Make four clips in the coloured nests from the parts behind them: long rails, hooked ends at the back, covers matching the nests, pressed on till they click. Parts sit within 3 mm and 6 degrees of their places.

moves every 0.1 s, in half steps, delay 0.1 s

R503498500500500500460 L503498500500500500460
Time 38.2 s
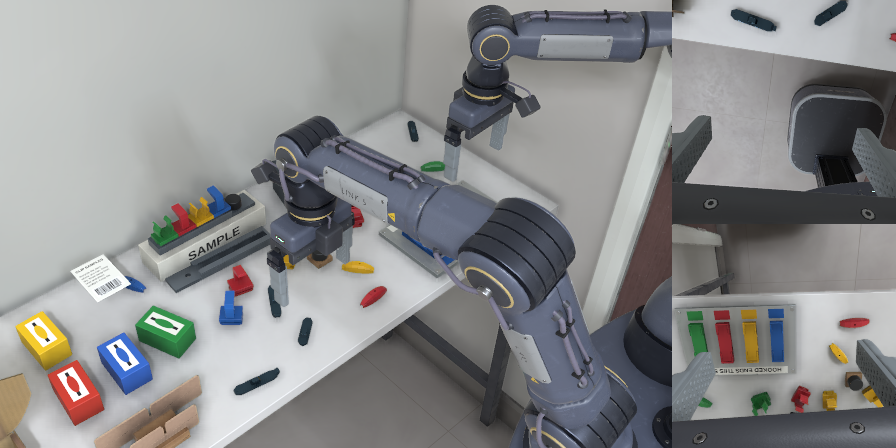C542 R557705512500600500428500431110e635646508 L491710450500600500572500570110e545642393

R502500488500500500460 L503498500500500500460
R499504473500500500460 L503498500500500500460
R495510452500500500460 L501498498500500500460
R493514430500500500460 L501498498500500500460
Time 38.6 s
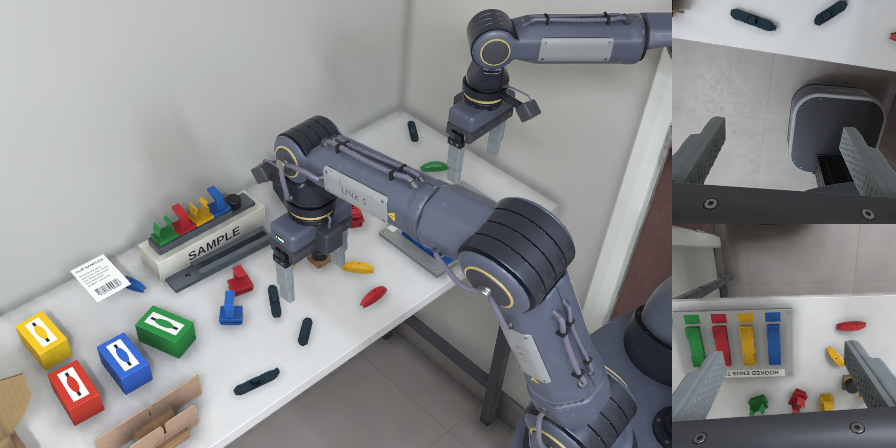C542 R556706507500600500428500431077e635645507 L491710450500600500572500570074e545642393

R494512431500500500460 L501500498500500500462
R496508451500500500473
R497504475 L503498500
R500502490
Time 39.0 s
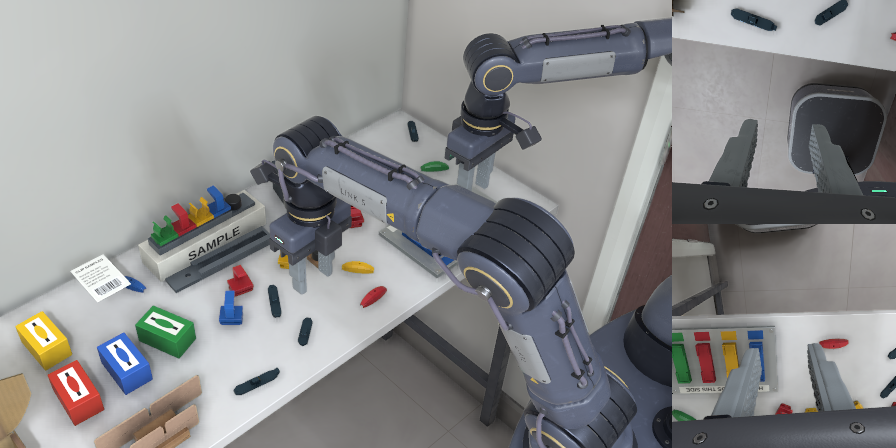C542 R555708496500600500428501431036e633645505 L491710450500600500572500570036e545642393

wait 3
R503498500
hold
R506496499 L506498499
hold
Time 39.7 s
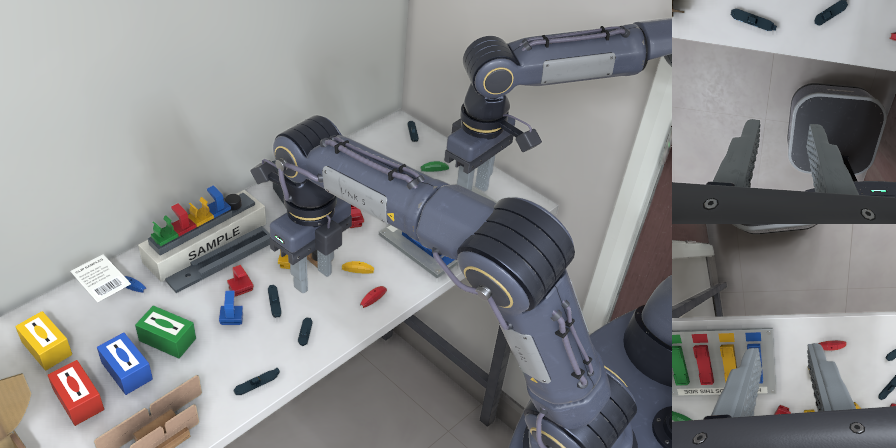C542 R555708496500600500428500431036e632645505 L491710450500600500572500570036e545642393

hold
hold
L501498498 B501501500
B506505499
B515511498
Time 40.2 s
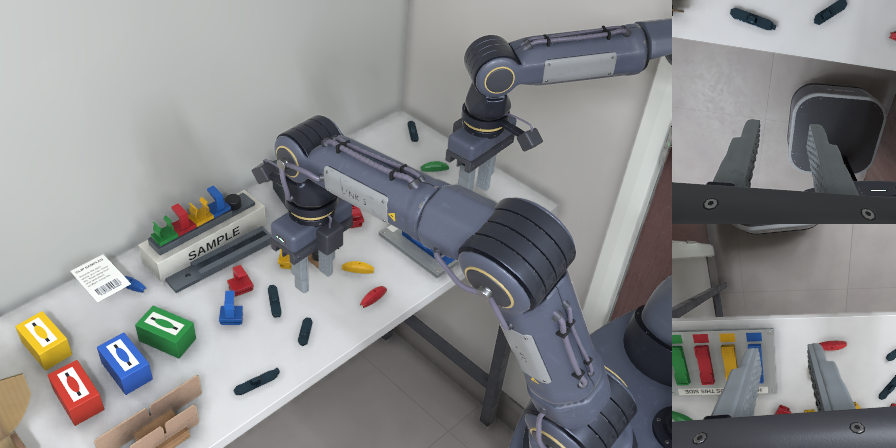C542 R555708496500600500428500431036e633644505 L492710450500600500572500570036e545642393

B525519496
B534526495
B542532493
B547535493
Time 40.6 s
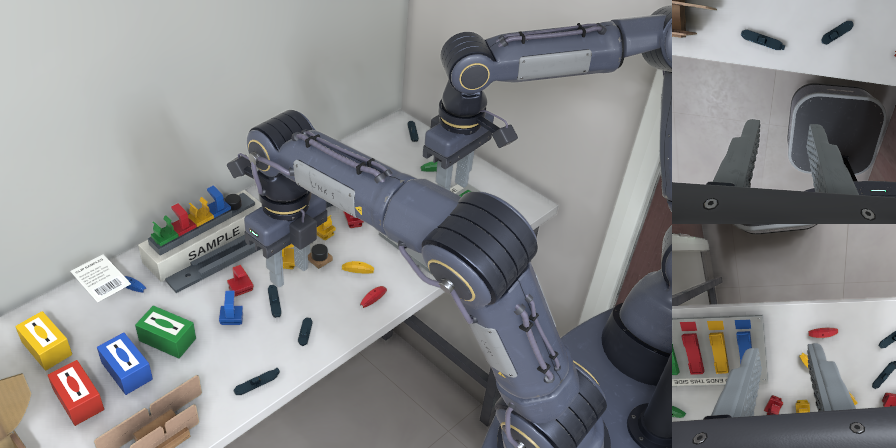C542 R541708499500600500427500432036e616645507 L477709454500600500573500569036e526642397

B551538492
B550537492
B549537492
B547535493
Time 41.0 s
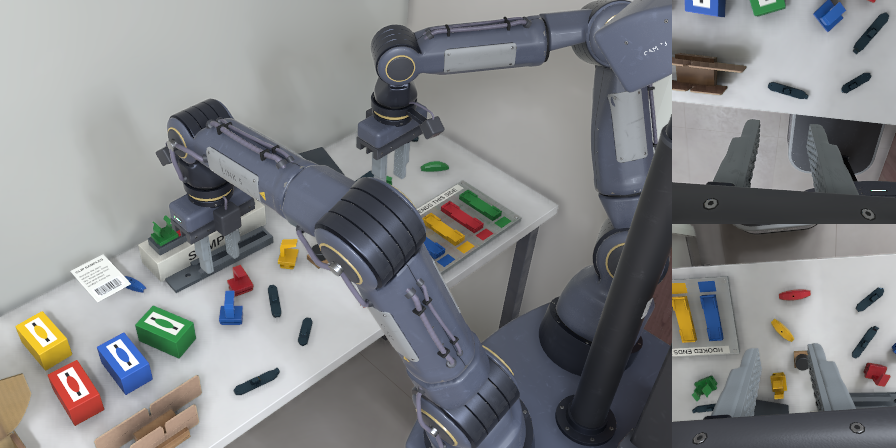C542 R519708505501600500426500433036e597645511 L454710461501600500574500567036e505642402

B540530494
B532524495
B524518496
B514511498
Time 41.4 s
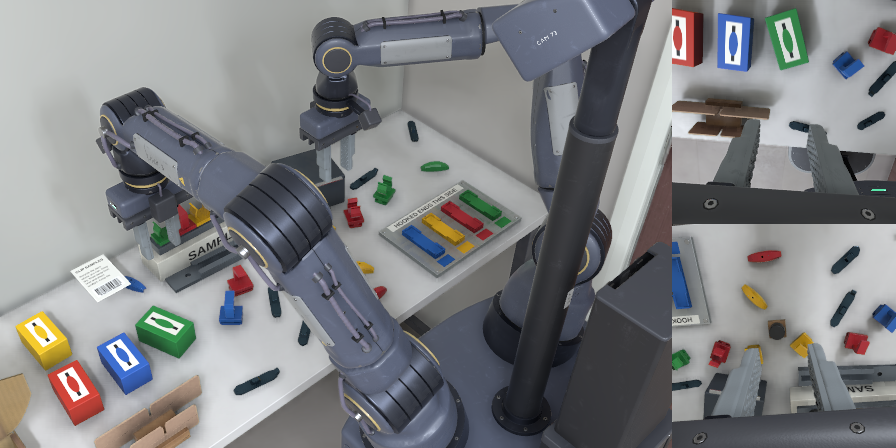C542 R497708510501600500424500435036e575644515 L431710468501600500576500566036e481642409

hold
hold
L506496499
hold
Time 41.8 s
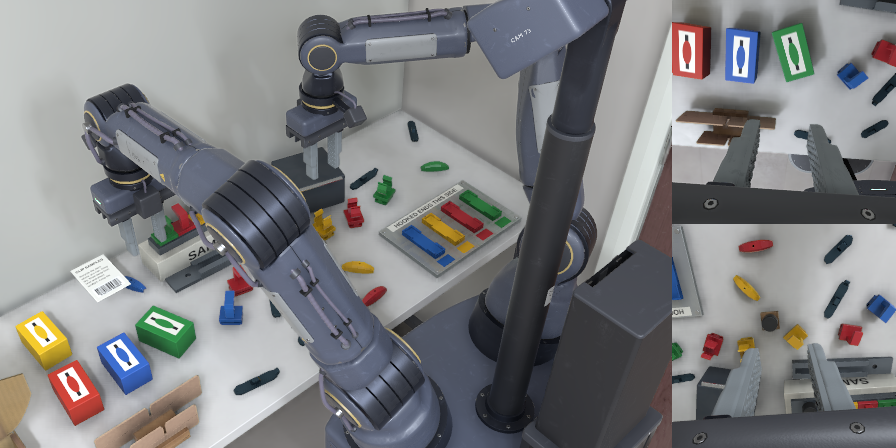C542 R495708511500600500424500435036e573644516 L429709468500600500576500565036e479642409

hold
hold
hold
R495514493500502500500 L487496503
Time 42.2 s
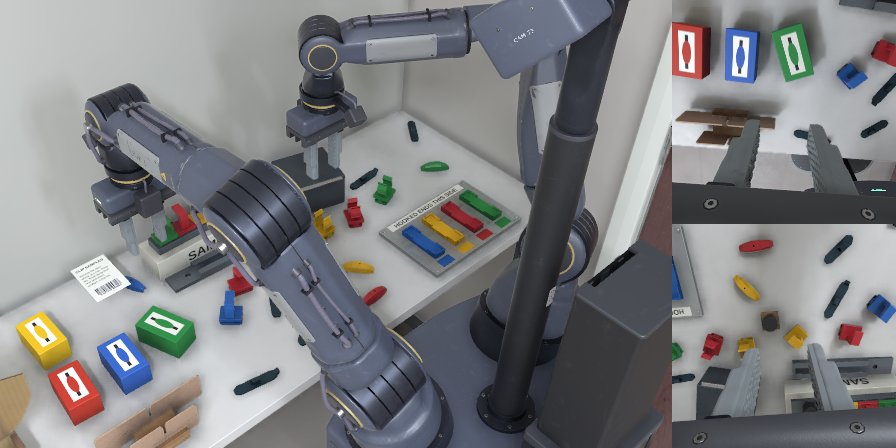C542 R495708511500600500424500435036e573644516 L429710469500600500576500565036e479642409

R486534489500508500500 L467496509
R470562480500516500500 L442496514
R457586473500524500500 L428494519
R450600467500532500500 L438494516
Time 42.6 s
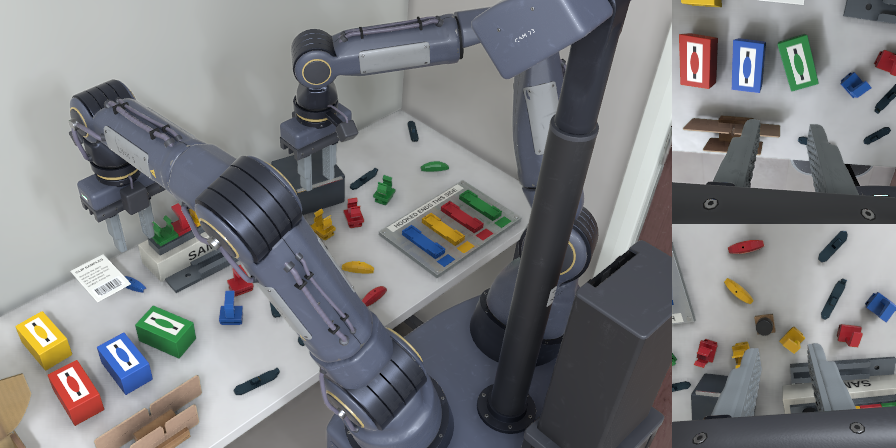C542 R490718508501600500419500442036e564647516 L419709471501600500576500565036e472645416

R447602467502538501500 L462496508
R451606465500540503500 L485496503
R453608466499538502500
R462600474499532502500e428542493
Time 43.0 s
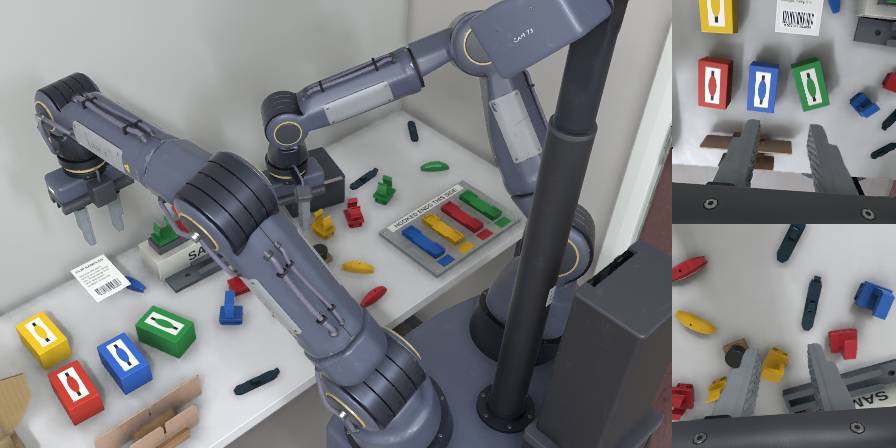C542 R479738502501600500407501463036e552652515 L412708473501600500576500565036e469647420

R471588482502524501500e441540496
R483564489502516501500e460528496
R494538495500508503500
R500518500
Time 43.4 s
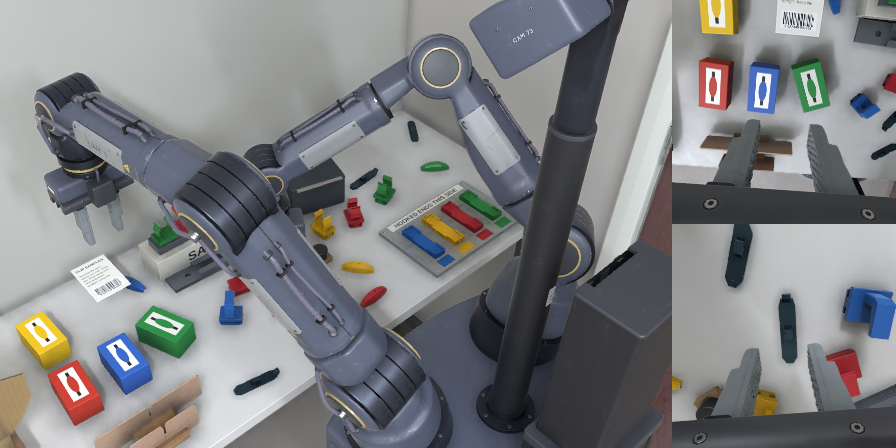C542 R473757497501600500402501481036e539660513 L412708473500600500576500565036e469647420

hold
hold
hold
R501512506
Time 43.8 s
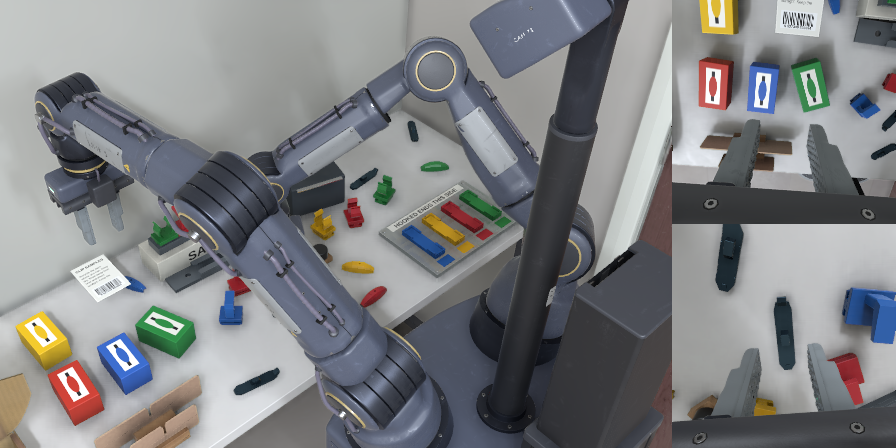C542 R472760497500600500402500482036e538660513 L412708473500600500576500565036e469647420

R500528513
R500548513
R502556507
R502550501
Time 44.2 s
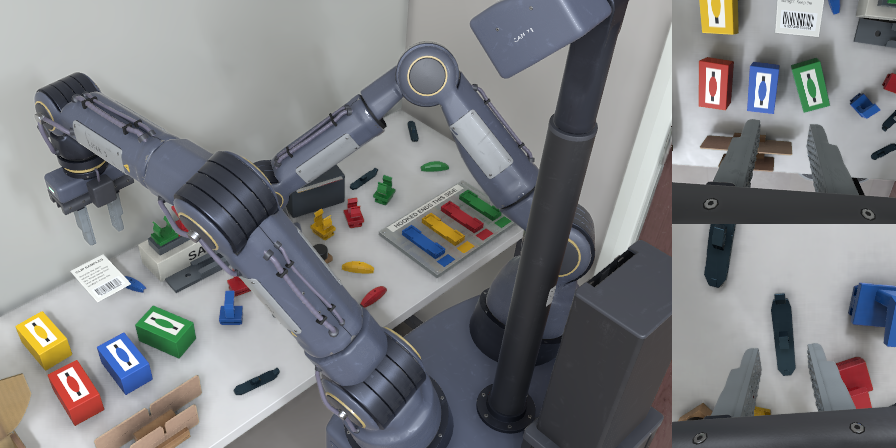C542 R472767500500600500402500482036e535663514 L412708473500600500576500565036e469647420

R501534498500500500500
R503522500
R503512500
R503506500
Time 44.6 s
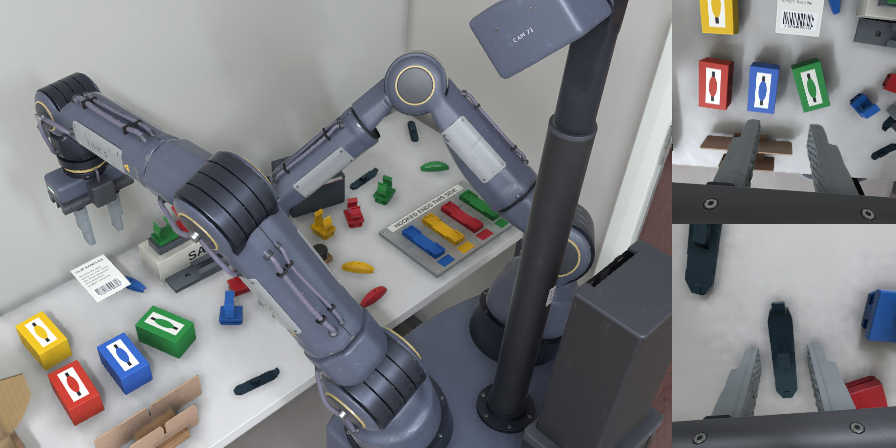C542 R472775500500600500402500482036e531667514 L412708473500600500576500565036e469647420

hold
hold
R503498500500500500464
hold
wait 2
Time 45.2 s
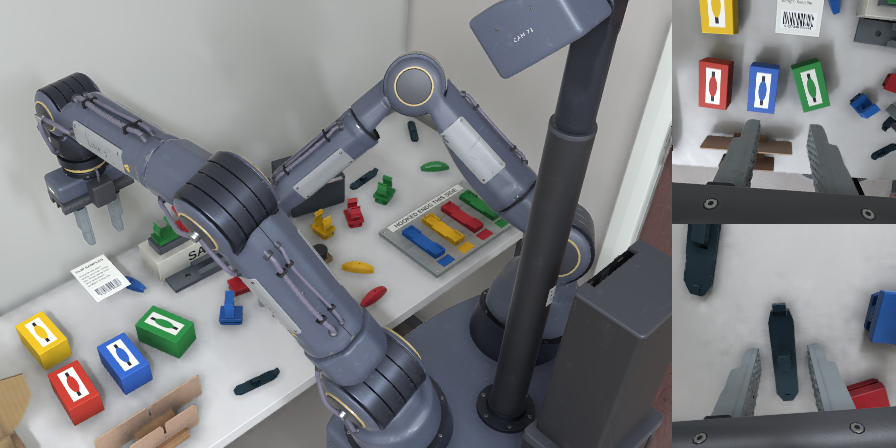C542 R472775500500600500402501482032e531668514 L412708473500600500576500565036e469647420

hold
hold
R503496500
R503480500
R504456501
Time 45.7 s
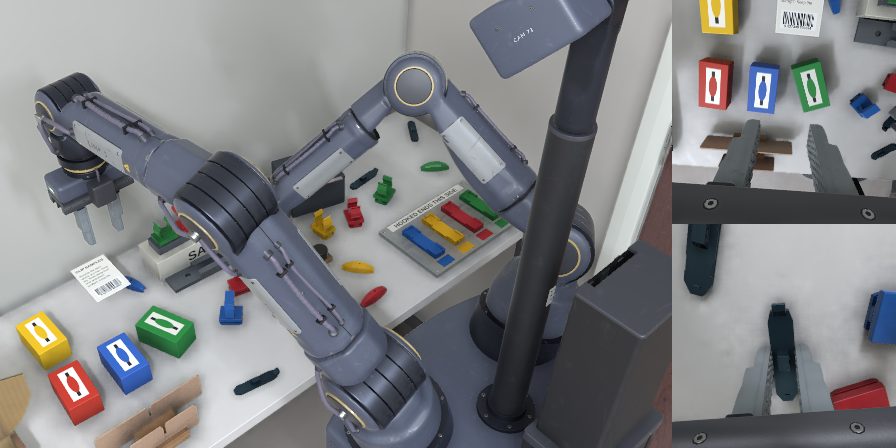C542 R472775500500600500402500482017e531667514 L412708473500600500576500565036e469647420

R513422506500490500500
R527398514500476500500e562456519
R556412530500450500500
R580438547500426500500
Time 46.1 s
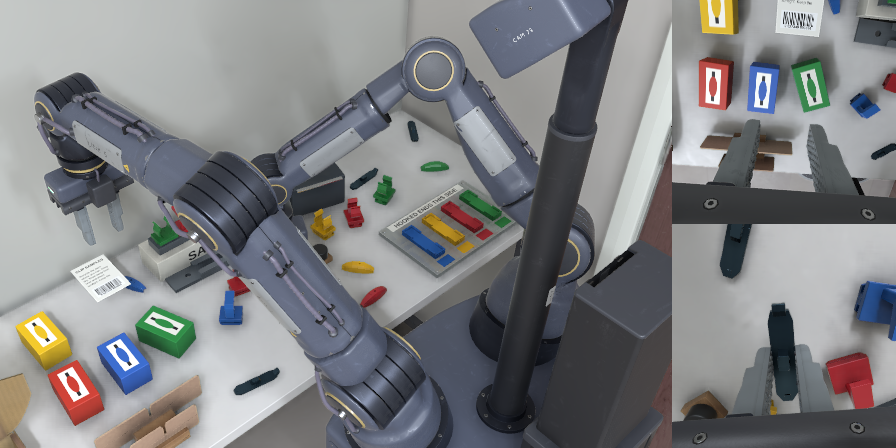C542 R474760501500600500403500474017e540660515 L412708473500600500576500565036e469647420

R595468554498412499500
R593488553498406499500
R590498551500402500500
R589500549500398500500
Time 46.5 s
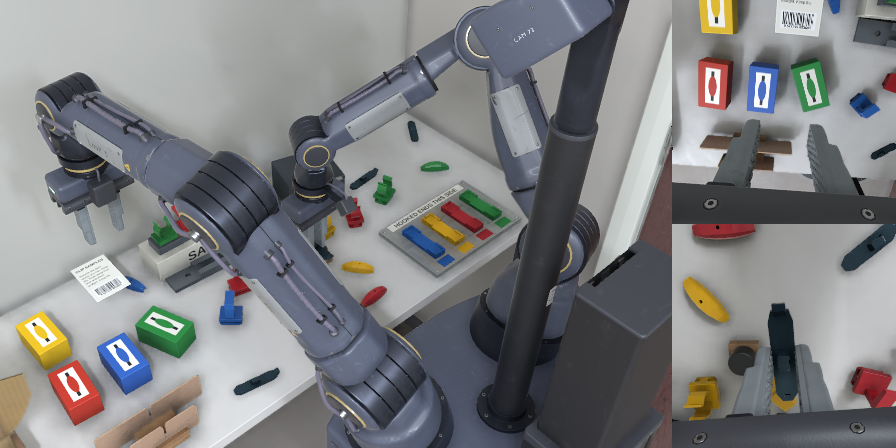C542 R495751513500600500444500417017e564653527 L412708473501600500576500565036e469647420

R584500546500396500500e581502533
R581498546501396498500e579504526
R583498547501394498500
R580500545500396500500
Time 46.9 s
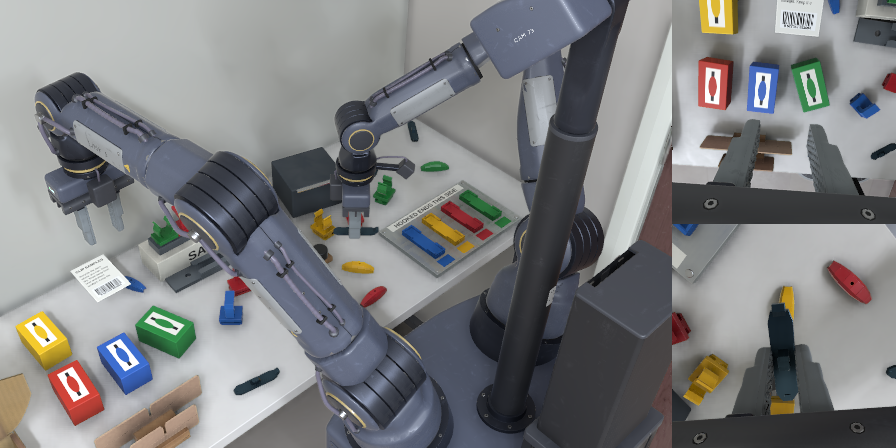C542 R511751522500600500509500400017e578653532 L412708473501600500576500565036e469647420

R578500543500396500500
R580498545500394500500
R580498545500396500500
R583500544500398500500e571498483
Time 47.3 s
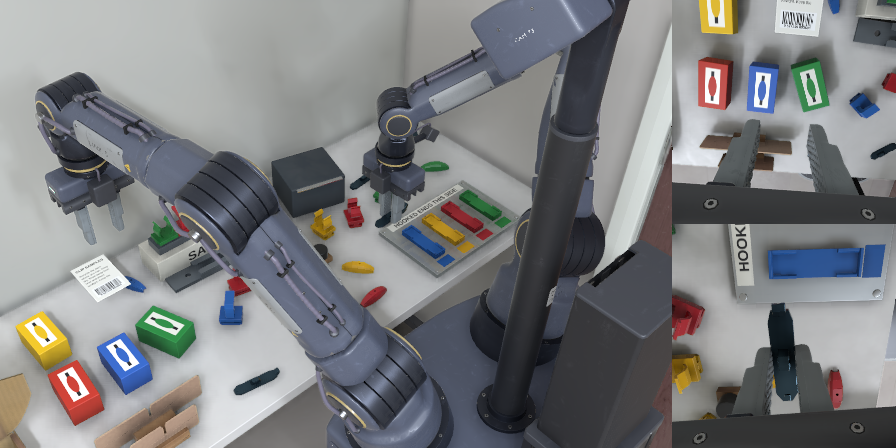C542 R530751533500600500582500443017e599652530 L412708473500600500576500565036e469647420

R586500547500398500500e569498476
R587500548500402500500e562496468
R590508551500402500500e556496466
R593518553502406501500e550500474
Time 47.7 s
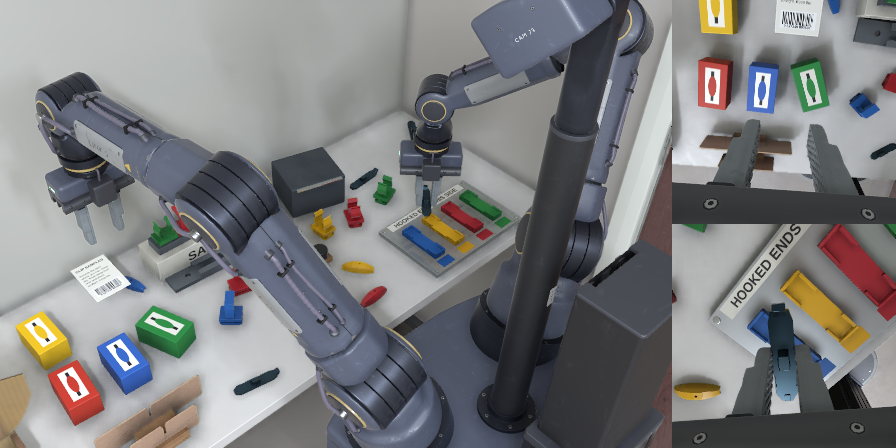C542 R548752544500600499599500513017e613651523 L412708473500600500576500565036e469647420

R581540546503418500500e541516500
R565562535501434498500
R539562519500460500500
R518544507
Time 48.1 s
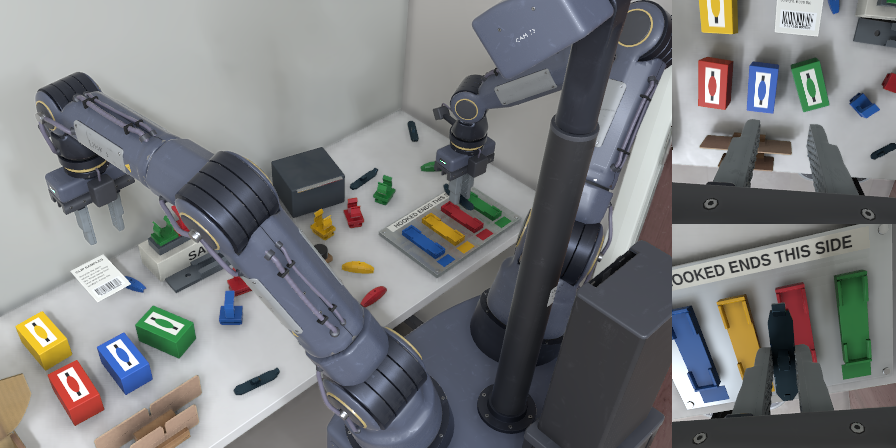C542 R564762553500600499577500563017e621657527 L412708473500600500576500565036e469647420

R504522501
hold
hold
hold
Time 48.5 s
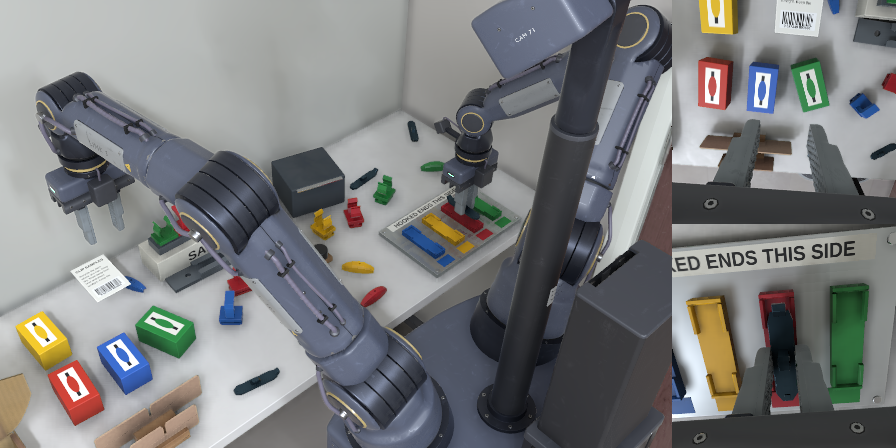C542 R565766553500600500576500565017e621659529 L412708473500600500576500565036e469647420

hold
hold
R500498497
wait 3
R500506497
R500514497500498500500
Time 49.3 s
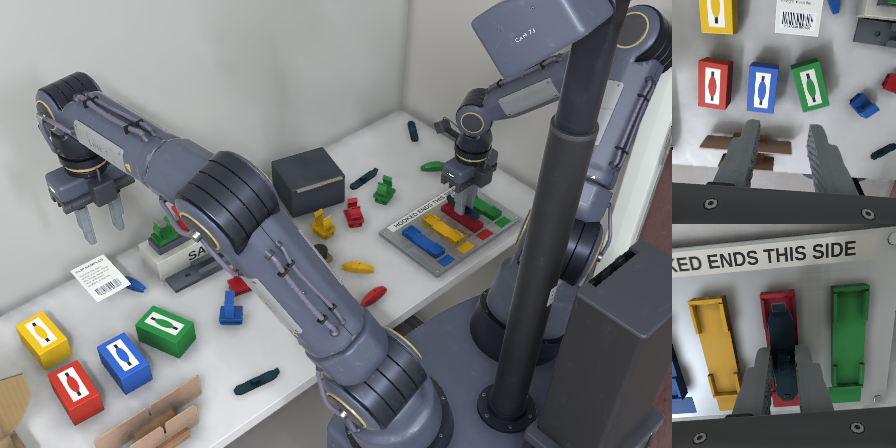C542 R565766553500600500576500565017e621658529 L412708473500600500576500565036e469647420

R498518499
R500516497
R501510498
R501506498
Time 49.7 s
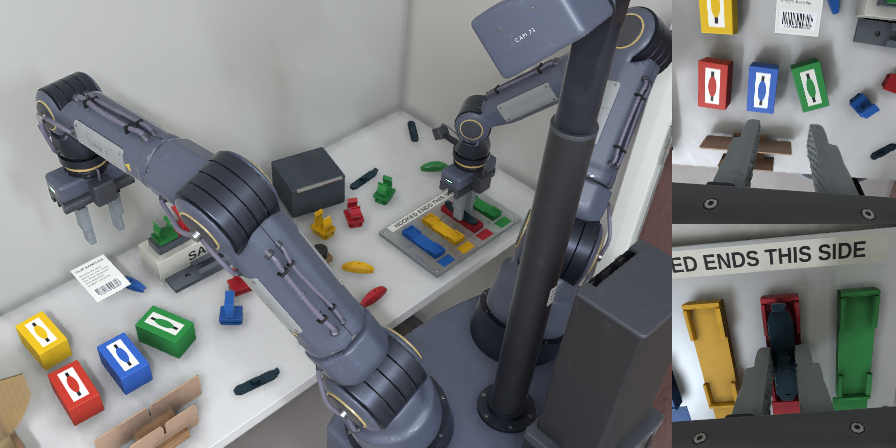C542 R565770553500600500575500566017e621661532 L412708473500600500576500565036e469647420

hold
hold
R501500498500500500519
hold
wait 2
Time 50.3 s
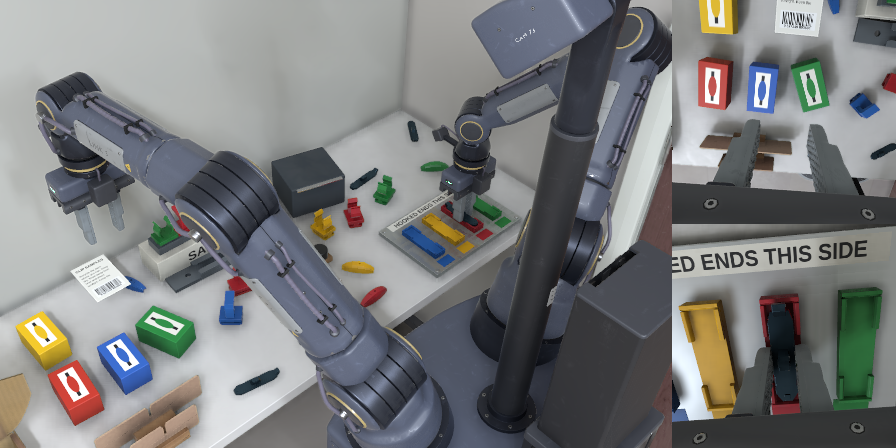C542 R565771553500600500575500566017e620661532 L412708473500600500576500565036e469647420

hold
hold
R500496500
R500482500
R497464500500502500500
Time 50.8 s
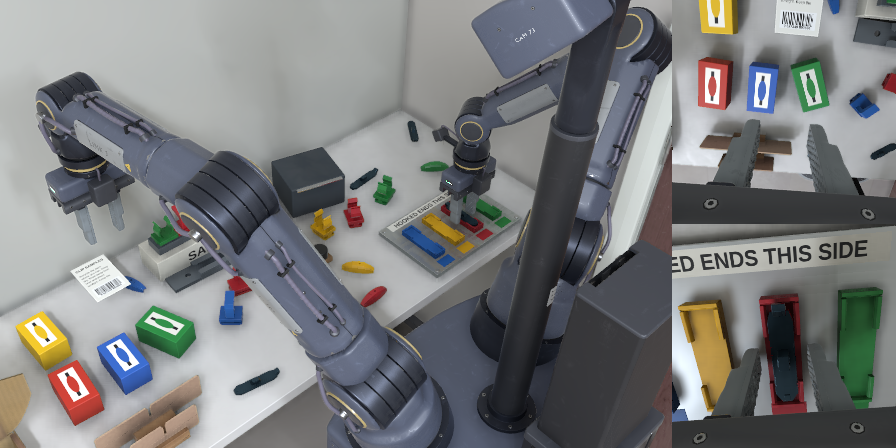C542 R564770553500600500575500566036e620660531 L412708473500600500576500565036e469647420

R488436508500512500500
R474418520500526500500
R448428538500544500500
R426450556500562500500
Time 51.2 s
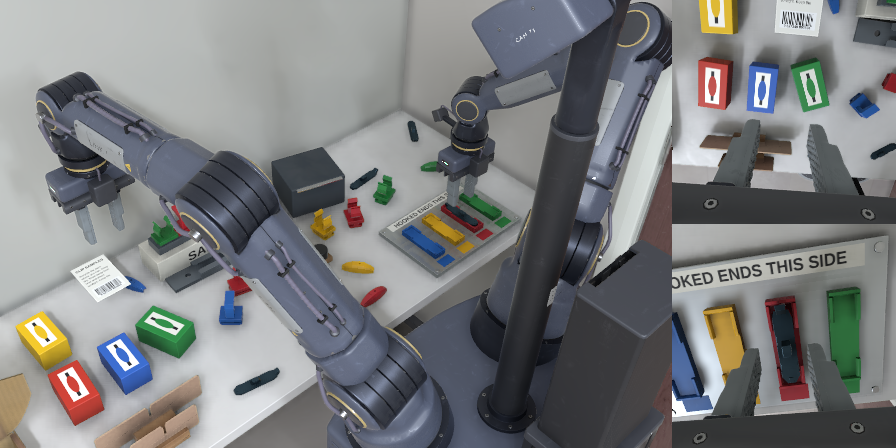C542 R562759555500600500581500558036e619655526 L412708473500600500576500565036e469647420

R418474562500574500500
R418490562500578500500
R418498562501580498500e435542563
R418500562501580498500
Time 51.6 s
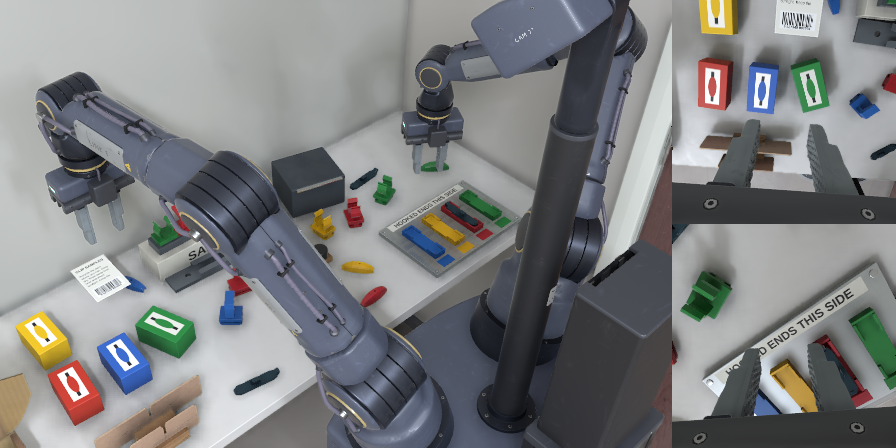C542 R545752568500600499600500510036e609660537 L412708473500600500576500565036e469647420

R417502564502580501500
R417506564502576501500
R428520557503564500500
R438532547501550498500
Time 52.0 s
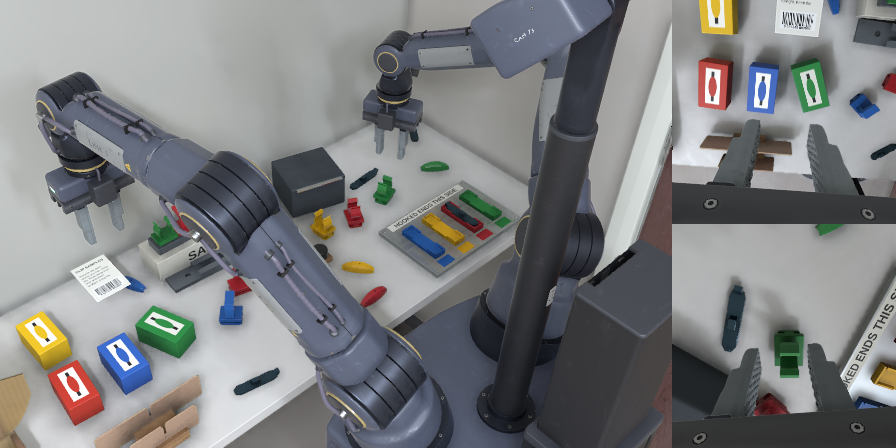C542 R527752582500600499588500453036e592669548 L412708473500600500576500565036e469647420

R464532528502532501500
R486526511502518501500
R497514503
hold
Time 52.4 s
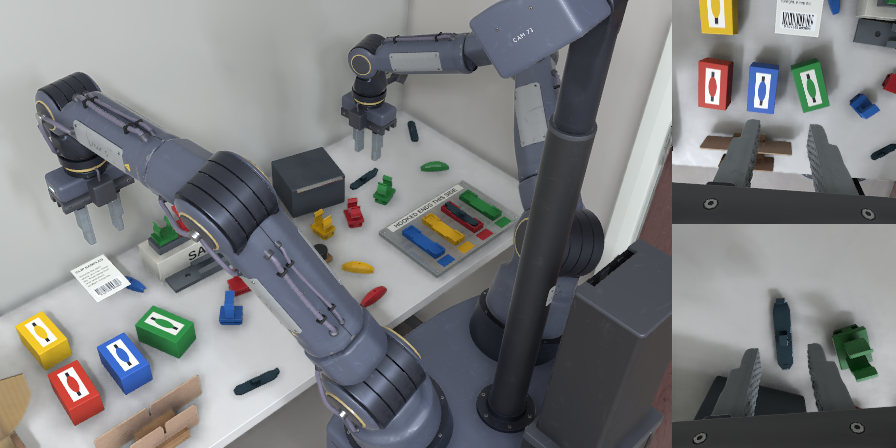C542 R517759589501600500572499431036e582676552 L412708473500600500576500565036e469647420

hold
hold
hold
R496512492
R491528485
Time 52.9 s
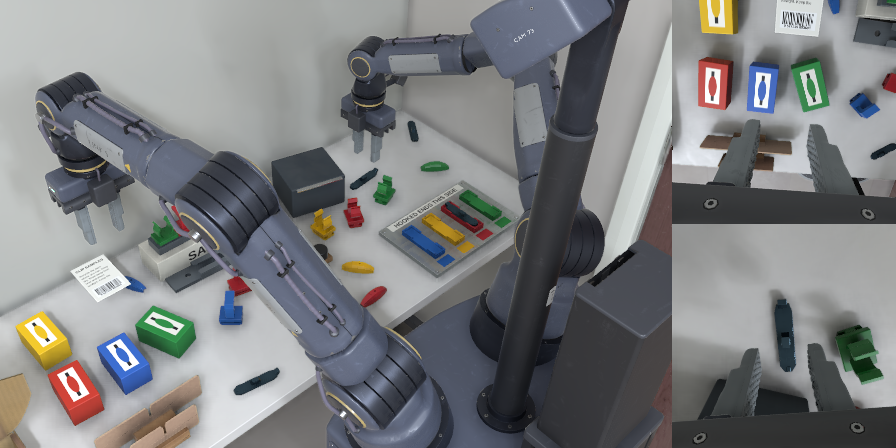C542 R517761589500600500572500431036e581677552 L412708473500600500576500565036e469647420

R493546486
R496556492e495530516
R500550497
R501534498
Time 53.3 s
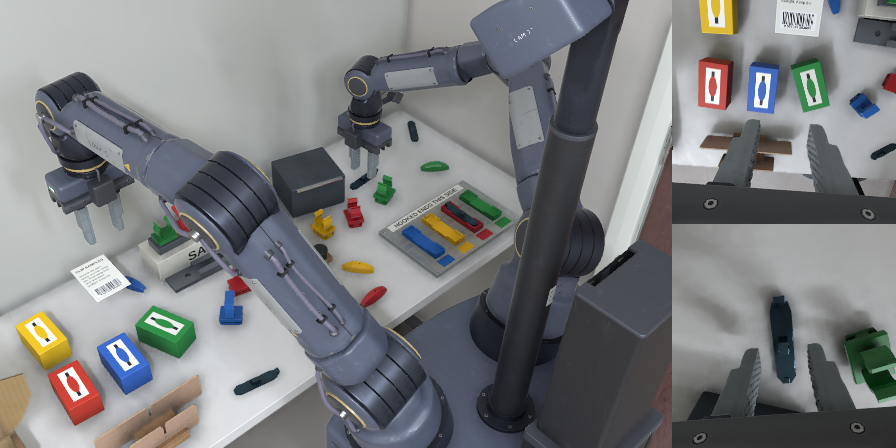C542 R516772587501600500572499431036e580682555 L412708473500600500576500565036e469647420

R501522498
R501514498
R501506498
hold
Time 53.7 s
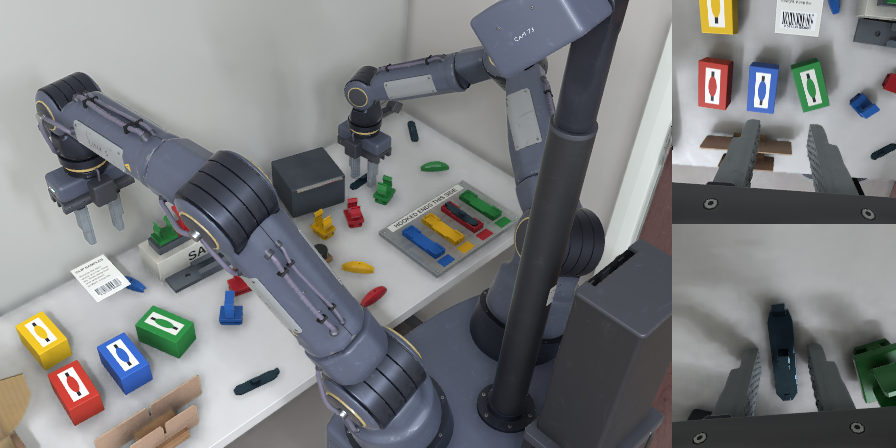C542 R516775587500600500572500431036e579683556 L412708473500600500576500565036e469647420

hold
R501498498500500500464
hold
hold
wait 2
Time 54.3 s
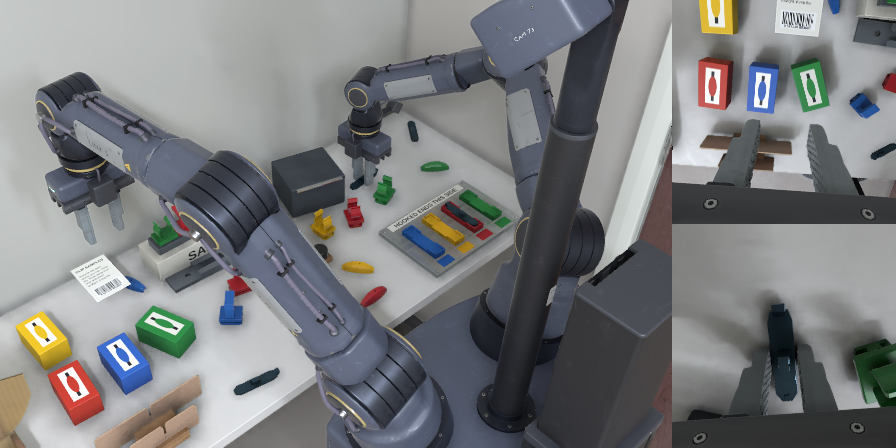C542 R516775587500600500572500431017e579684556 L412708473500600500576500565036e469647420

hold
R501488498
R501470498
R505442494500496500500
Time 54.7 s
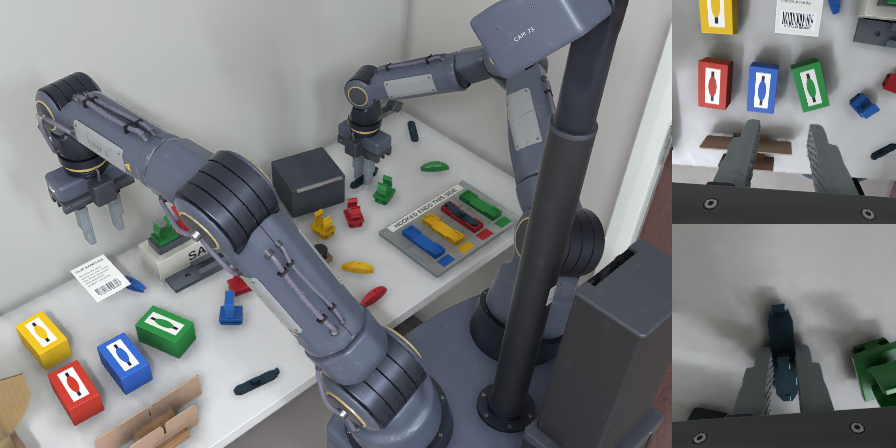C542 R516774587500600500572500431017e579683556 L412708473500600500576500565036e469647420

R513410487500488500500
R529400467500470500500
R554420441500448500500
R570452420499430502500
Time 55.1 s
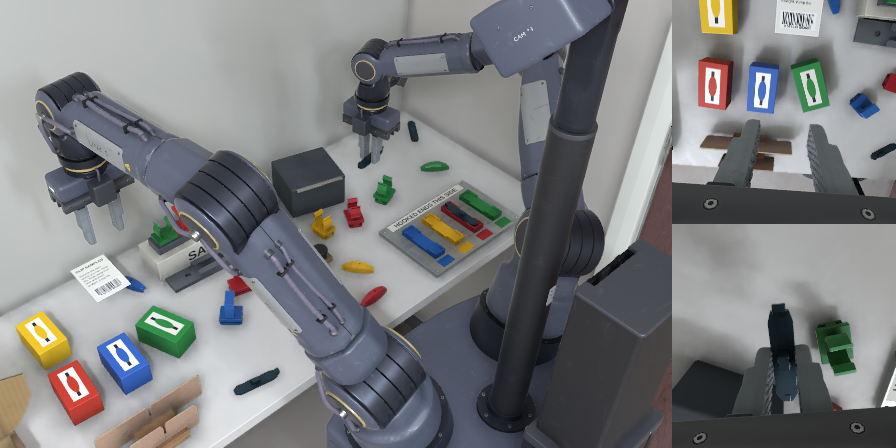C542 R520756583500600500582500443017e585673551 L412708473500600500576500565036e469647420

R577478413499418502500e581458461
R578492411498412499500e577466460
R577498416498412499500
R577506413498412499500
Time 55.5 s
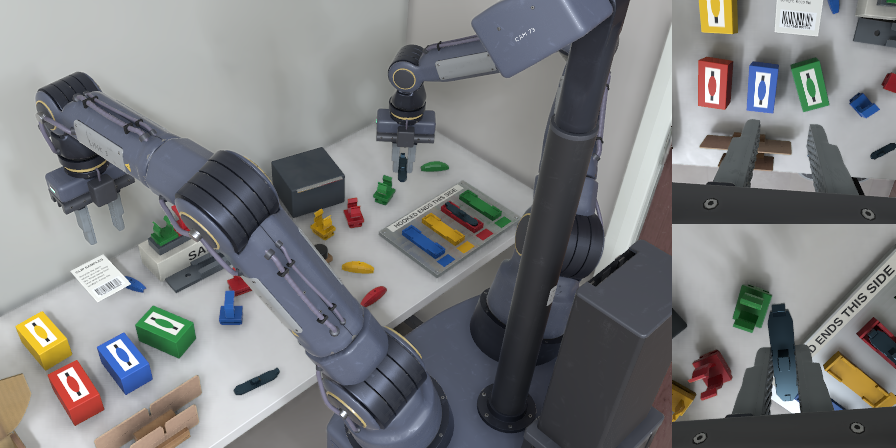C542 R536751564500600500600500501017e602662541 L412708473500600500576500565036e469647420

R578518411500416500500
R568538424499428502500
R554564441497442500500
R532568464498464499500
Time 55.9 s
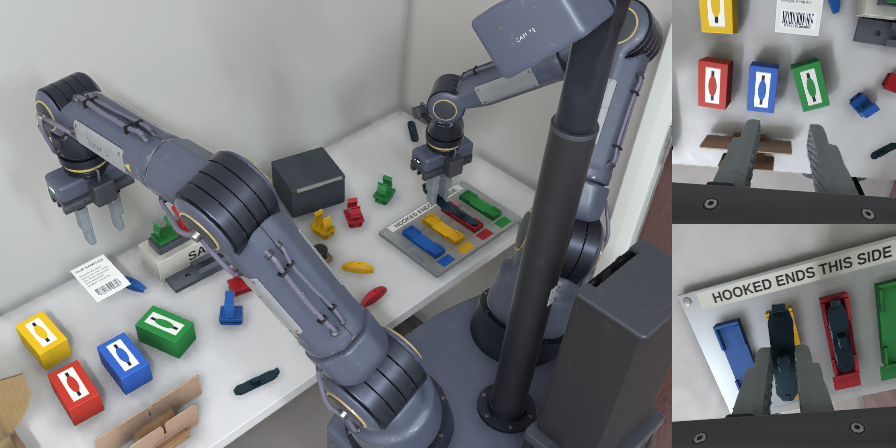C542 R551758547500600500583500556017e614655529 L412708473500600500576500565036e469647420

R515552481500484500500
R505528494
R503510497
hold
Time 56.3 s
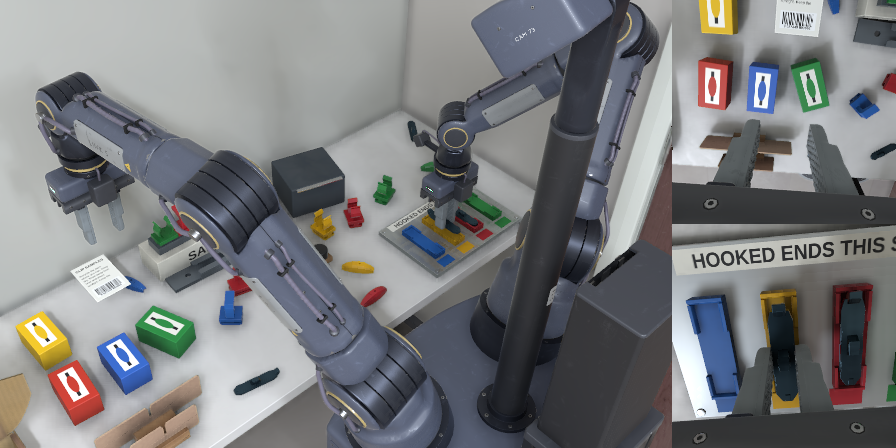C542 R554767544500600500576500565017e614659534 L412708473500600500576500565036e469647420

hold
hold
R499508502
R497514503
R499514502500498500500
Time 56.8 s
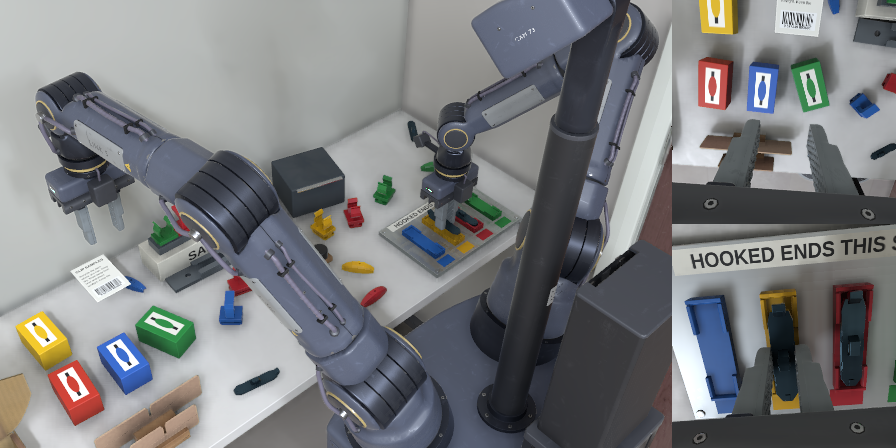C542 R554769544500600500576500565017e614661535 L412708473500600500576500565036e469647420

R501510498e503514513
hold
R501502498
hold
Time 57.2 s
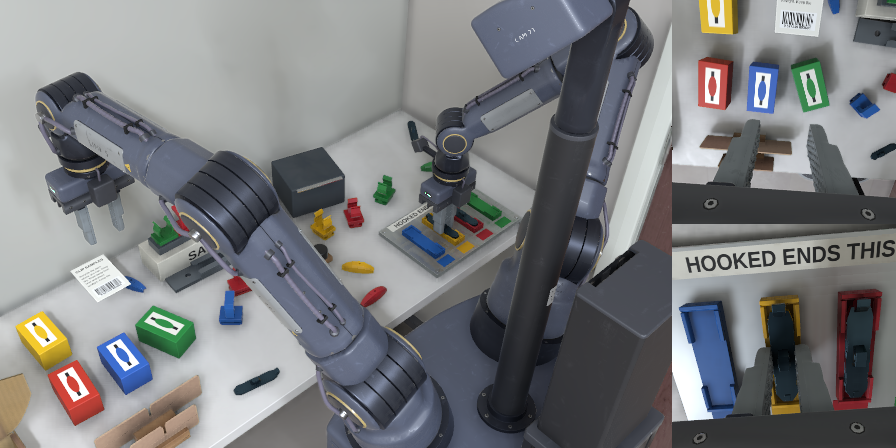C542 R554771544500600500575500566017e614662537 L412708473500600500576500565036e469647420

hold
R501500498500500500519
hold
hold
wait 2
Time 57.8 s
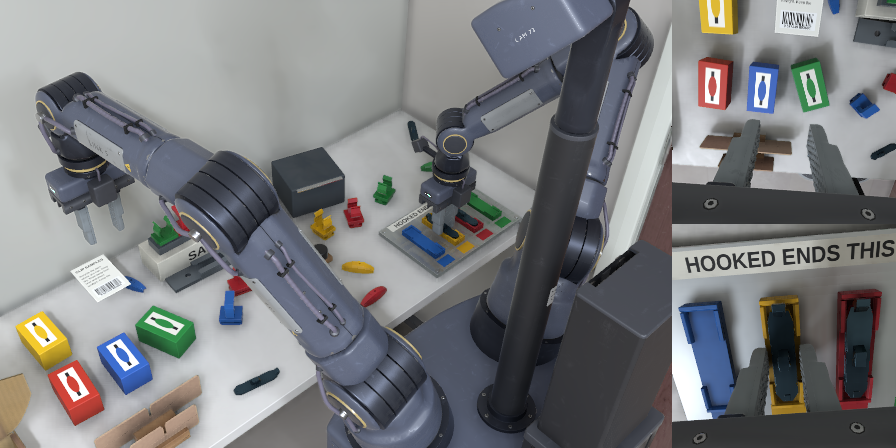C542 R554771544500600500575500566030e614662537 L412708473500600500576500565036e469647420

hold
R501490498
R501472498
R494450495500512500500
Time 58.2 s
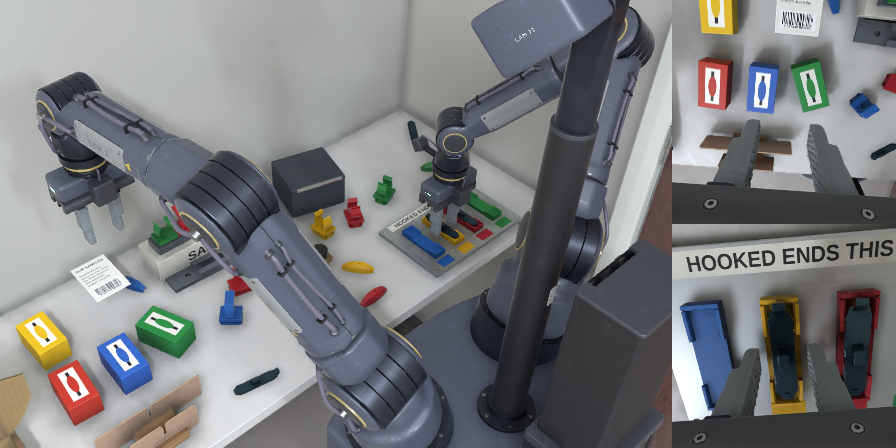C542 R554768544500600500575500566036e614661535 L412708473500600500576500565036e469647420

R479426488500534500500
R464426478500560500500
R447440470500582500500
R441466465500594500500
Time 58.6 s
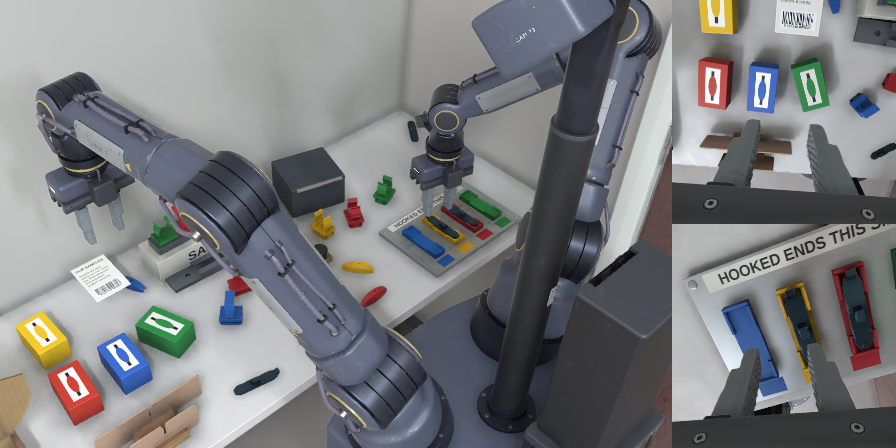C542 R548755541500600500593500538036e612654527 L412708473500600500576500565036e469647420

R440482466500598500500
R443492466499600502500
R443496466500602500500
R443498466500604500500e446506518
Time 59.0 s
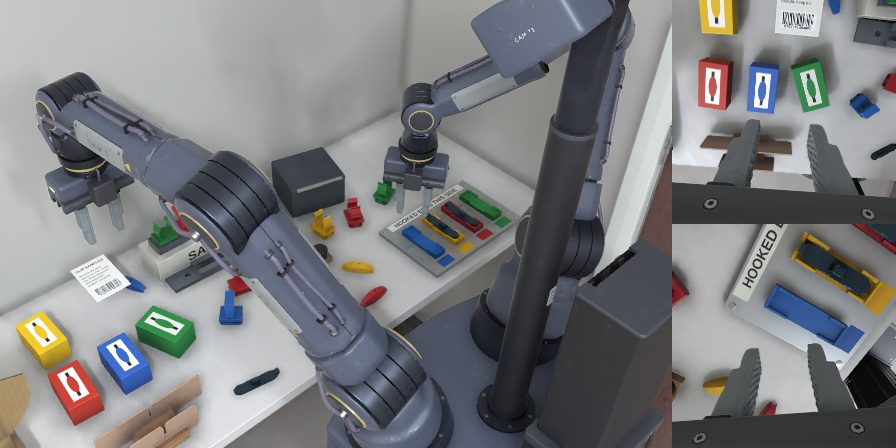C542 R535752534500600500594500466036e603651528 L412708473500600500576500565036e469647420

R443500466500602500500
R441502465500602500500
R439506463500602500500
R441514465499596502500
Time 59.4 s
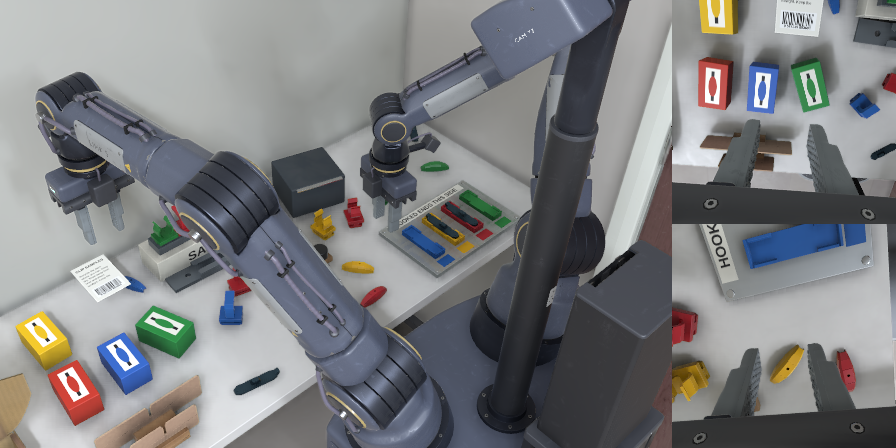C542 R522752526501600500544500410036e590652531 L412708473500600500576500565036e469647420

R444524467500584503500
R456530475502566501500
R476530485500542500500
R494522495500522500500
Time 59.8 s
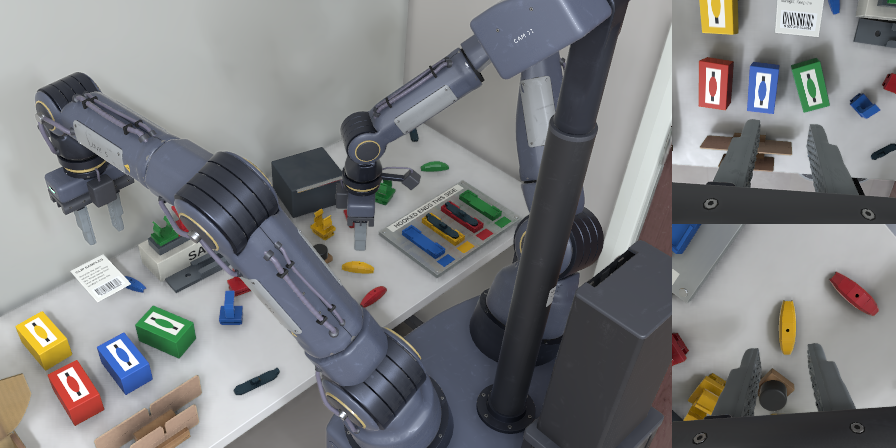C542 R511758520500600500490500400036e575653531 L412708473500600500576500565036e469647420

R501508498500508500500
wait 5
R503498500
hold
hold
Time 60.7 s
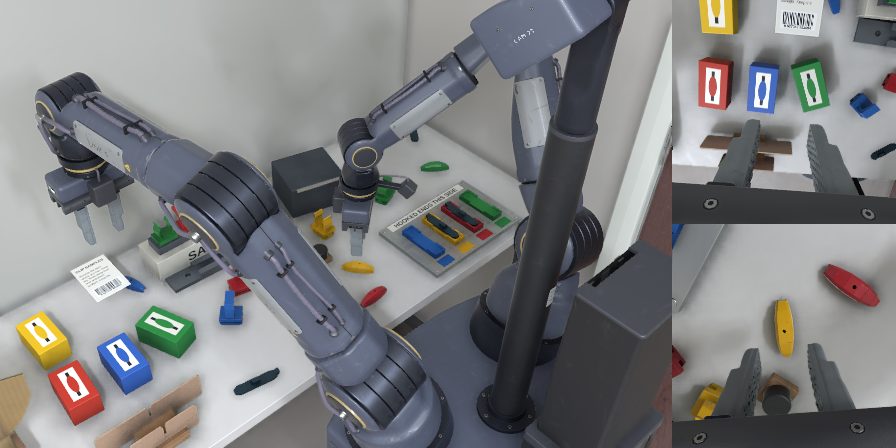C542 R511760520501600500484500401036e572654531 L412708473500600500576500565036e469647420

hold
R503514500
R503532500e485516516
R503548497e476522519
R503556497e470524517
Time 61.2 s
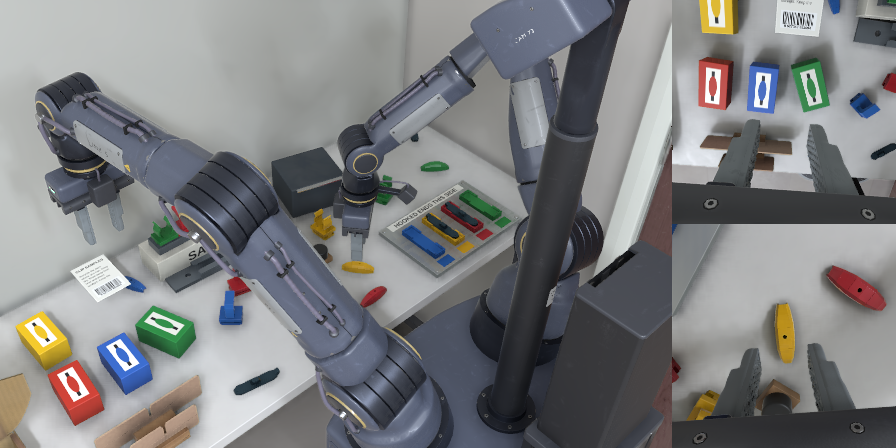C542 R511766520501600500484500401036e569657534 L412708473500600500576500565036e469647420

R501546498e473520514
R501532498
R503520500
R503514500500500503500
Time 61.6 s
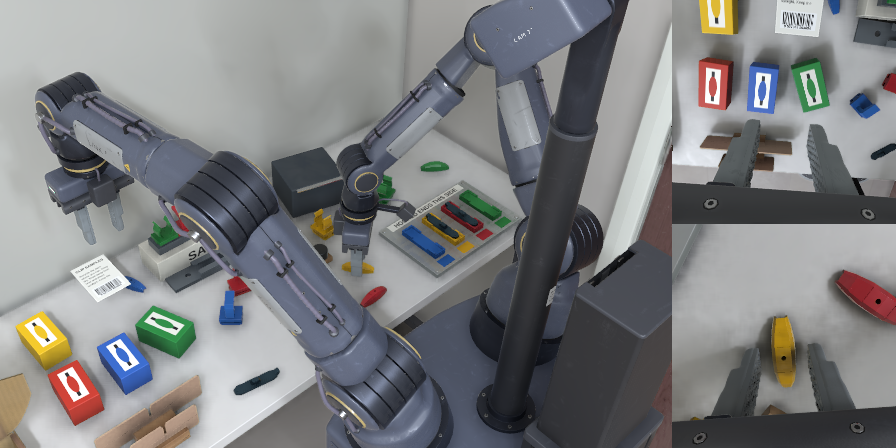C542 R511774520501600500484500401036e565660535 L412708473500600500576500565036e469647420

hold
hold
hold
R501500498500500500464
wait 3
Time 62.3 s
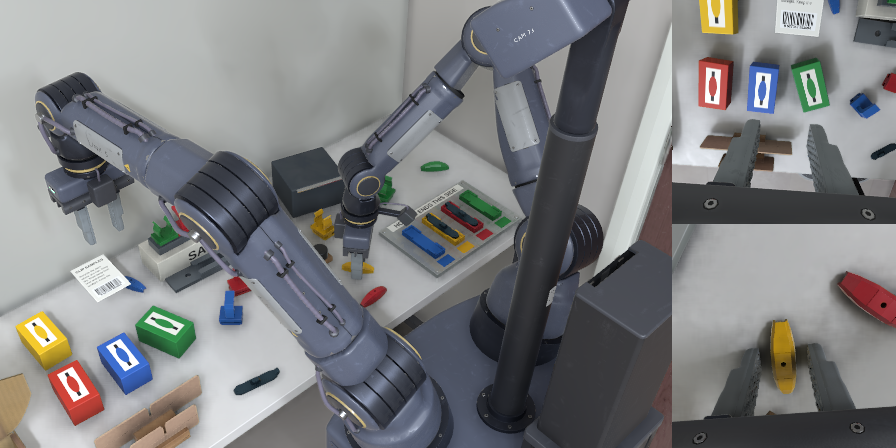C542 R511775520500600500484500401036e564661536 L412708473500600500576500565036e469647420

hold
hold
hold
hold
R503488500
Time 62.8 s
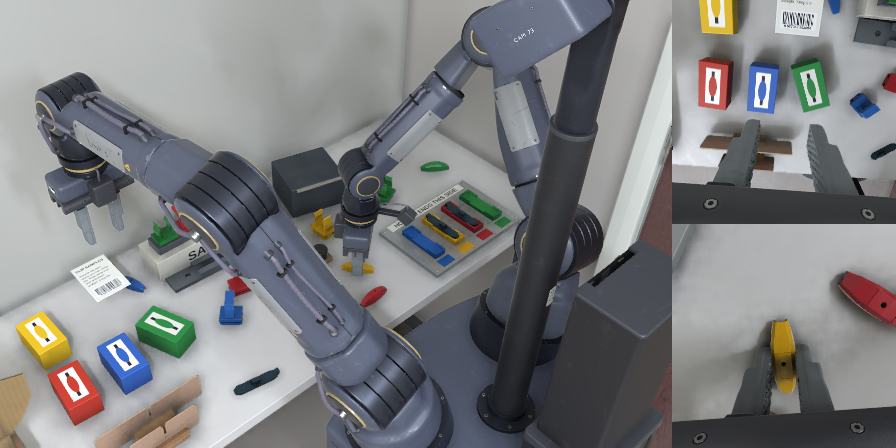C542 R511775520500600500484500401017e564661536 L412708473500600500576500565036e469647420

R503470500
R507442504500492500500
R516412508500478500500
R533406517500452500500
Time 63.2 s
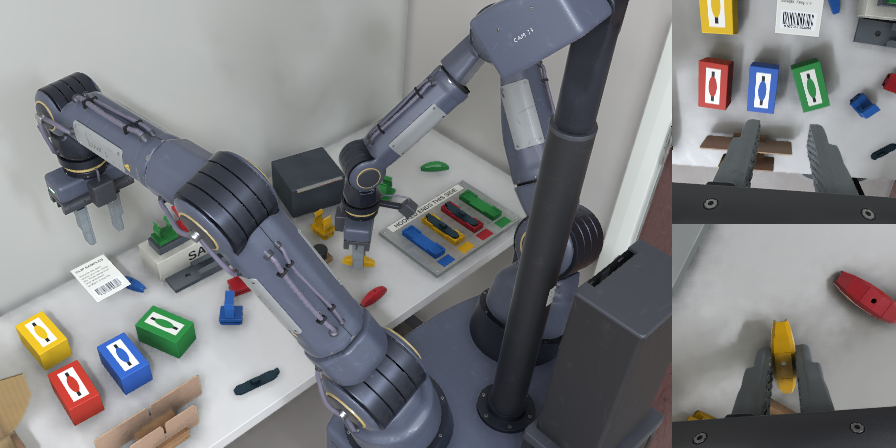C542 R512766521500600500489500401017e573656533 L412708473500600500576500565036e469647420

R552428527500422500500
R566456536500402500500
R569478539501396498500
R568490537501392498500e571502499
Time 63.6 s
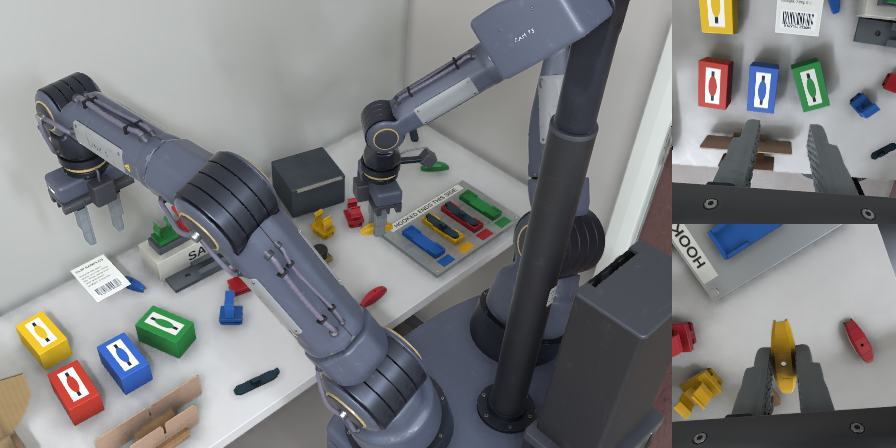C542 R523752527499600500546500411017e591651530 L412708473500600500576500565036e469647420

R565496535500392500500
R563500533500392500500
R563502533500392500500
R567508534500390500500
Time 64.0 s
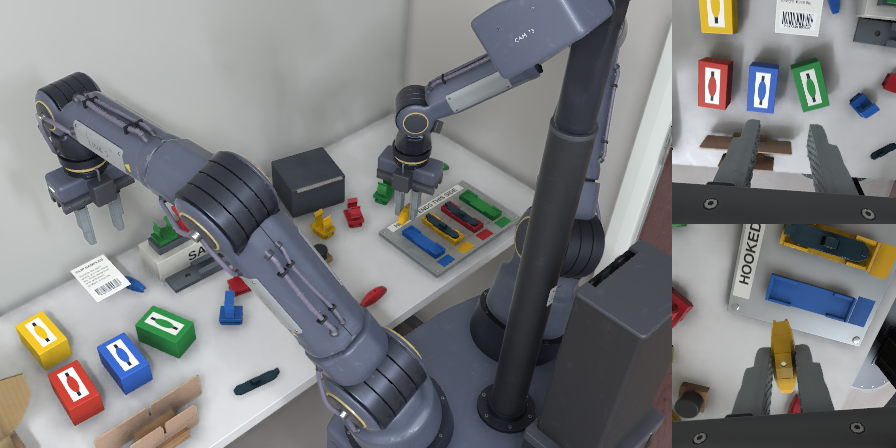C542 R537752535500600500596500472017e605652528 L412708473500600500576500565036e469647420

R568516537502392501500
R563532533503398500500e543518504
R552552527501410498500
R536556519500436500500
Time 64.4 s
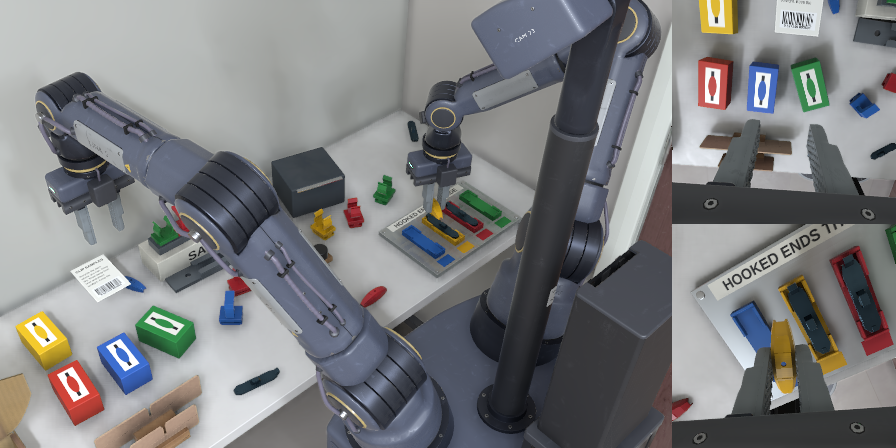C542 R550757542500600500589500546017e614655529 L412708473500600500576500565036e469647420

R521546509500466500500
R507530501500488500500
hold
hold
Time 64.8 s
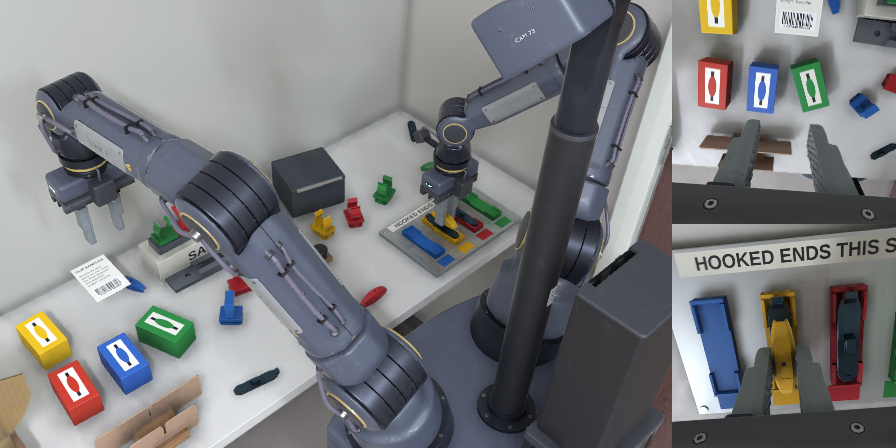C542 R554766544500600499576500565017e615660533 L412708473500600500576500565036e469647420

R501498498
hold
R501502498
R500508500
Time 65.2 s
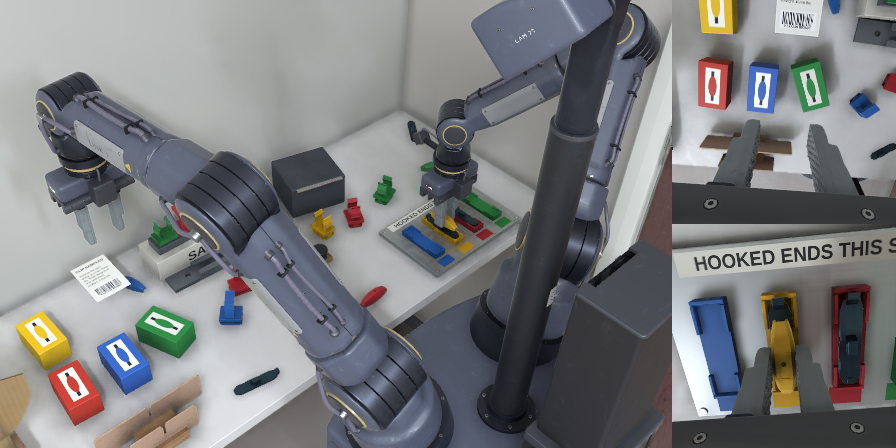C542 R554766544500600500576500565017e615660533 L412708473500600500576500565036e469647420

R500512500502498501500
R500510500
R501512498
R500514497
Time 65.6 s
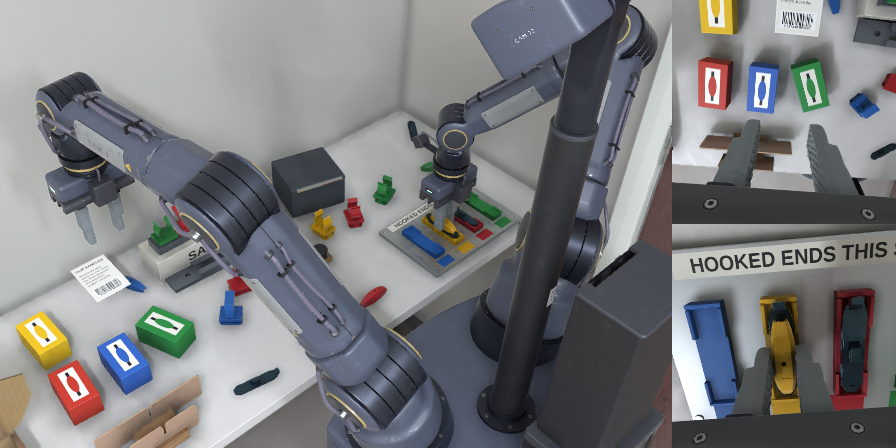C542 R554769544500600500575500566017e614661535 L412708473500600500576500565036e469647420

R501520498
R501528498
R501530498
R501530498
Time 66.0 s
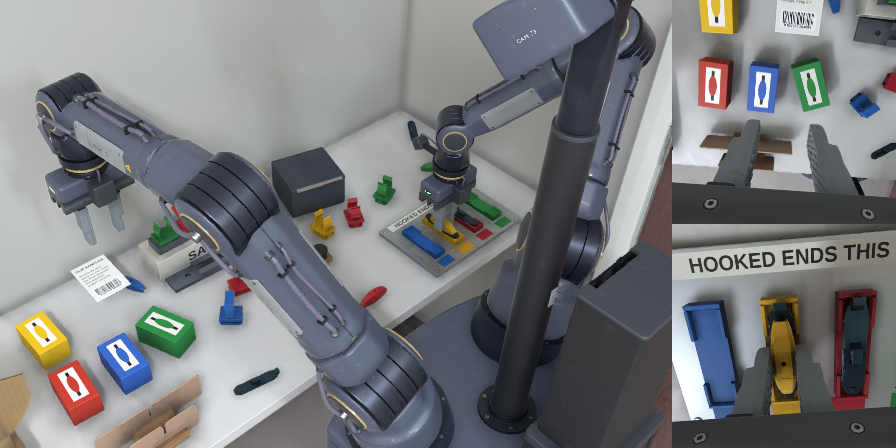C542 R554769544500600501575499566017e614661536 L412708473500600500576500565036e469647420

R501524498
R501514498
R501504498
R501494498
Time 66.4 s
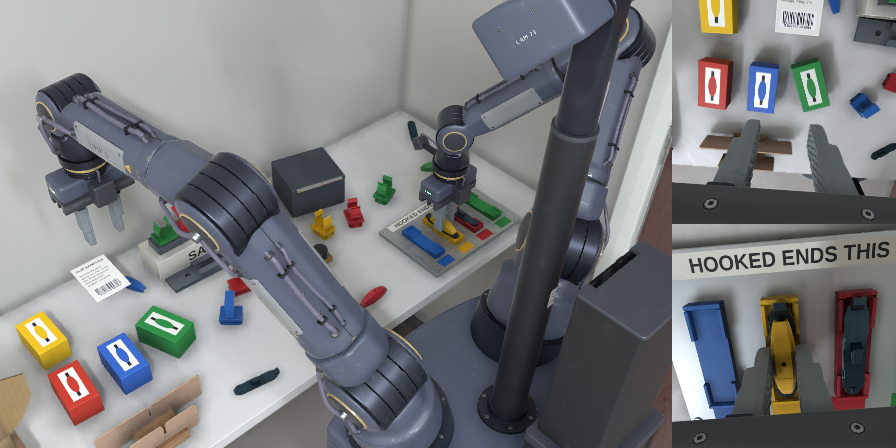C542 R554769544500600500575500566017e614661536 L412708473500600500576500565036e469647420

R501490498
hold
hold
hold
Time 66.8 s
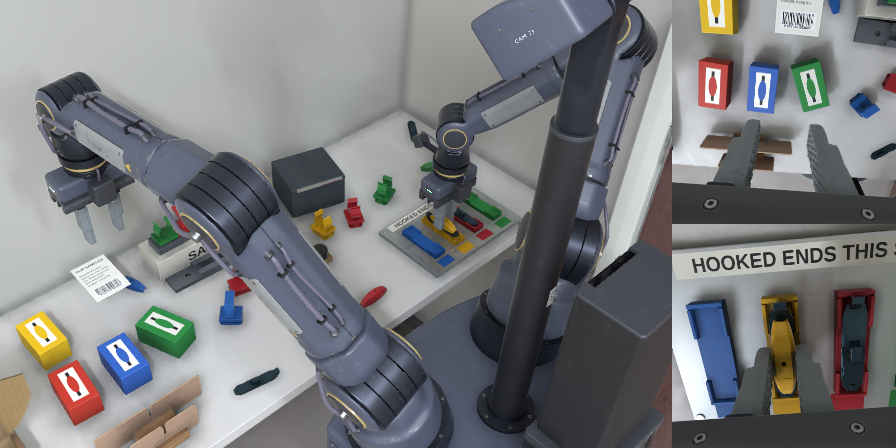C542 R554768544500600500575500566017e614660534 L412708473500600500576500565036e469647420

R503502497
R503504497
R503504497
hold
hold
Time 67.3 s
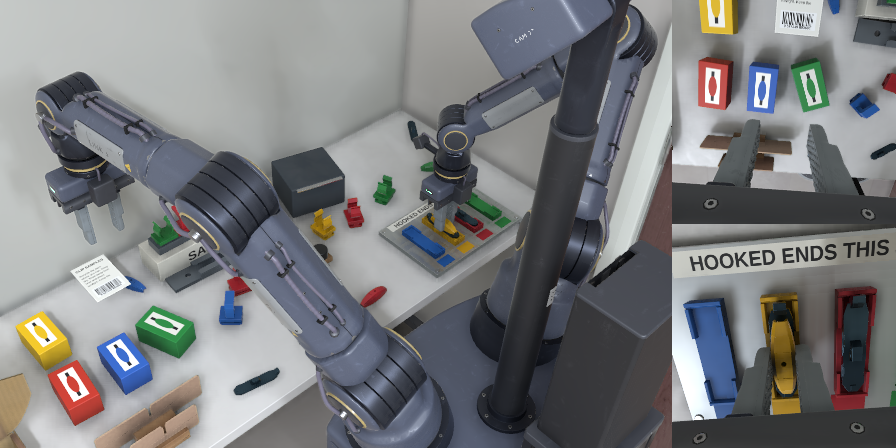C542 R554769544500600500575500566017e614661535 L412708473500600500576500565036e469647420

hold
R501500498500500500519
hold
hold
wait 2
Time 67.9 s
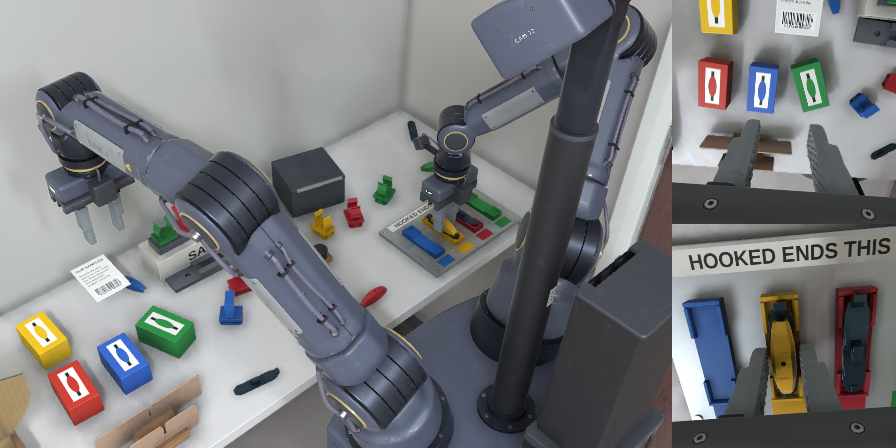C542 R554769544500600500575500566031e614661535 L412708473500600500576500565036e469647420

hold
R501488498
R500472497
R489450488500496500500
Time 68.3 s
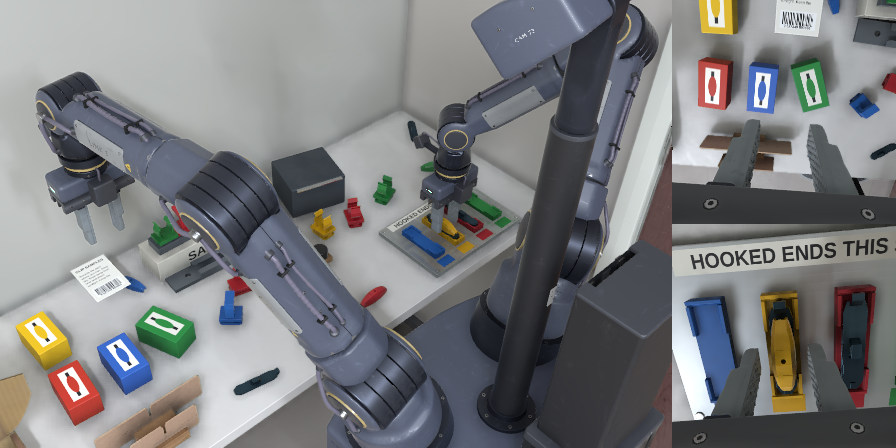C542 R554766544500600500575500566036e615659533 L412708473500600500576500565036e469647420

R473426470500490500500
R451424447500482500500
R430448425500474500500e466496513
R418476414498468499500
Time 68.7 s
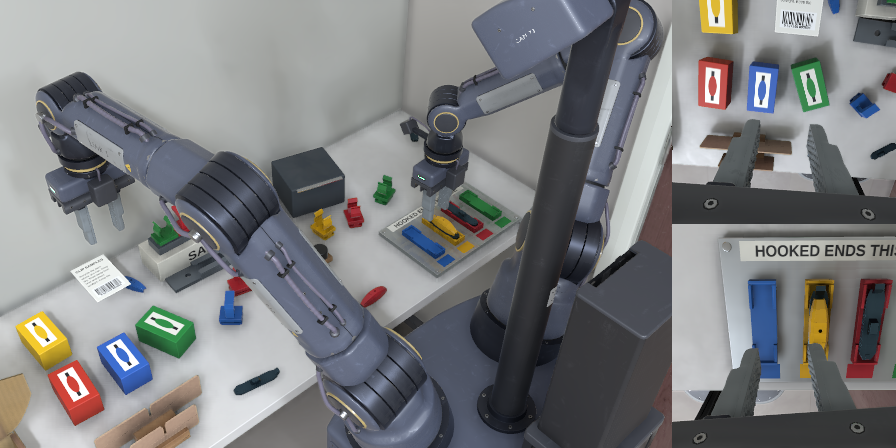C542 R546753536500600501568500573036e613653526 L412708473500600500576500565036e469647420

R413492411498464499500
R411498407500462500500
R411498407499460502500
R413498408499456502500 L503498497
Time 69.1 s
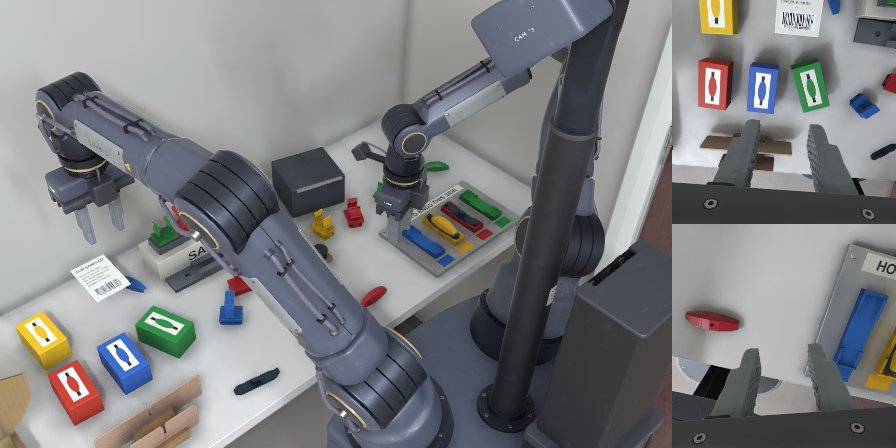C542 R527752516500600500546500589036e596658538 L412708473500600500576500565036e469647420

R413500411500456500500
R414500409500456500500
R413498408500454503500
R414498409500454503500e380538477
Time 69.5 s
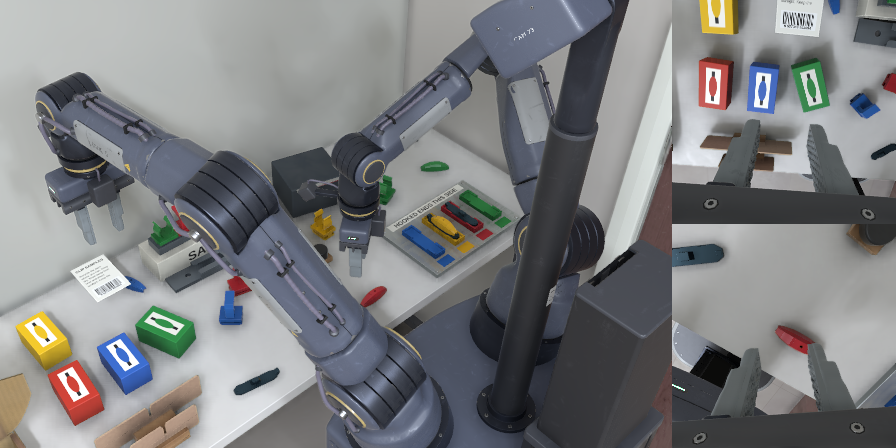C542 R505752494500600500509500600036e562667540 L412708473500600500576500565036e469647420

R414498409499454502500
R411500409499456502500
R413500408499458502500
R414500409500462500500
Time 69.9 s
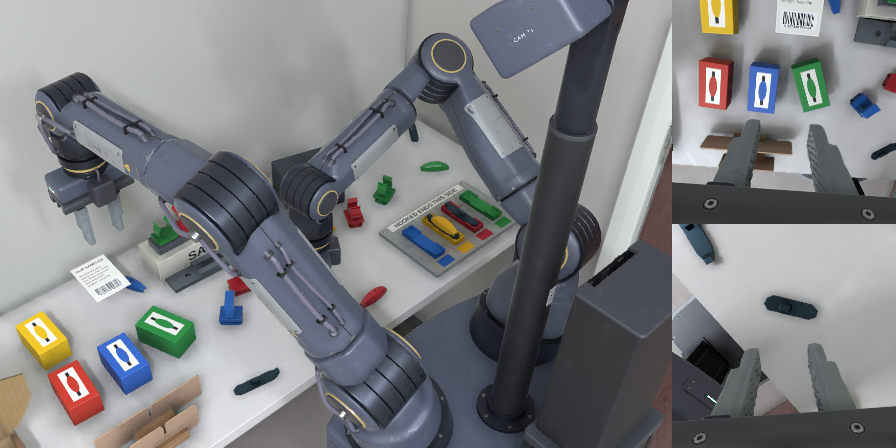C542 R485752474501600500476500597036e537675530 L412708473500600500576500565036e469647420

R413500411500464503500
R419510416500468503500e423542424
R430524427499476502500e433548430
R448532447499484502500
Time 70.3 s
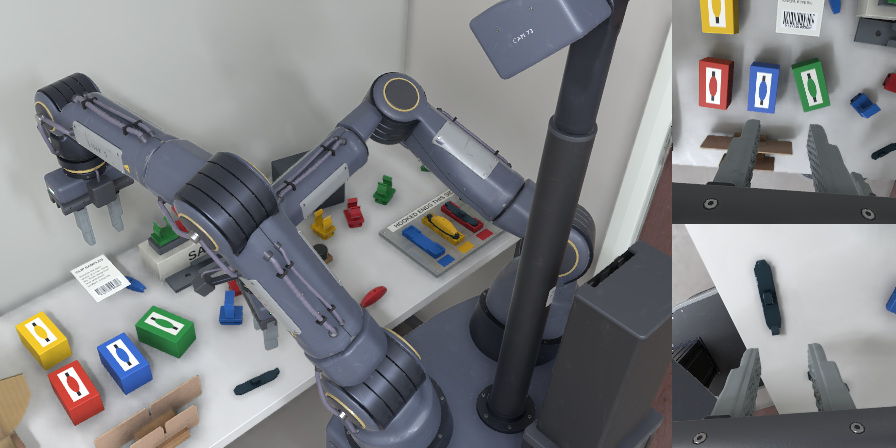C542 R469754458501600500456500590036e523681517 L412708473500600500576500565036e469647420

R473532473500490503500
R492522491500494503500
R500508500
hold
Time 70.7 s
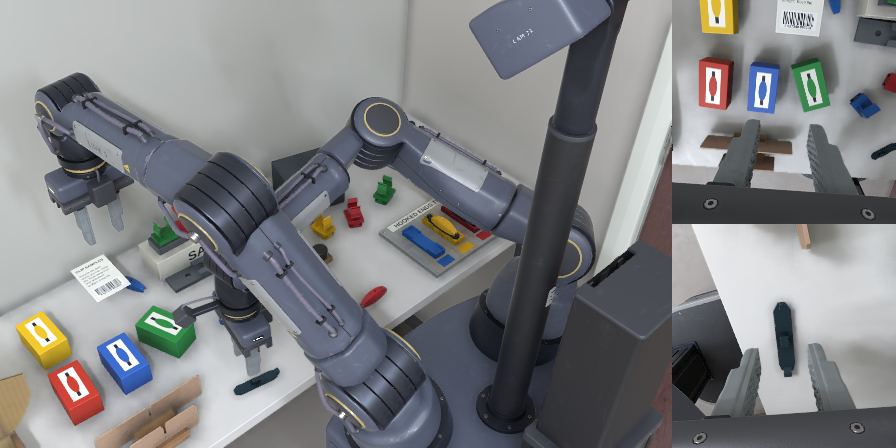C542 R464759452500600501449500586036e516687508 L412708473500600500576500565036e469647420

hold
hold
R510512503
R516528508
R515546507
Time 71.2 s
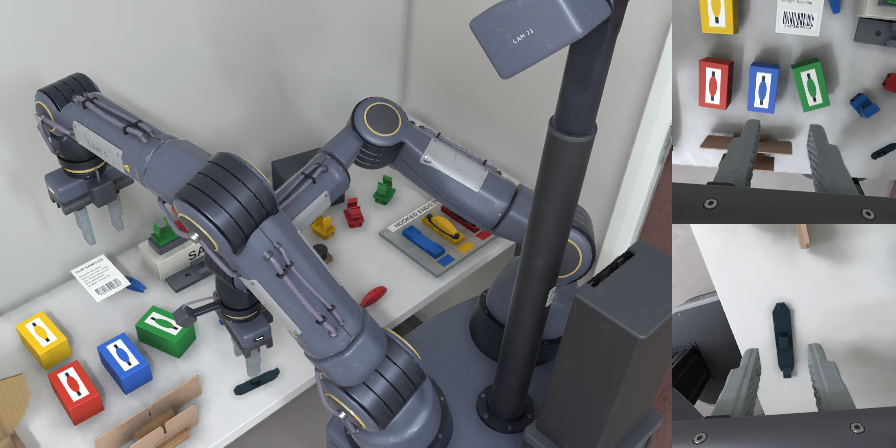C542 R464761452500600500450500586036e516687509 L412708473500600500576500565036e469647420

R509556502
R506550499
R503536500
R503522500
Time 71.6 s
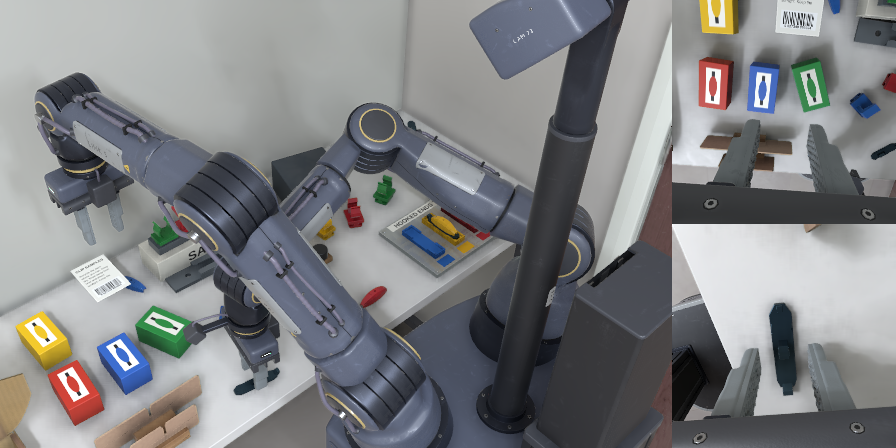C542 R466771453500600500450500586036e515691510 L412708473500600500576500565036e469647420

R502512501
R502506501
hold
hold
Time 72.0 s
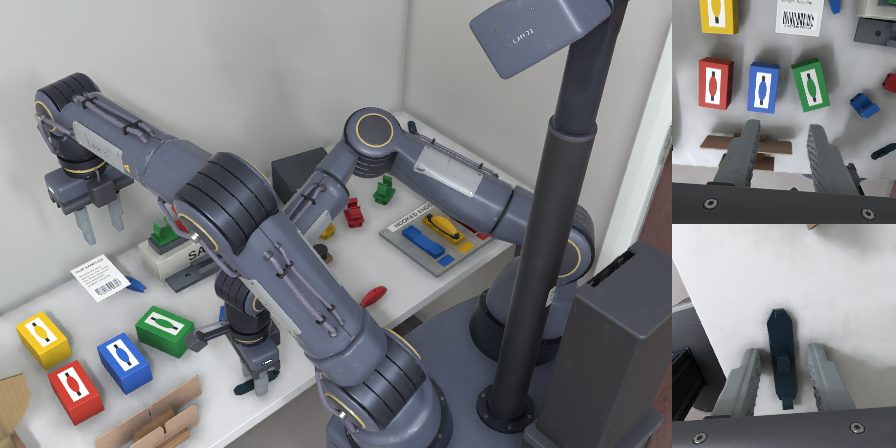C542 R466775453500600500450500586036e514693510 L412708473500600500576500565036e469647420

hold
R503498500500500500464
hold
hold
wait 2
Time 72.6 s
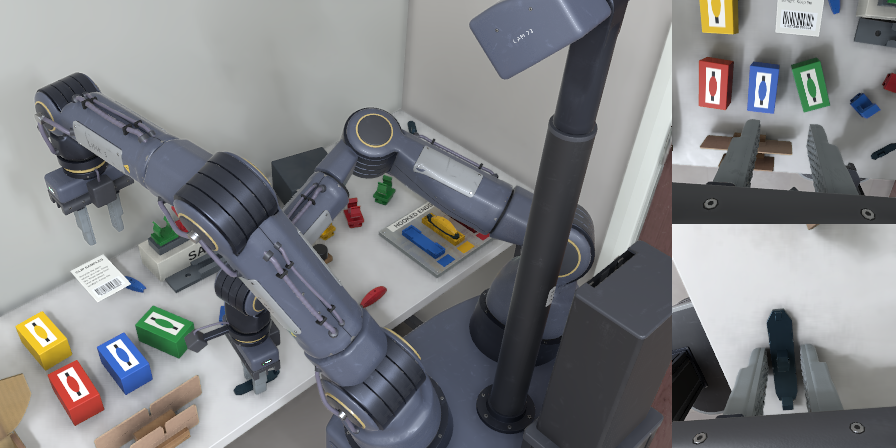C542 R466775453500600500450500586017e514693510 L412708473500600500576500565036e469647420

hold
R503488500e501504506
R503470500
R507442504500506500500
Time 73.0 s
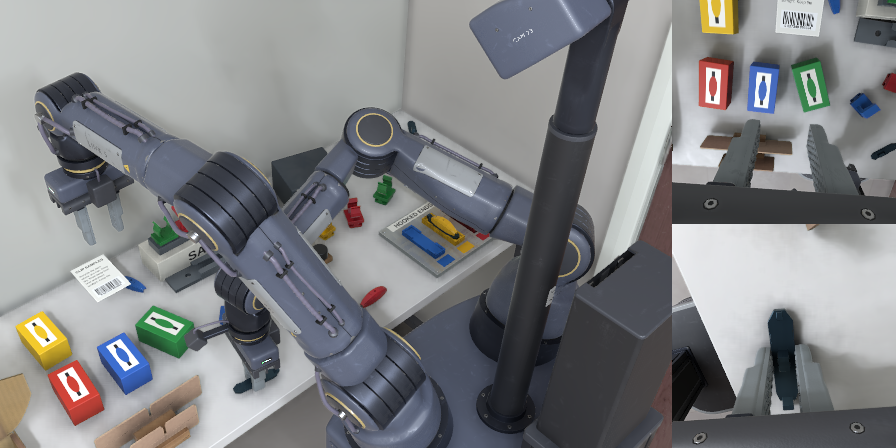C542 R466773454500600500450500586017e514693511 L412708473500600500576500565036e469647420

R514410511500518500500
R530404530500540500500
R551422552500568500500
R566452564498588499500
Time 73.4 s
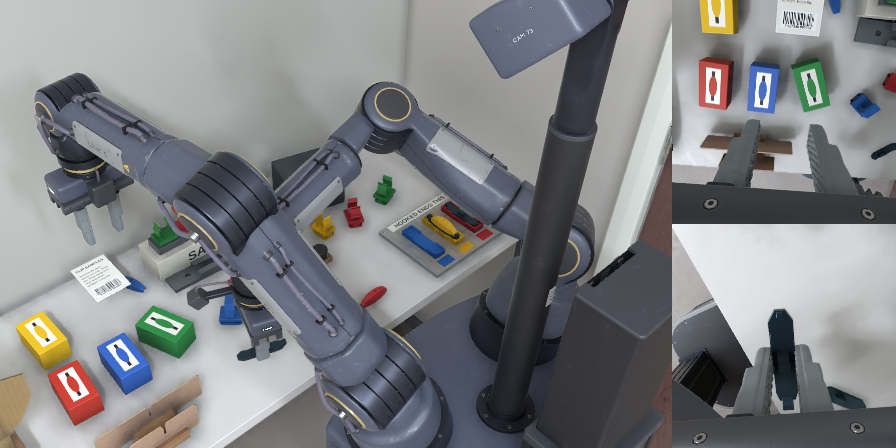C542 R472754460499600500478500598017e524679517 L412708473500600500576500565036e469647420

R569478567498596499500e571452553
R566492567500598500500e570458544
R565498566500604500500e573454537
R563498562501604498500
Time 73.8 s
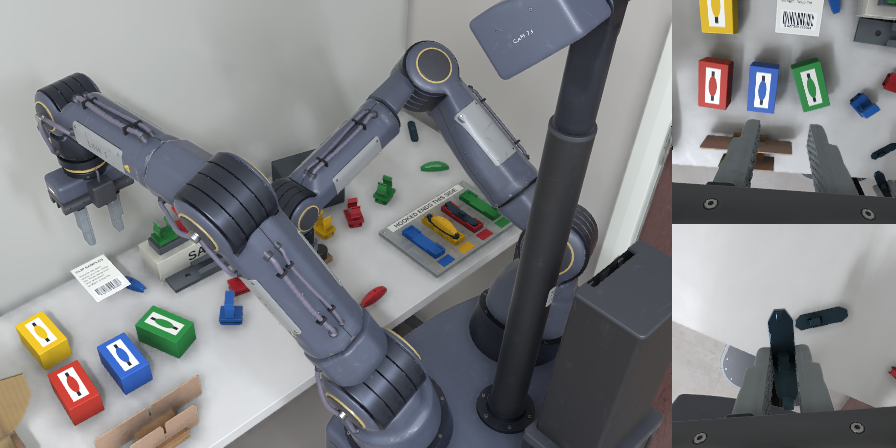C542 R486752474499600500550501587017e540669527 L412708473501600500576500565036e469647420

R560500559500604497500
R558500558498606499500
R557498557500604500500
R555498556501604498500
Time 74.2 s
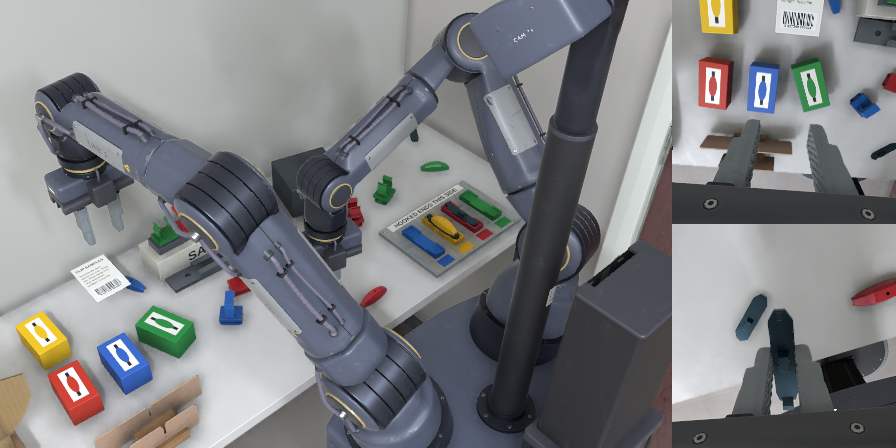C542 R497752486500600499594501535017e552661528 L412708473501600500576500565036e469647420

R554498554500602500500
R555498556500606500500
R557498557500606500500e567472488
R557500557501606498500
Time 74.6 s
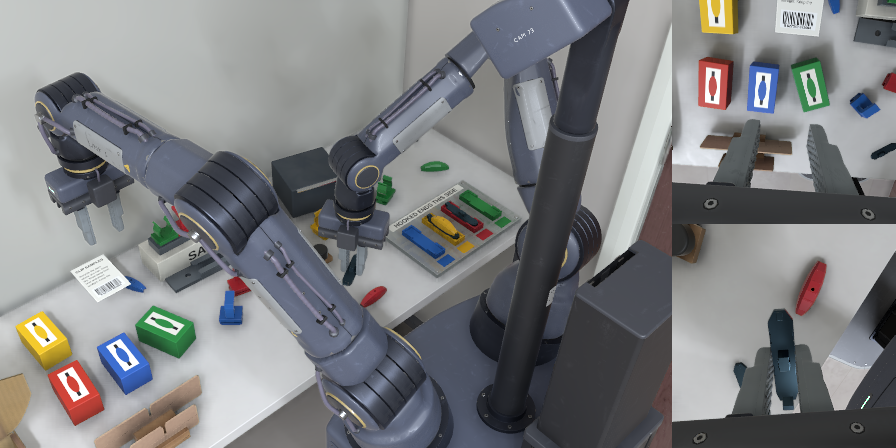C542 R509751498499600500591500459017e567652526 L412708473500600500576500565036e469647420

R557500557501606498500
R555498556500602500500
R559498561500606500500
R562500563500604500500
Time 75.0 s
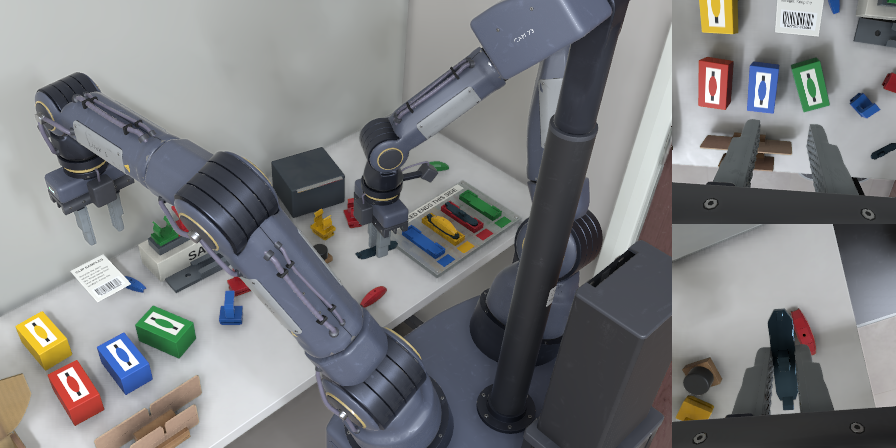C542 R521752510500600500535500406017e581646522 L412708473500600500576500565036e469647420

R565500563500600500500
R566506564500600500500
R568518569498596499500
R563538565500586500500
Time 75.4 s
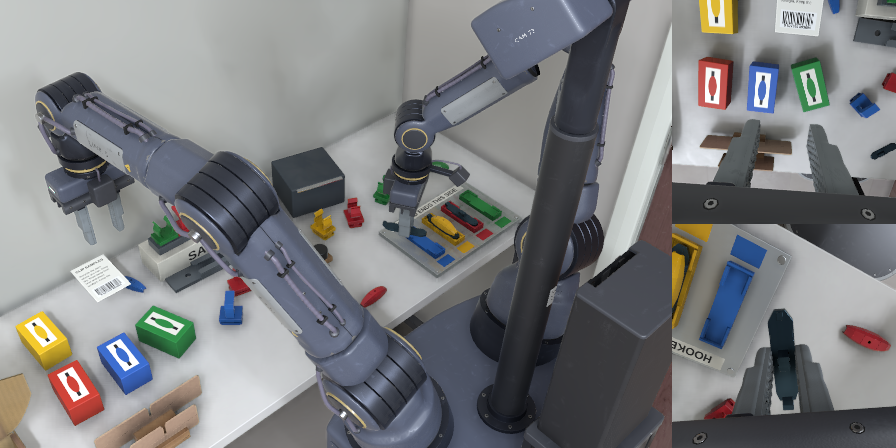C542 R534753524499600500460499408017e592643516 L412708473500600500576500565036e469647420

R552562550501570498500
R533566532501546498500
R516550515
R506530502
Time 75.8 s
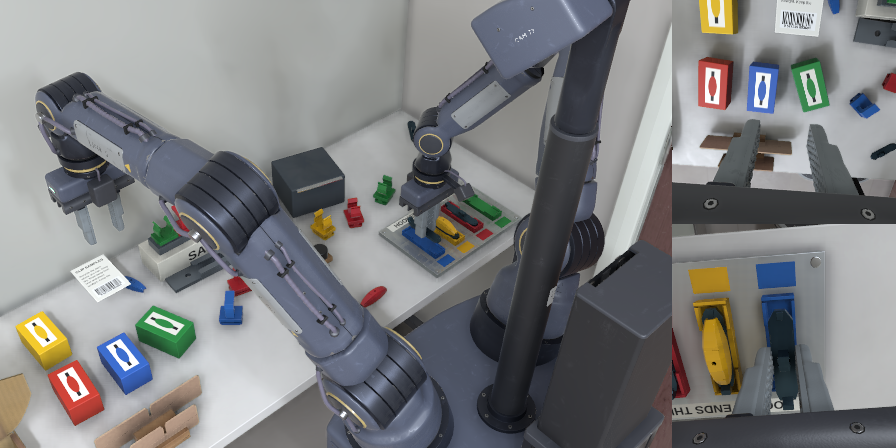C542 R544766535500600499424500435017e590646521 L412708473500600500576500565036e469647420

R503512497500500500500
hold
hold
hold
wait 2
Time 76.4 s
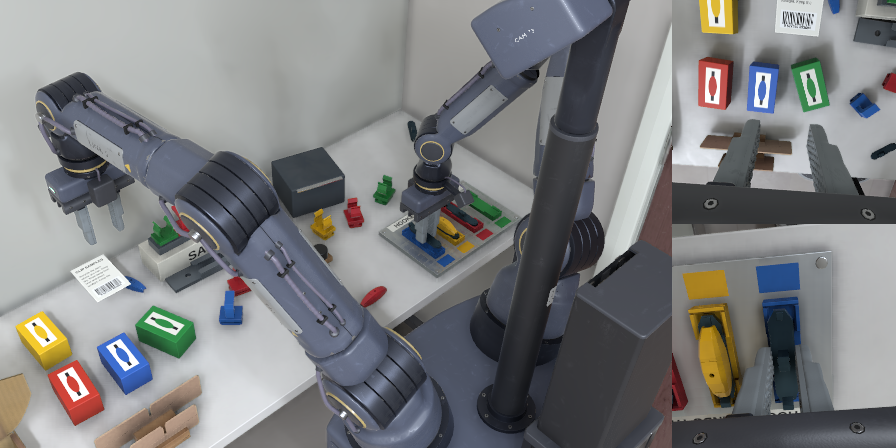C542 R544768534500600499424500435017e589646522 L412708473500600500576500565036e469647420

R498498499
hold
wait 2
R500508500
R500514500
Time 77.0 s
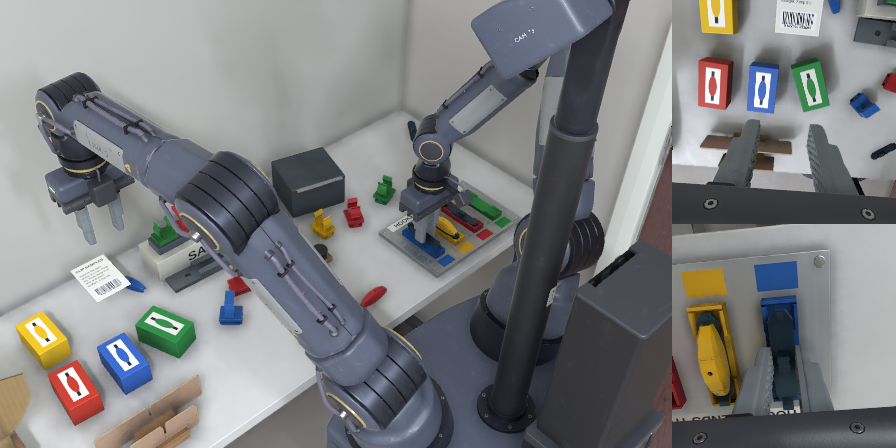C542 R544768534500600499424500435017e589646522 L412708473500600500576500565036e469647420

R500514500
R502510501
hold
hold
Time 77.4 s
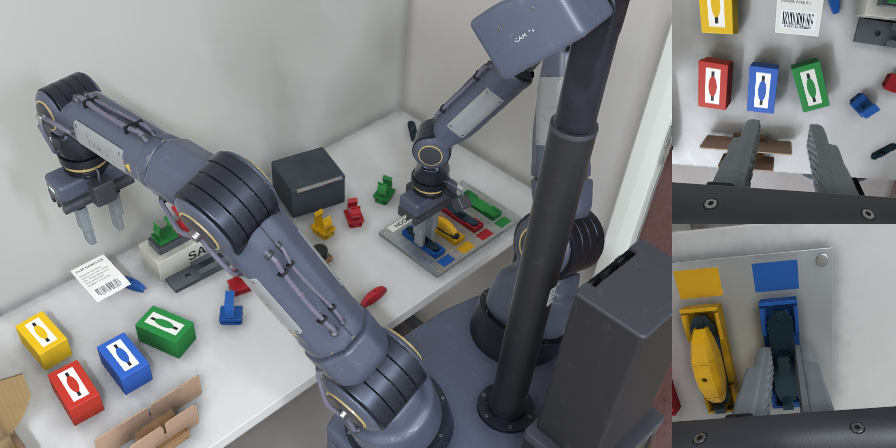C542 R543771535500600499424500435017e587647524 L412708473500600500576500565036e469647420

hold
R501500498500500500519
hold
hold
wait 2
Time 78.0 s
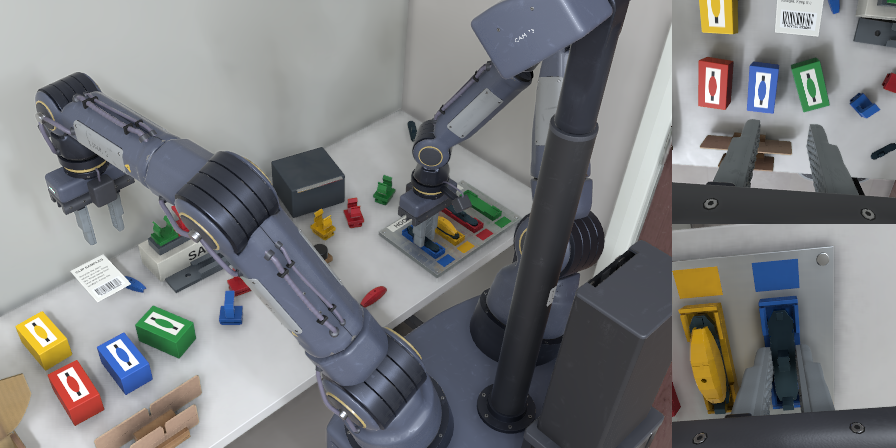C542 R543771535500600500424500435025e587647524 L412708473500600500576500565036e469647420

hold
R501490498
R501474498
R496450492502510501500
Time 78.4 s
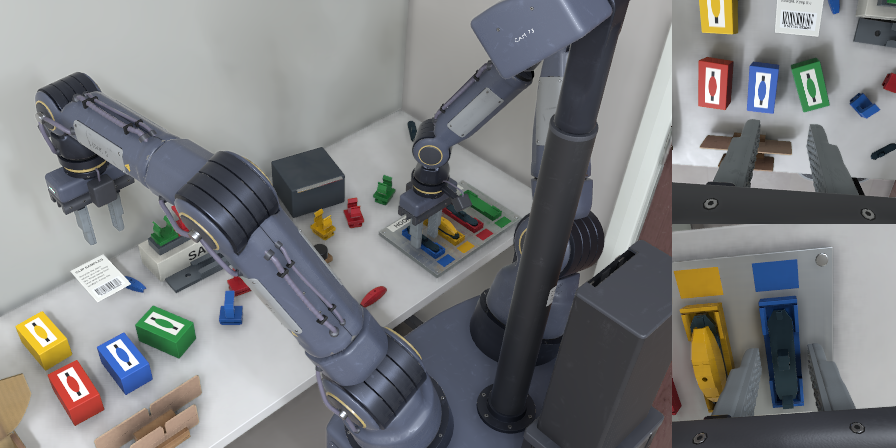C542 R543769535500600499424500435036e587647524 L412708473500600500576500565036e469647420

R486426479500528500500
R470422460500552500500
R456440443500574500500
R449464433500588500500
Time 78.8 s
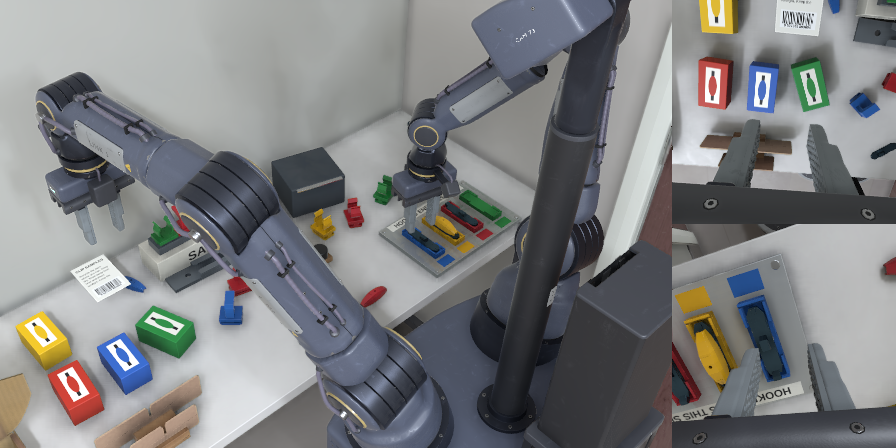C542 R539755529500600500409500459036e593642515 L412708473500600500576500565036e469647420

R448484431498592499500
R446496430500594500500e453498498
R447504429500594500500
R450512431499586502500
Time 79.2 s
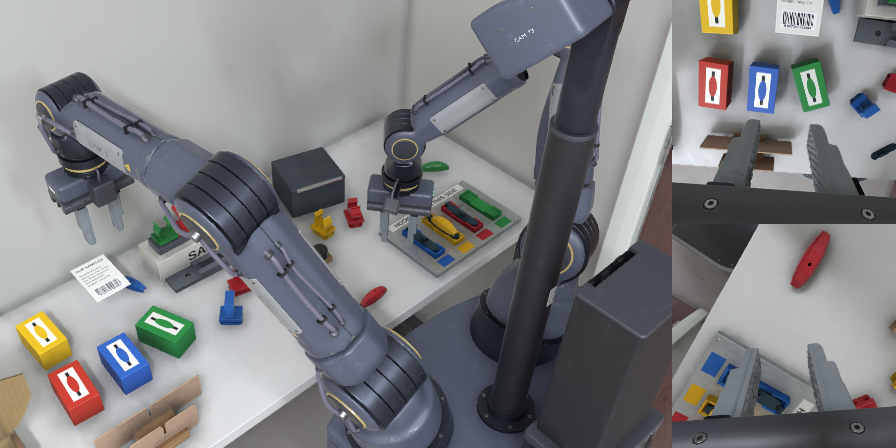C542 R527752514501600501403500526036e586641511 L412708473500600500576500565036e469647420

R453524438499576502500
R464532452499558502500
R482532475499534502500
R495522491500518503500
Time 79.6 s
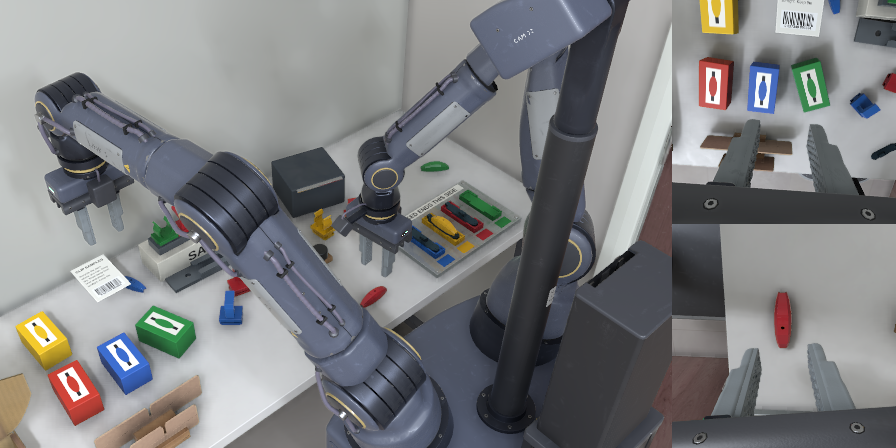C542 R518758502500600500427500569036e572642509 L412708473500600500576500565036e469647420

hold
R503500500500500500500
hold
hold
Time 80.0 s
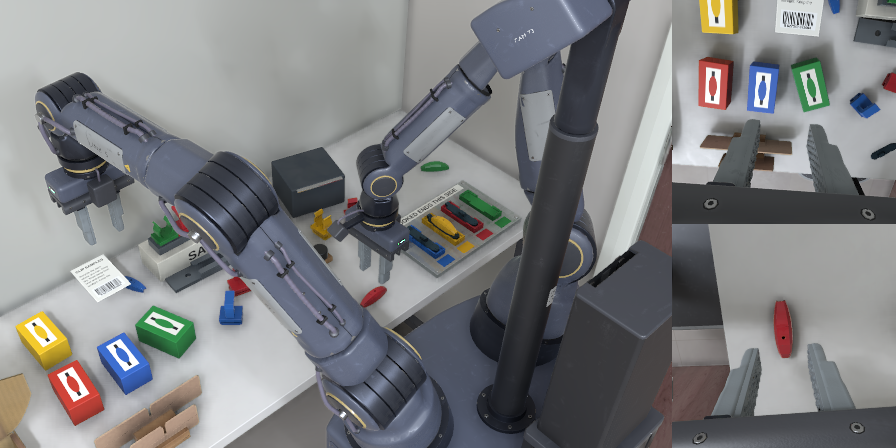C542 R517760502500600500431500572036e569642508 L412708473500600500576500565036e469647420

hold
R504514498
R504532498
R501548498500502500500
R501554498
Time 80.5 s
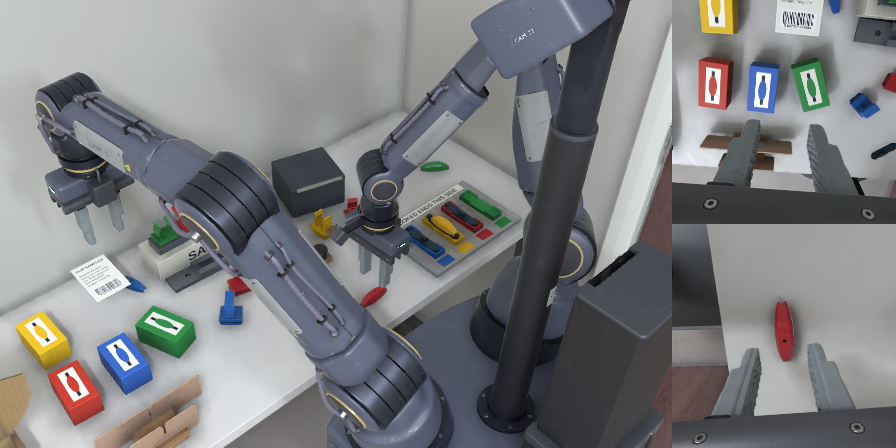C542 R517764501500600500431500572036e563644508 L412708473500600500576500565036e469647420

R503546500
R503532500
R503522500
R503514500
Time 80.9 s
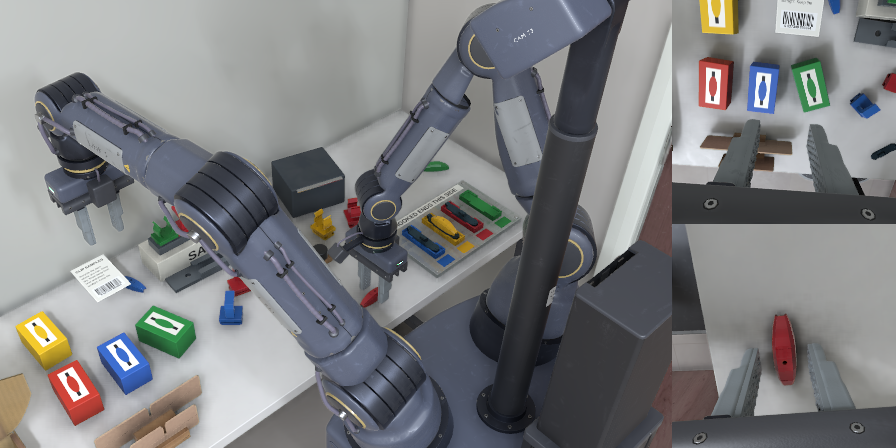C542 R517773501500600500431500573036e556647509 L412708473500600500576500565036e469647420

hold
hold
hold
hold
R501500498500500500464
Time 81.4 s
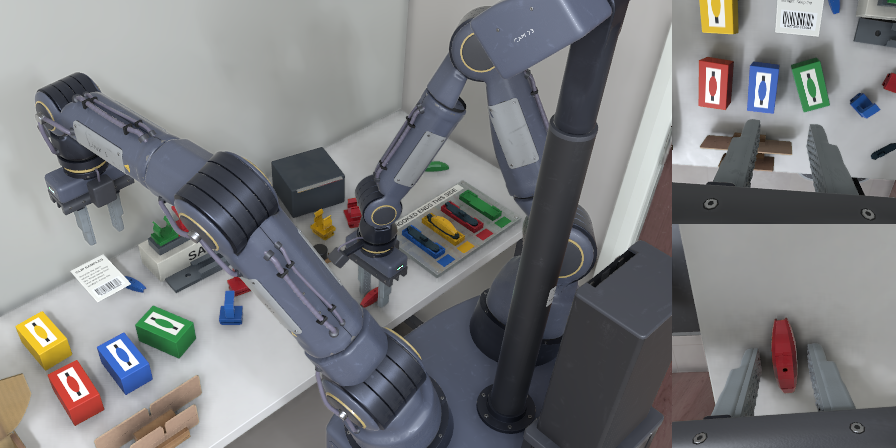C542 R518775501500600500431500573036e555647509 L412708473500600500576500565036e469647420

hold
hold
R502498501
hold
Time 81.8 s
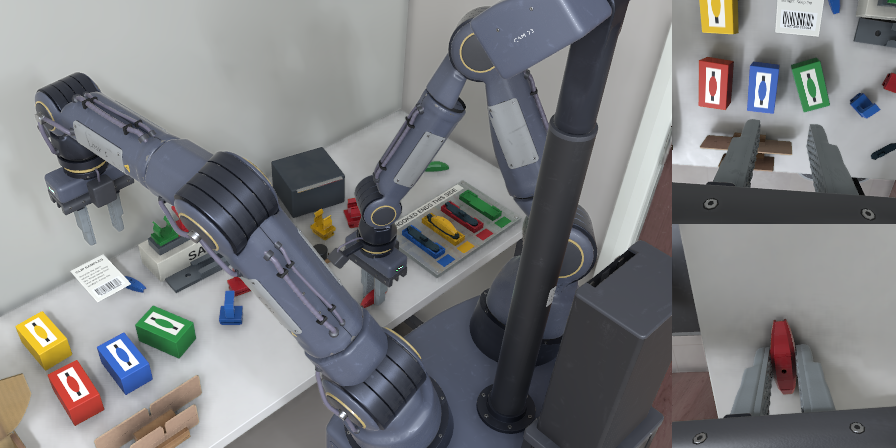C542 R517775501500600500431500573017e554648508 L412708473500600500576500565036e469647420

hold
R501496498
R501482498
R503462500500498500500
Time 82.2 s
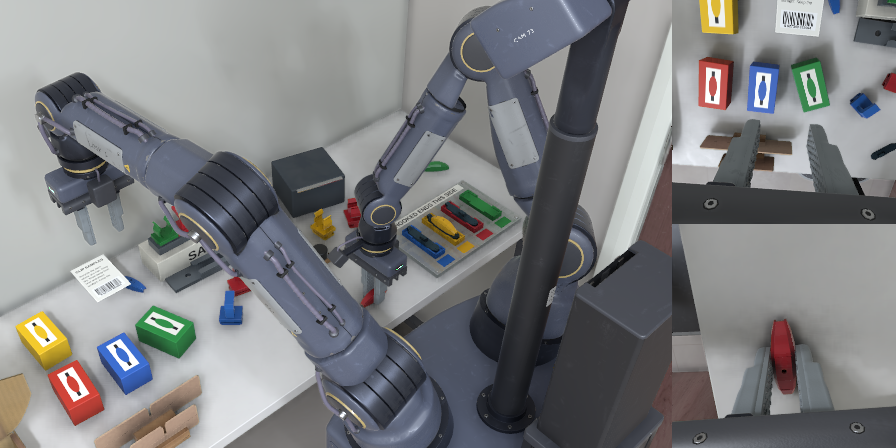C542 R517773501500600500431500573017e556647508 L412708473500600500576500565036e469647420

R509430508500494500500
R519408518500486500500
R540414540500468500500
R559436564500450500500
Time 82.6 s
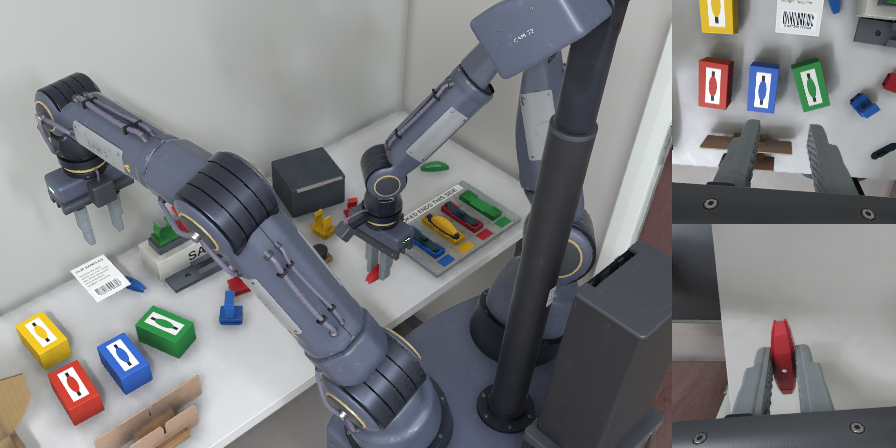C542 R520759504500600500426500567017e569642508 L412708473500600500576500565036e469647420

R575462579500436500500
R581484584500430500500
R582496586501424498500
R578500585501422498500
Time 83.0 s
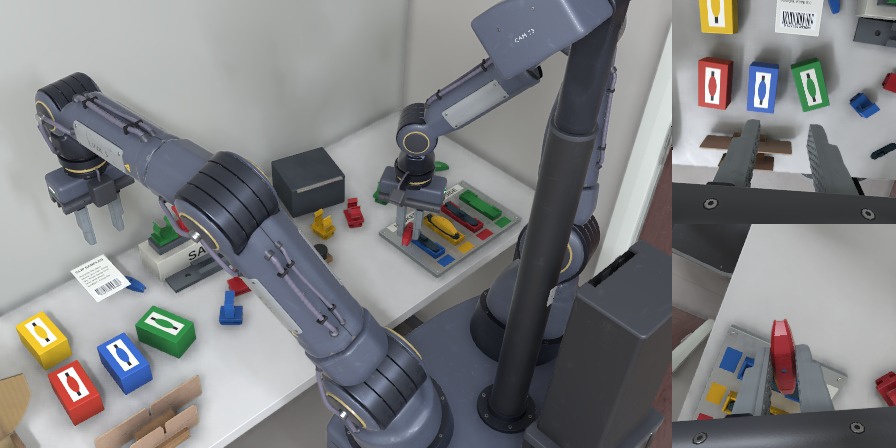C542 R536751521499600499403499525017e591640510 L412708473500600500576500565036e469647420

R578500585501420498500
R580502586502422501500
R580510586502426501500
R578524582501432498500
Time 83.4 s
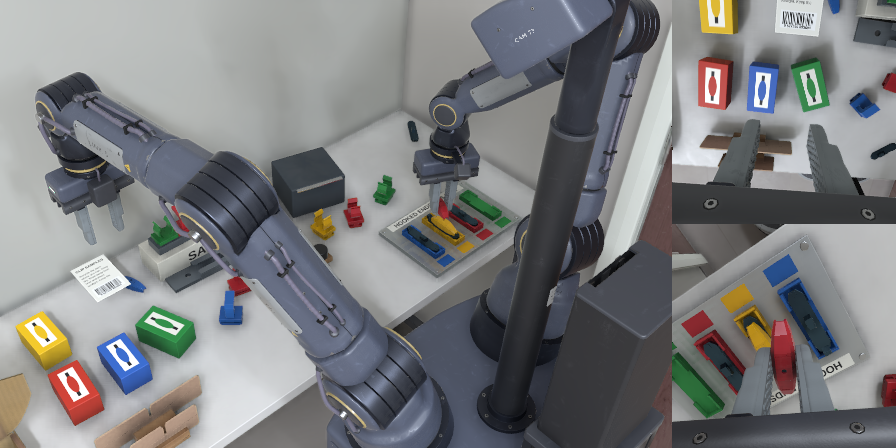C542 R552752540499600499405499469017e601641509 L412708473500600500576500565036e469647420

R561546565501444498500
R544562547501456498500
R524556525503476500500
R509538508
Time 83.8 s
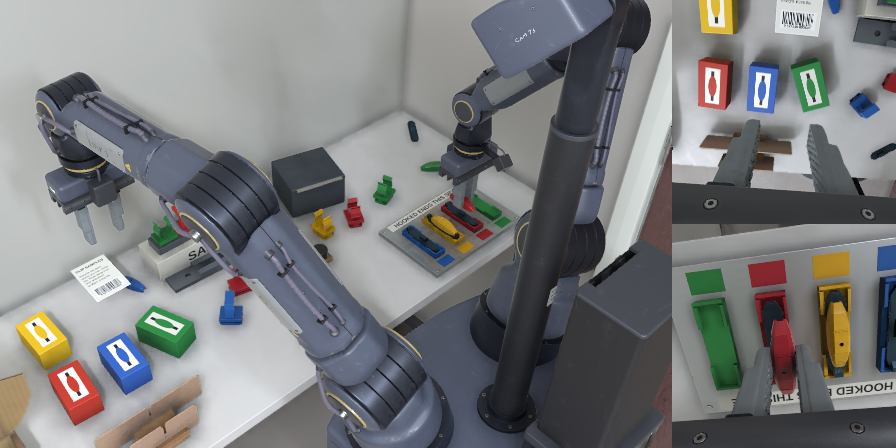C542 R564763552500600499423500436017e600644515 L412708473500600500576500565036e469647420

R503518500
hold
hold
hold
R498504499500498500500
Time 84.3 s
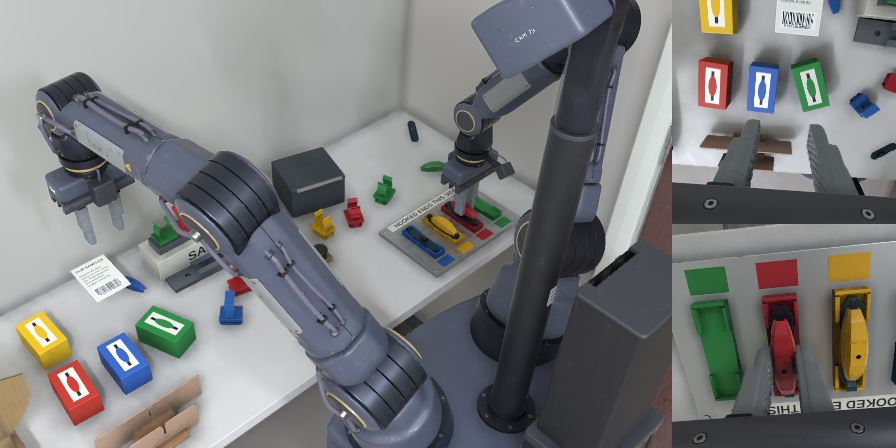C542 R565766553500600500424500435017e599645519 L412708473500600500576500565036e469647420

R498510499
R498512499
R501512498
R503514497
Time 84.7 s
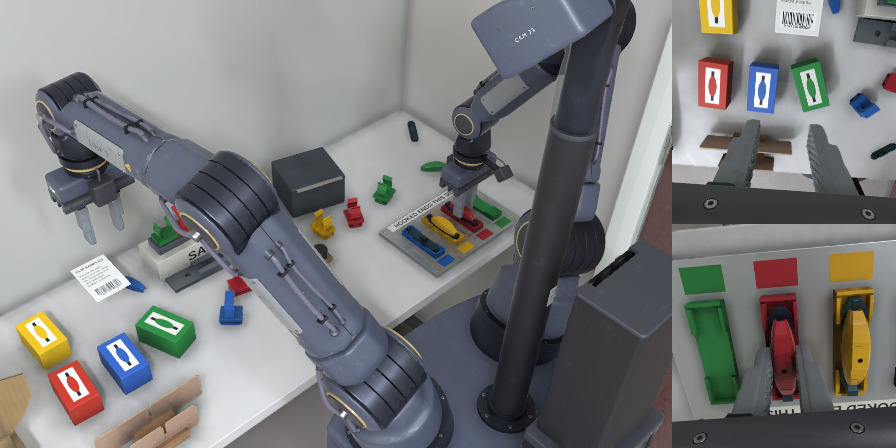C542 R564768553500600500424500435017e597646521 L412708473500600500576500565036e469647420

R501516498
R501522498
R501530498
hold
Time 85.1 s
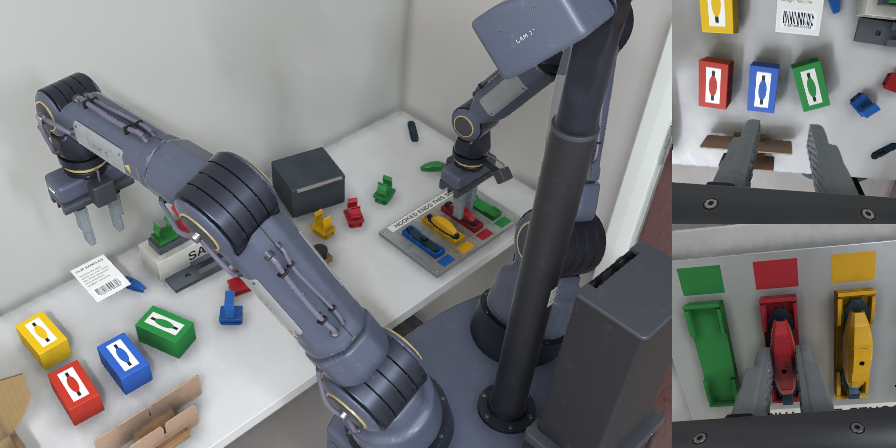C542 R564769553500600501424501435017e597646522 L412708473500600500576500565036e469647420

hold
R503518497
R503508497
R503498497
R503490497
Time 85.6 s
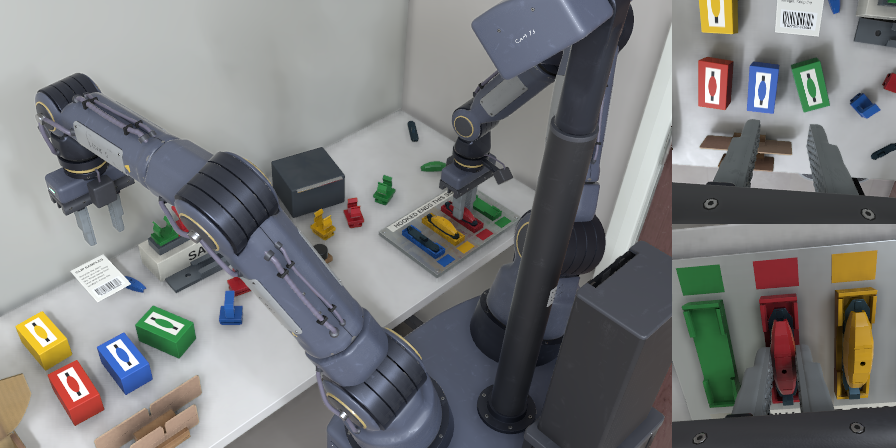C542 R564769553500600500424500435017e597646521 L412708473500600500576500565036e469647420

hold
R500494497
hold
hold
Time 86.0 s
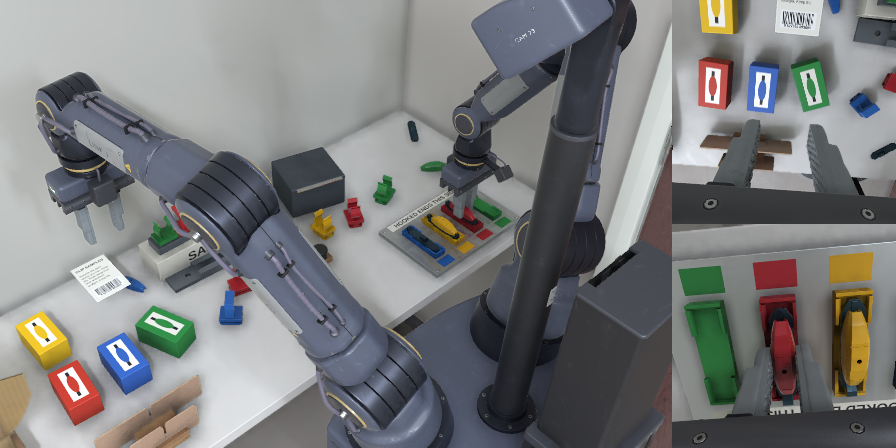C542 R564768553500600500424500435017e597646521 L412708473500600500576500565036e469647420

hold
R504498498
R506498499
R504502498
R501506498
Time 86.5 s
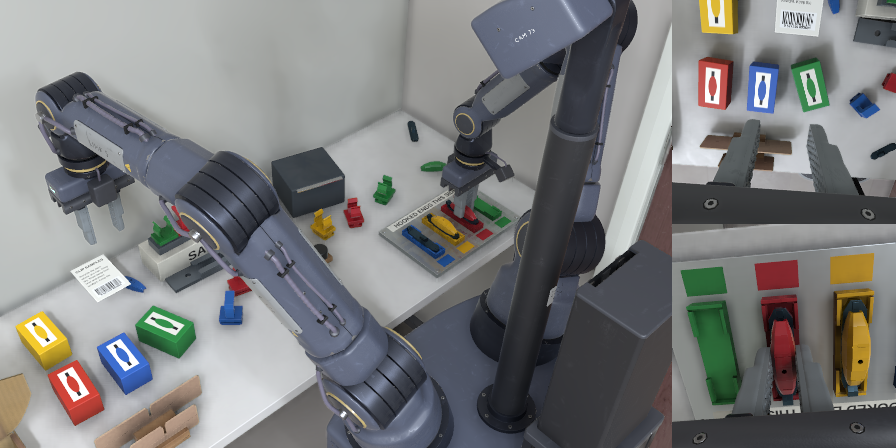C542 R565768553500600500424500435017e598646521 L412708473500600500576500565036e469647420

R501506498
hold
hold
R501500498
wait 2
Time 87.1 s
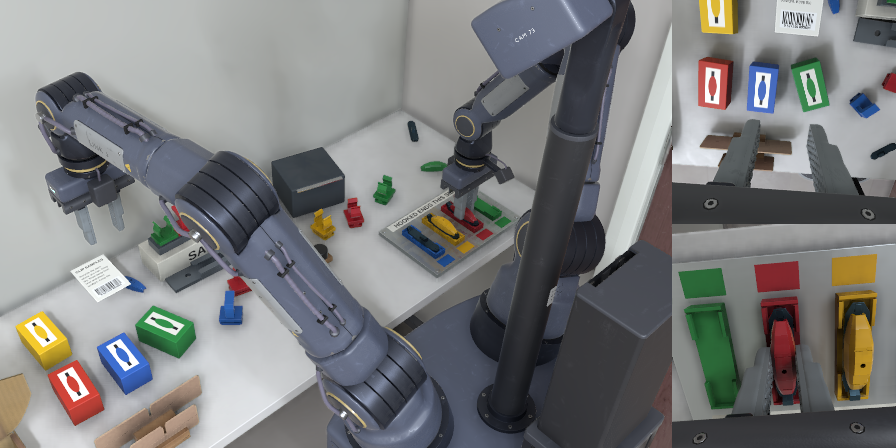C542 R565769553500600500424500435017e597646521 L412708473500600500576500565036e469647420

R501500498500500500519
hold
hold
hold
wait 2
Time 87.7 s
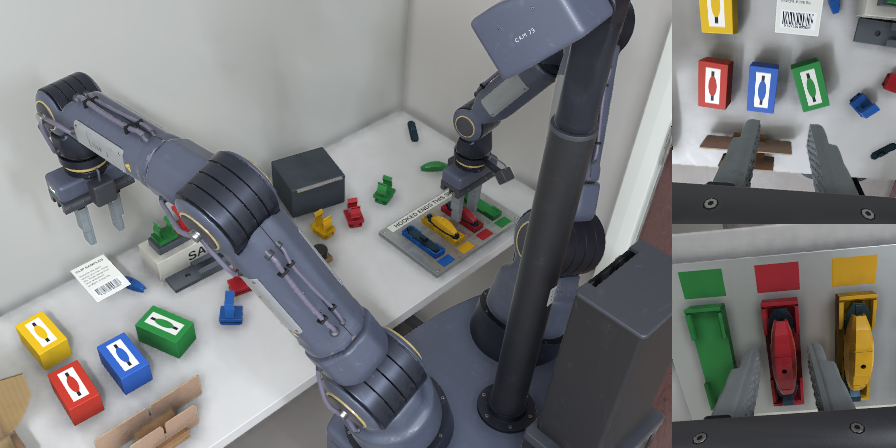C542 R565769553500600500424500435036e597646521 L412708473500600500576500565036e469647420

R500496500
R500480500
R499458504
R493434528500506500500
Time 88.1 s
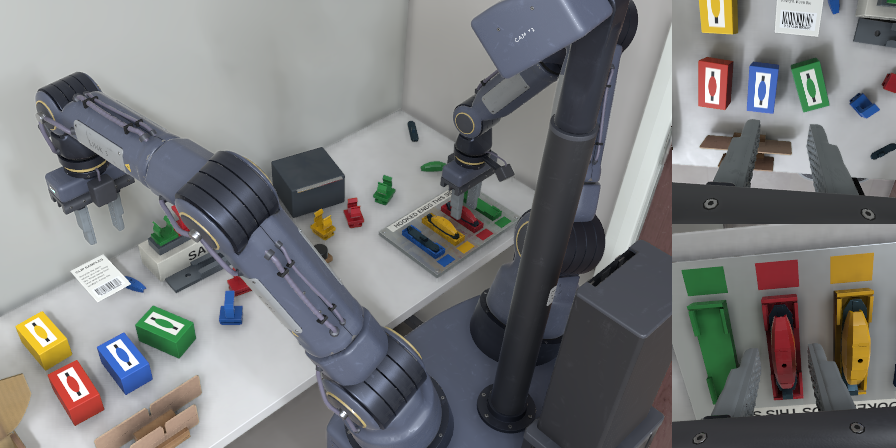C542 R565766553500600500424500435036e598646520 L412708473500600500576500565036e469647420

R486420555500514500500
R475436588500522500500
R467462613502528501500e473524552
R464486626504532501500e461536569
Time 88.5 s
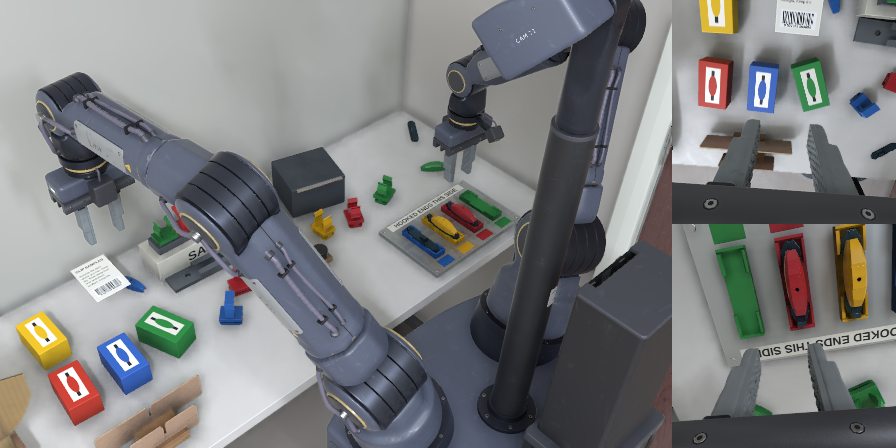C542 R560752568500600500417500444036e599644517 L412708473500600500576500565036e469647420

R464498626509534502500
R463500627514536501500
R463500630516536503500
R462500632516536505500
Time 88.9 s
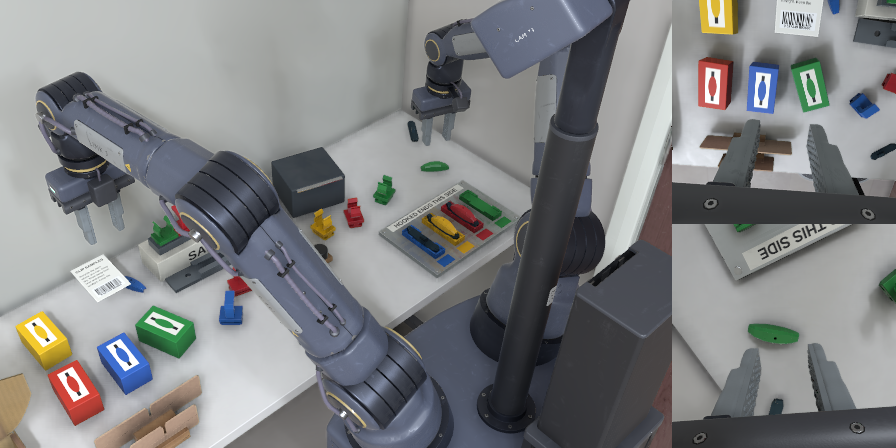C542 R552751595500600507405502468036e590653532 L412708473500600500576500565036e469647420

R464502626515532504500
R466508617510526503500
R470514600505520504500
R482520566503514503500
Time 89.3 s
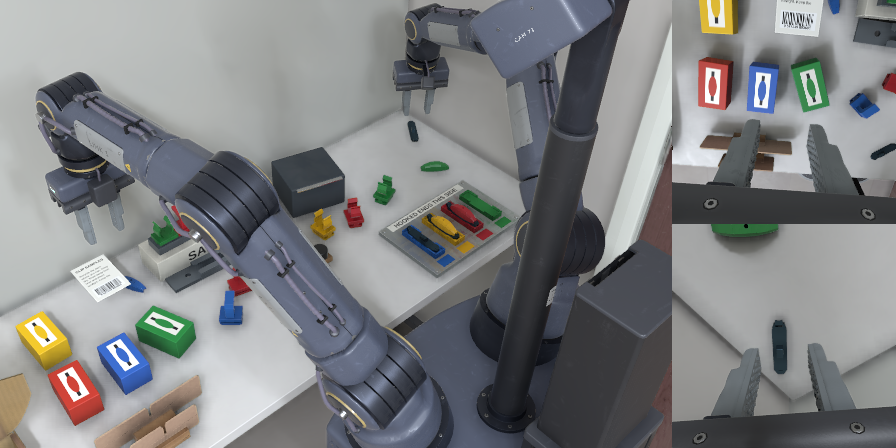C542 R544753624499599514400500491036e576671548 L412708473500600500576500565036e469647419

R491522536
R497512513
R499504502502502501500
hold
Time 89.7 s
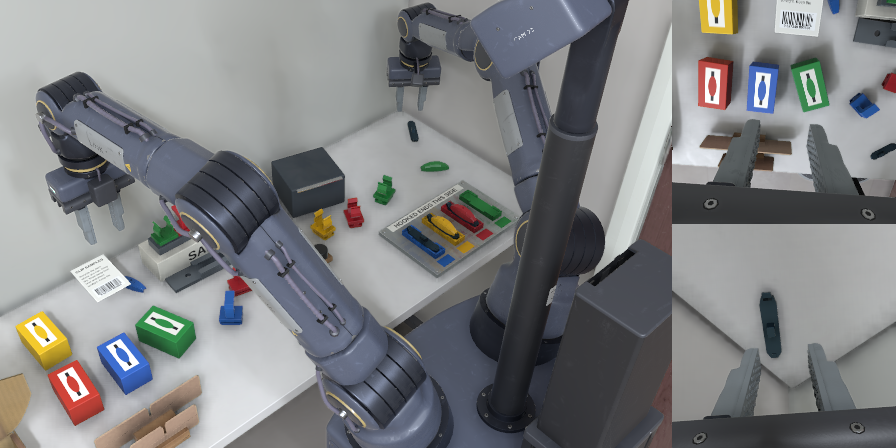C542 R542756629499599515400500494036e574676551 L412708473500600500576500565036e469647419

R501498498
R501498498500498500521
R501498498
hold
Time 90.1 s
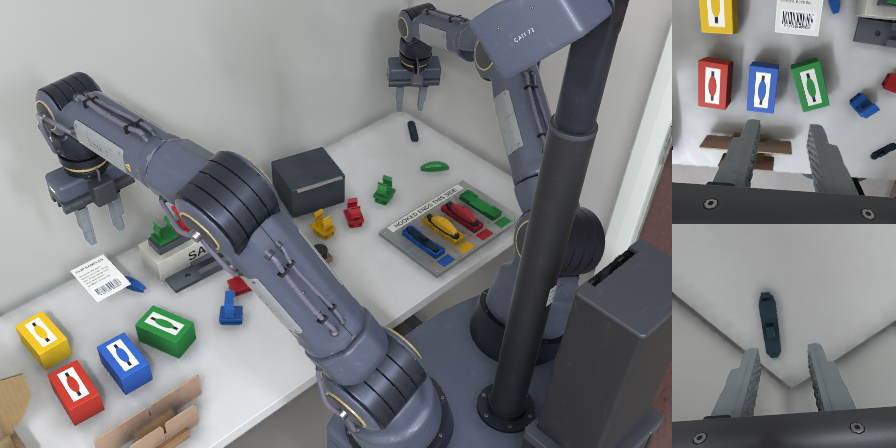C542 R542756629499599515400500494036e574676551 L412708473500600500576500565036e469647419

hold
hold
hold
R501502498
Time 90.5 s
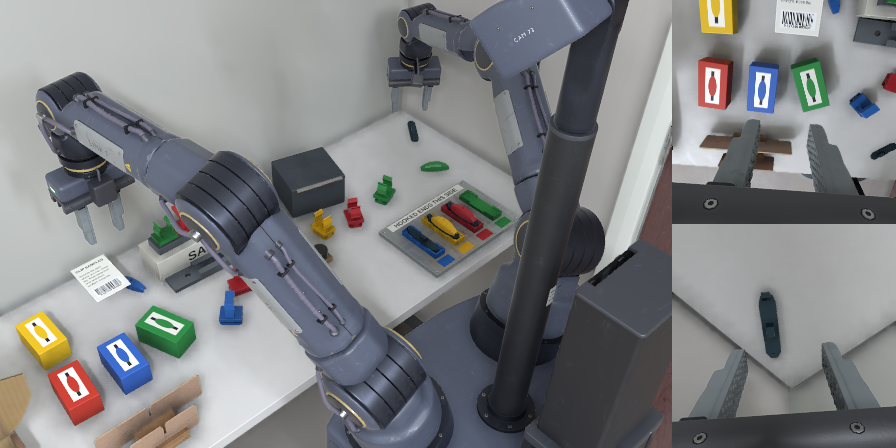C542 R542756629499599515400500494057e574676551 L412708473500600500576500565036e469647419

R502516501
R501534506
R500554510
R500568510
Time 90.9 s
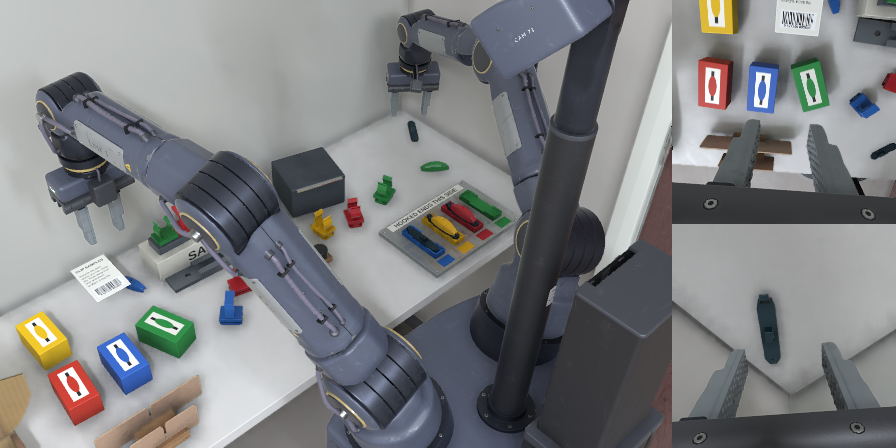C542 R542761630499599515400500494057e573678552 L412708473500600500576500565036e469647419

R502560507
R502538504
R500522503
R502514501
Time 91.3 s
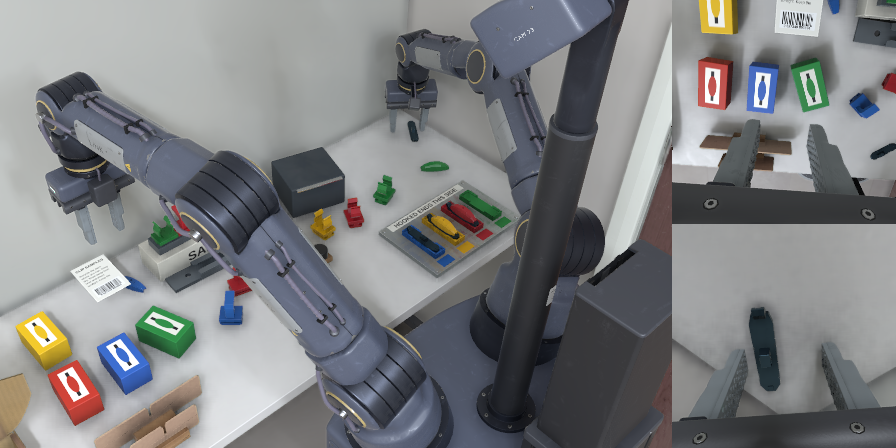C542 R542773632499599515400500494057e572686555 L412708473500600500576500565036e469647419

R502508501
hold
hold
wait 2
R500498497503500500460
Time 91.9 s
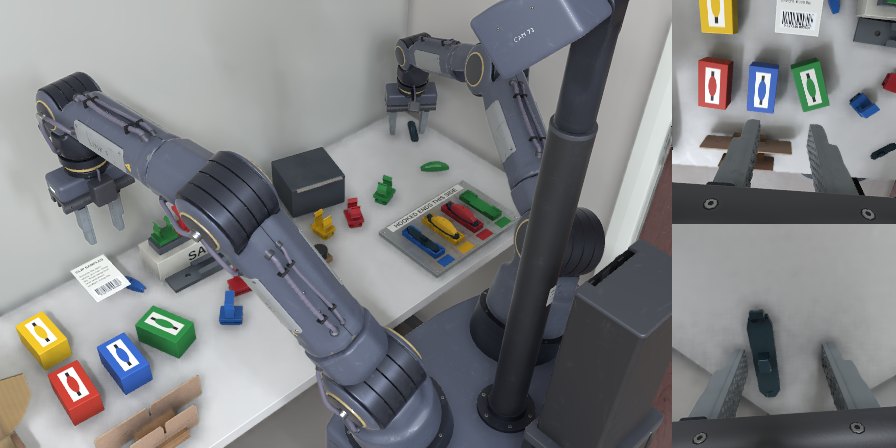C542 R542775632499599515400500494057e572688556 L412708473500600500576500565036e469647419

R500498497503500500460
R501496498500500500460
hold
R501498498500500500460
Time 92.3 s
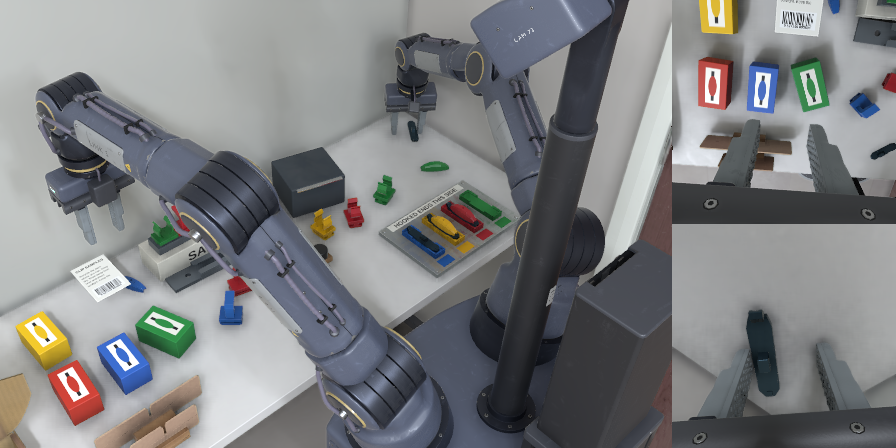C542 R542774632499599516400500494034e572687556 L412708473500600500576500565036e469647419

R501500496500500500465
hold
R501498498
hold
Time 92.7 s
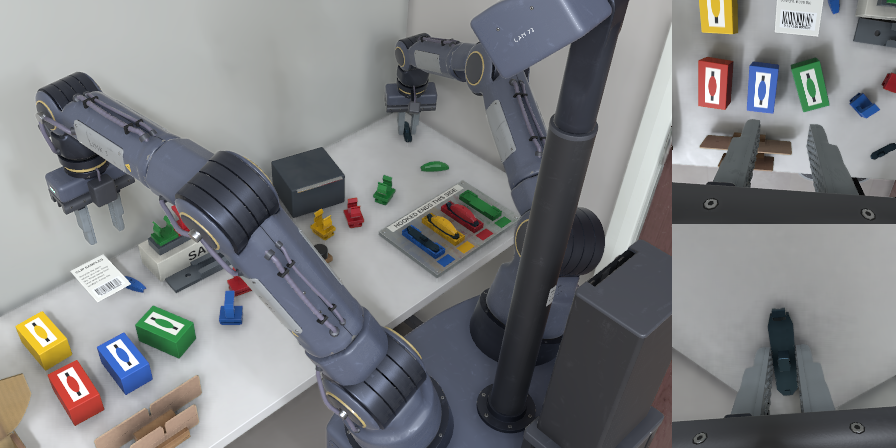C542 R542775632499599516400500494017e572687556 L412708473500600500576500565036e469647419

hold
R501496498
R501480498
R501456498
R501420496
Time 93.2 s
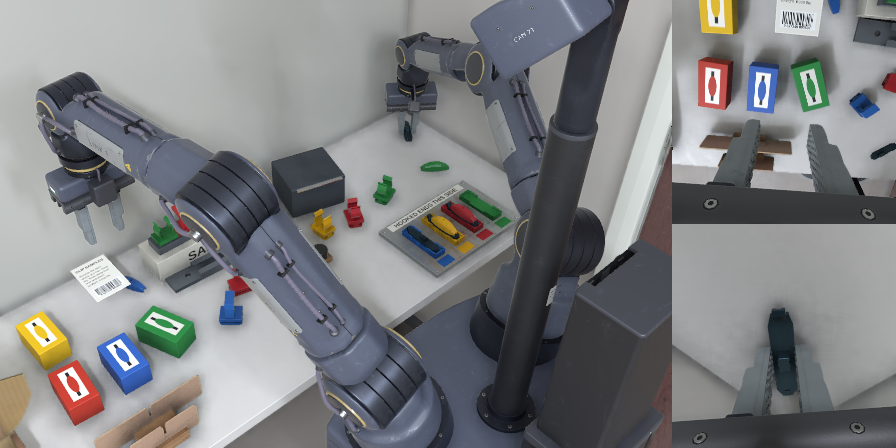C542 R542773632499599516400500494017e572686556 L412708473500600500576500565036e469647419

R504398488497506500500
R516408461495528503500
R532438433492554506500
R540470414491574508500
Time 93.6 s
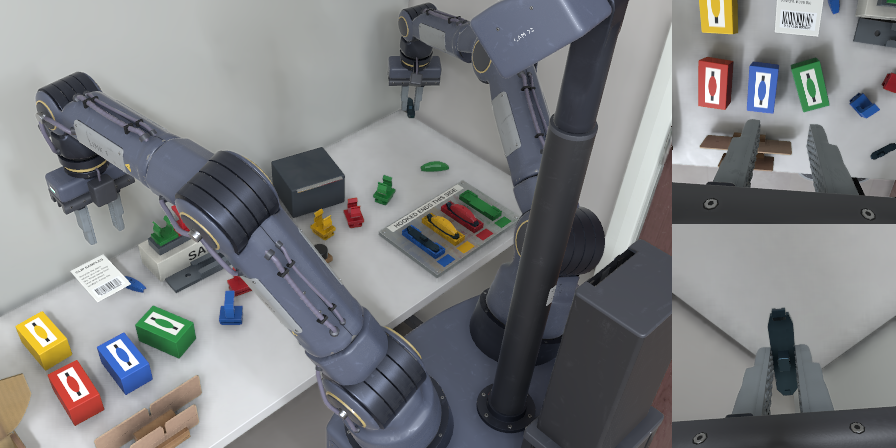C542 R544755629499599514400499503017e574676551 L412708473500600500576500565036e469647419

R545490407489588507500
R544498405488598505500e522444454
R543498409486600501500
R541498415486598499500
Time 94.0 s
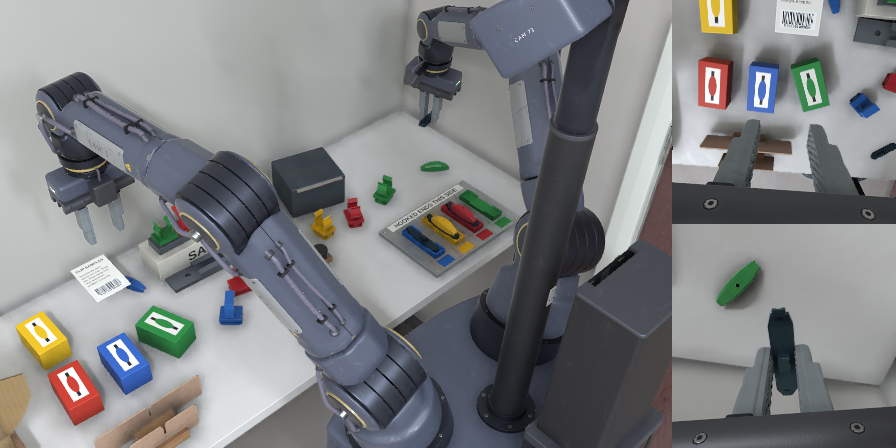C542 R553751609501600507422496562017e580660539 L412708473500600500576500565036e469647420

R541500415488600496500
R540500416491598492500
R541498415493600489500
R541498412496598489500
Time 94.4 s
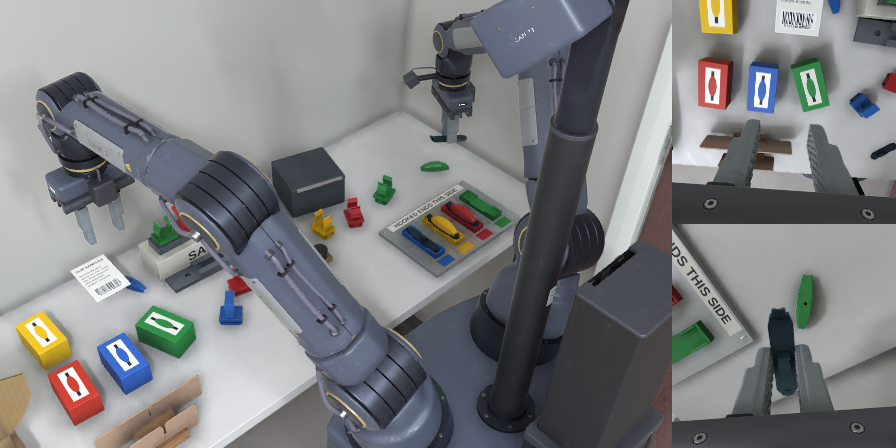C542 R563752589505600495493505600017e581650528 L412708473500600500576500565036e469647420

R543500409497598487500
R545506407500592487500
R543520409503582487500
R533548431503558490500
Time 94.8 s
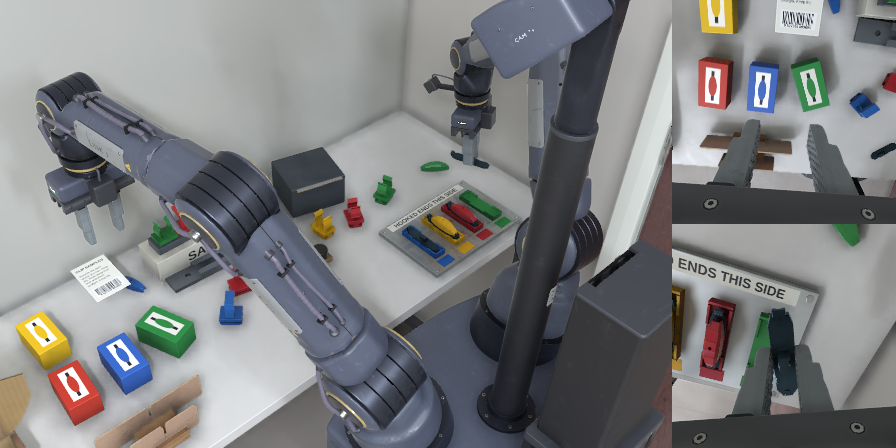C542 R571752572508599490553504585017e584645519 L412708473500600500576500565036e469647420

R518570466501532496500
R509566486500516497500
R503542497
R501520498
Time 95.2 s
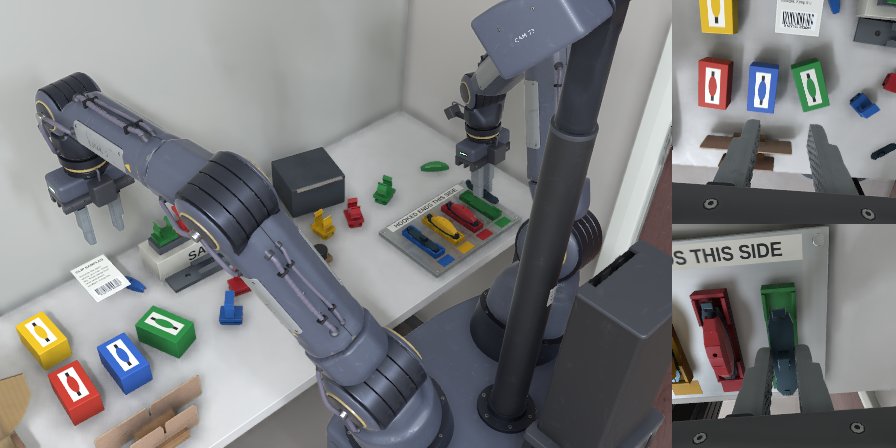C542 R575765562510599488576500565017e580646521 L412708473500600500576500565036e469647420

hold
hold
hold
R500506500
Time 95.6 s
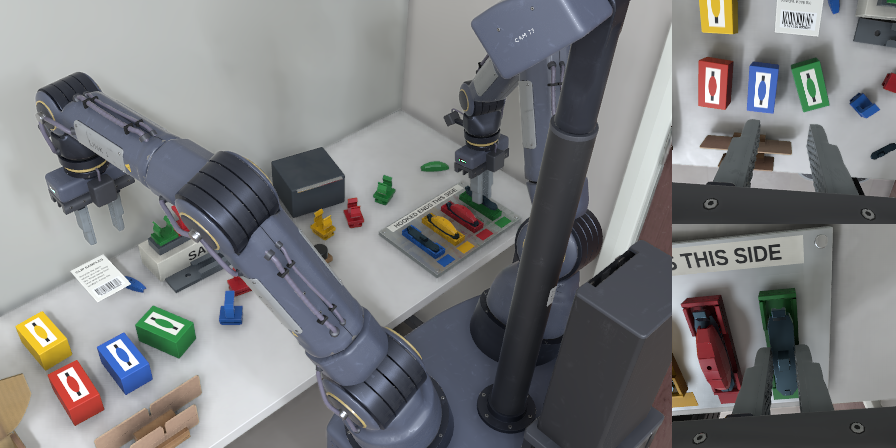C542 R575767562510599488576500565017e579647522 L412708473500600500576500565036e469647420

R500514500
R501514498
R500510497
hold
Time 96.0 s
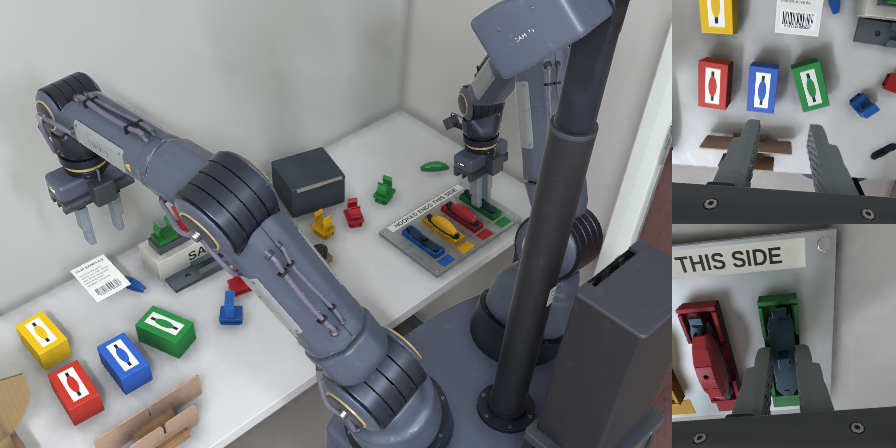C542 R575770562510599488576500565017e578648524 L412708473500600500576500565036e469647420

R501500498
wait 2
R501500498502498501519
hold
R501500498500500500500
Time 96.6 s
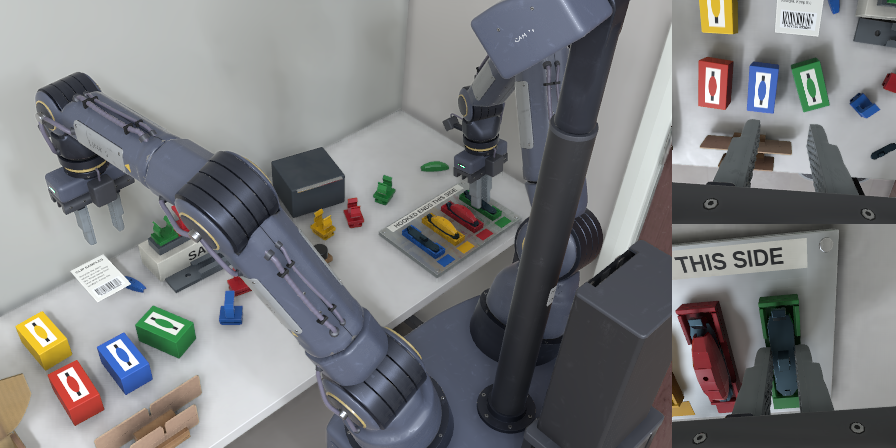C542 R575770562510599489576500565017e578648524 L412708473500600500576500565036e469647420

hold
hold
hold
R501490498
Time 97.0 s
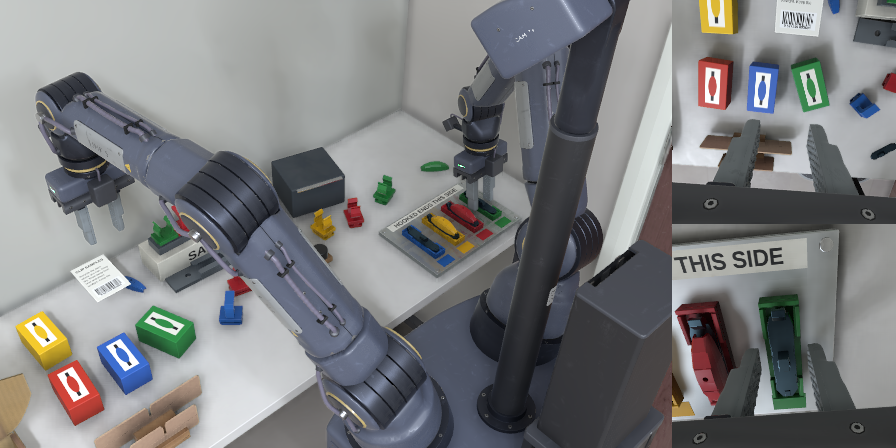C542 R575770562510599489576500565036e578648524 L412708473500600500576500565036e469647420

R500472500
R494448511500492503500
R486422527502478507500
R474420551507460511500
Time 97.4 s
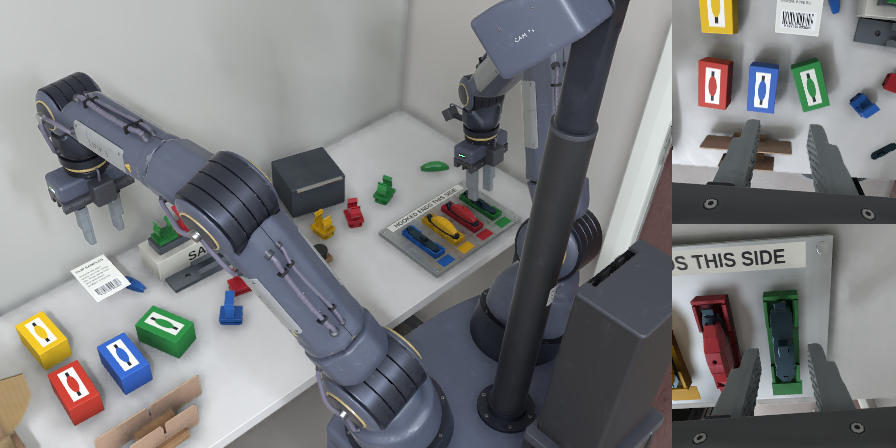C542 R574762564509599489573501568036e580646521 L412708473500600500576500565036e469647420

R458440577510442516500
R447468593510428516500
R445492599507422511500
R448510595505426507500
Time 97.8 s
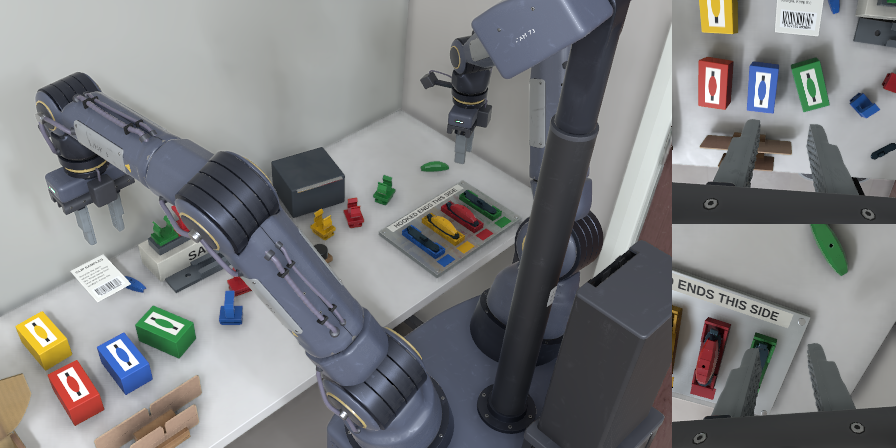C542 R564751581501600498535501593036e584645521 L412708473500600500576500565036e469647420

R454526584503436503500e473552568
R466532560502454501500
R482534532502474501500
R494524511502488501500
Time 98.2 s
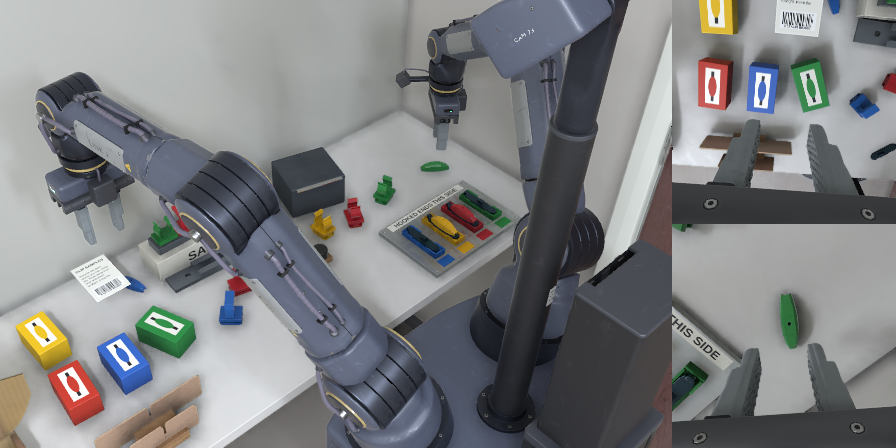C542 R555758597500600499493501600036e577657535 L412708473500600500576500565036e469647420

hold
hold
hold
R501514498
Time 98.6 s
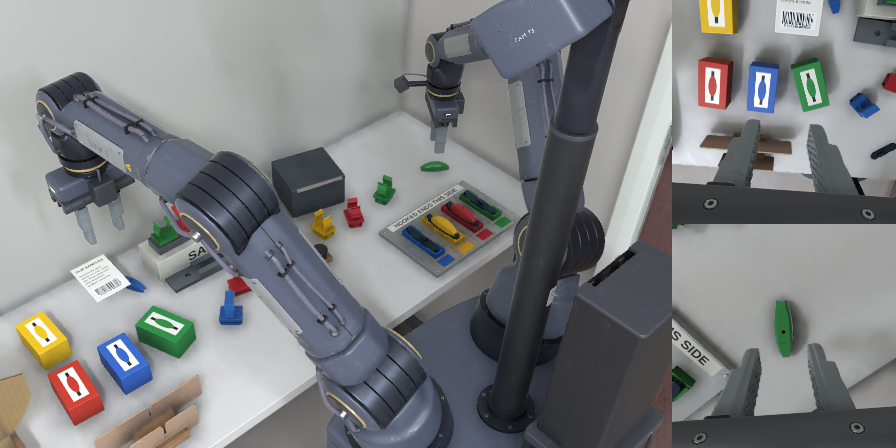C542 R555759598500600500491500600036e577657536 L412708473500600500576500565036e469647420

R501532498
R501548498
R501554498
R503546497
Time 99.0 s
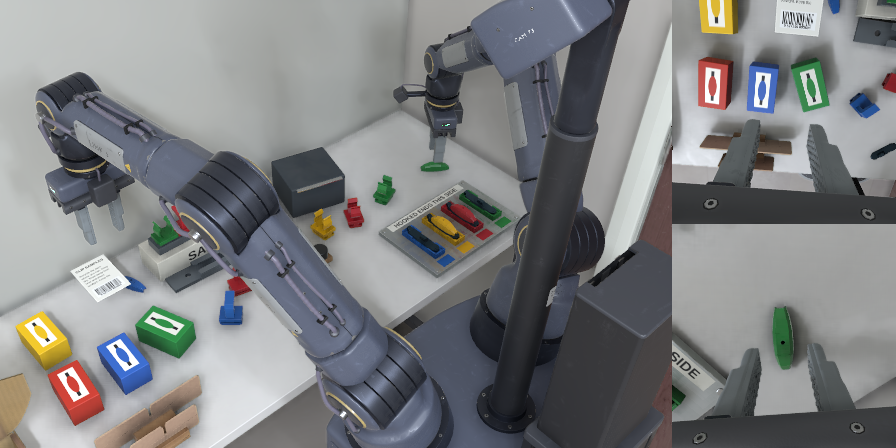C542 R555767598500600500491500600036e576660538 L412708473500600500576500565036e469647420

R501532498
R501520498
R500512497
R500506497
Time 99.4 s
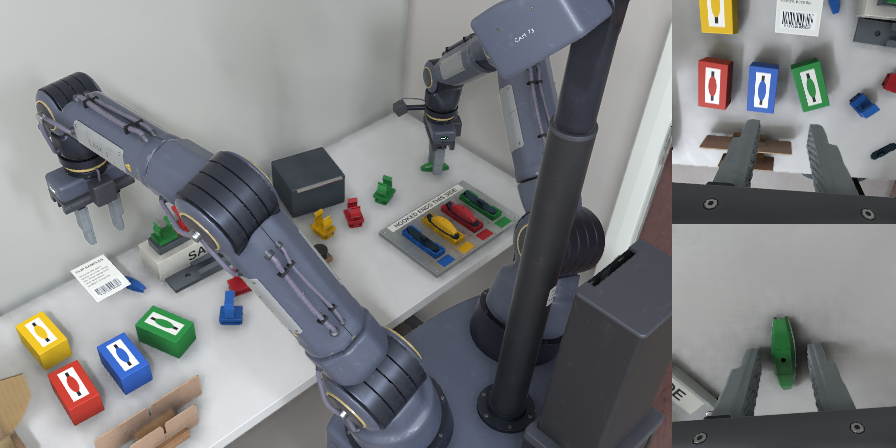C542 R555774598500600500491500600036e574664542 L412708473500600500576500565036e469647420

hold
R501498498
hold
hold
hold
R501498498500500500464
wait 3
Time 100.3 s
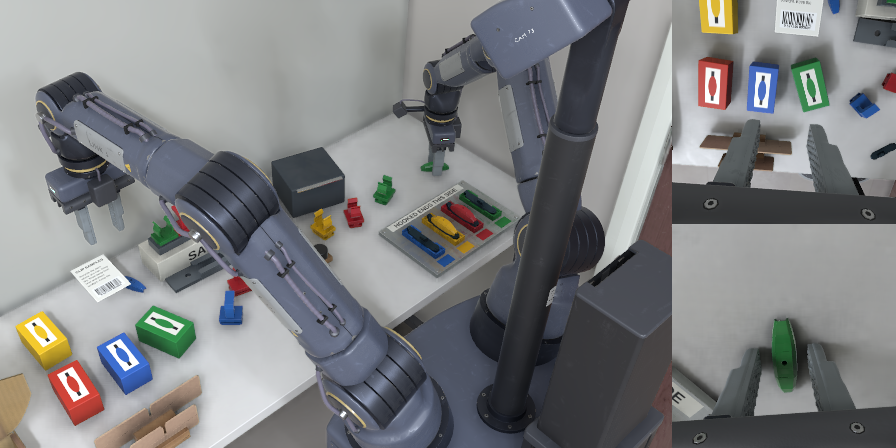C542 R555775598500600500491500600036e574664542 L412708473500600500576500565036e469647420

hold
hold
hold
hold
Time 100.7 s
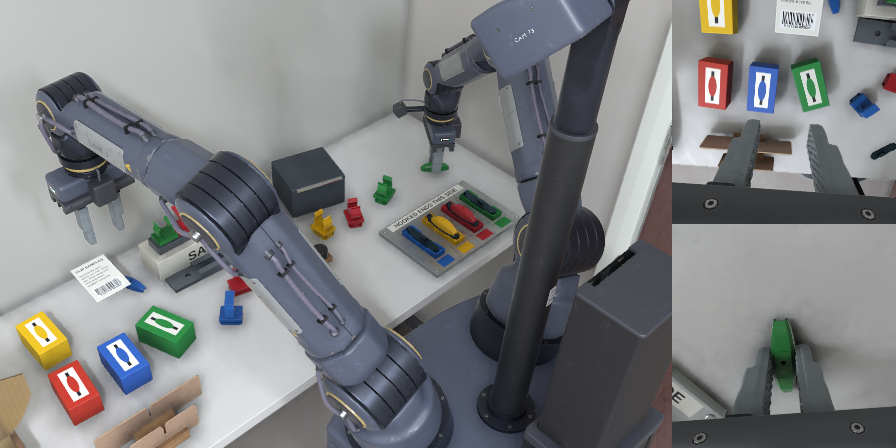C542 R555775598500600500491500600017e574664542 L412708473500600500576500565036e469647420

R501490498
R501476498
R503448497500502500500
R506418489500506500500
R517408470500520500500
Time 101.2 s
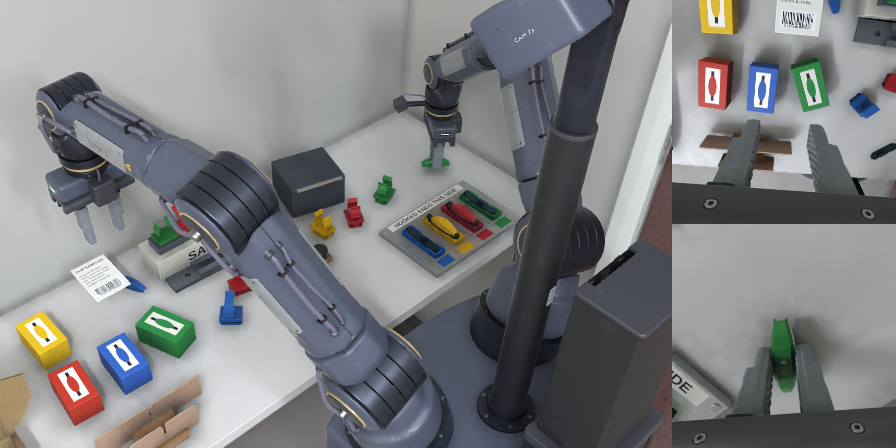C542 R555769597500600500492500600017e575661540 L412708473500600500576500565036e469647420

R532420441500542500500
R545446420500560500500
R552470408500570500500
R553496407498572499500
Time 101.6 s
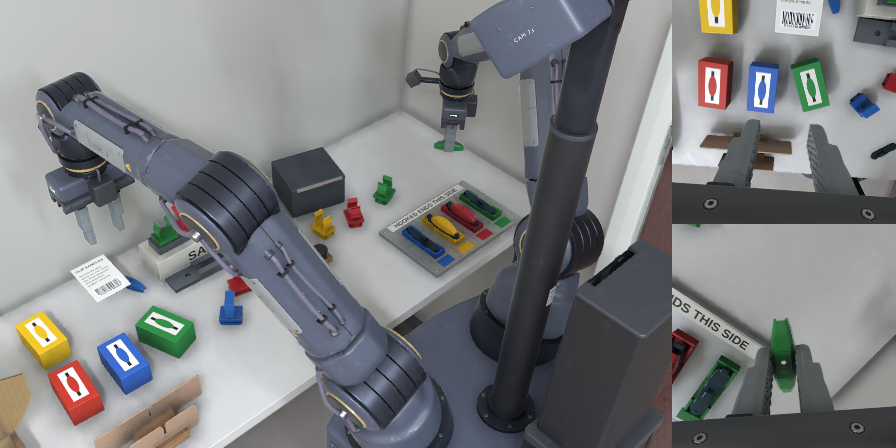C542 R561753586500600500520500598017e582648525 L412708473500600500576500565036e469647420

R553516407498572499500
R547536417500564500500
R536556437500550500500
R522558461500532500500
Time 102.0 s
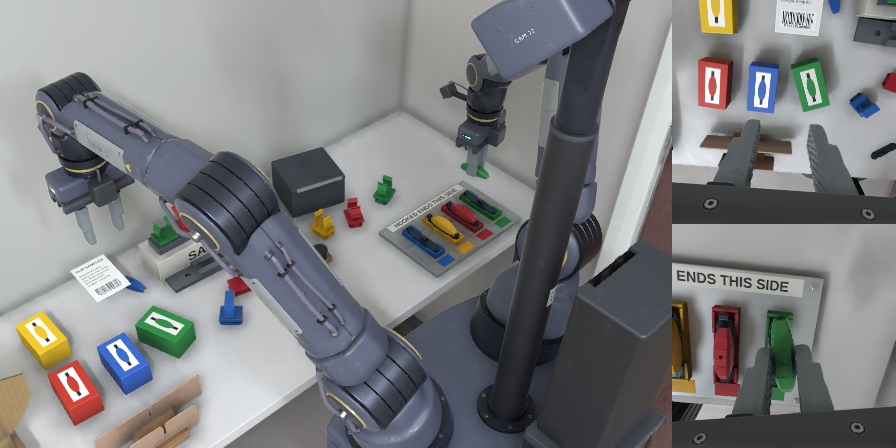C542 R572756567500600500566500575017e590642514 L412708473500600500576500565036e469647420

R510544482
R504526495
hold
hold
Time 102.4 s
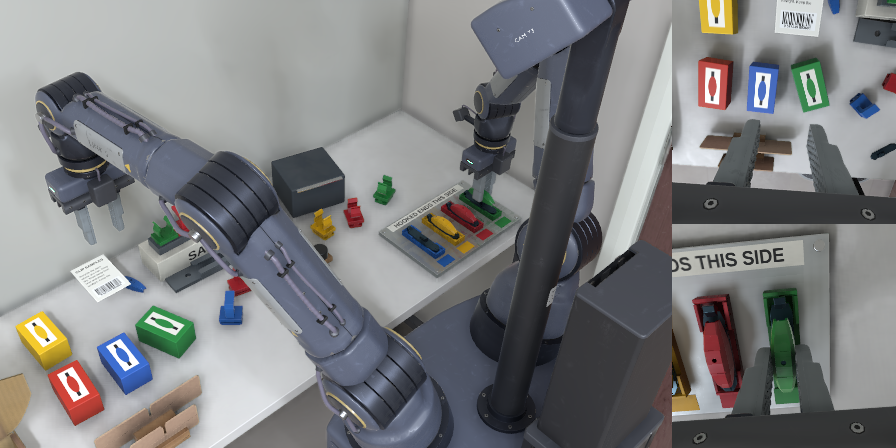C542 R575766562500600500576500565017e586644517 L412708473500600500576500565036e469647420

hold
R500506497
R500512497
R501512498
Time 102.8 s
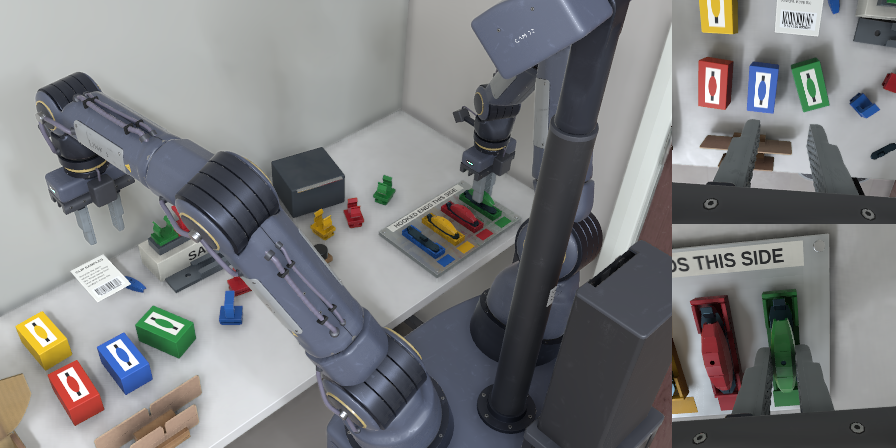C542 R575767562500600500576500565017e586644518 L412708473500600500576500565036e469647420

R501510498
R500514497
R501518498
R500524497
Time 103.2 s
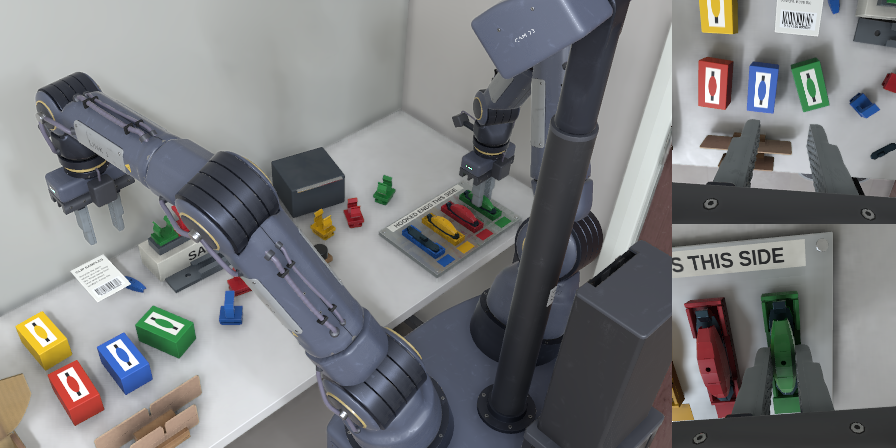C542 R575769562500600500576500565017e585645520 L412708473500600500576500565036e469647420

R500532497
hold
hold
R501518496e501508514
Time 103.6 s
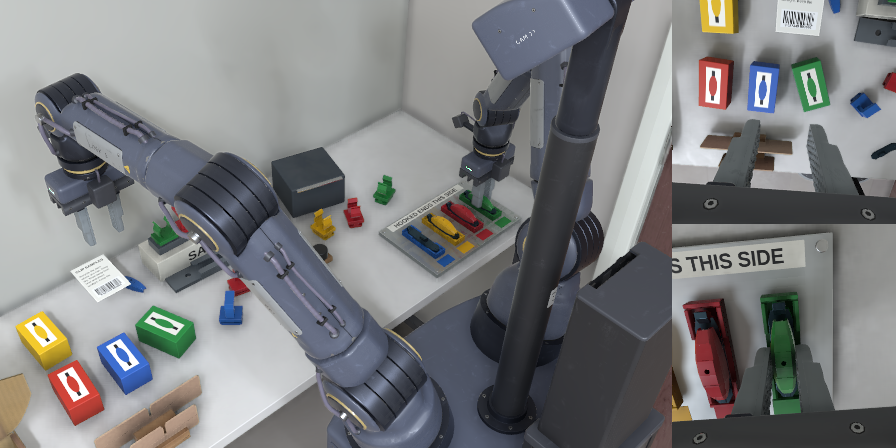C542 R575769562500600501576499565017e584645520 L412708473500600500576500565036e469647420

R501508496
R501498496497500500500
R501490496
hold
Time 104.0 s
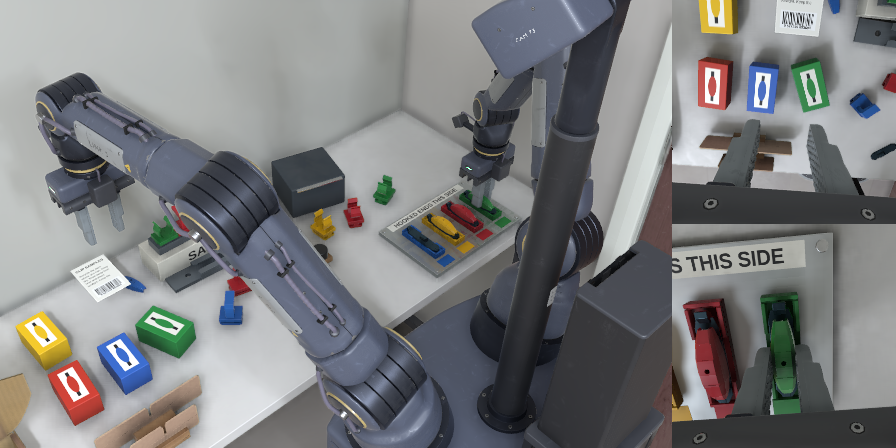C542 R575769562500600500576500565017e585645520 L412708473500600500576500565036e469647420

R500494497
hold
hold
hold
R503498500503498503500
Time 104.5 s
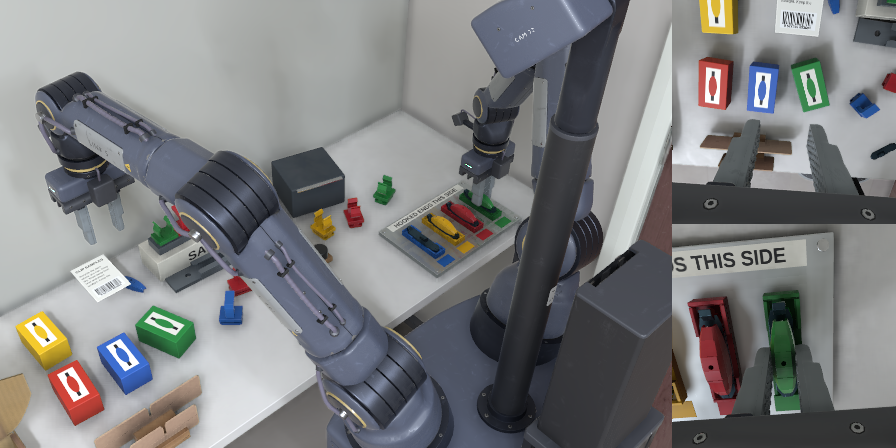C542 R575768562500600500576500565017e586644519 L412708473500600500576500565036e469647420

R506500499505498504500
R504502498
R501506498
hold
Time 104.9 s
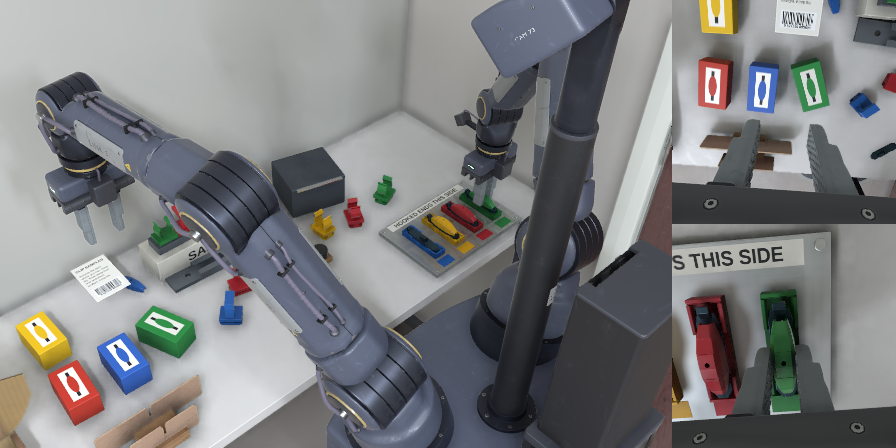C542 R575768562498600502575500566017e587644519 L412708473500600500576500565036e469647420

R501504498
hold
hold
R501500498500500500519 L501498498500500500492
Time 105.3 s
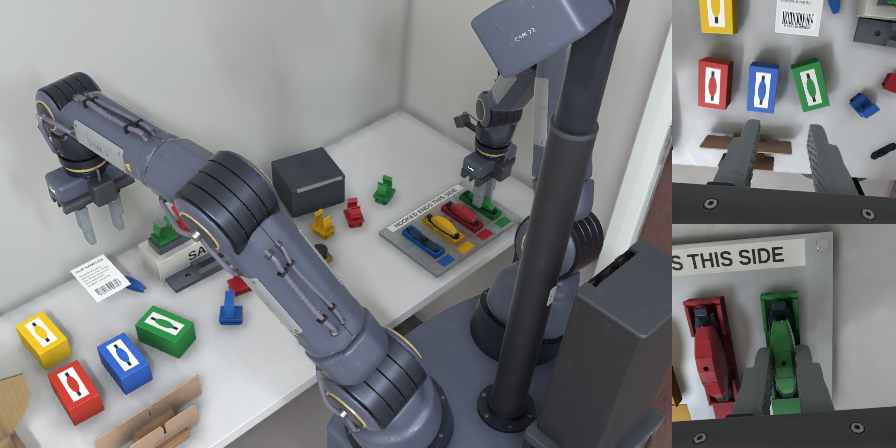C542 R575769562498600502575500566017e587645519 L412708473500600500576500565036e469647420

hold
hold
hold
hold
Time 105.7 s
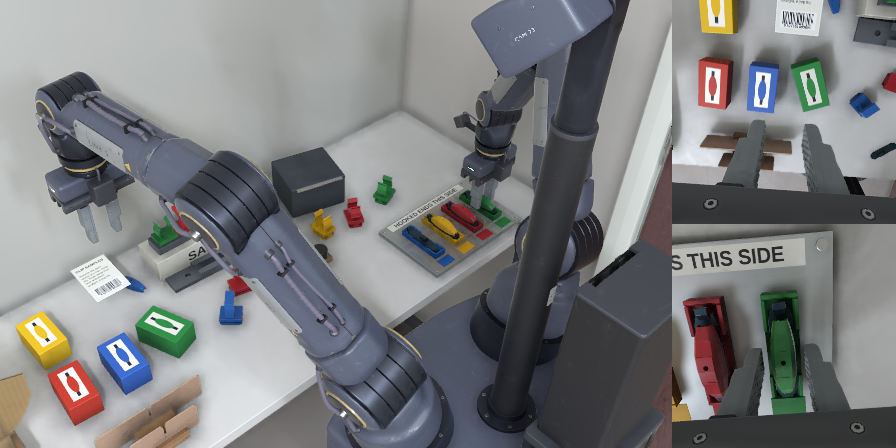C542 R575769562499600502575500566036e587645520 L412708473500600500576500565028e469647420

hold
L501500498
R501488498 L503510505
R501470498 L506526515500498500500
R505438497500492500500 L509552533500494500500
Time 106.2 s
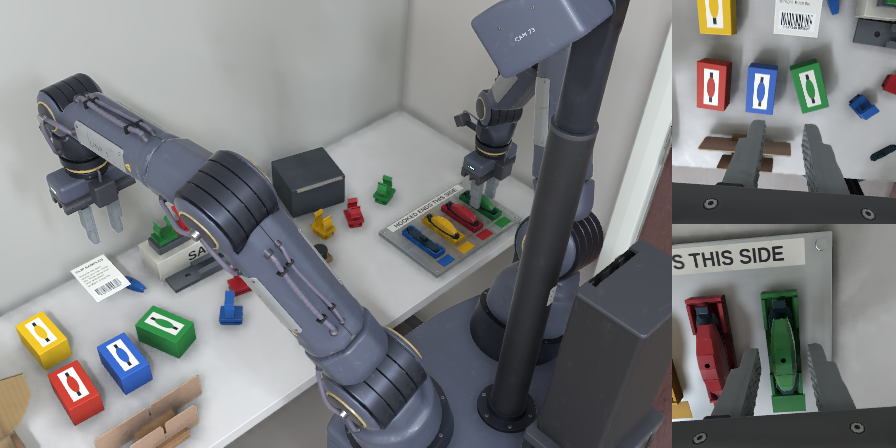C542 R575767562499600502575500566036e587644519 L412710474500600500576500566028e469647420

R512406495498480499500 L514584553502488501500
R529402490497472497500 L514600565508484512500
R548422482497468497500 L510598567521484528500
R551444479498474499500 L505592566531484541500
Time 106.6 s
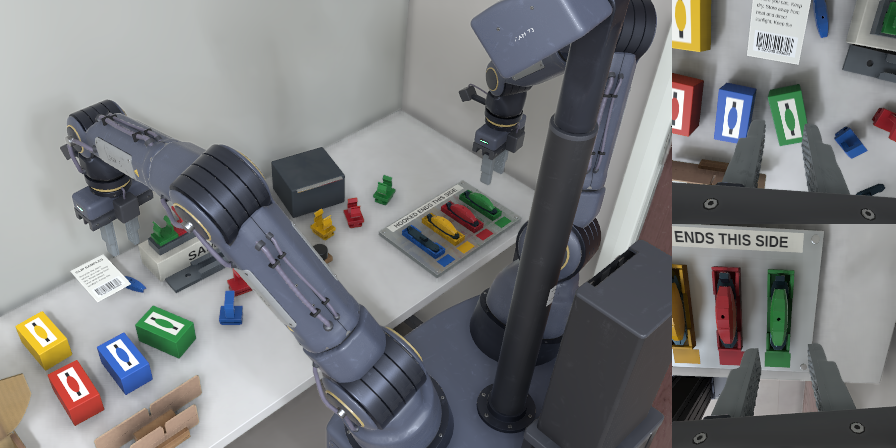C542 R580749560499600500564500577036e599640506 L414728486494600503569501572028e466649426

R540464483500484500500 L502584561536484548500
R523482491 L502584558535486542500
R508494496498498499500 L504588552530490530500
L506576536520494516500
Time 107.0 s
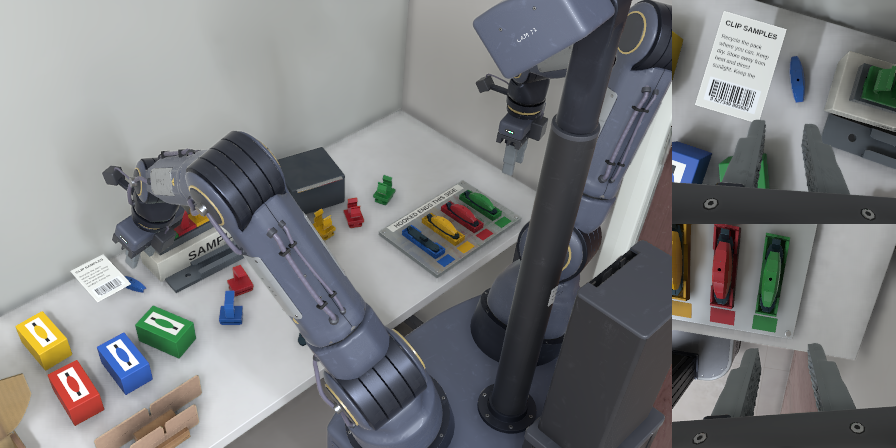C542 R587743558500600500556500583036e611640498 L415750501462589526559502581028e471649435

L506554518511496506500
L503528505
hold
R501498498 L500500497
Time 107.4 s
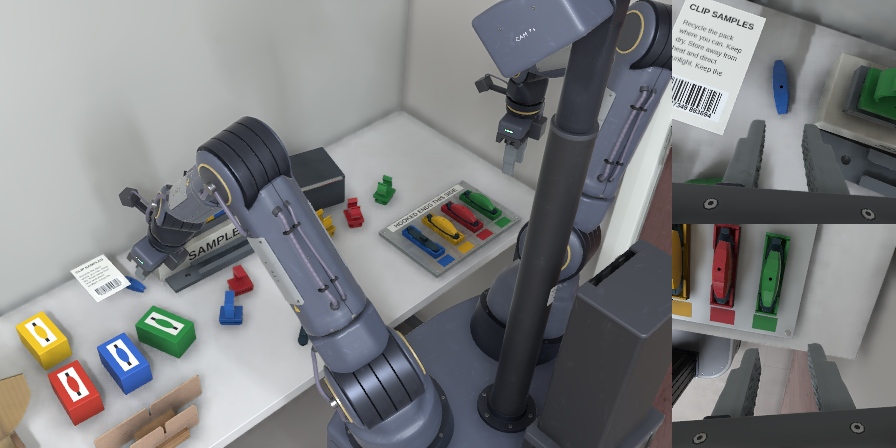C542 R587743558500600500556500583036e611640498 L416758503459587529558500582028e471651442

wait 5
L500500497
hold
hold
L498500499
L492514504
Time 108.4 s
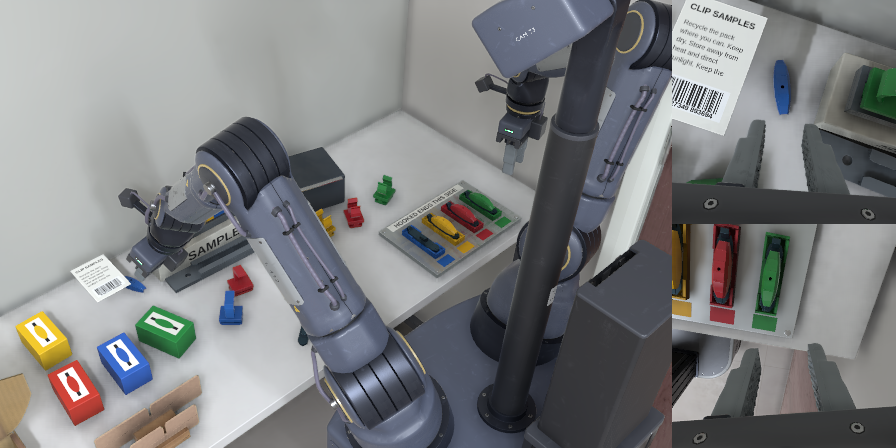C542 R587743558500600500556500583036e611640498 L415758503459587529558500582028e471651442

L485532509
L476550514500498500500
L472558518
L475550515
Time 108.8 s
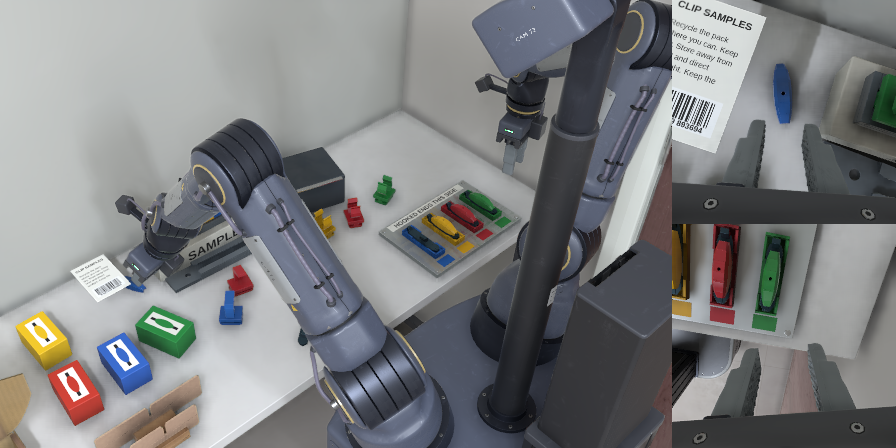C542 R587743558500600500556500583036e611640498 L412765505459587528557500582028e468655447

L482534509
L491520505
L495514503
hold
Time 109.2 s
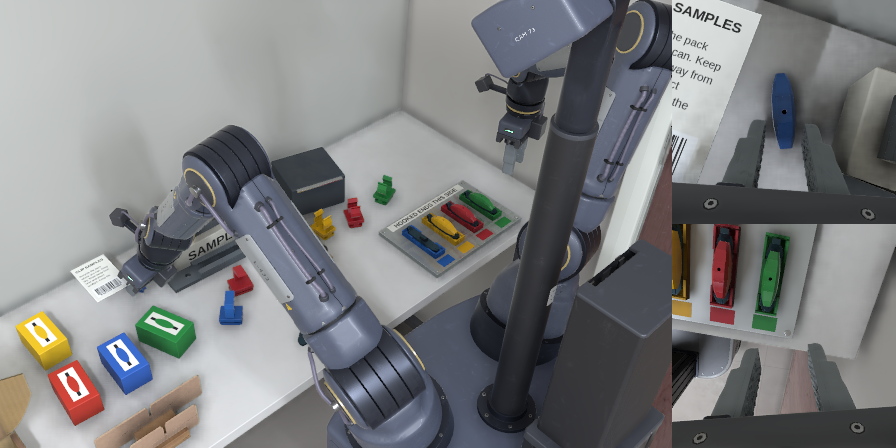C542 R587743558500600500556500583036e611640498 L408774508459587528557500582028e464662454

L498500499
hold
hold
L501500498500498500472
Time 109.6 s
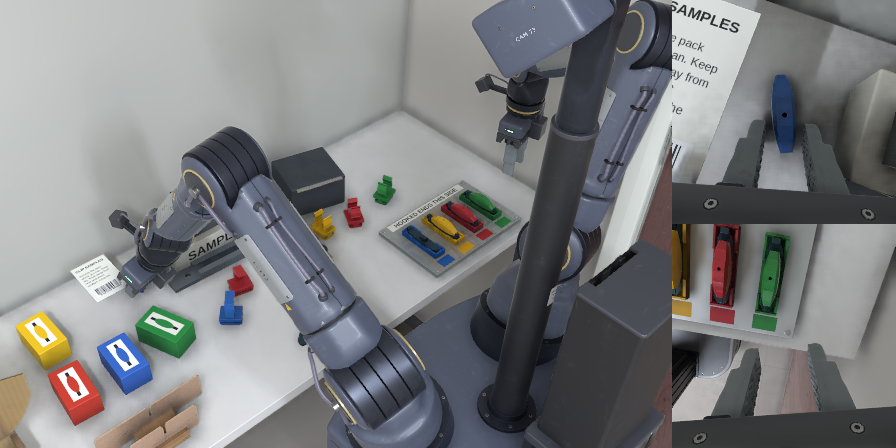C542 R587743558500600500556500583036e611640498 L407774508459587528557500582028e464663454

hold
hold
hold
hold
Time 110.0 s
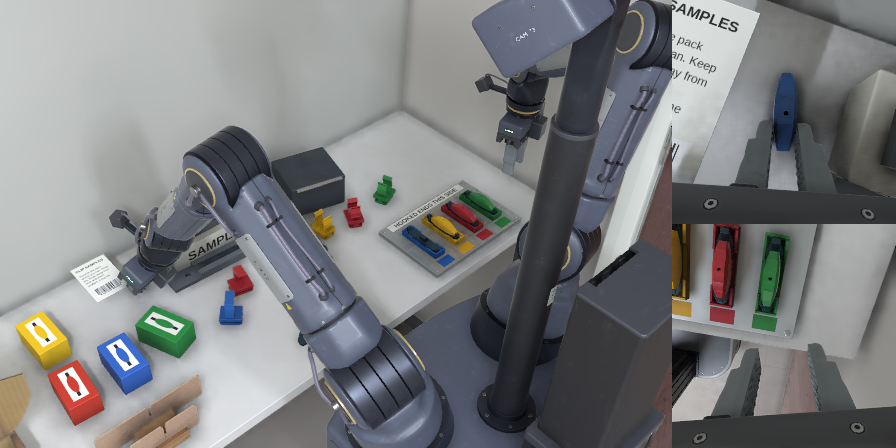C542 R587743558500600500556500583036e611640498 L407774508459587528556500583016e464663454

hold
L506500492
L521498481
L542498465
L560498451
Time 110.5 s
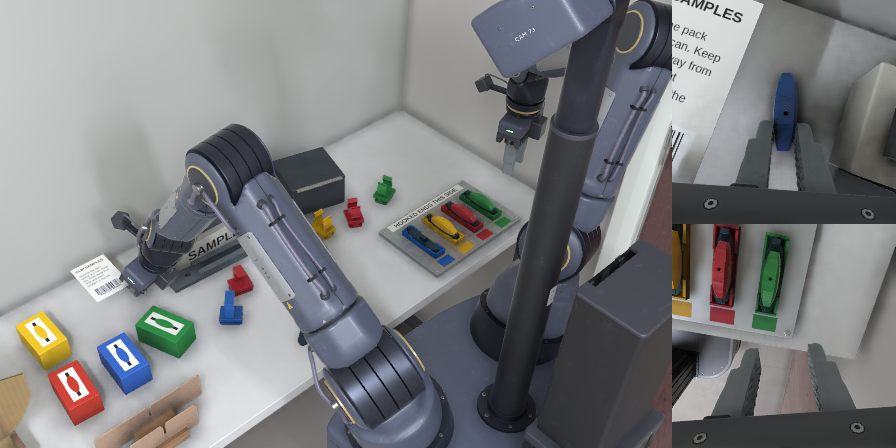C542 R587743558500600500556500583036e611640498 L410774506459587528556500583016e469660455

L559498450
L544500461
L525500479500500500500
L510500490
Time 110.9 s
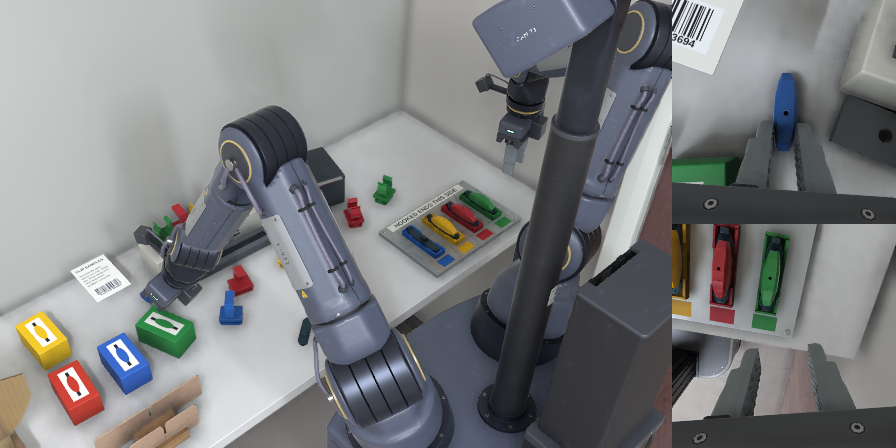C542 R587743558500600500556500583036e611640498 L421774497459587528556500583016e478655457

hold
hold
hold
L498498499500500500514
hold
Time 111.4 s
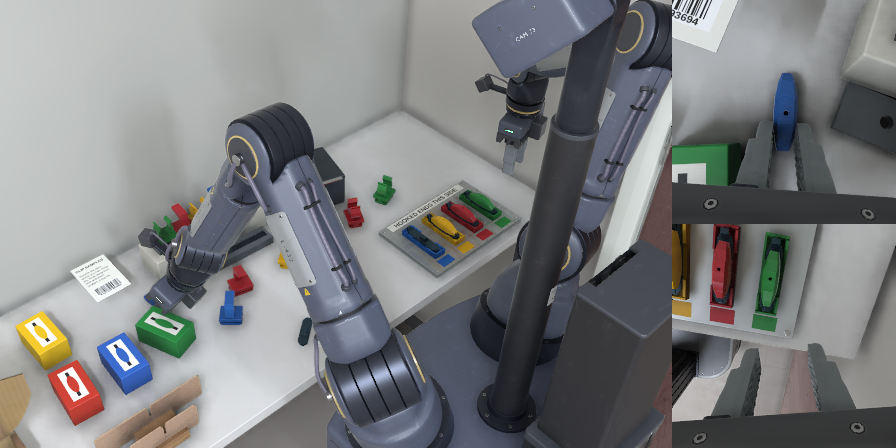C542 R587743558500600500556500583036e611640498 L422774496459587528557500582016e478655458

hold
hold
hold
hold
L501500498498500496500
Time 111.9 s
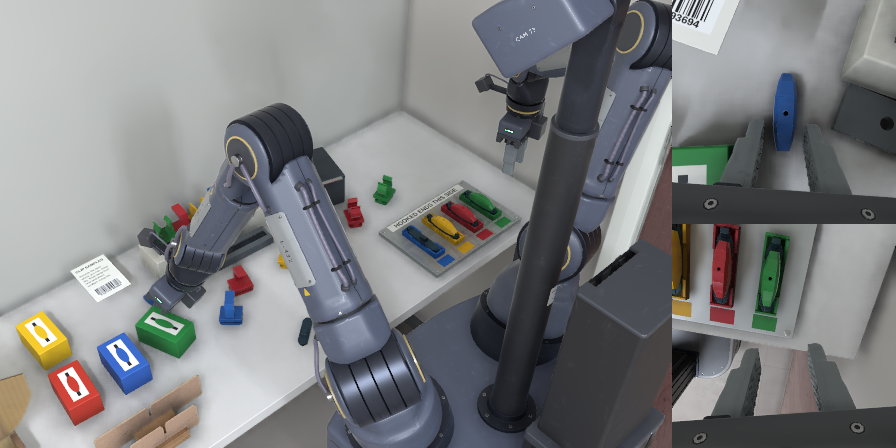C542 R587743558500600500556500583036e611640498 L422774496459587528557500582030e478655457

L500502500493498489500
L493502502488492480500
L487502503483490470500
L486502504478488464500
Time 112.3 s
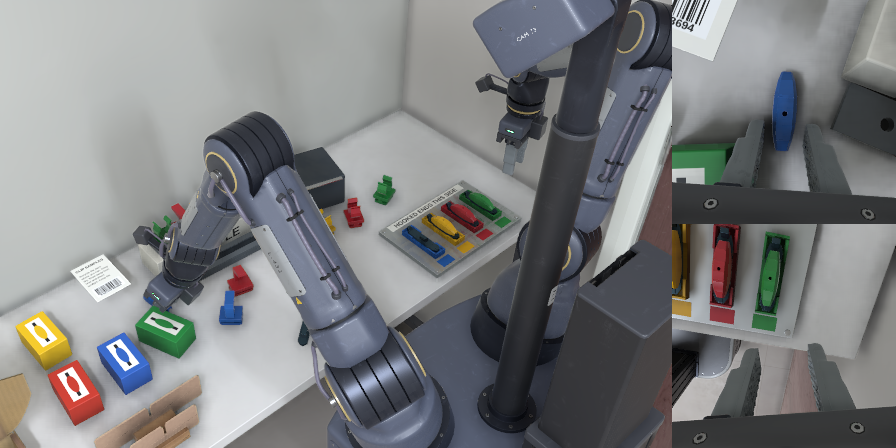C542 R587743558500600500556501583036e611640498 L421774497465591523555500584030e469656450

L488502505476488460500
L493502505478488461500
L496500502484492469500
L498500499490494481500
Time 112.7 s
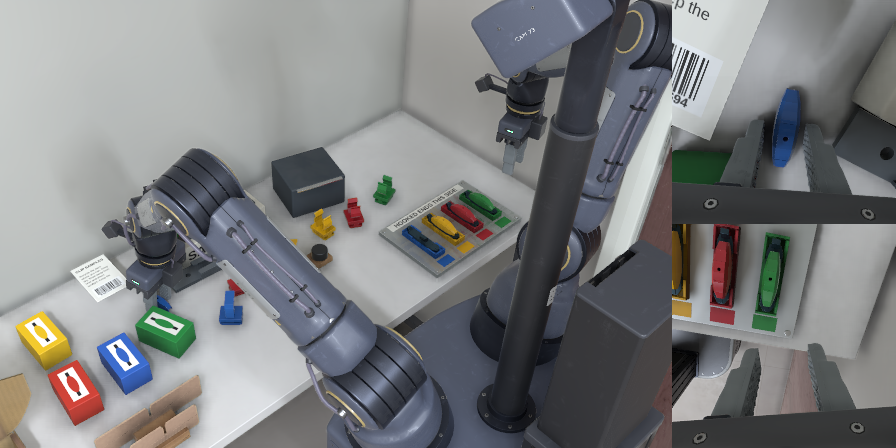C542 R587743558500600500556500583036e611640498 L419775498491600504547500588030e455665444

hold
L501498498498500499500
hold
hold
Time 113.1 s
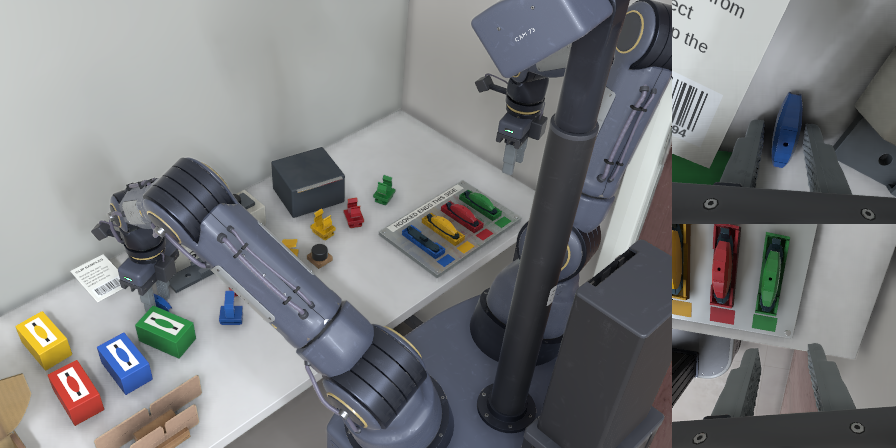C542 R587743558500600500556500583036e611640498 L418775498500600499545501589030e452669446

L501500498500500500470
hold
hold
hold
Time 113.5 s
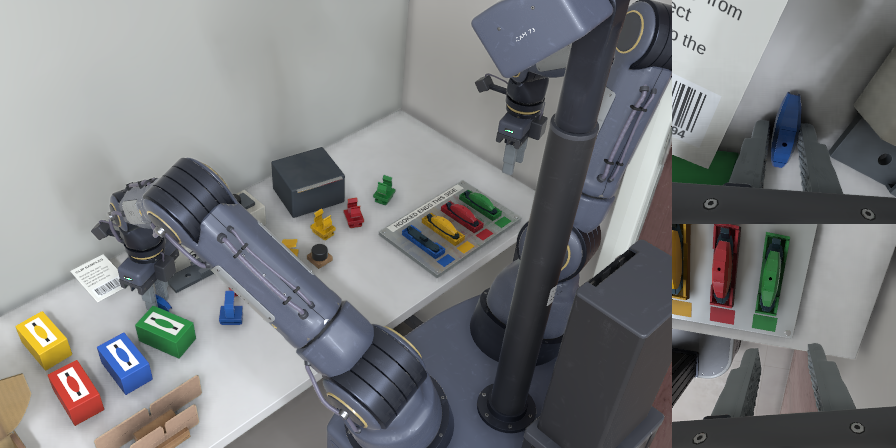C542 R587743558500600500556500583036e611640498 L418775498500600499545501589017e452669446

hold
hold
L500494497
L501478498
L501456498
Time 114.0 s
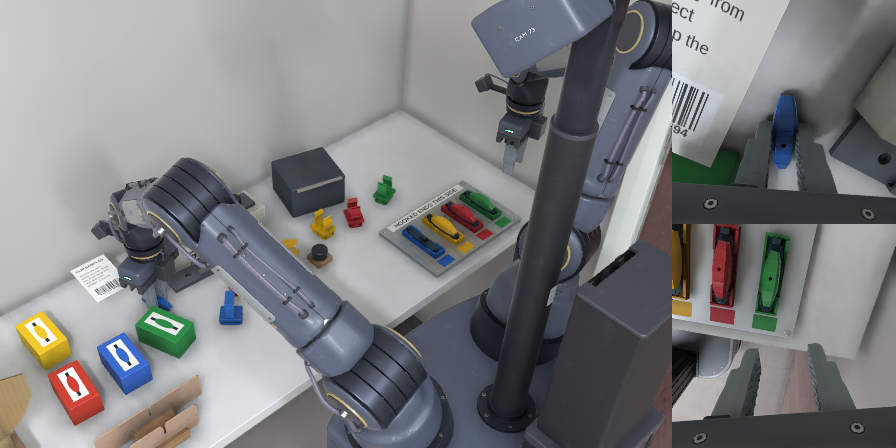C542 R587743558500600500556500583036e611640498 L418774498500600499545501589017e452669446

L503422500
L512402502500504500500
L541410510500524500500
L572442520500544500500
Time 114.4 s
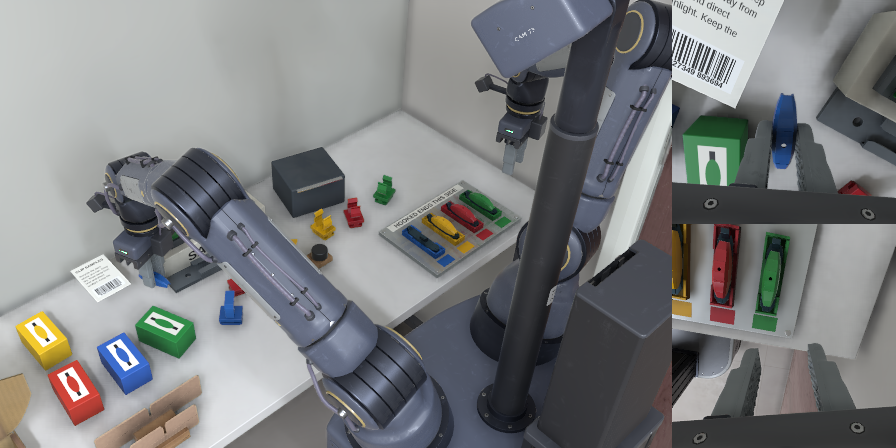C542 R587743558500600500556500583036e611640498 L420757499500600500548500588017e457662441

L595470529500560500500
L607490531498572499500
L610498530498580499500
L607500531501586498500
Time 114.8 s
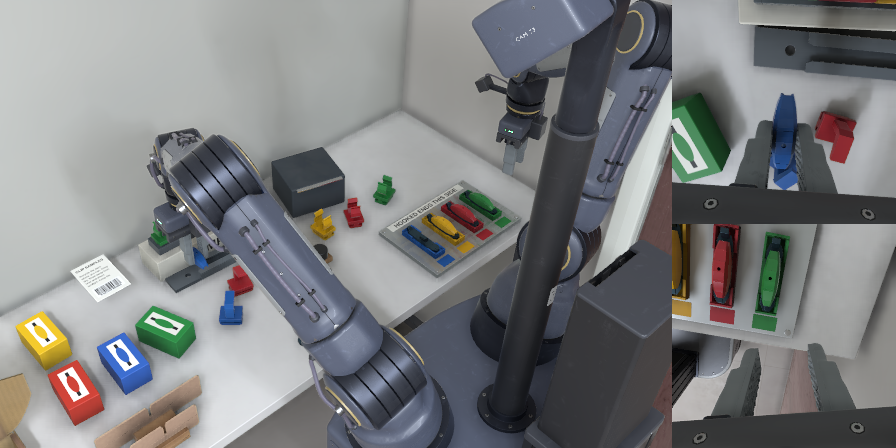C542 R587743558500600500556500583036e611640498 L441752505500600499583501556017e463656440

L605500529501590498500
L601500528500590500500
L597498527500592500500
L598498526500594497500e501512524
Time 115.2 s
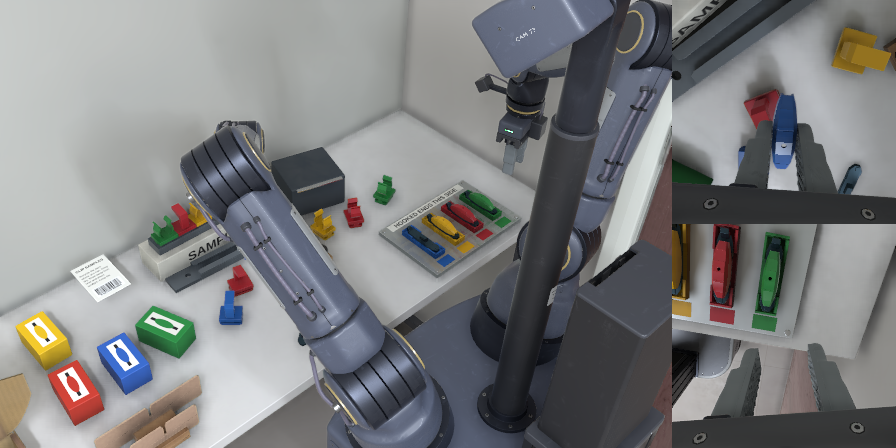C542 R587743558500600500556500583036e611640498 L466752513499600500598501482017e466655444

L597500527500594497500e500516528
L597500527500594500500e505516535
L597500527500594500500
L595500526501592498500
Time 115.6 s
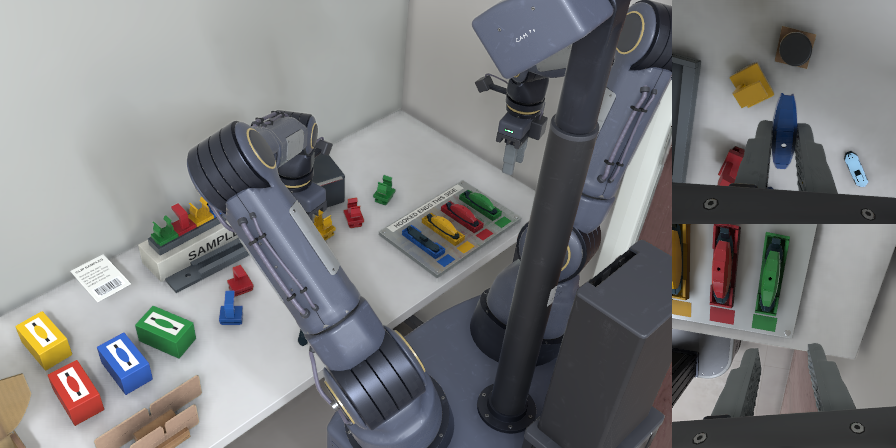C542 R587743558500600500556500583036e611640498 L487752519500600499563500422017e467658452

L597498527501594498500
L597498527500592500500
L601498528500590500500
L604500528501590498500
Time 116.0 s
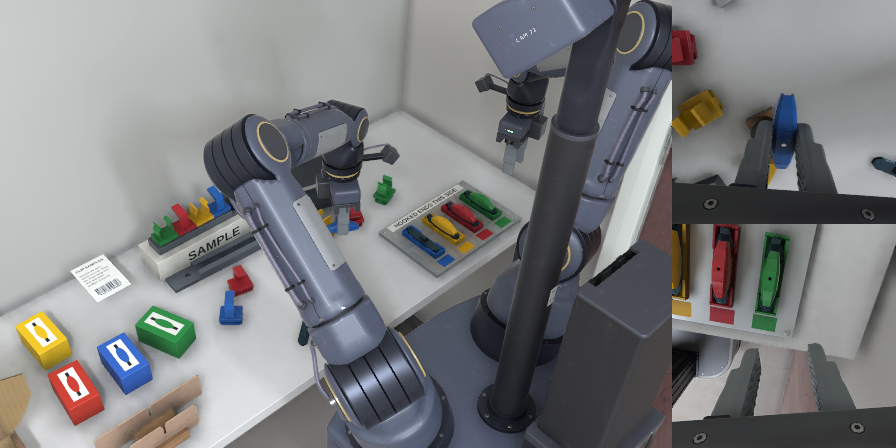C542 R587743558500600500556500583036e611640498 L506752524500600499506499400017e470662460

L604500528501584498500
L607500531501580498500
L612506530500576500500
L604518528501566498500
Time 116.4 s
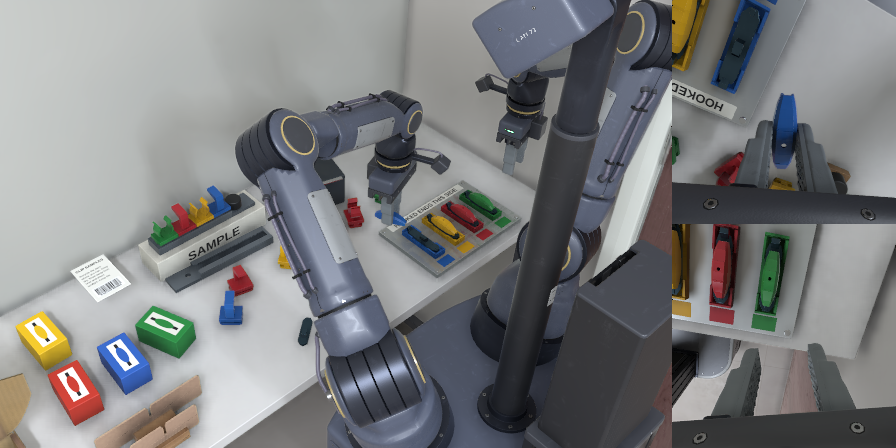C542 R587743558500600500556500583036e611640498 L532753532500600499441499419017e483670476

L576544521501544498500e543546551
L541564510501524498500e525546539
L516558503e509534523
L504538498502502501500
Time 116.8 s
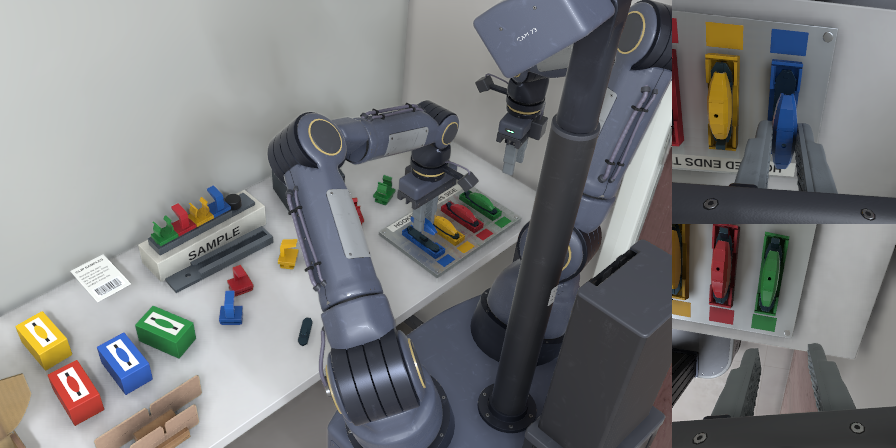C542 R587743558500600500556501583036e611640498 L543763535500600499424500435017e489678484

L500518497502500501500
hold
hold
hold
hold
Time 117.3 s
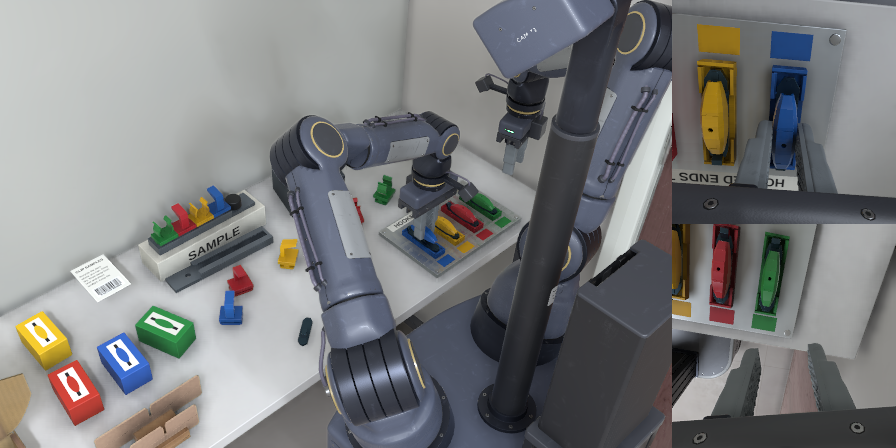C542 R587743558500600500556501583036e611640498 L543766535500600500424500435017e490680485

L497504497500504500500
L497510497500506500500
L498512496
L500510497
L500514497
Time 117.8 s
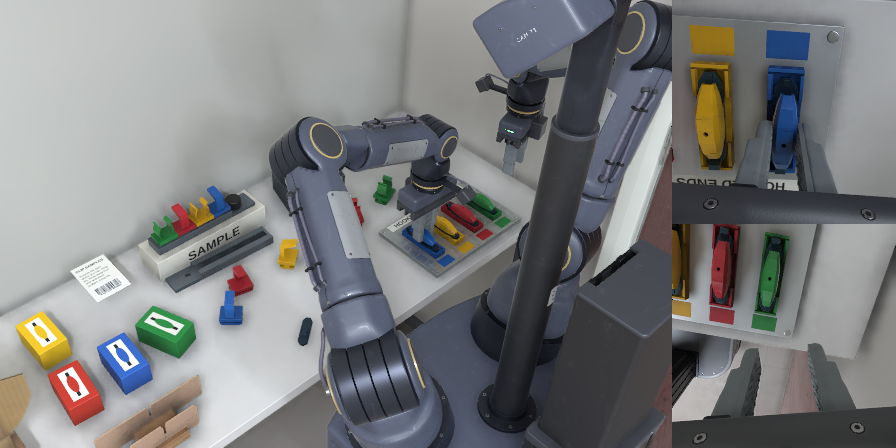C542 R587743558500600500556501583036e611640498 L543768535500600500422500437017e489681486

L500520497
L500528497
L500536497
L498538496
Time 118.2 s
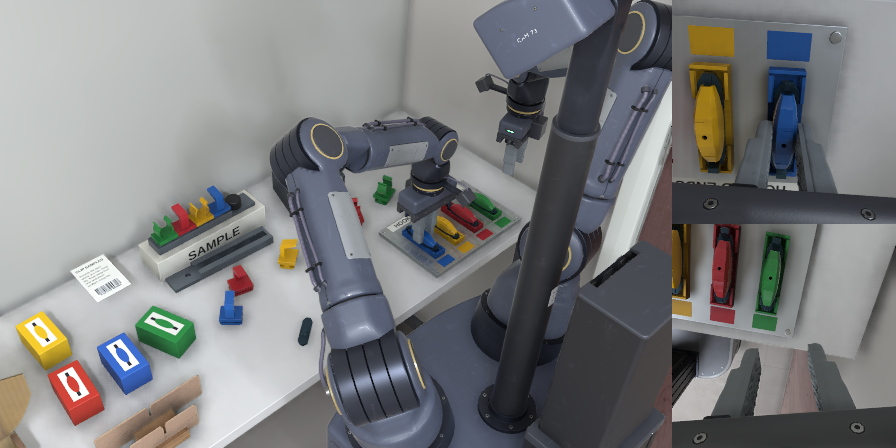C542 R587743558500600500556500583036e611640498 L543769535500600500422500437017e490681486

L498534496
L498522496
L498510496
L498498496
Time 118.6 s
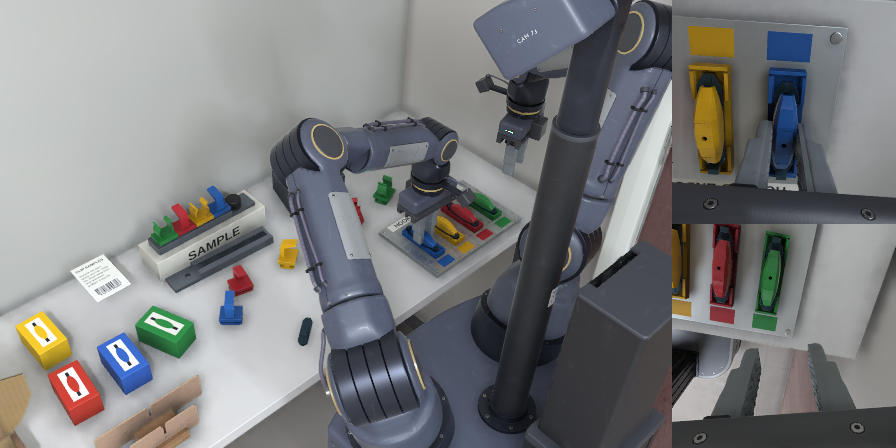C542 R587743558500600500556501583036e611640498 L543769535500600500423500437017e490681486

L498490496500502500500
hold
L500492497
hold
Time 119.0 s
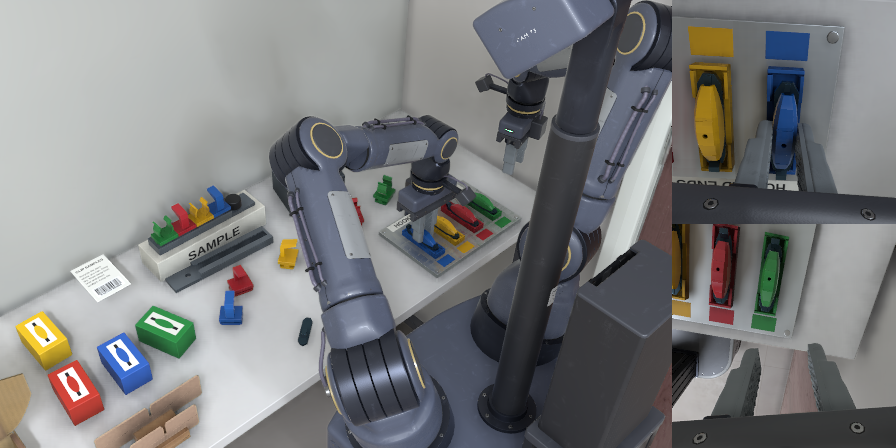C542 R587743558500600500556501583036e612640498 L543768535500600500422500437017e489681485

hold
L500500497
L501502496
L501504496
L501504496
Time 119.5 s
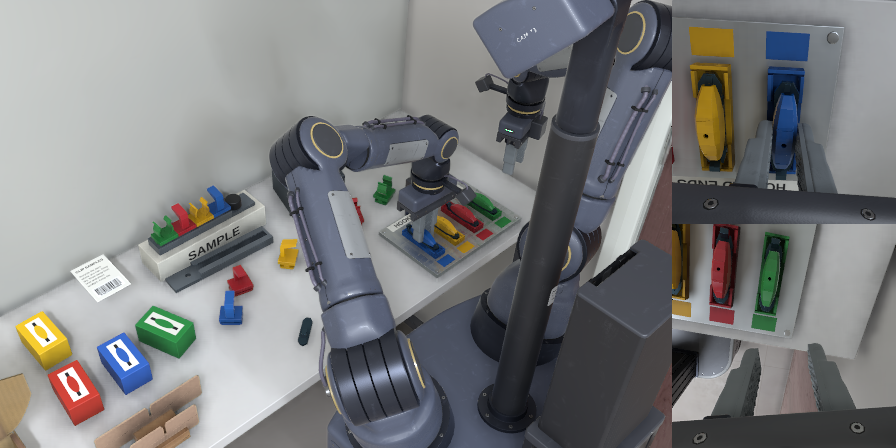C542 R587743558500600500556501583036e612640498 L543768535500600500422500437017e490681486

L501504496
hold
L500500497500500500500
hold
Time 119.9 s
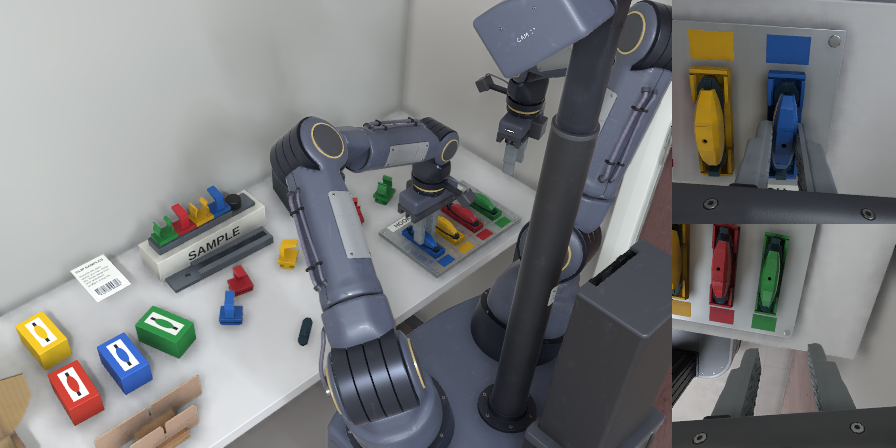C542 R587743558500600500556501583036e612640498 L543769535500600500422500437017e490681486

hold
L500498497500500500519
hold
hold
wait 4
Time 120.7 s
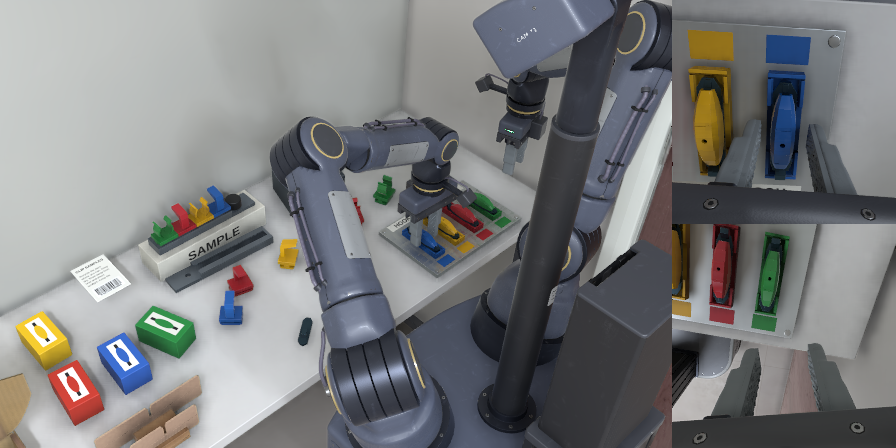C542 R587743558500600500556501583036e612640498 L543769535500600500422500437036e490681486

hold
L500490497
L500472497
L500444497
L503412497
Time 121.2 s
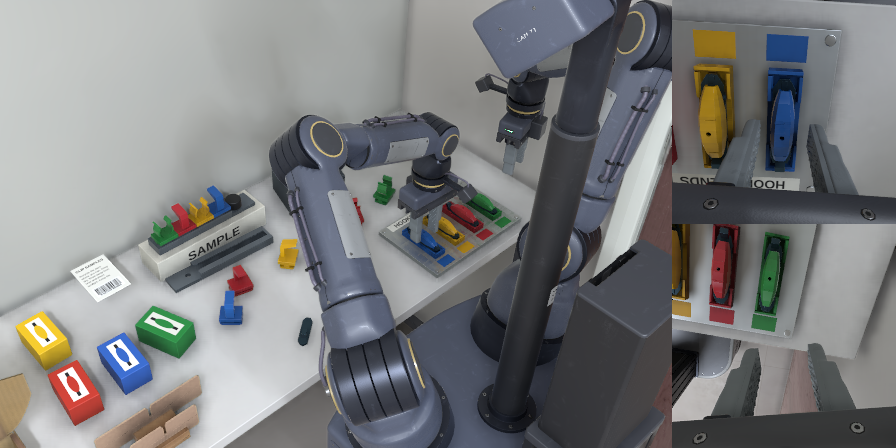C542 R587743558500600500556501583036e611640498 L543765535500600500422500437036e490680485

L508398491e499462476
L515408481
L516428477
L514452480
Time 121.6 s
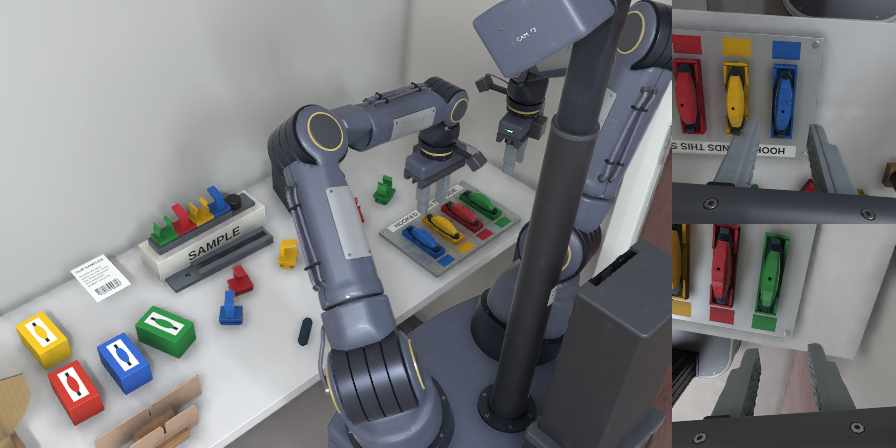C542 R587743558500600500556501583036e611640498 L546744532500600500422500437036e490670479

L509472486
hold
hold
hold
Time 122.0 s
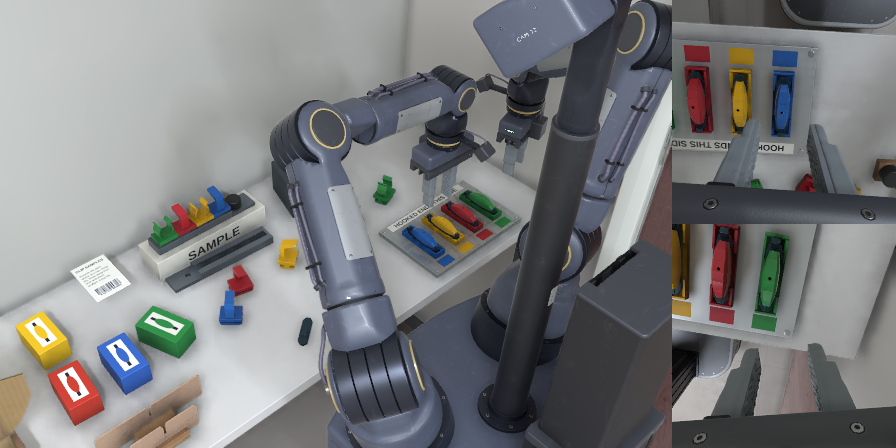C542 R587743558500600500556501583036e611640498 L547740530500600500422500437036e491668478

hold
hold
hold
hold
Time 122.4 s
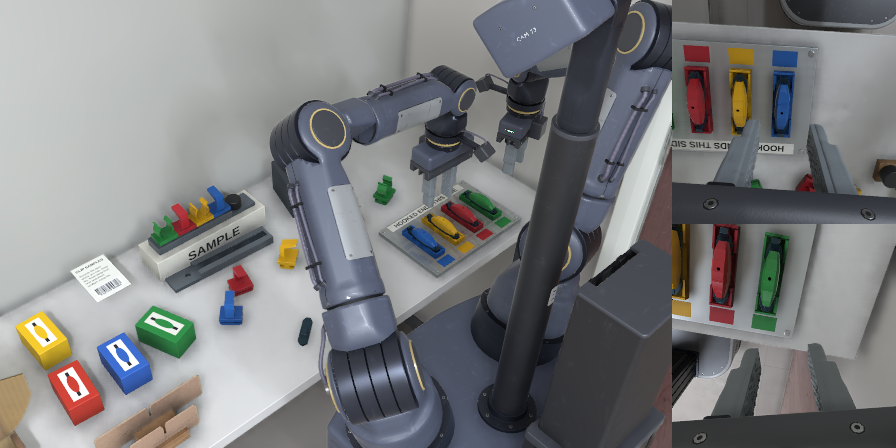C542 R587743558500600500556501583036e611640498 L547740530500600500422500437036e491668478

hold
hold
hold
hold
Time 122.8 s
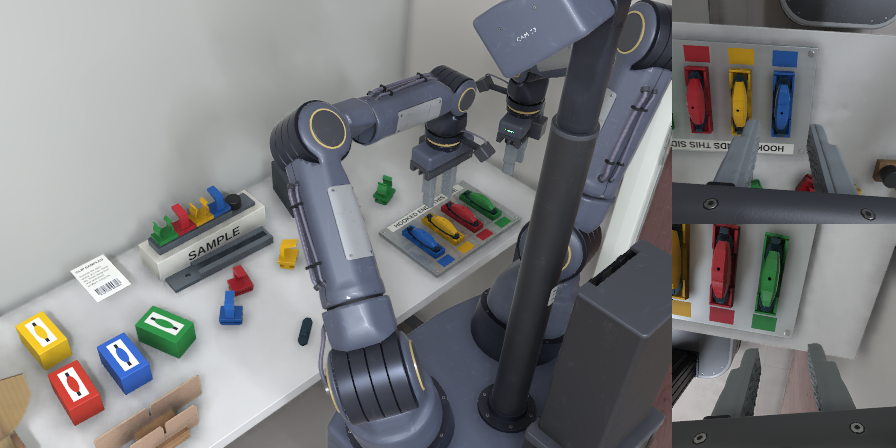C542 R587743558500600500556501583036e611640498 L547740530500600500422500437036e491668478

done
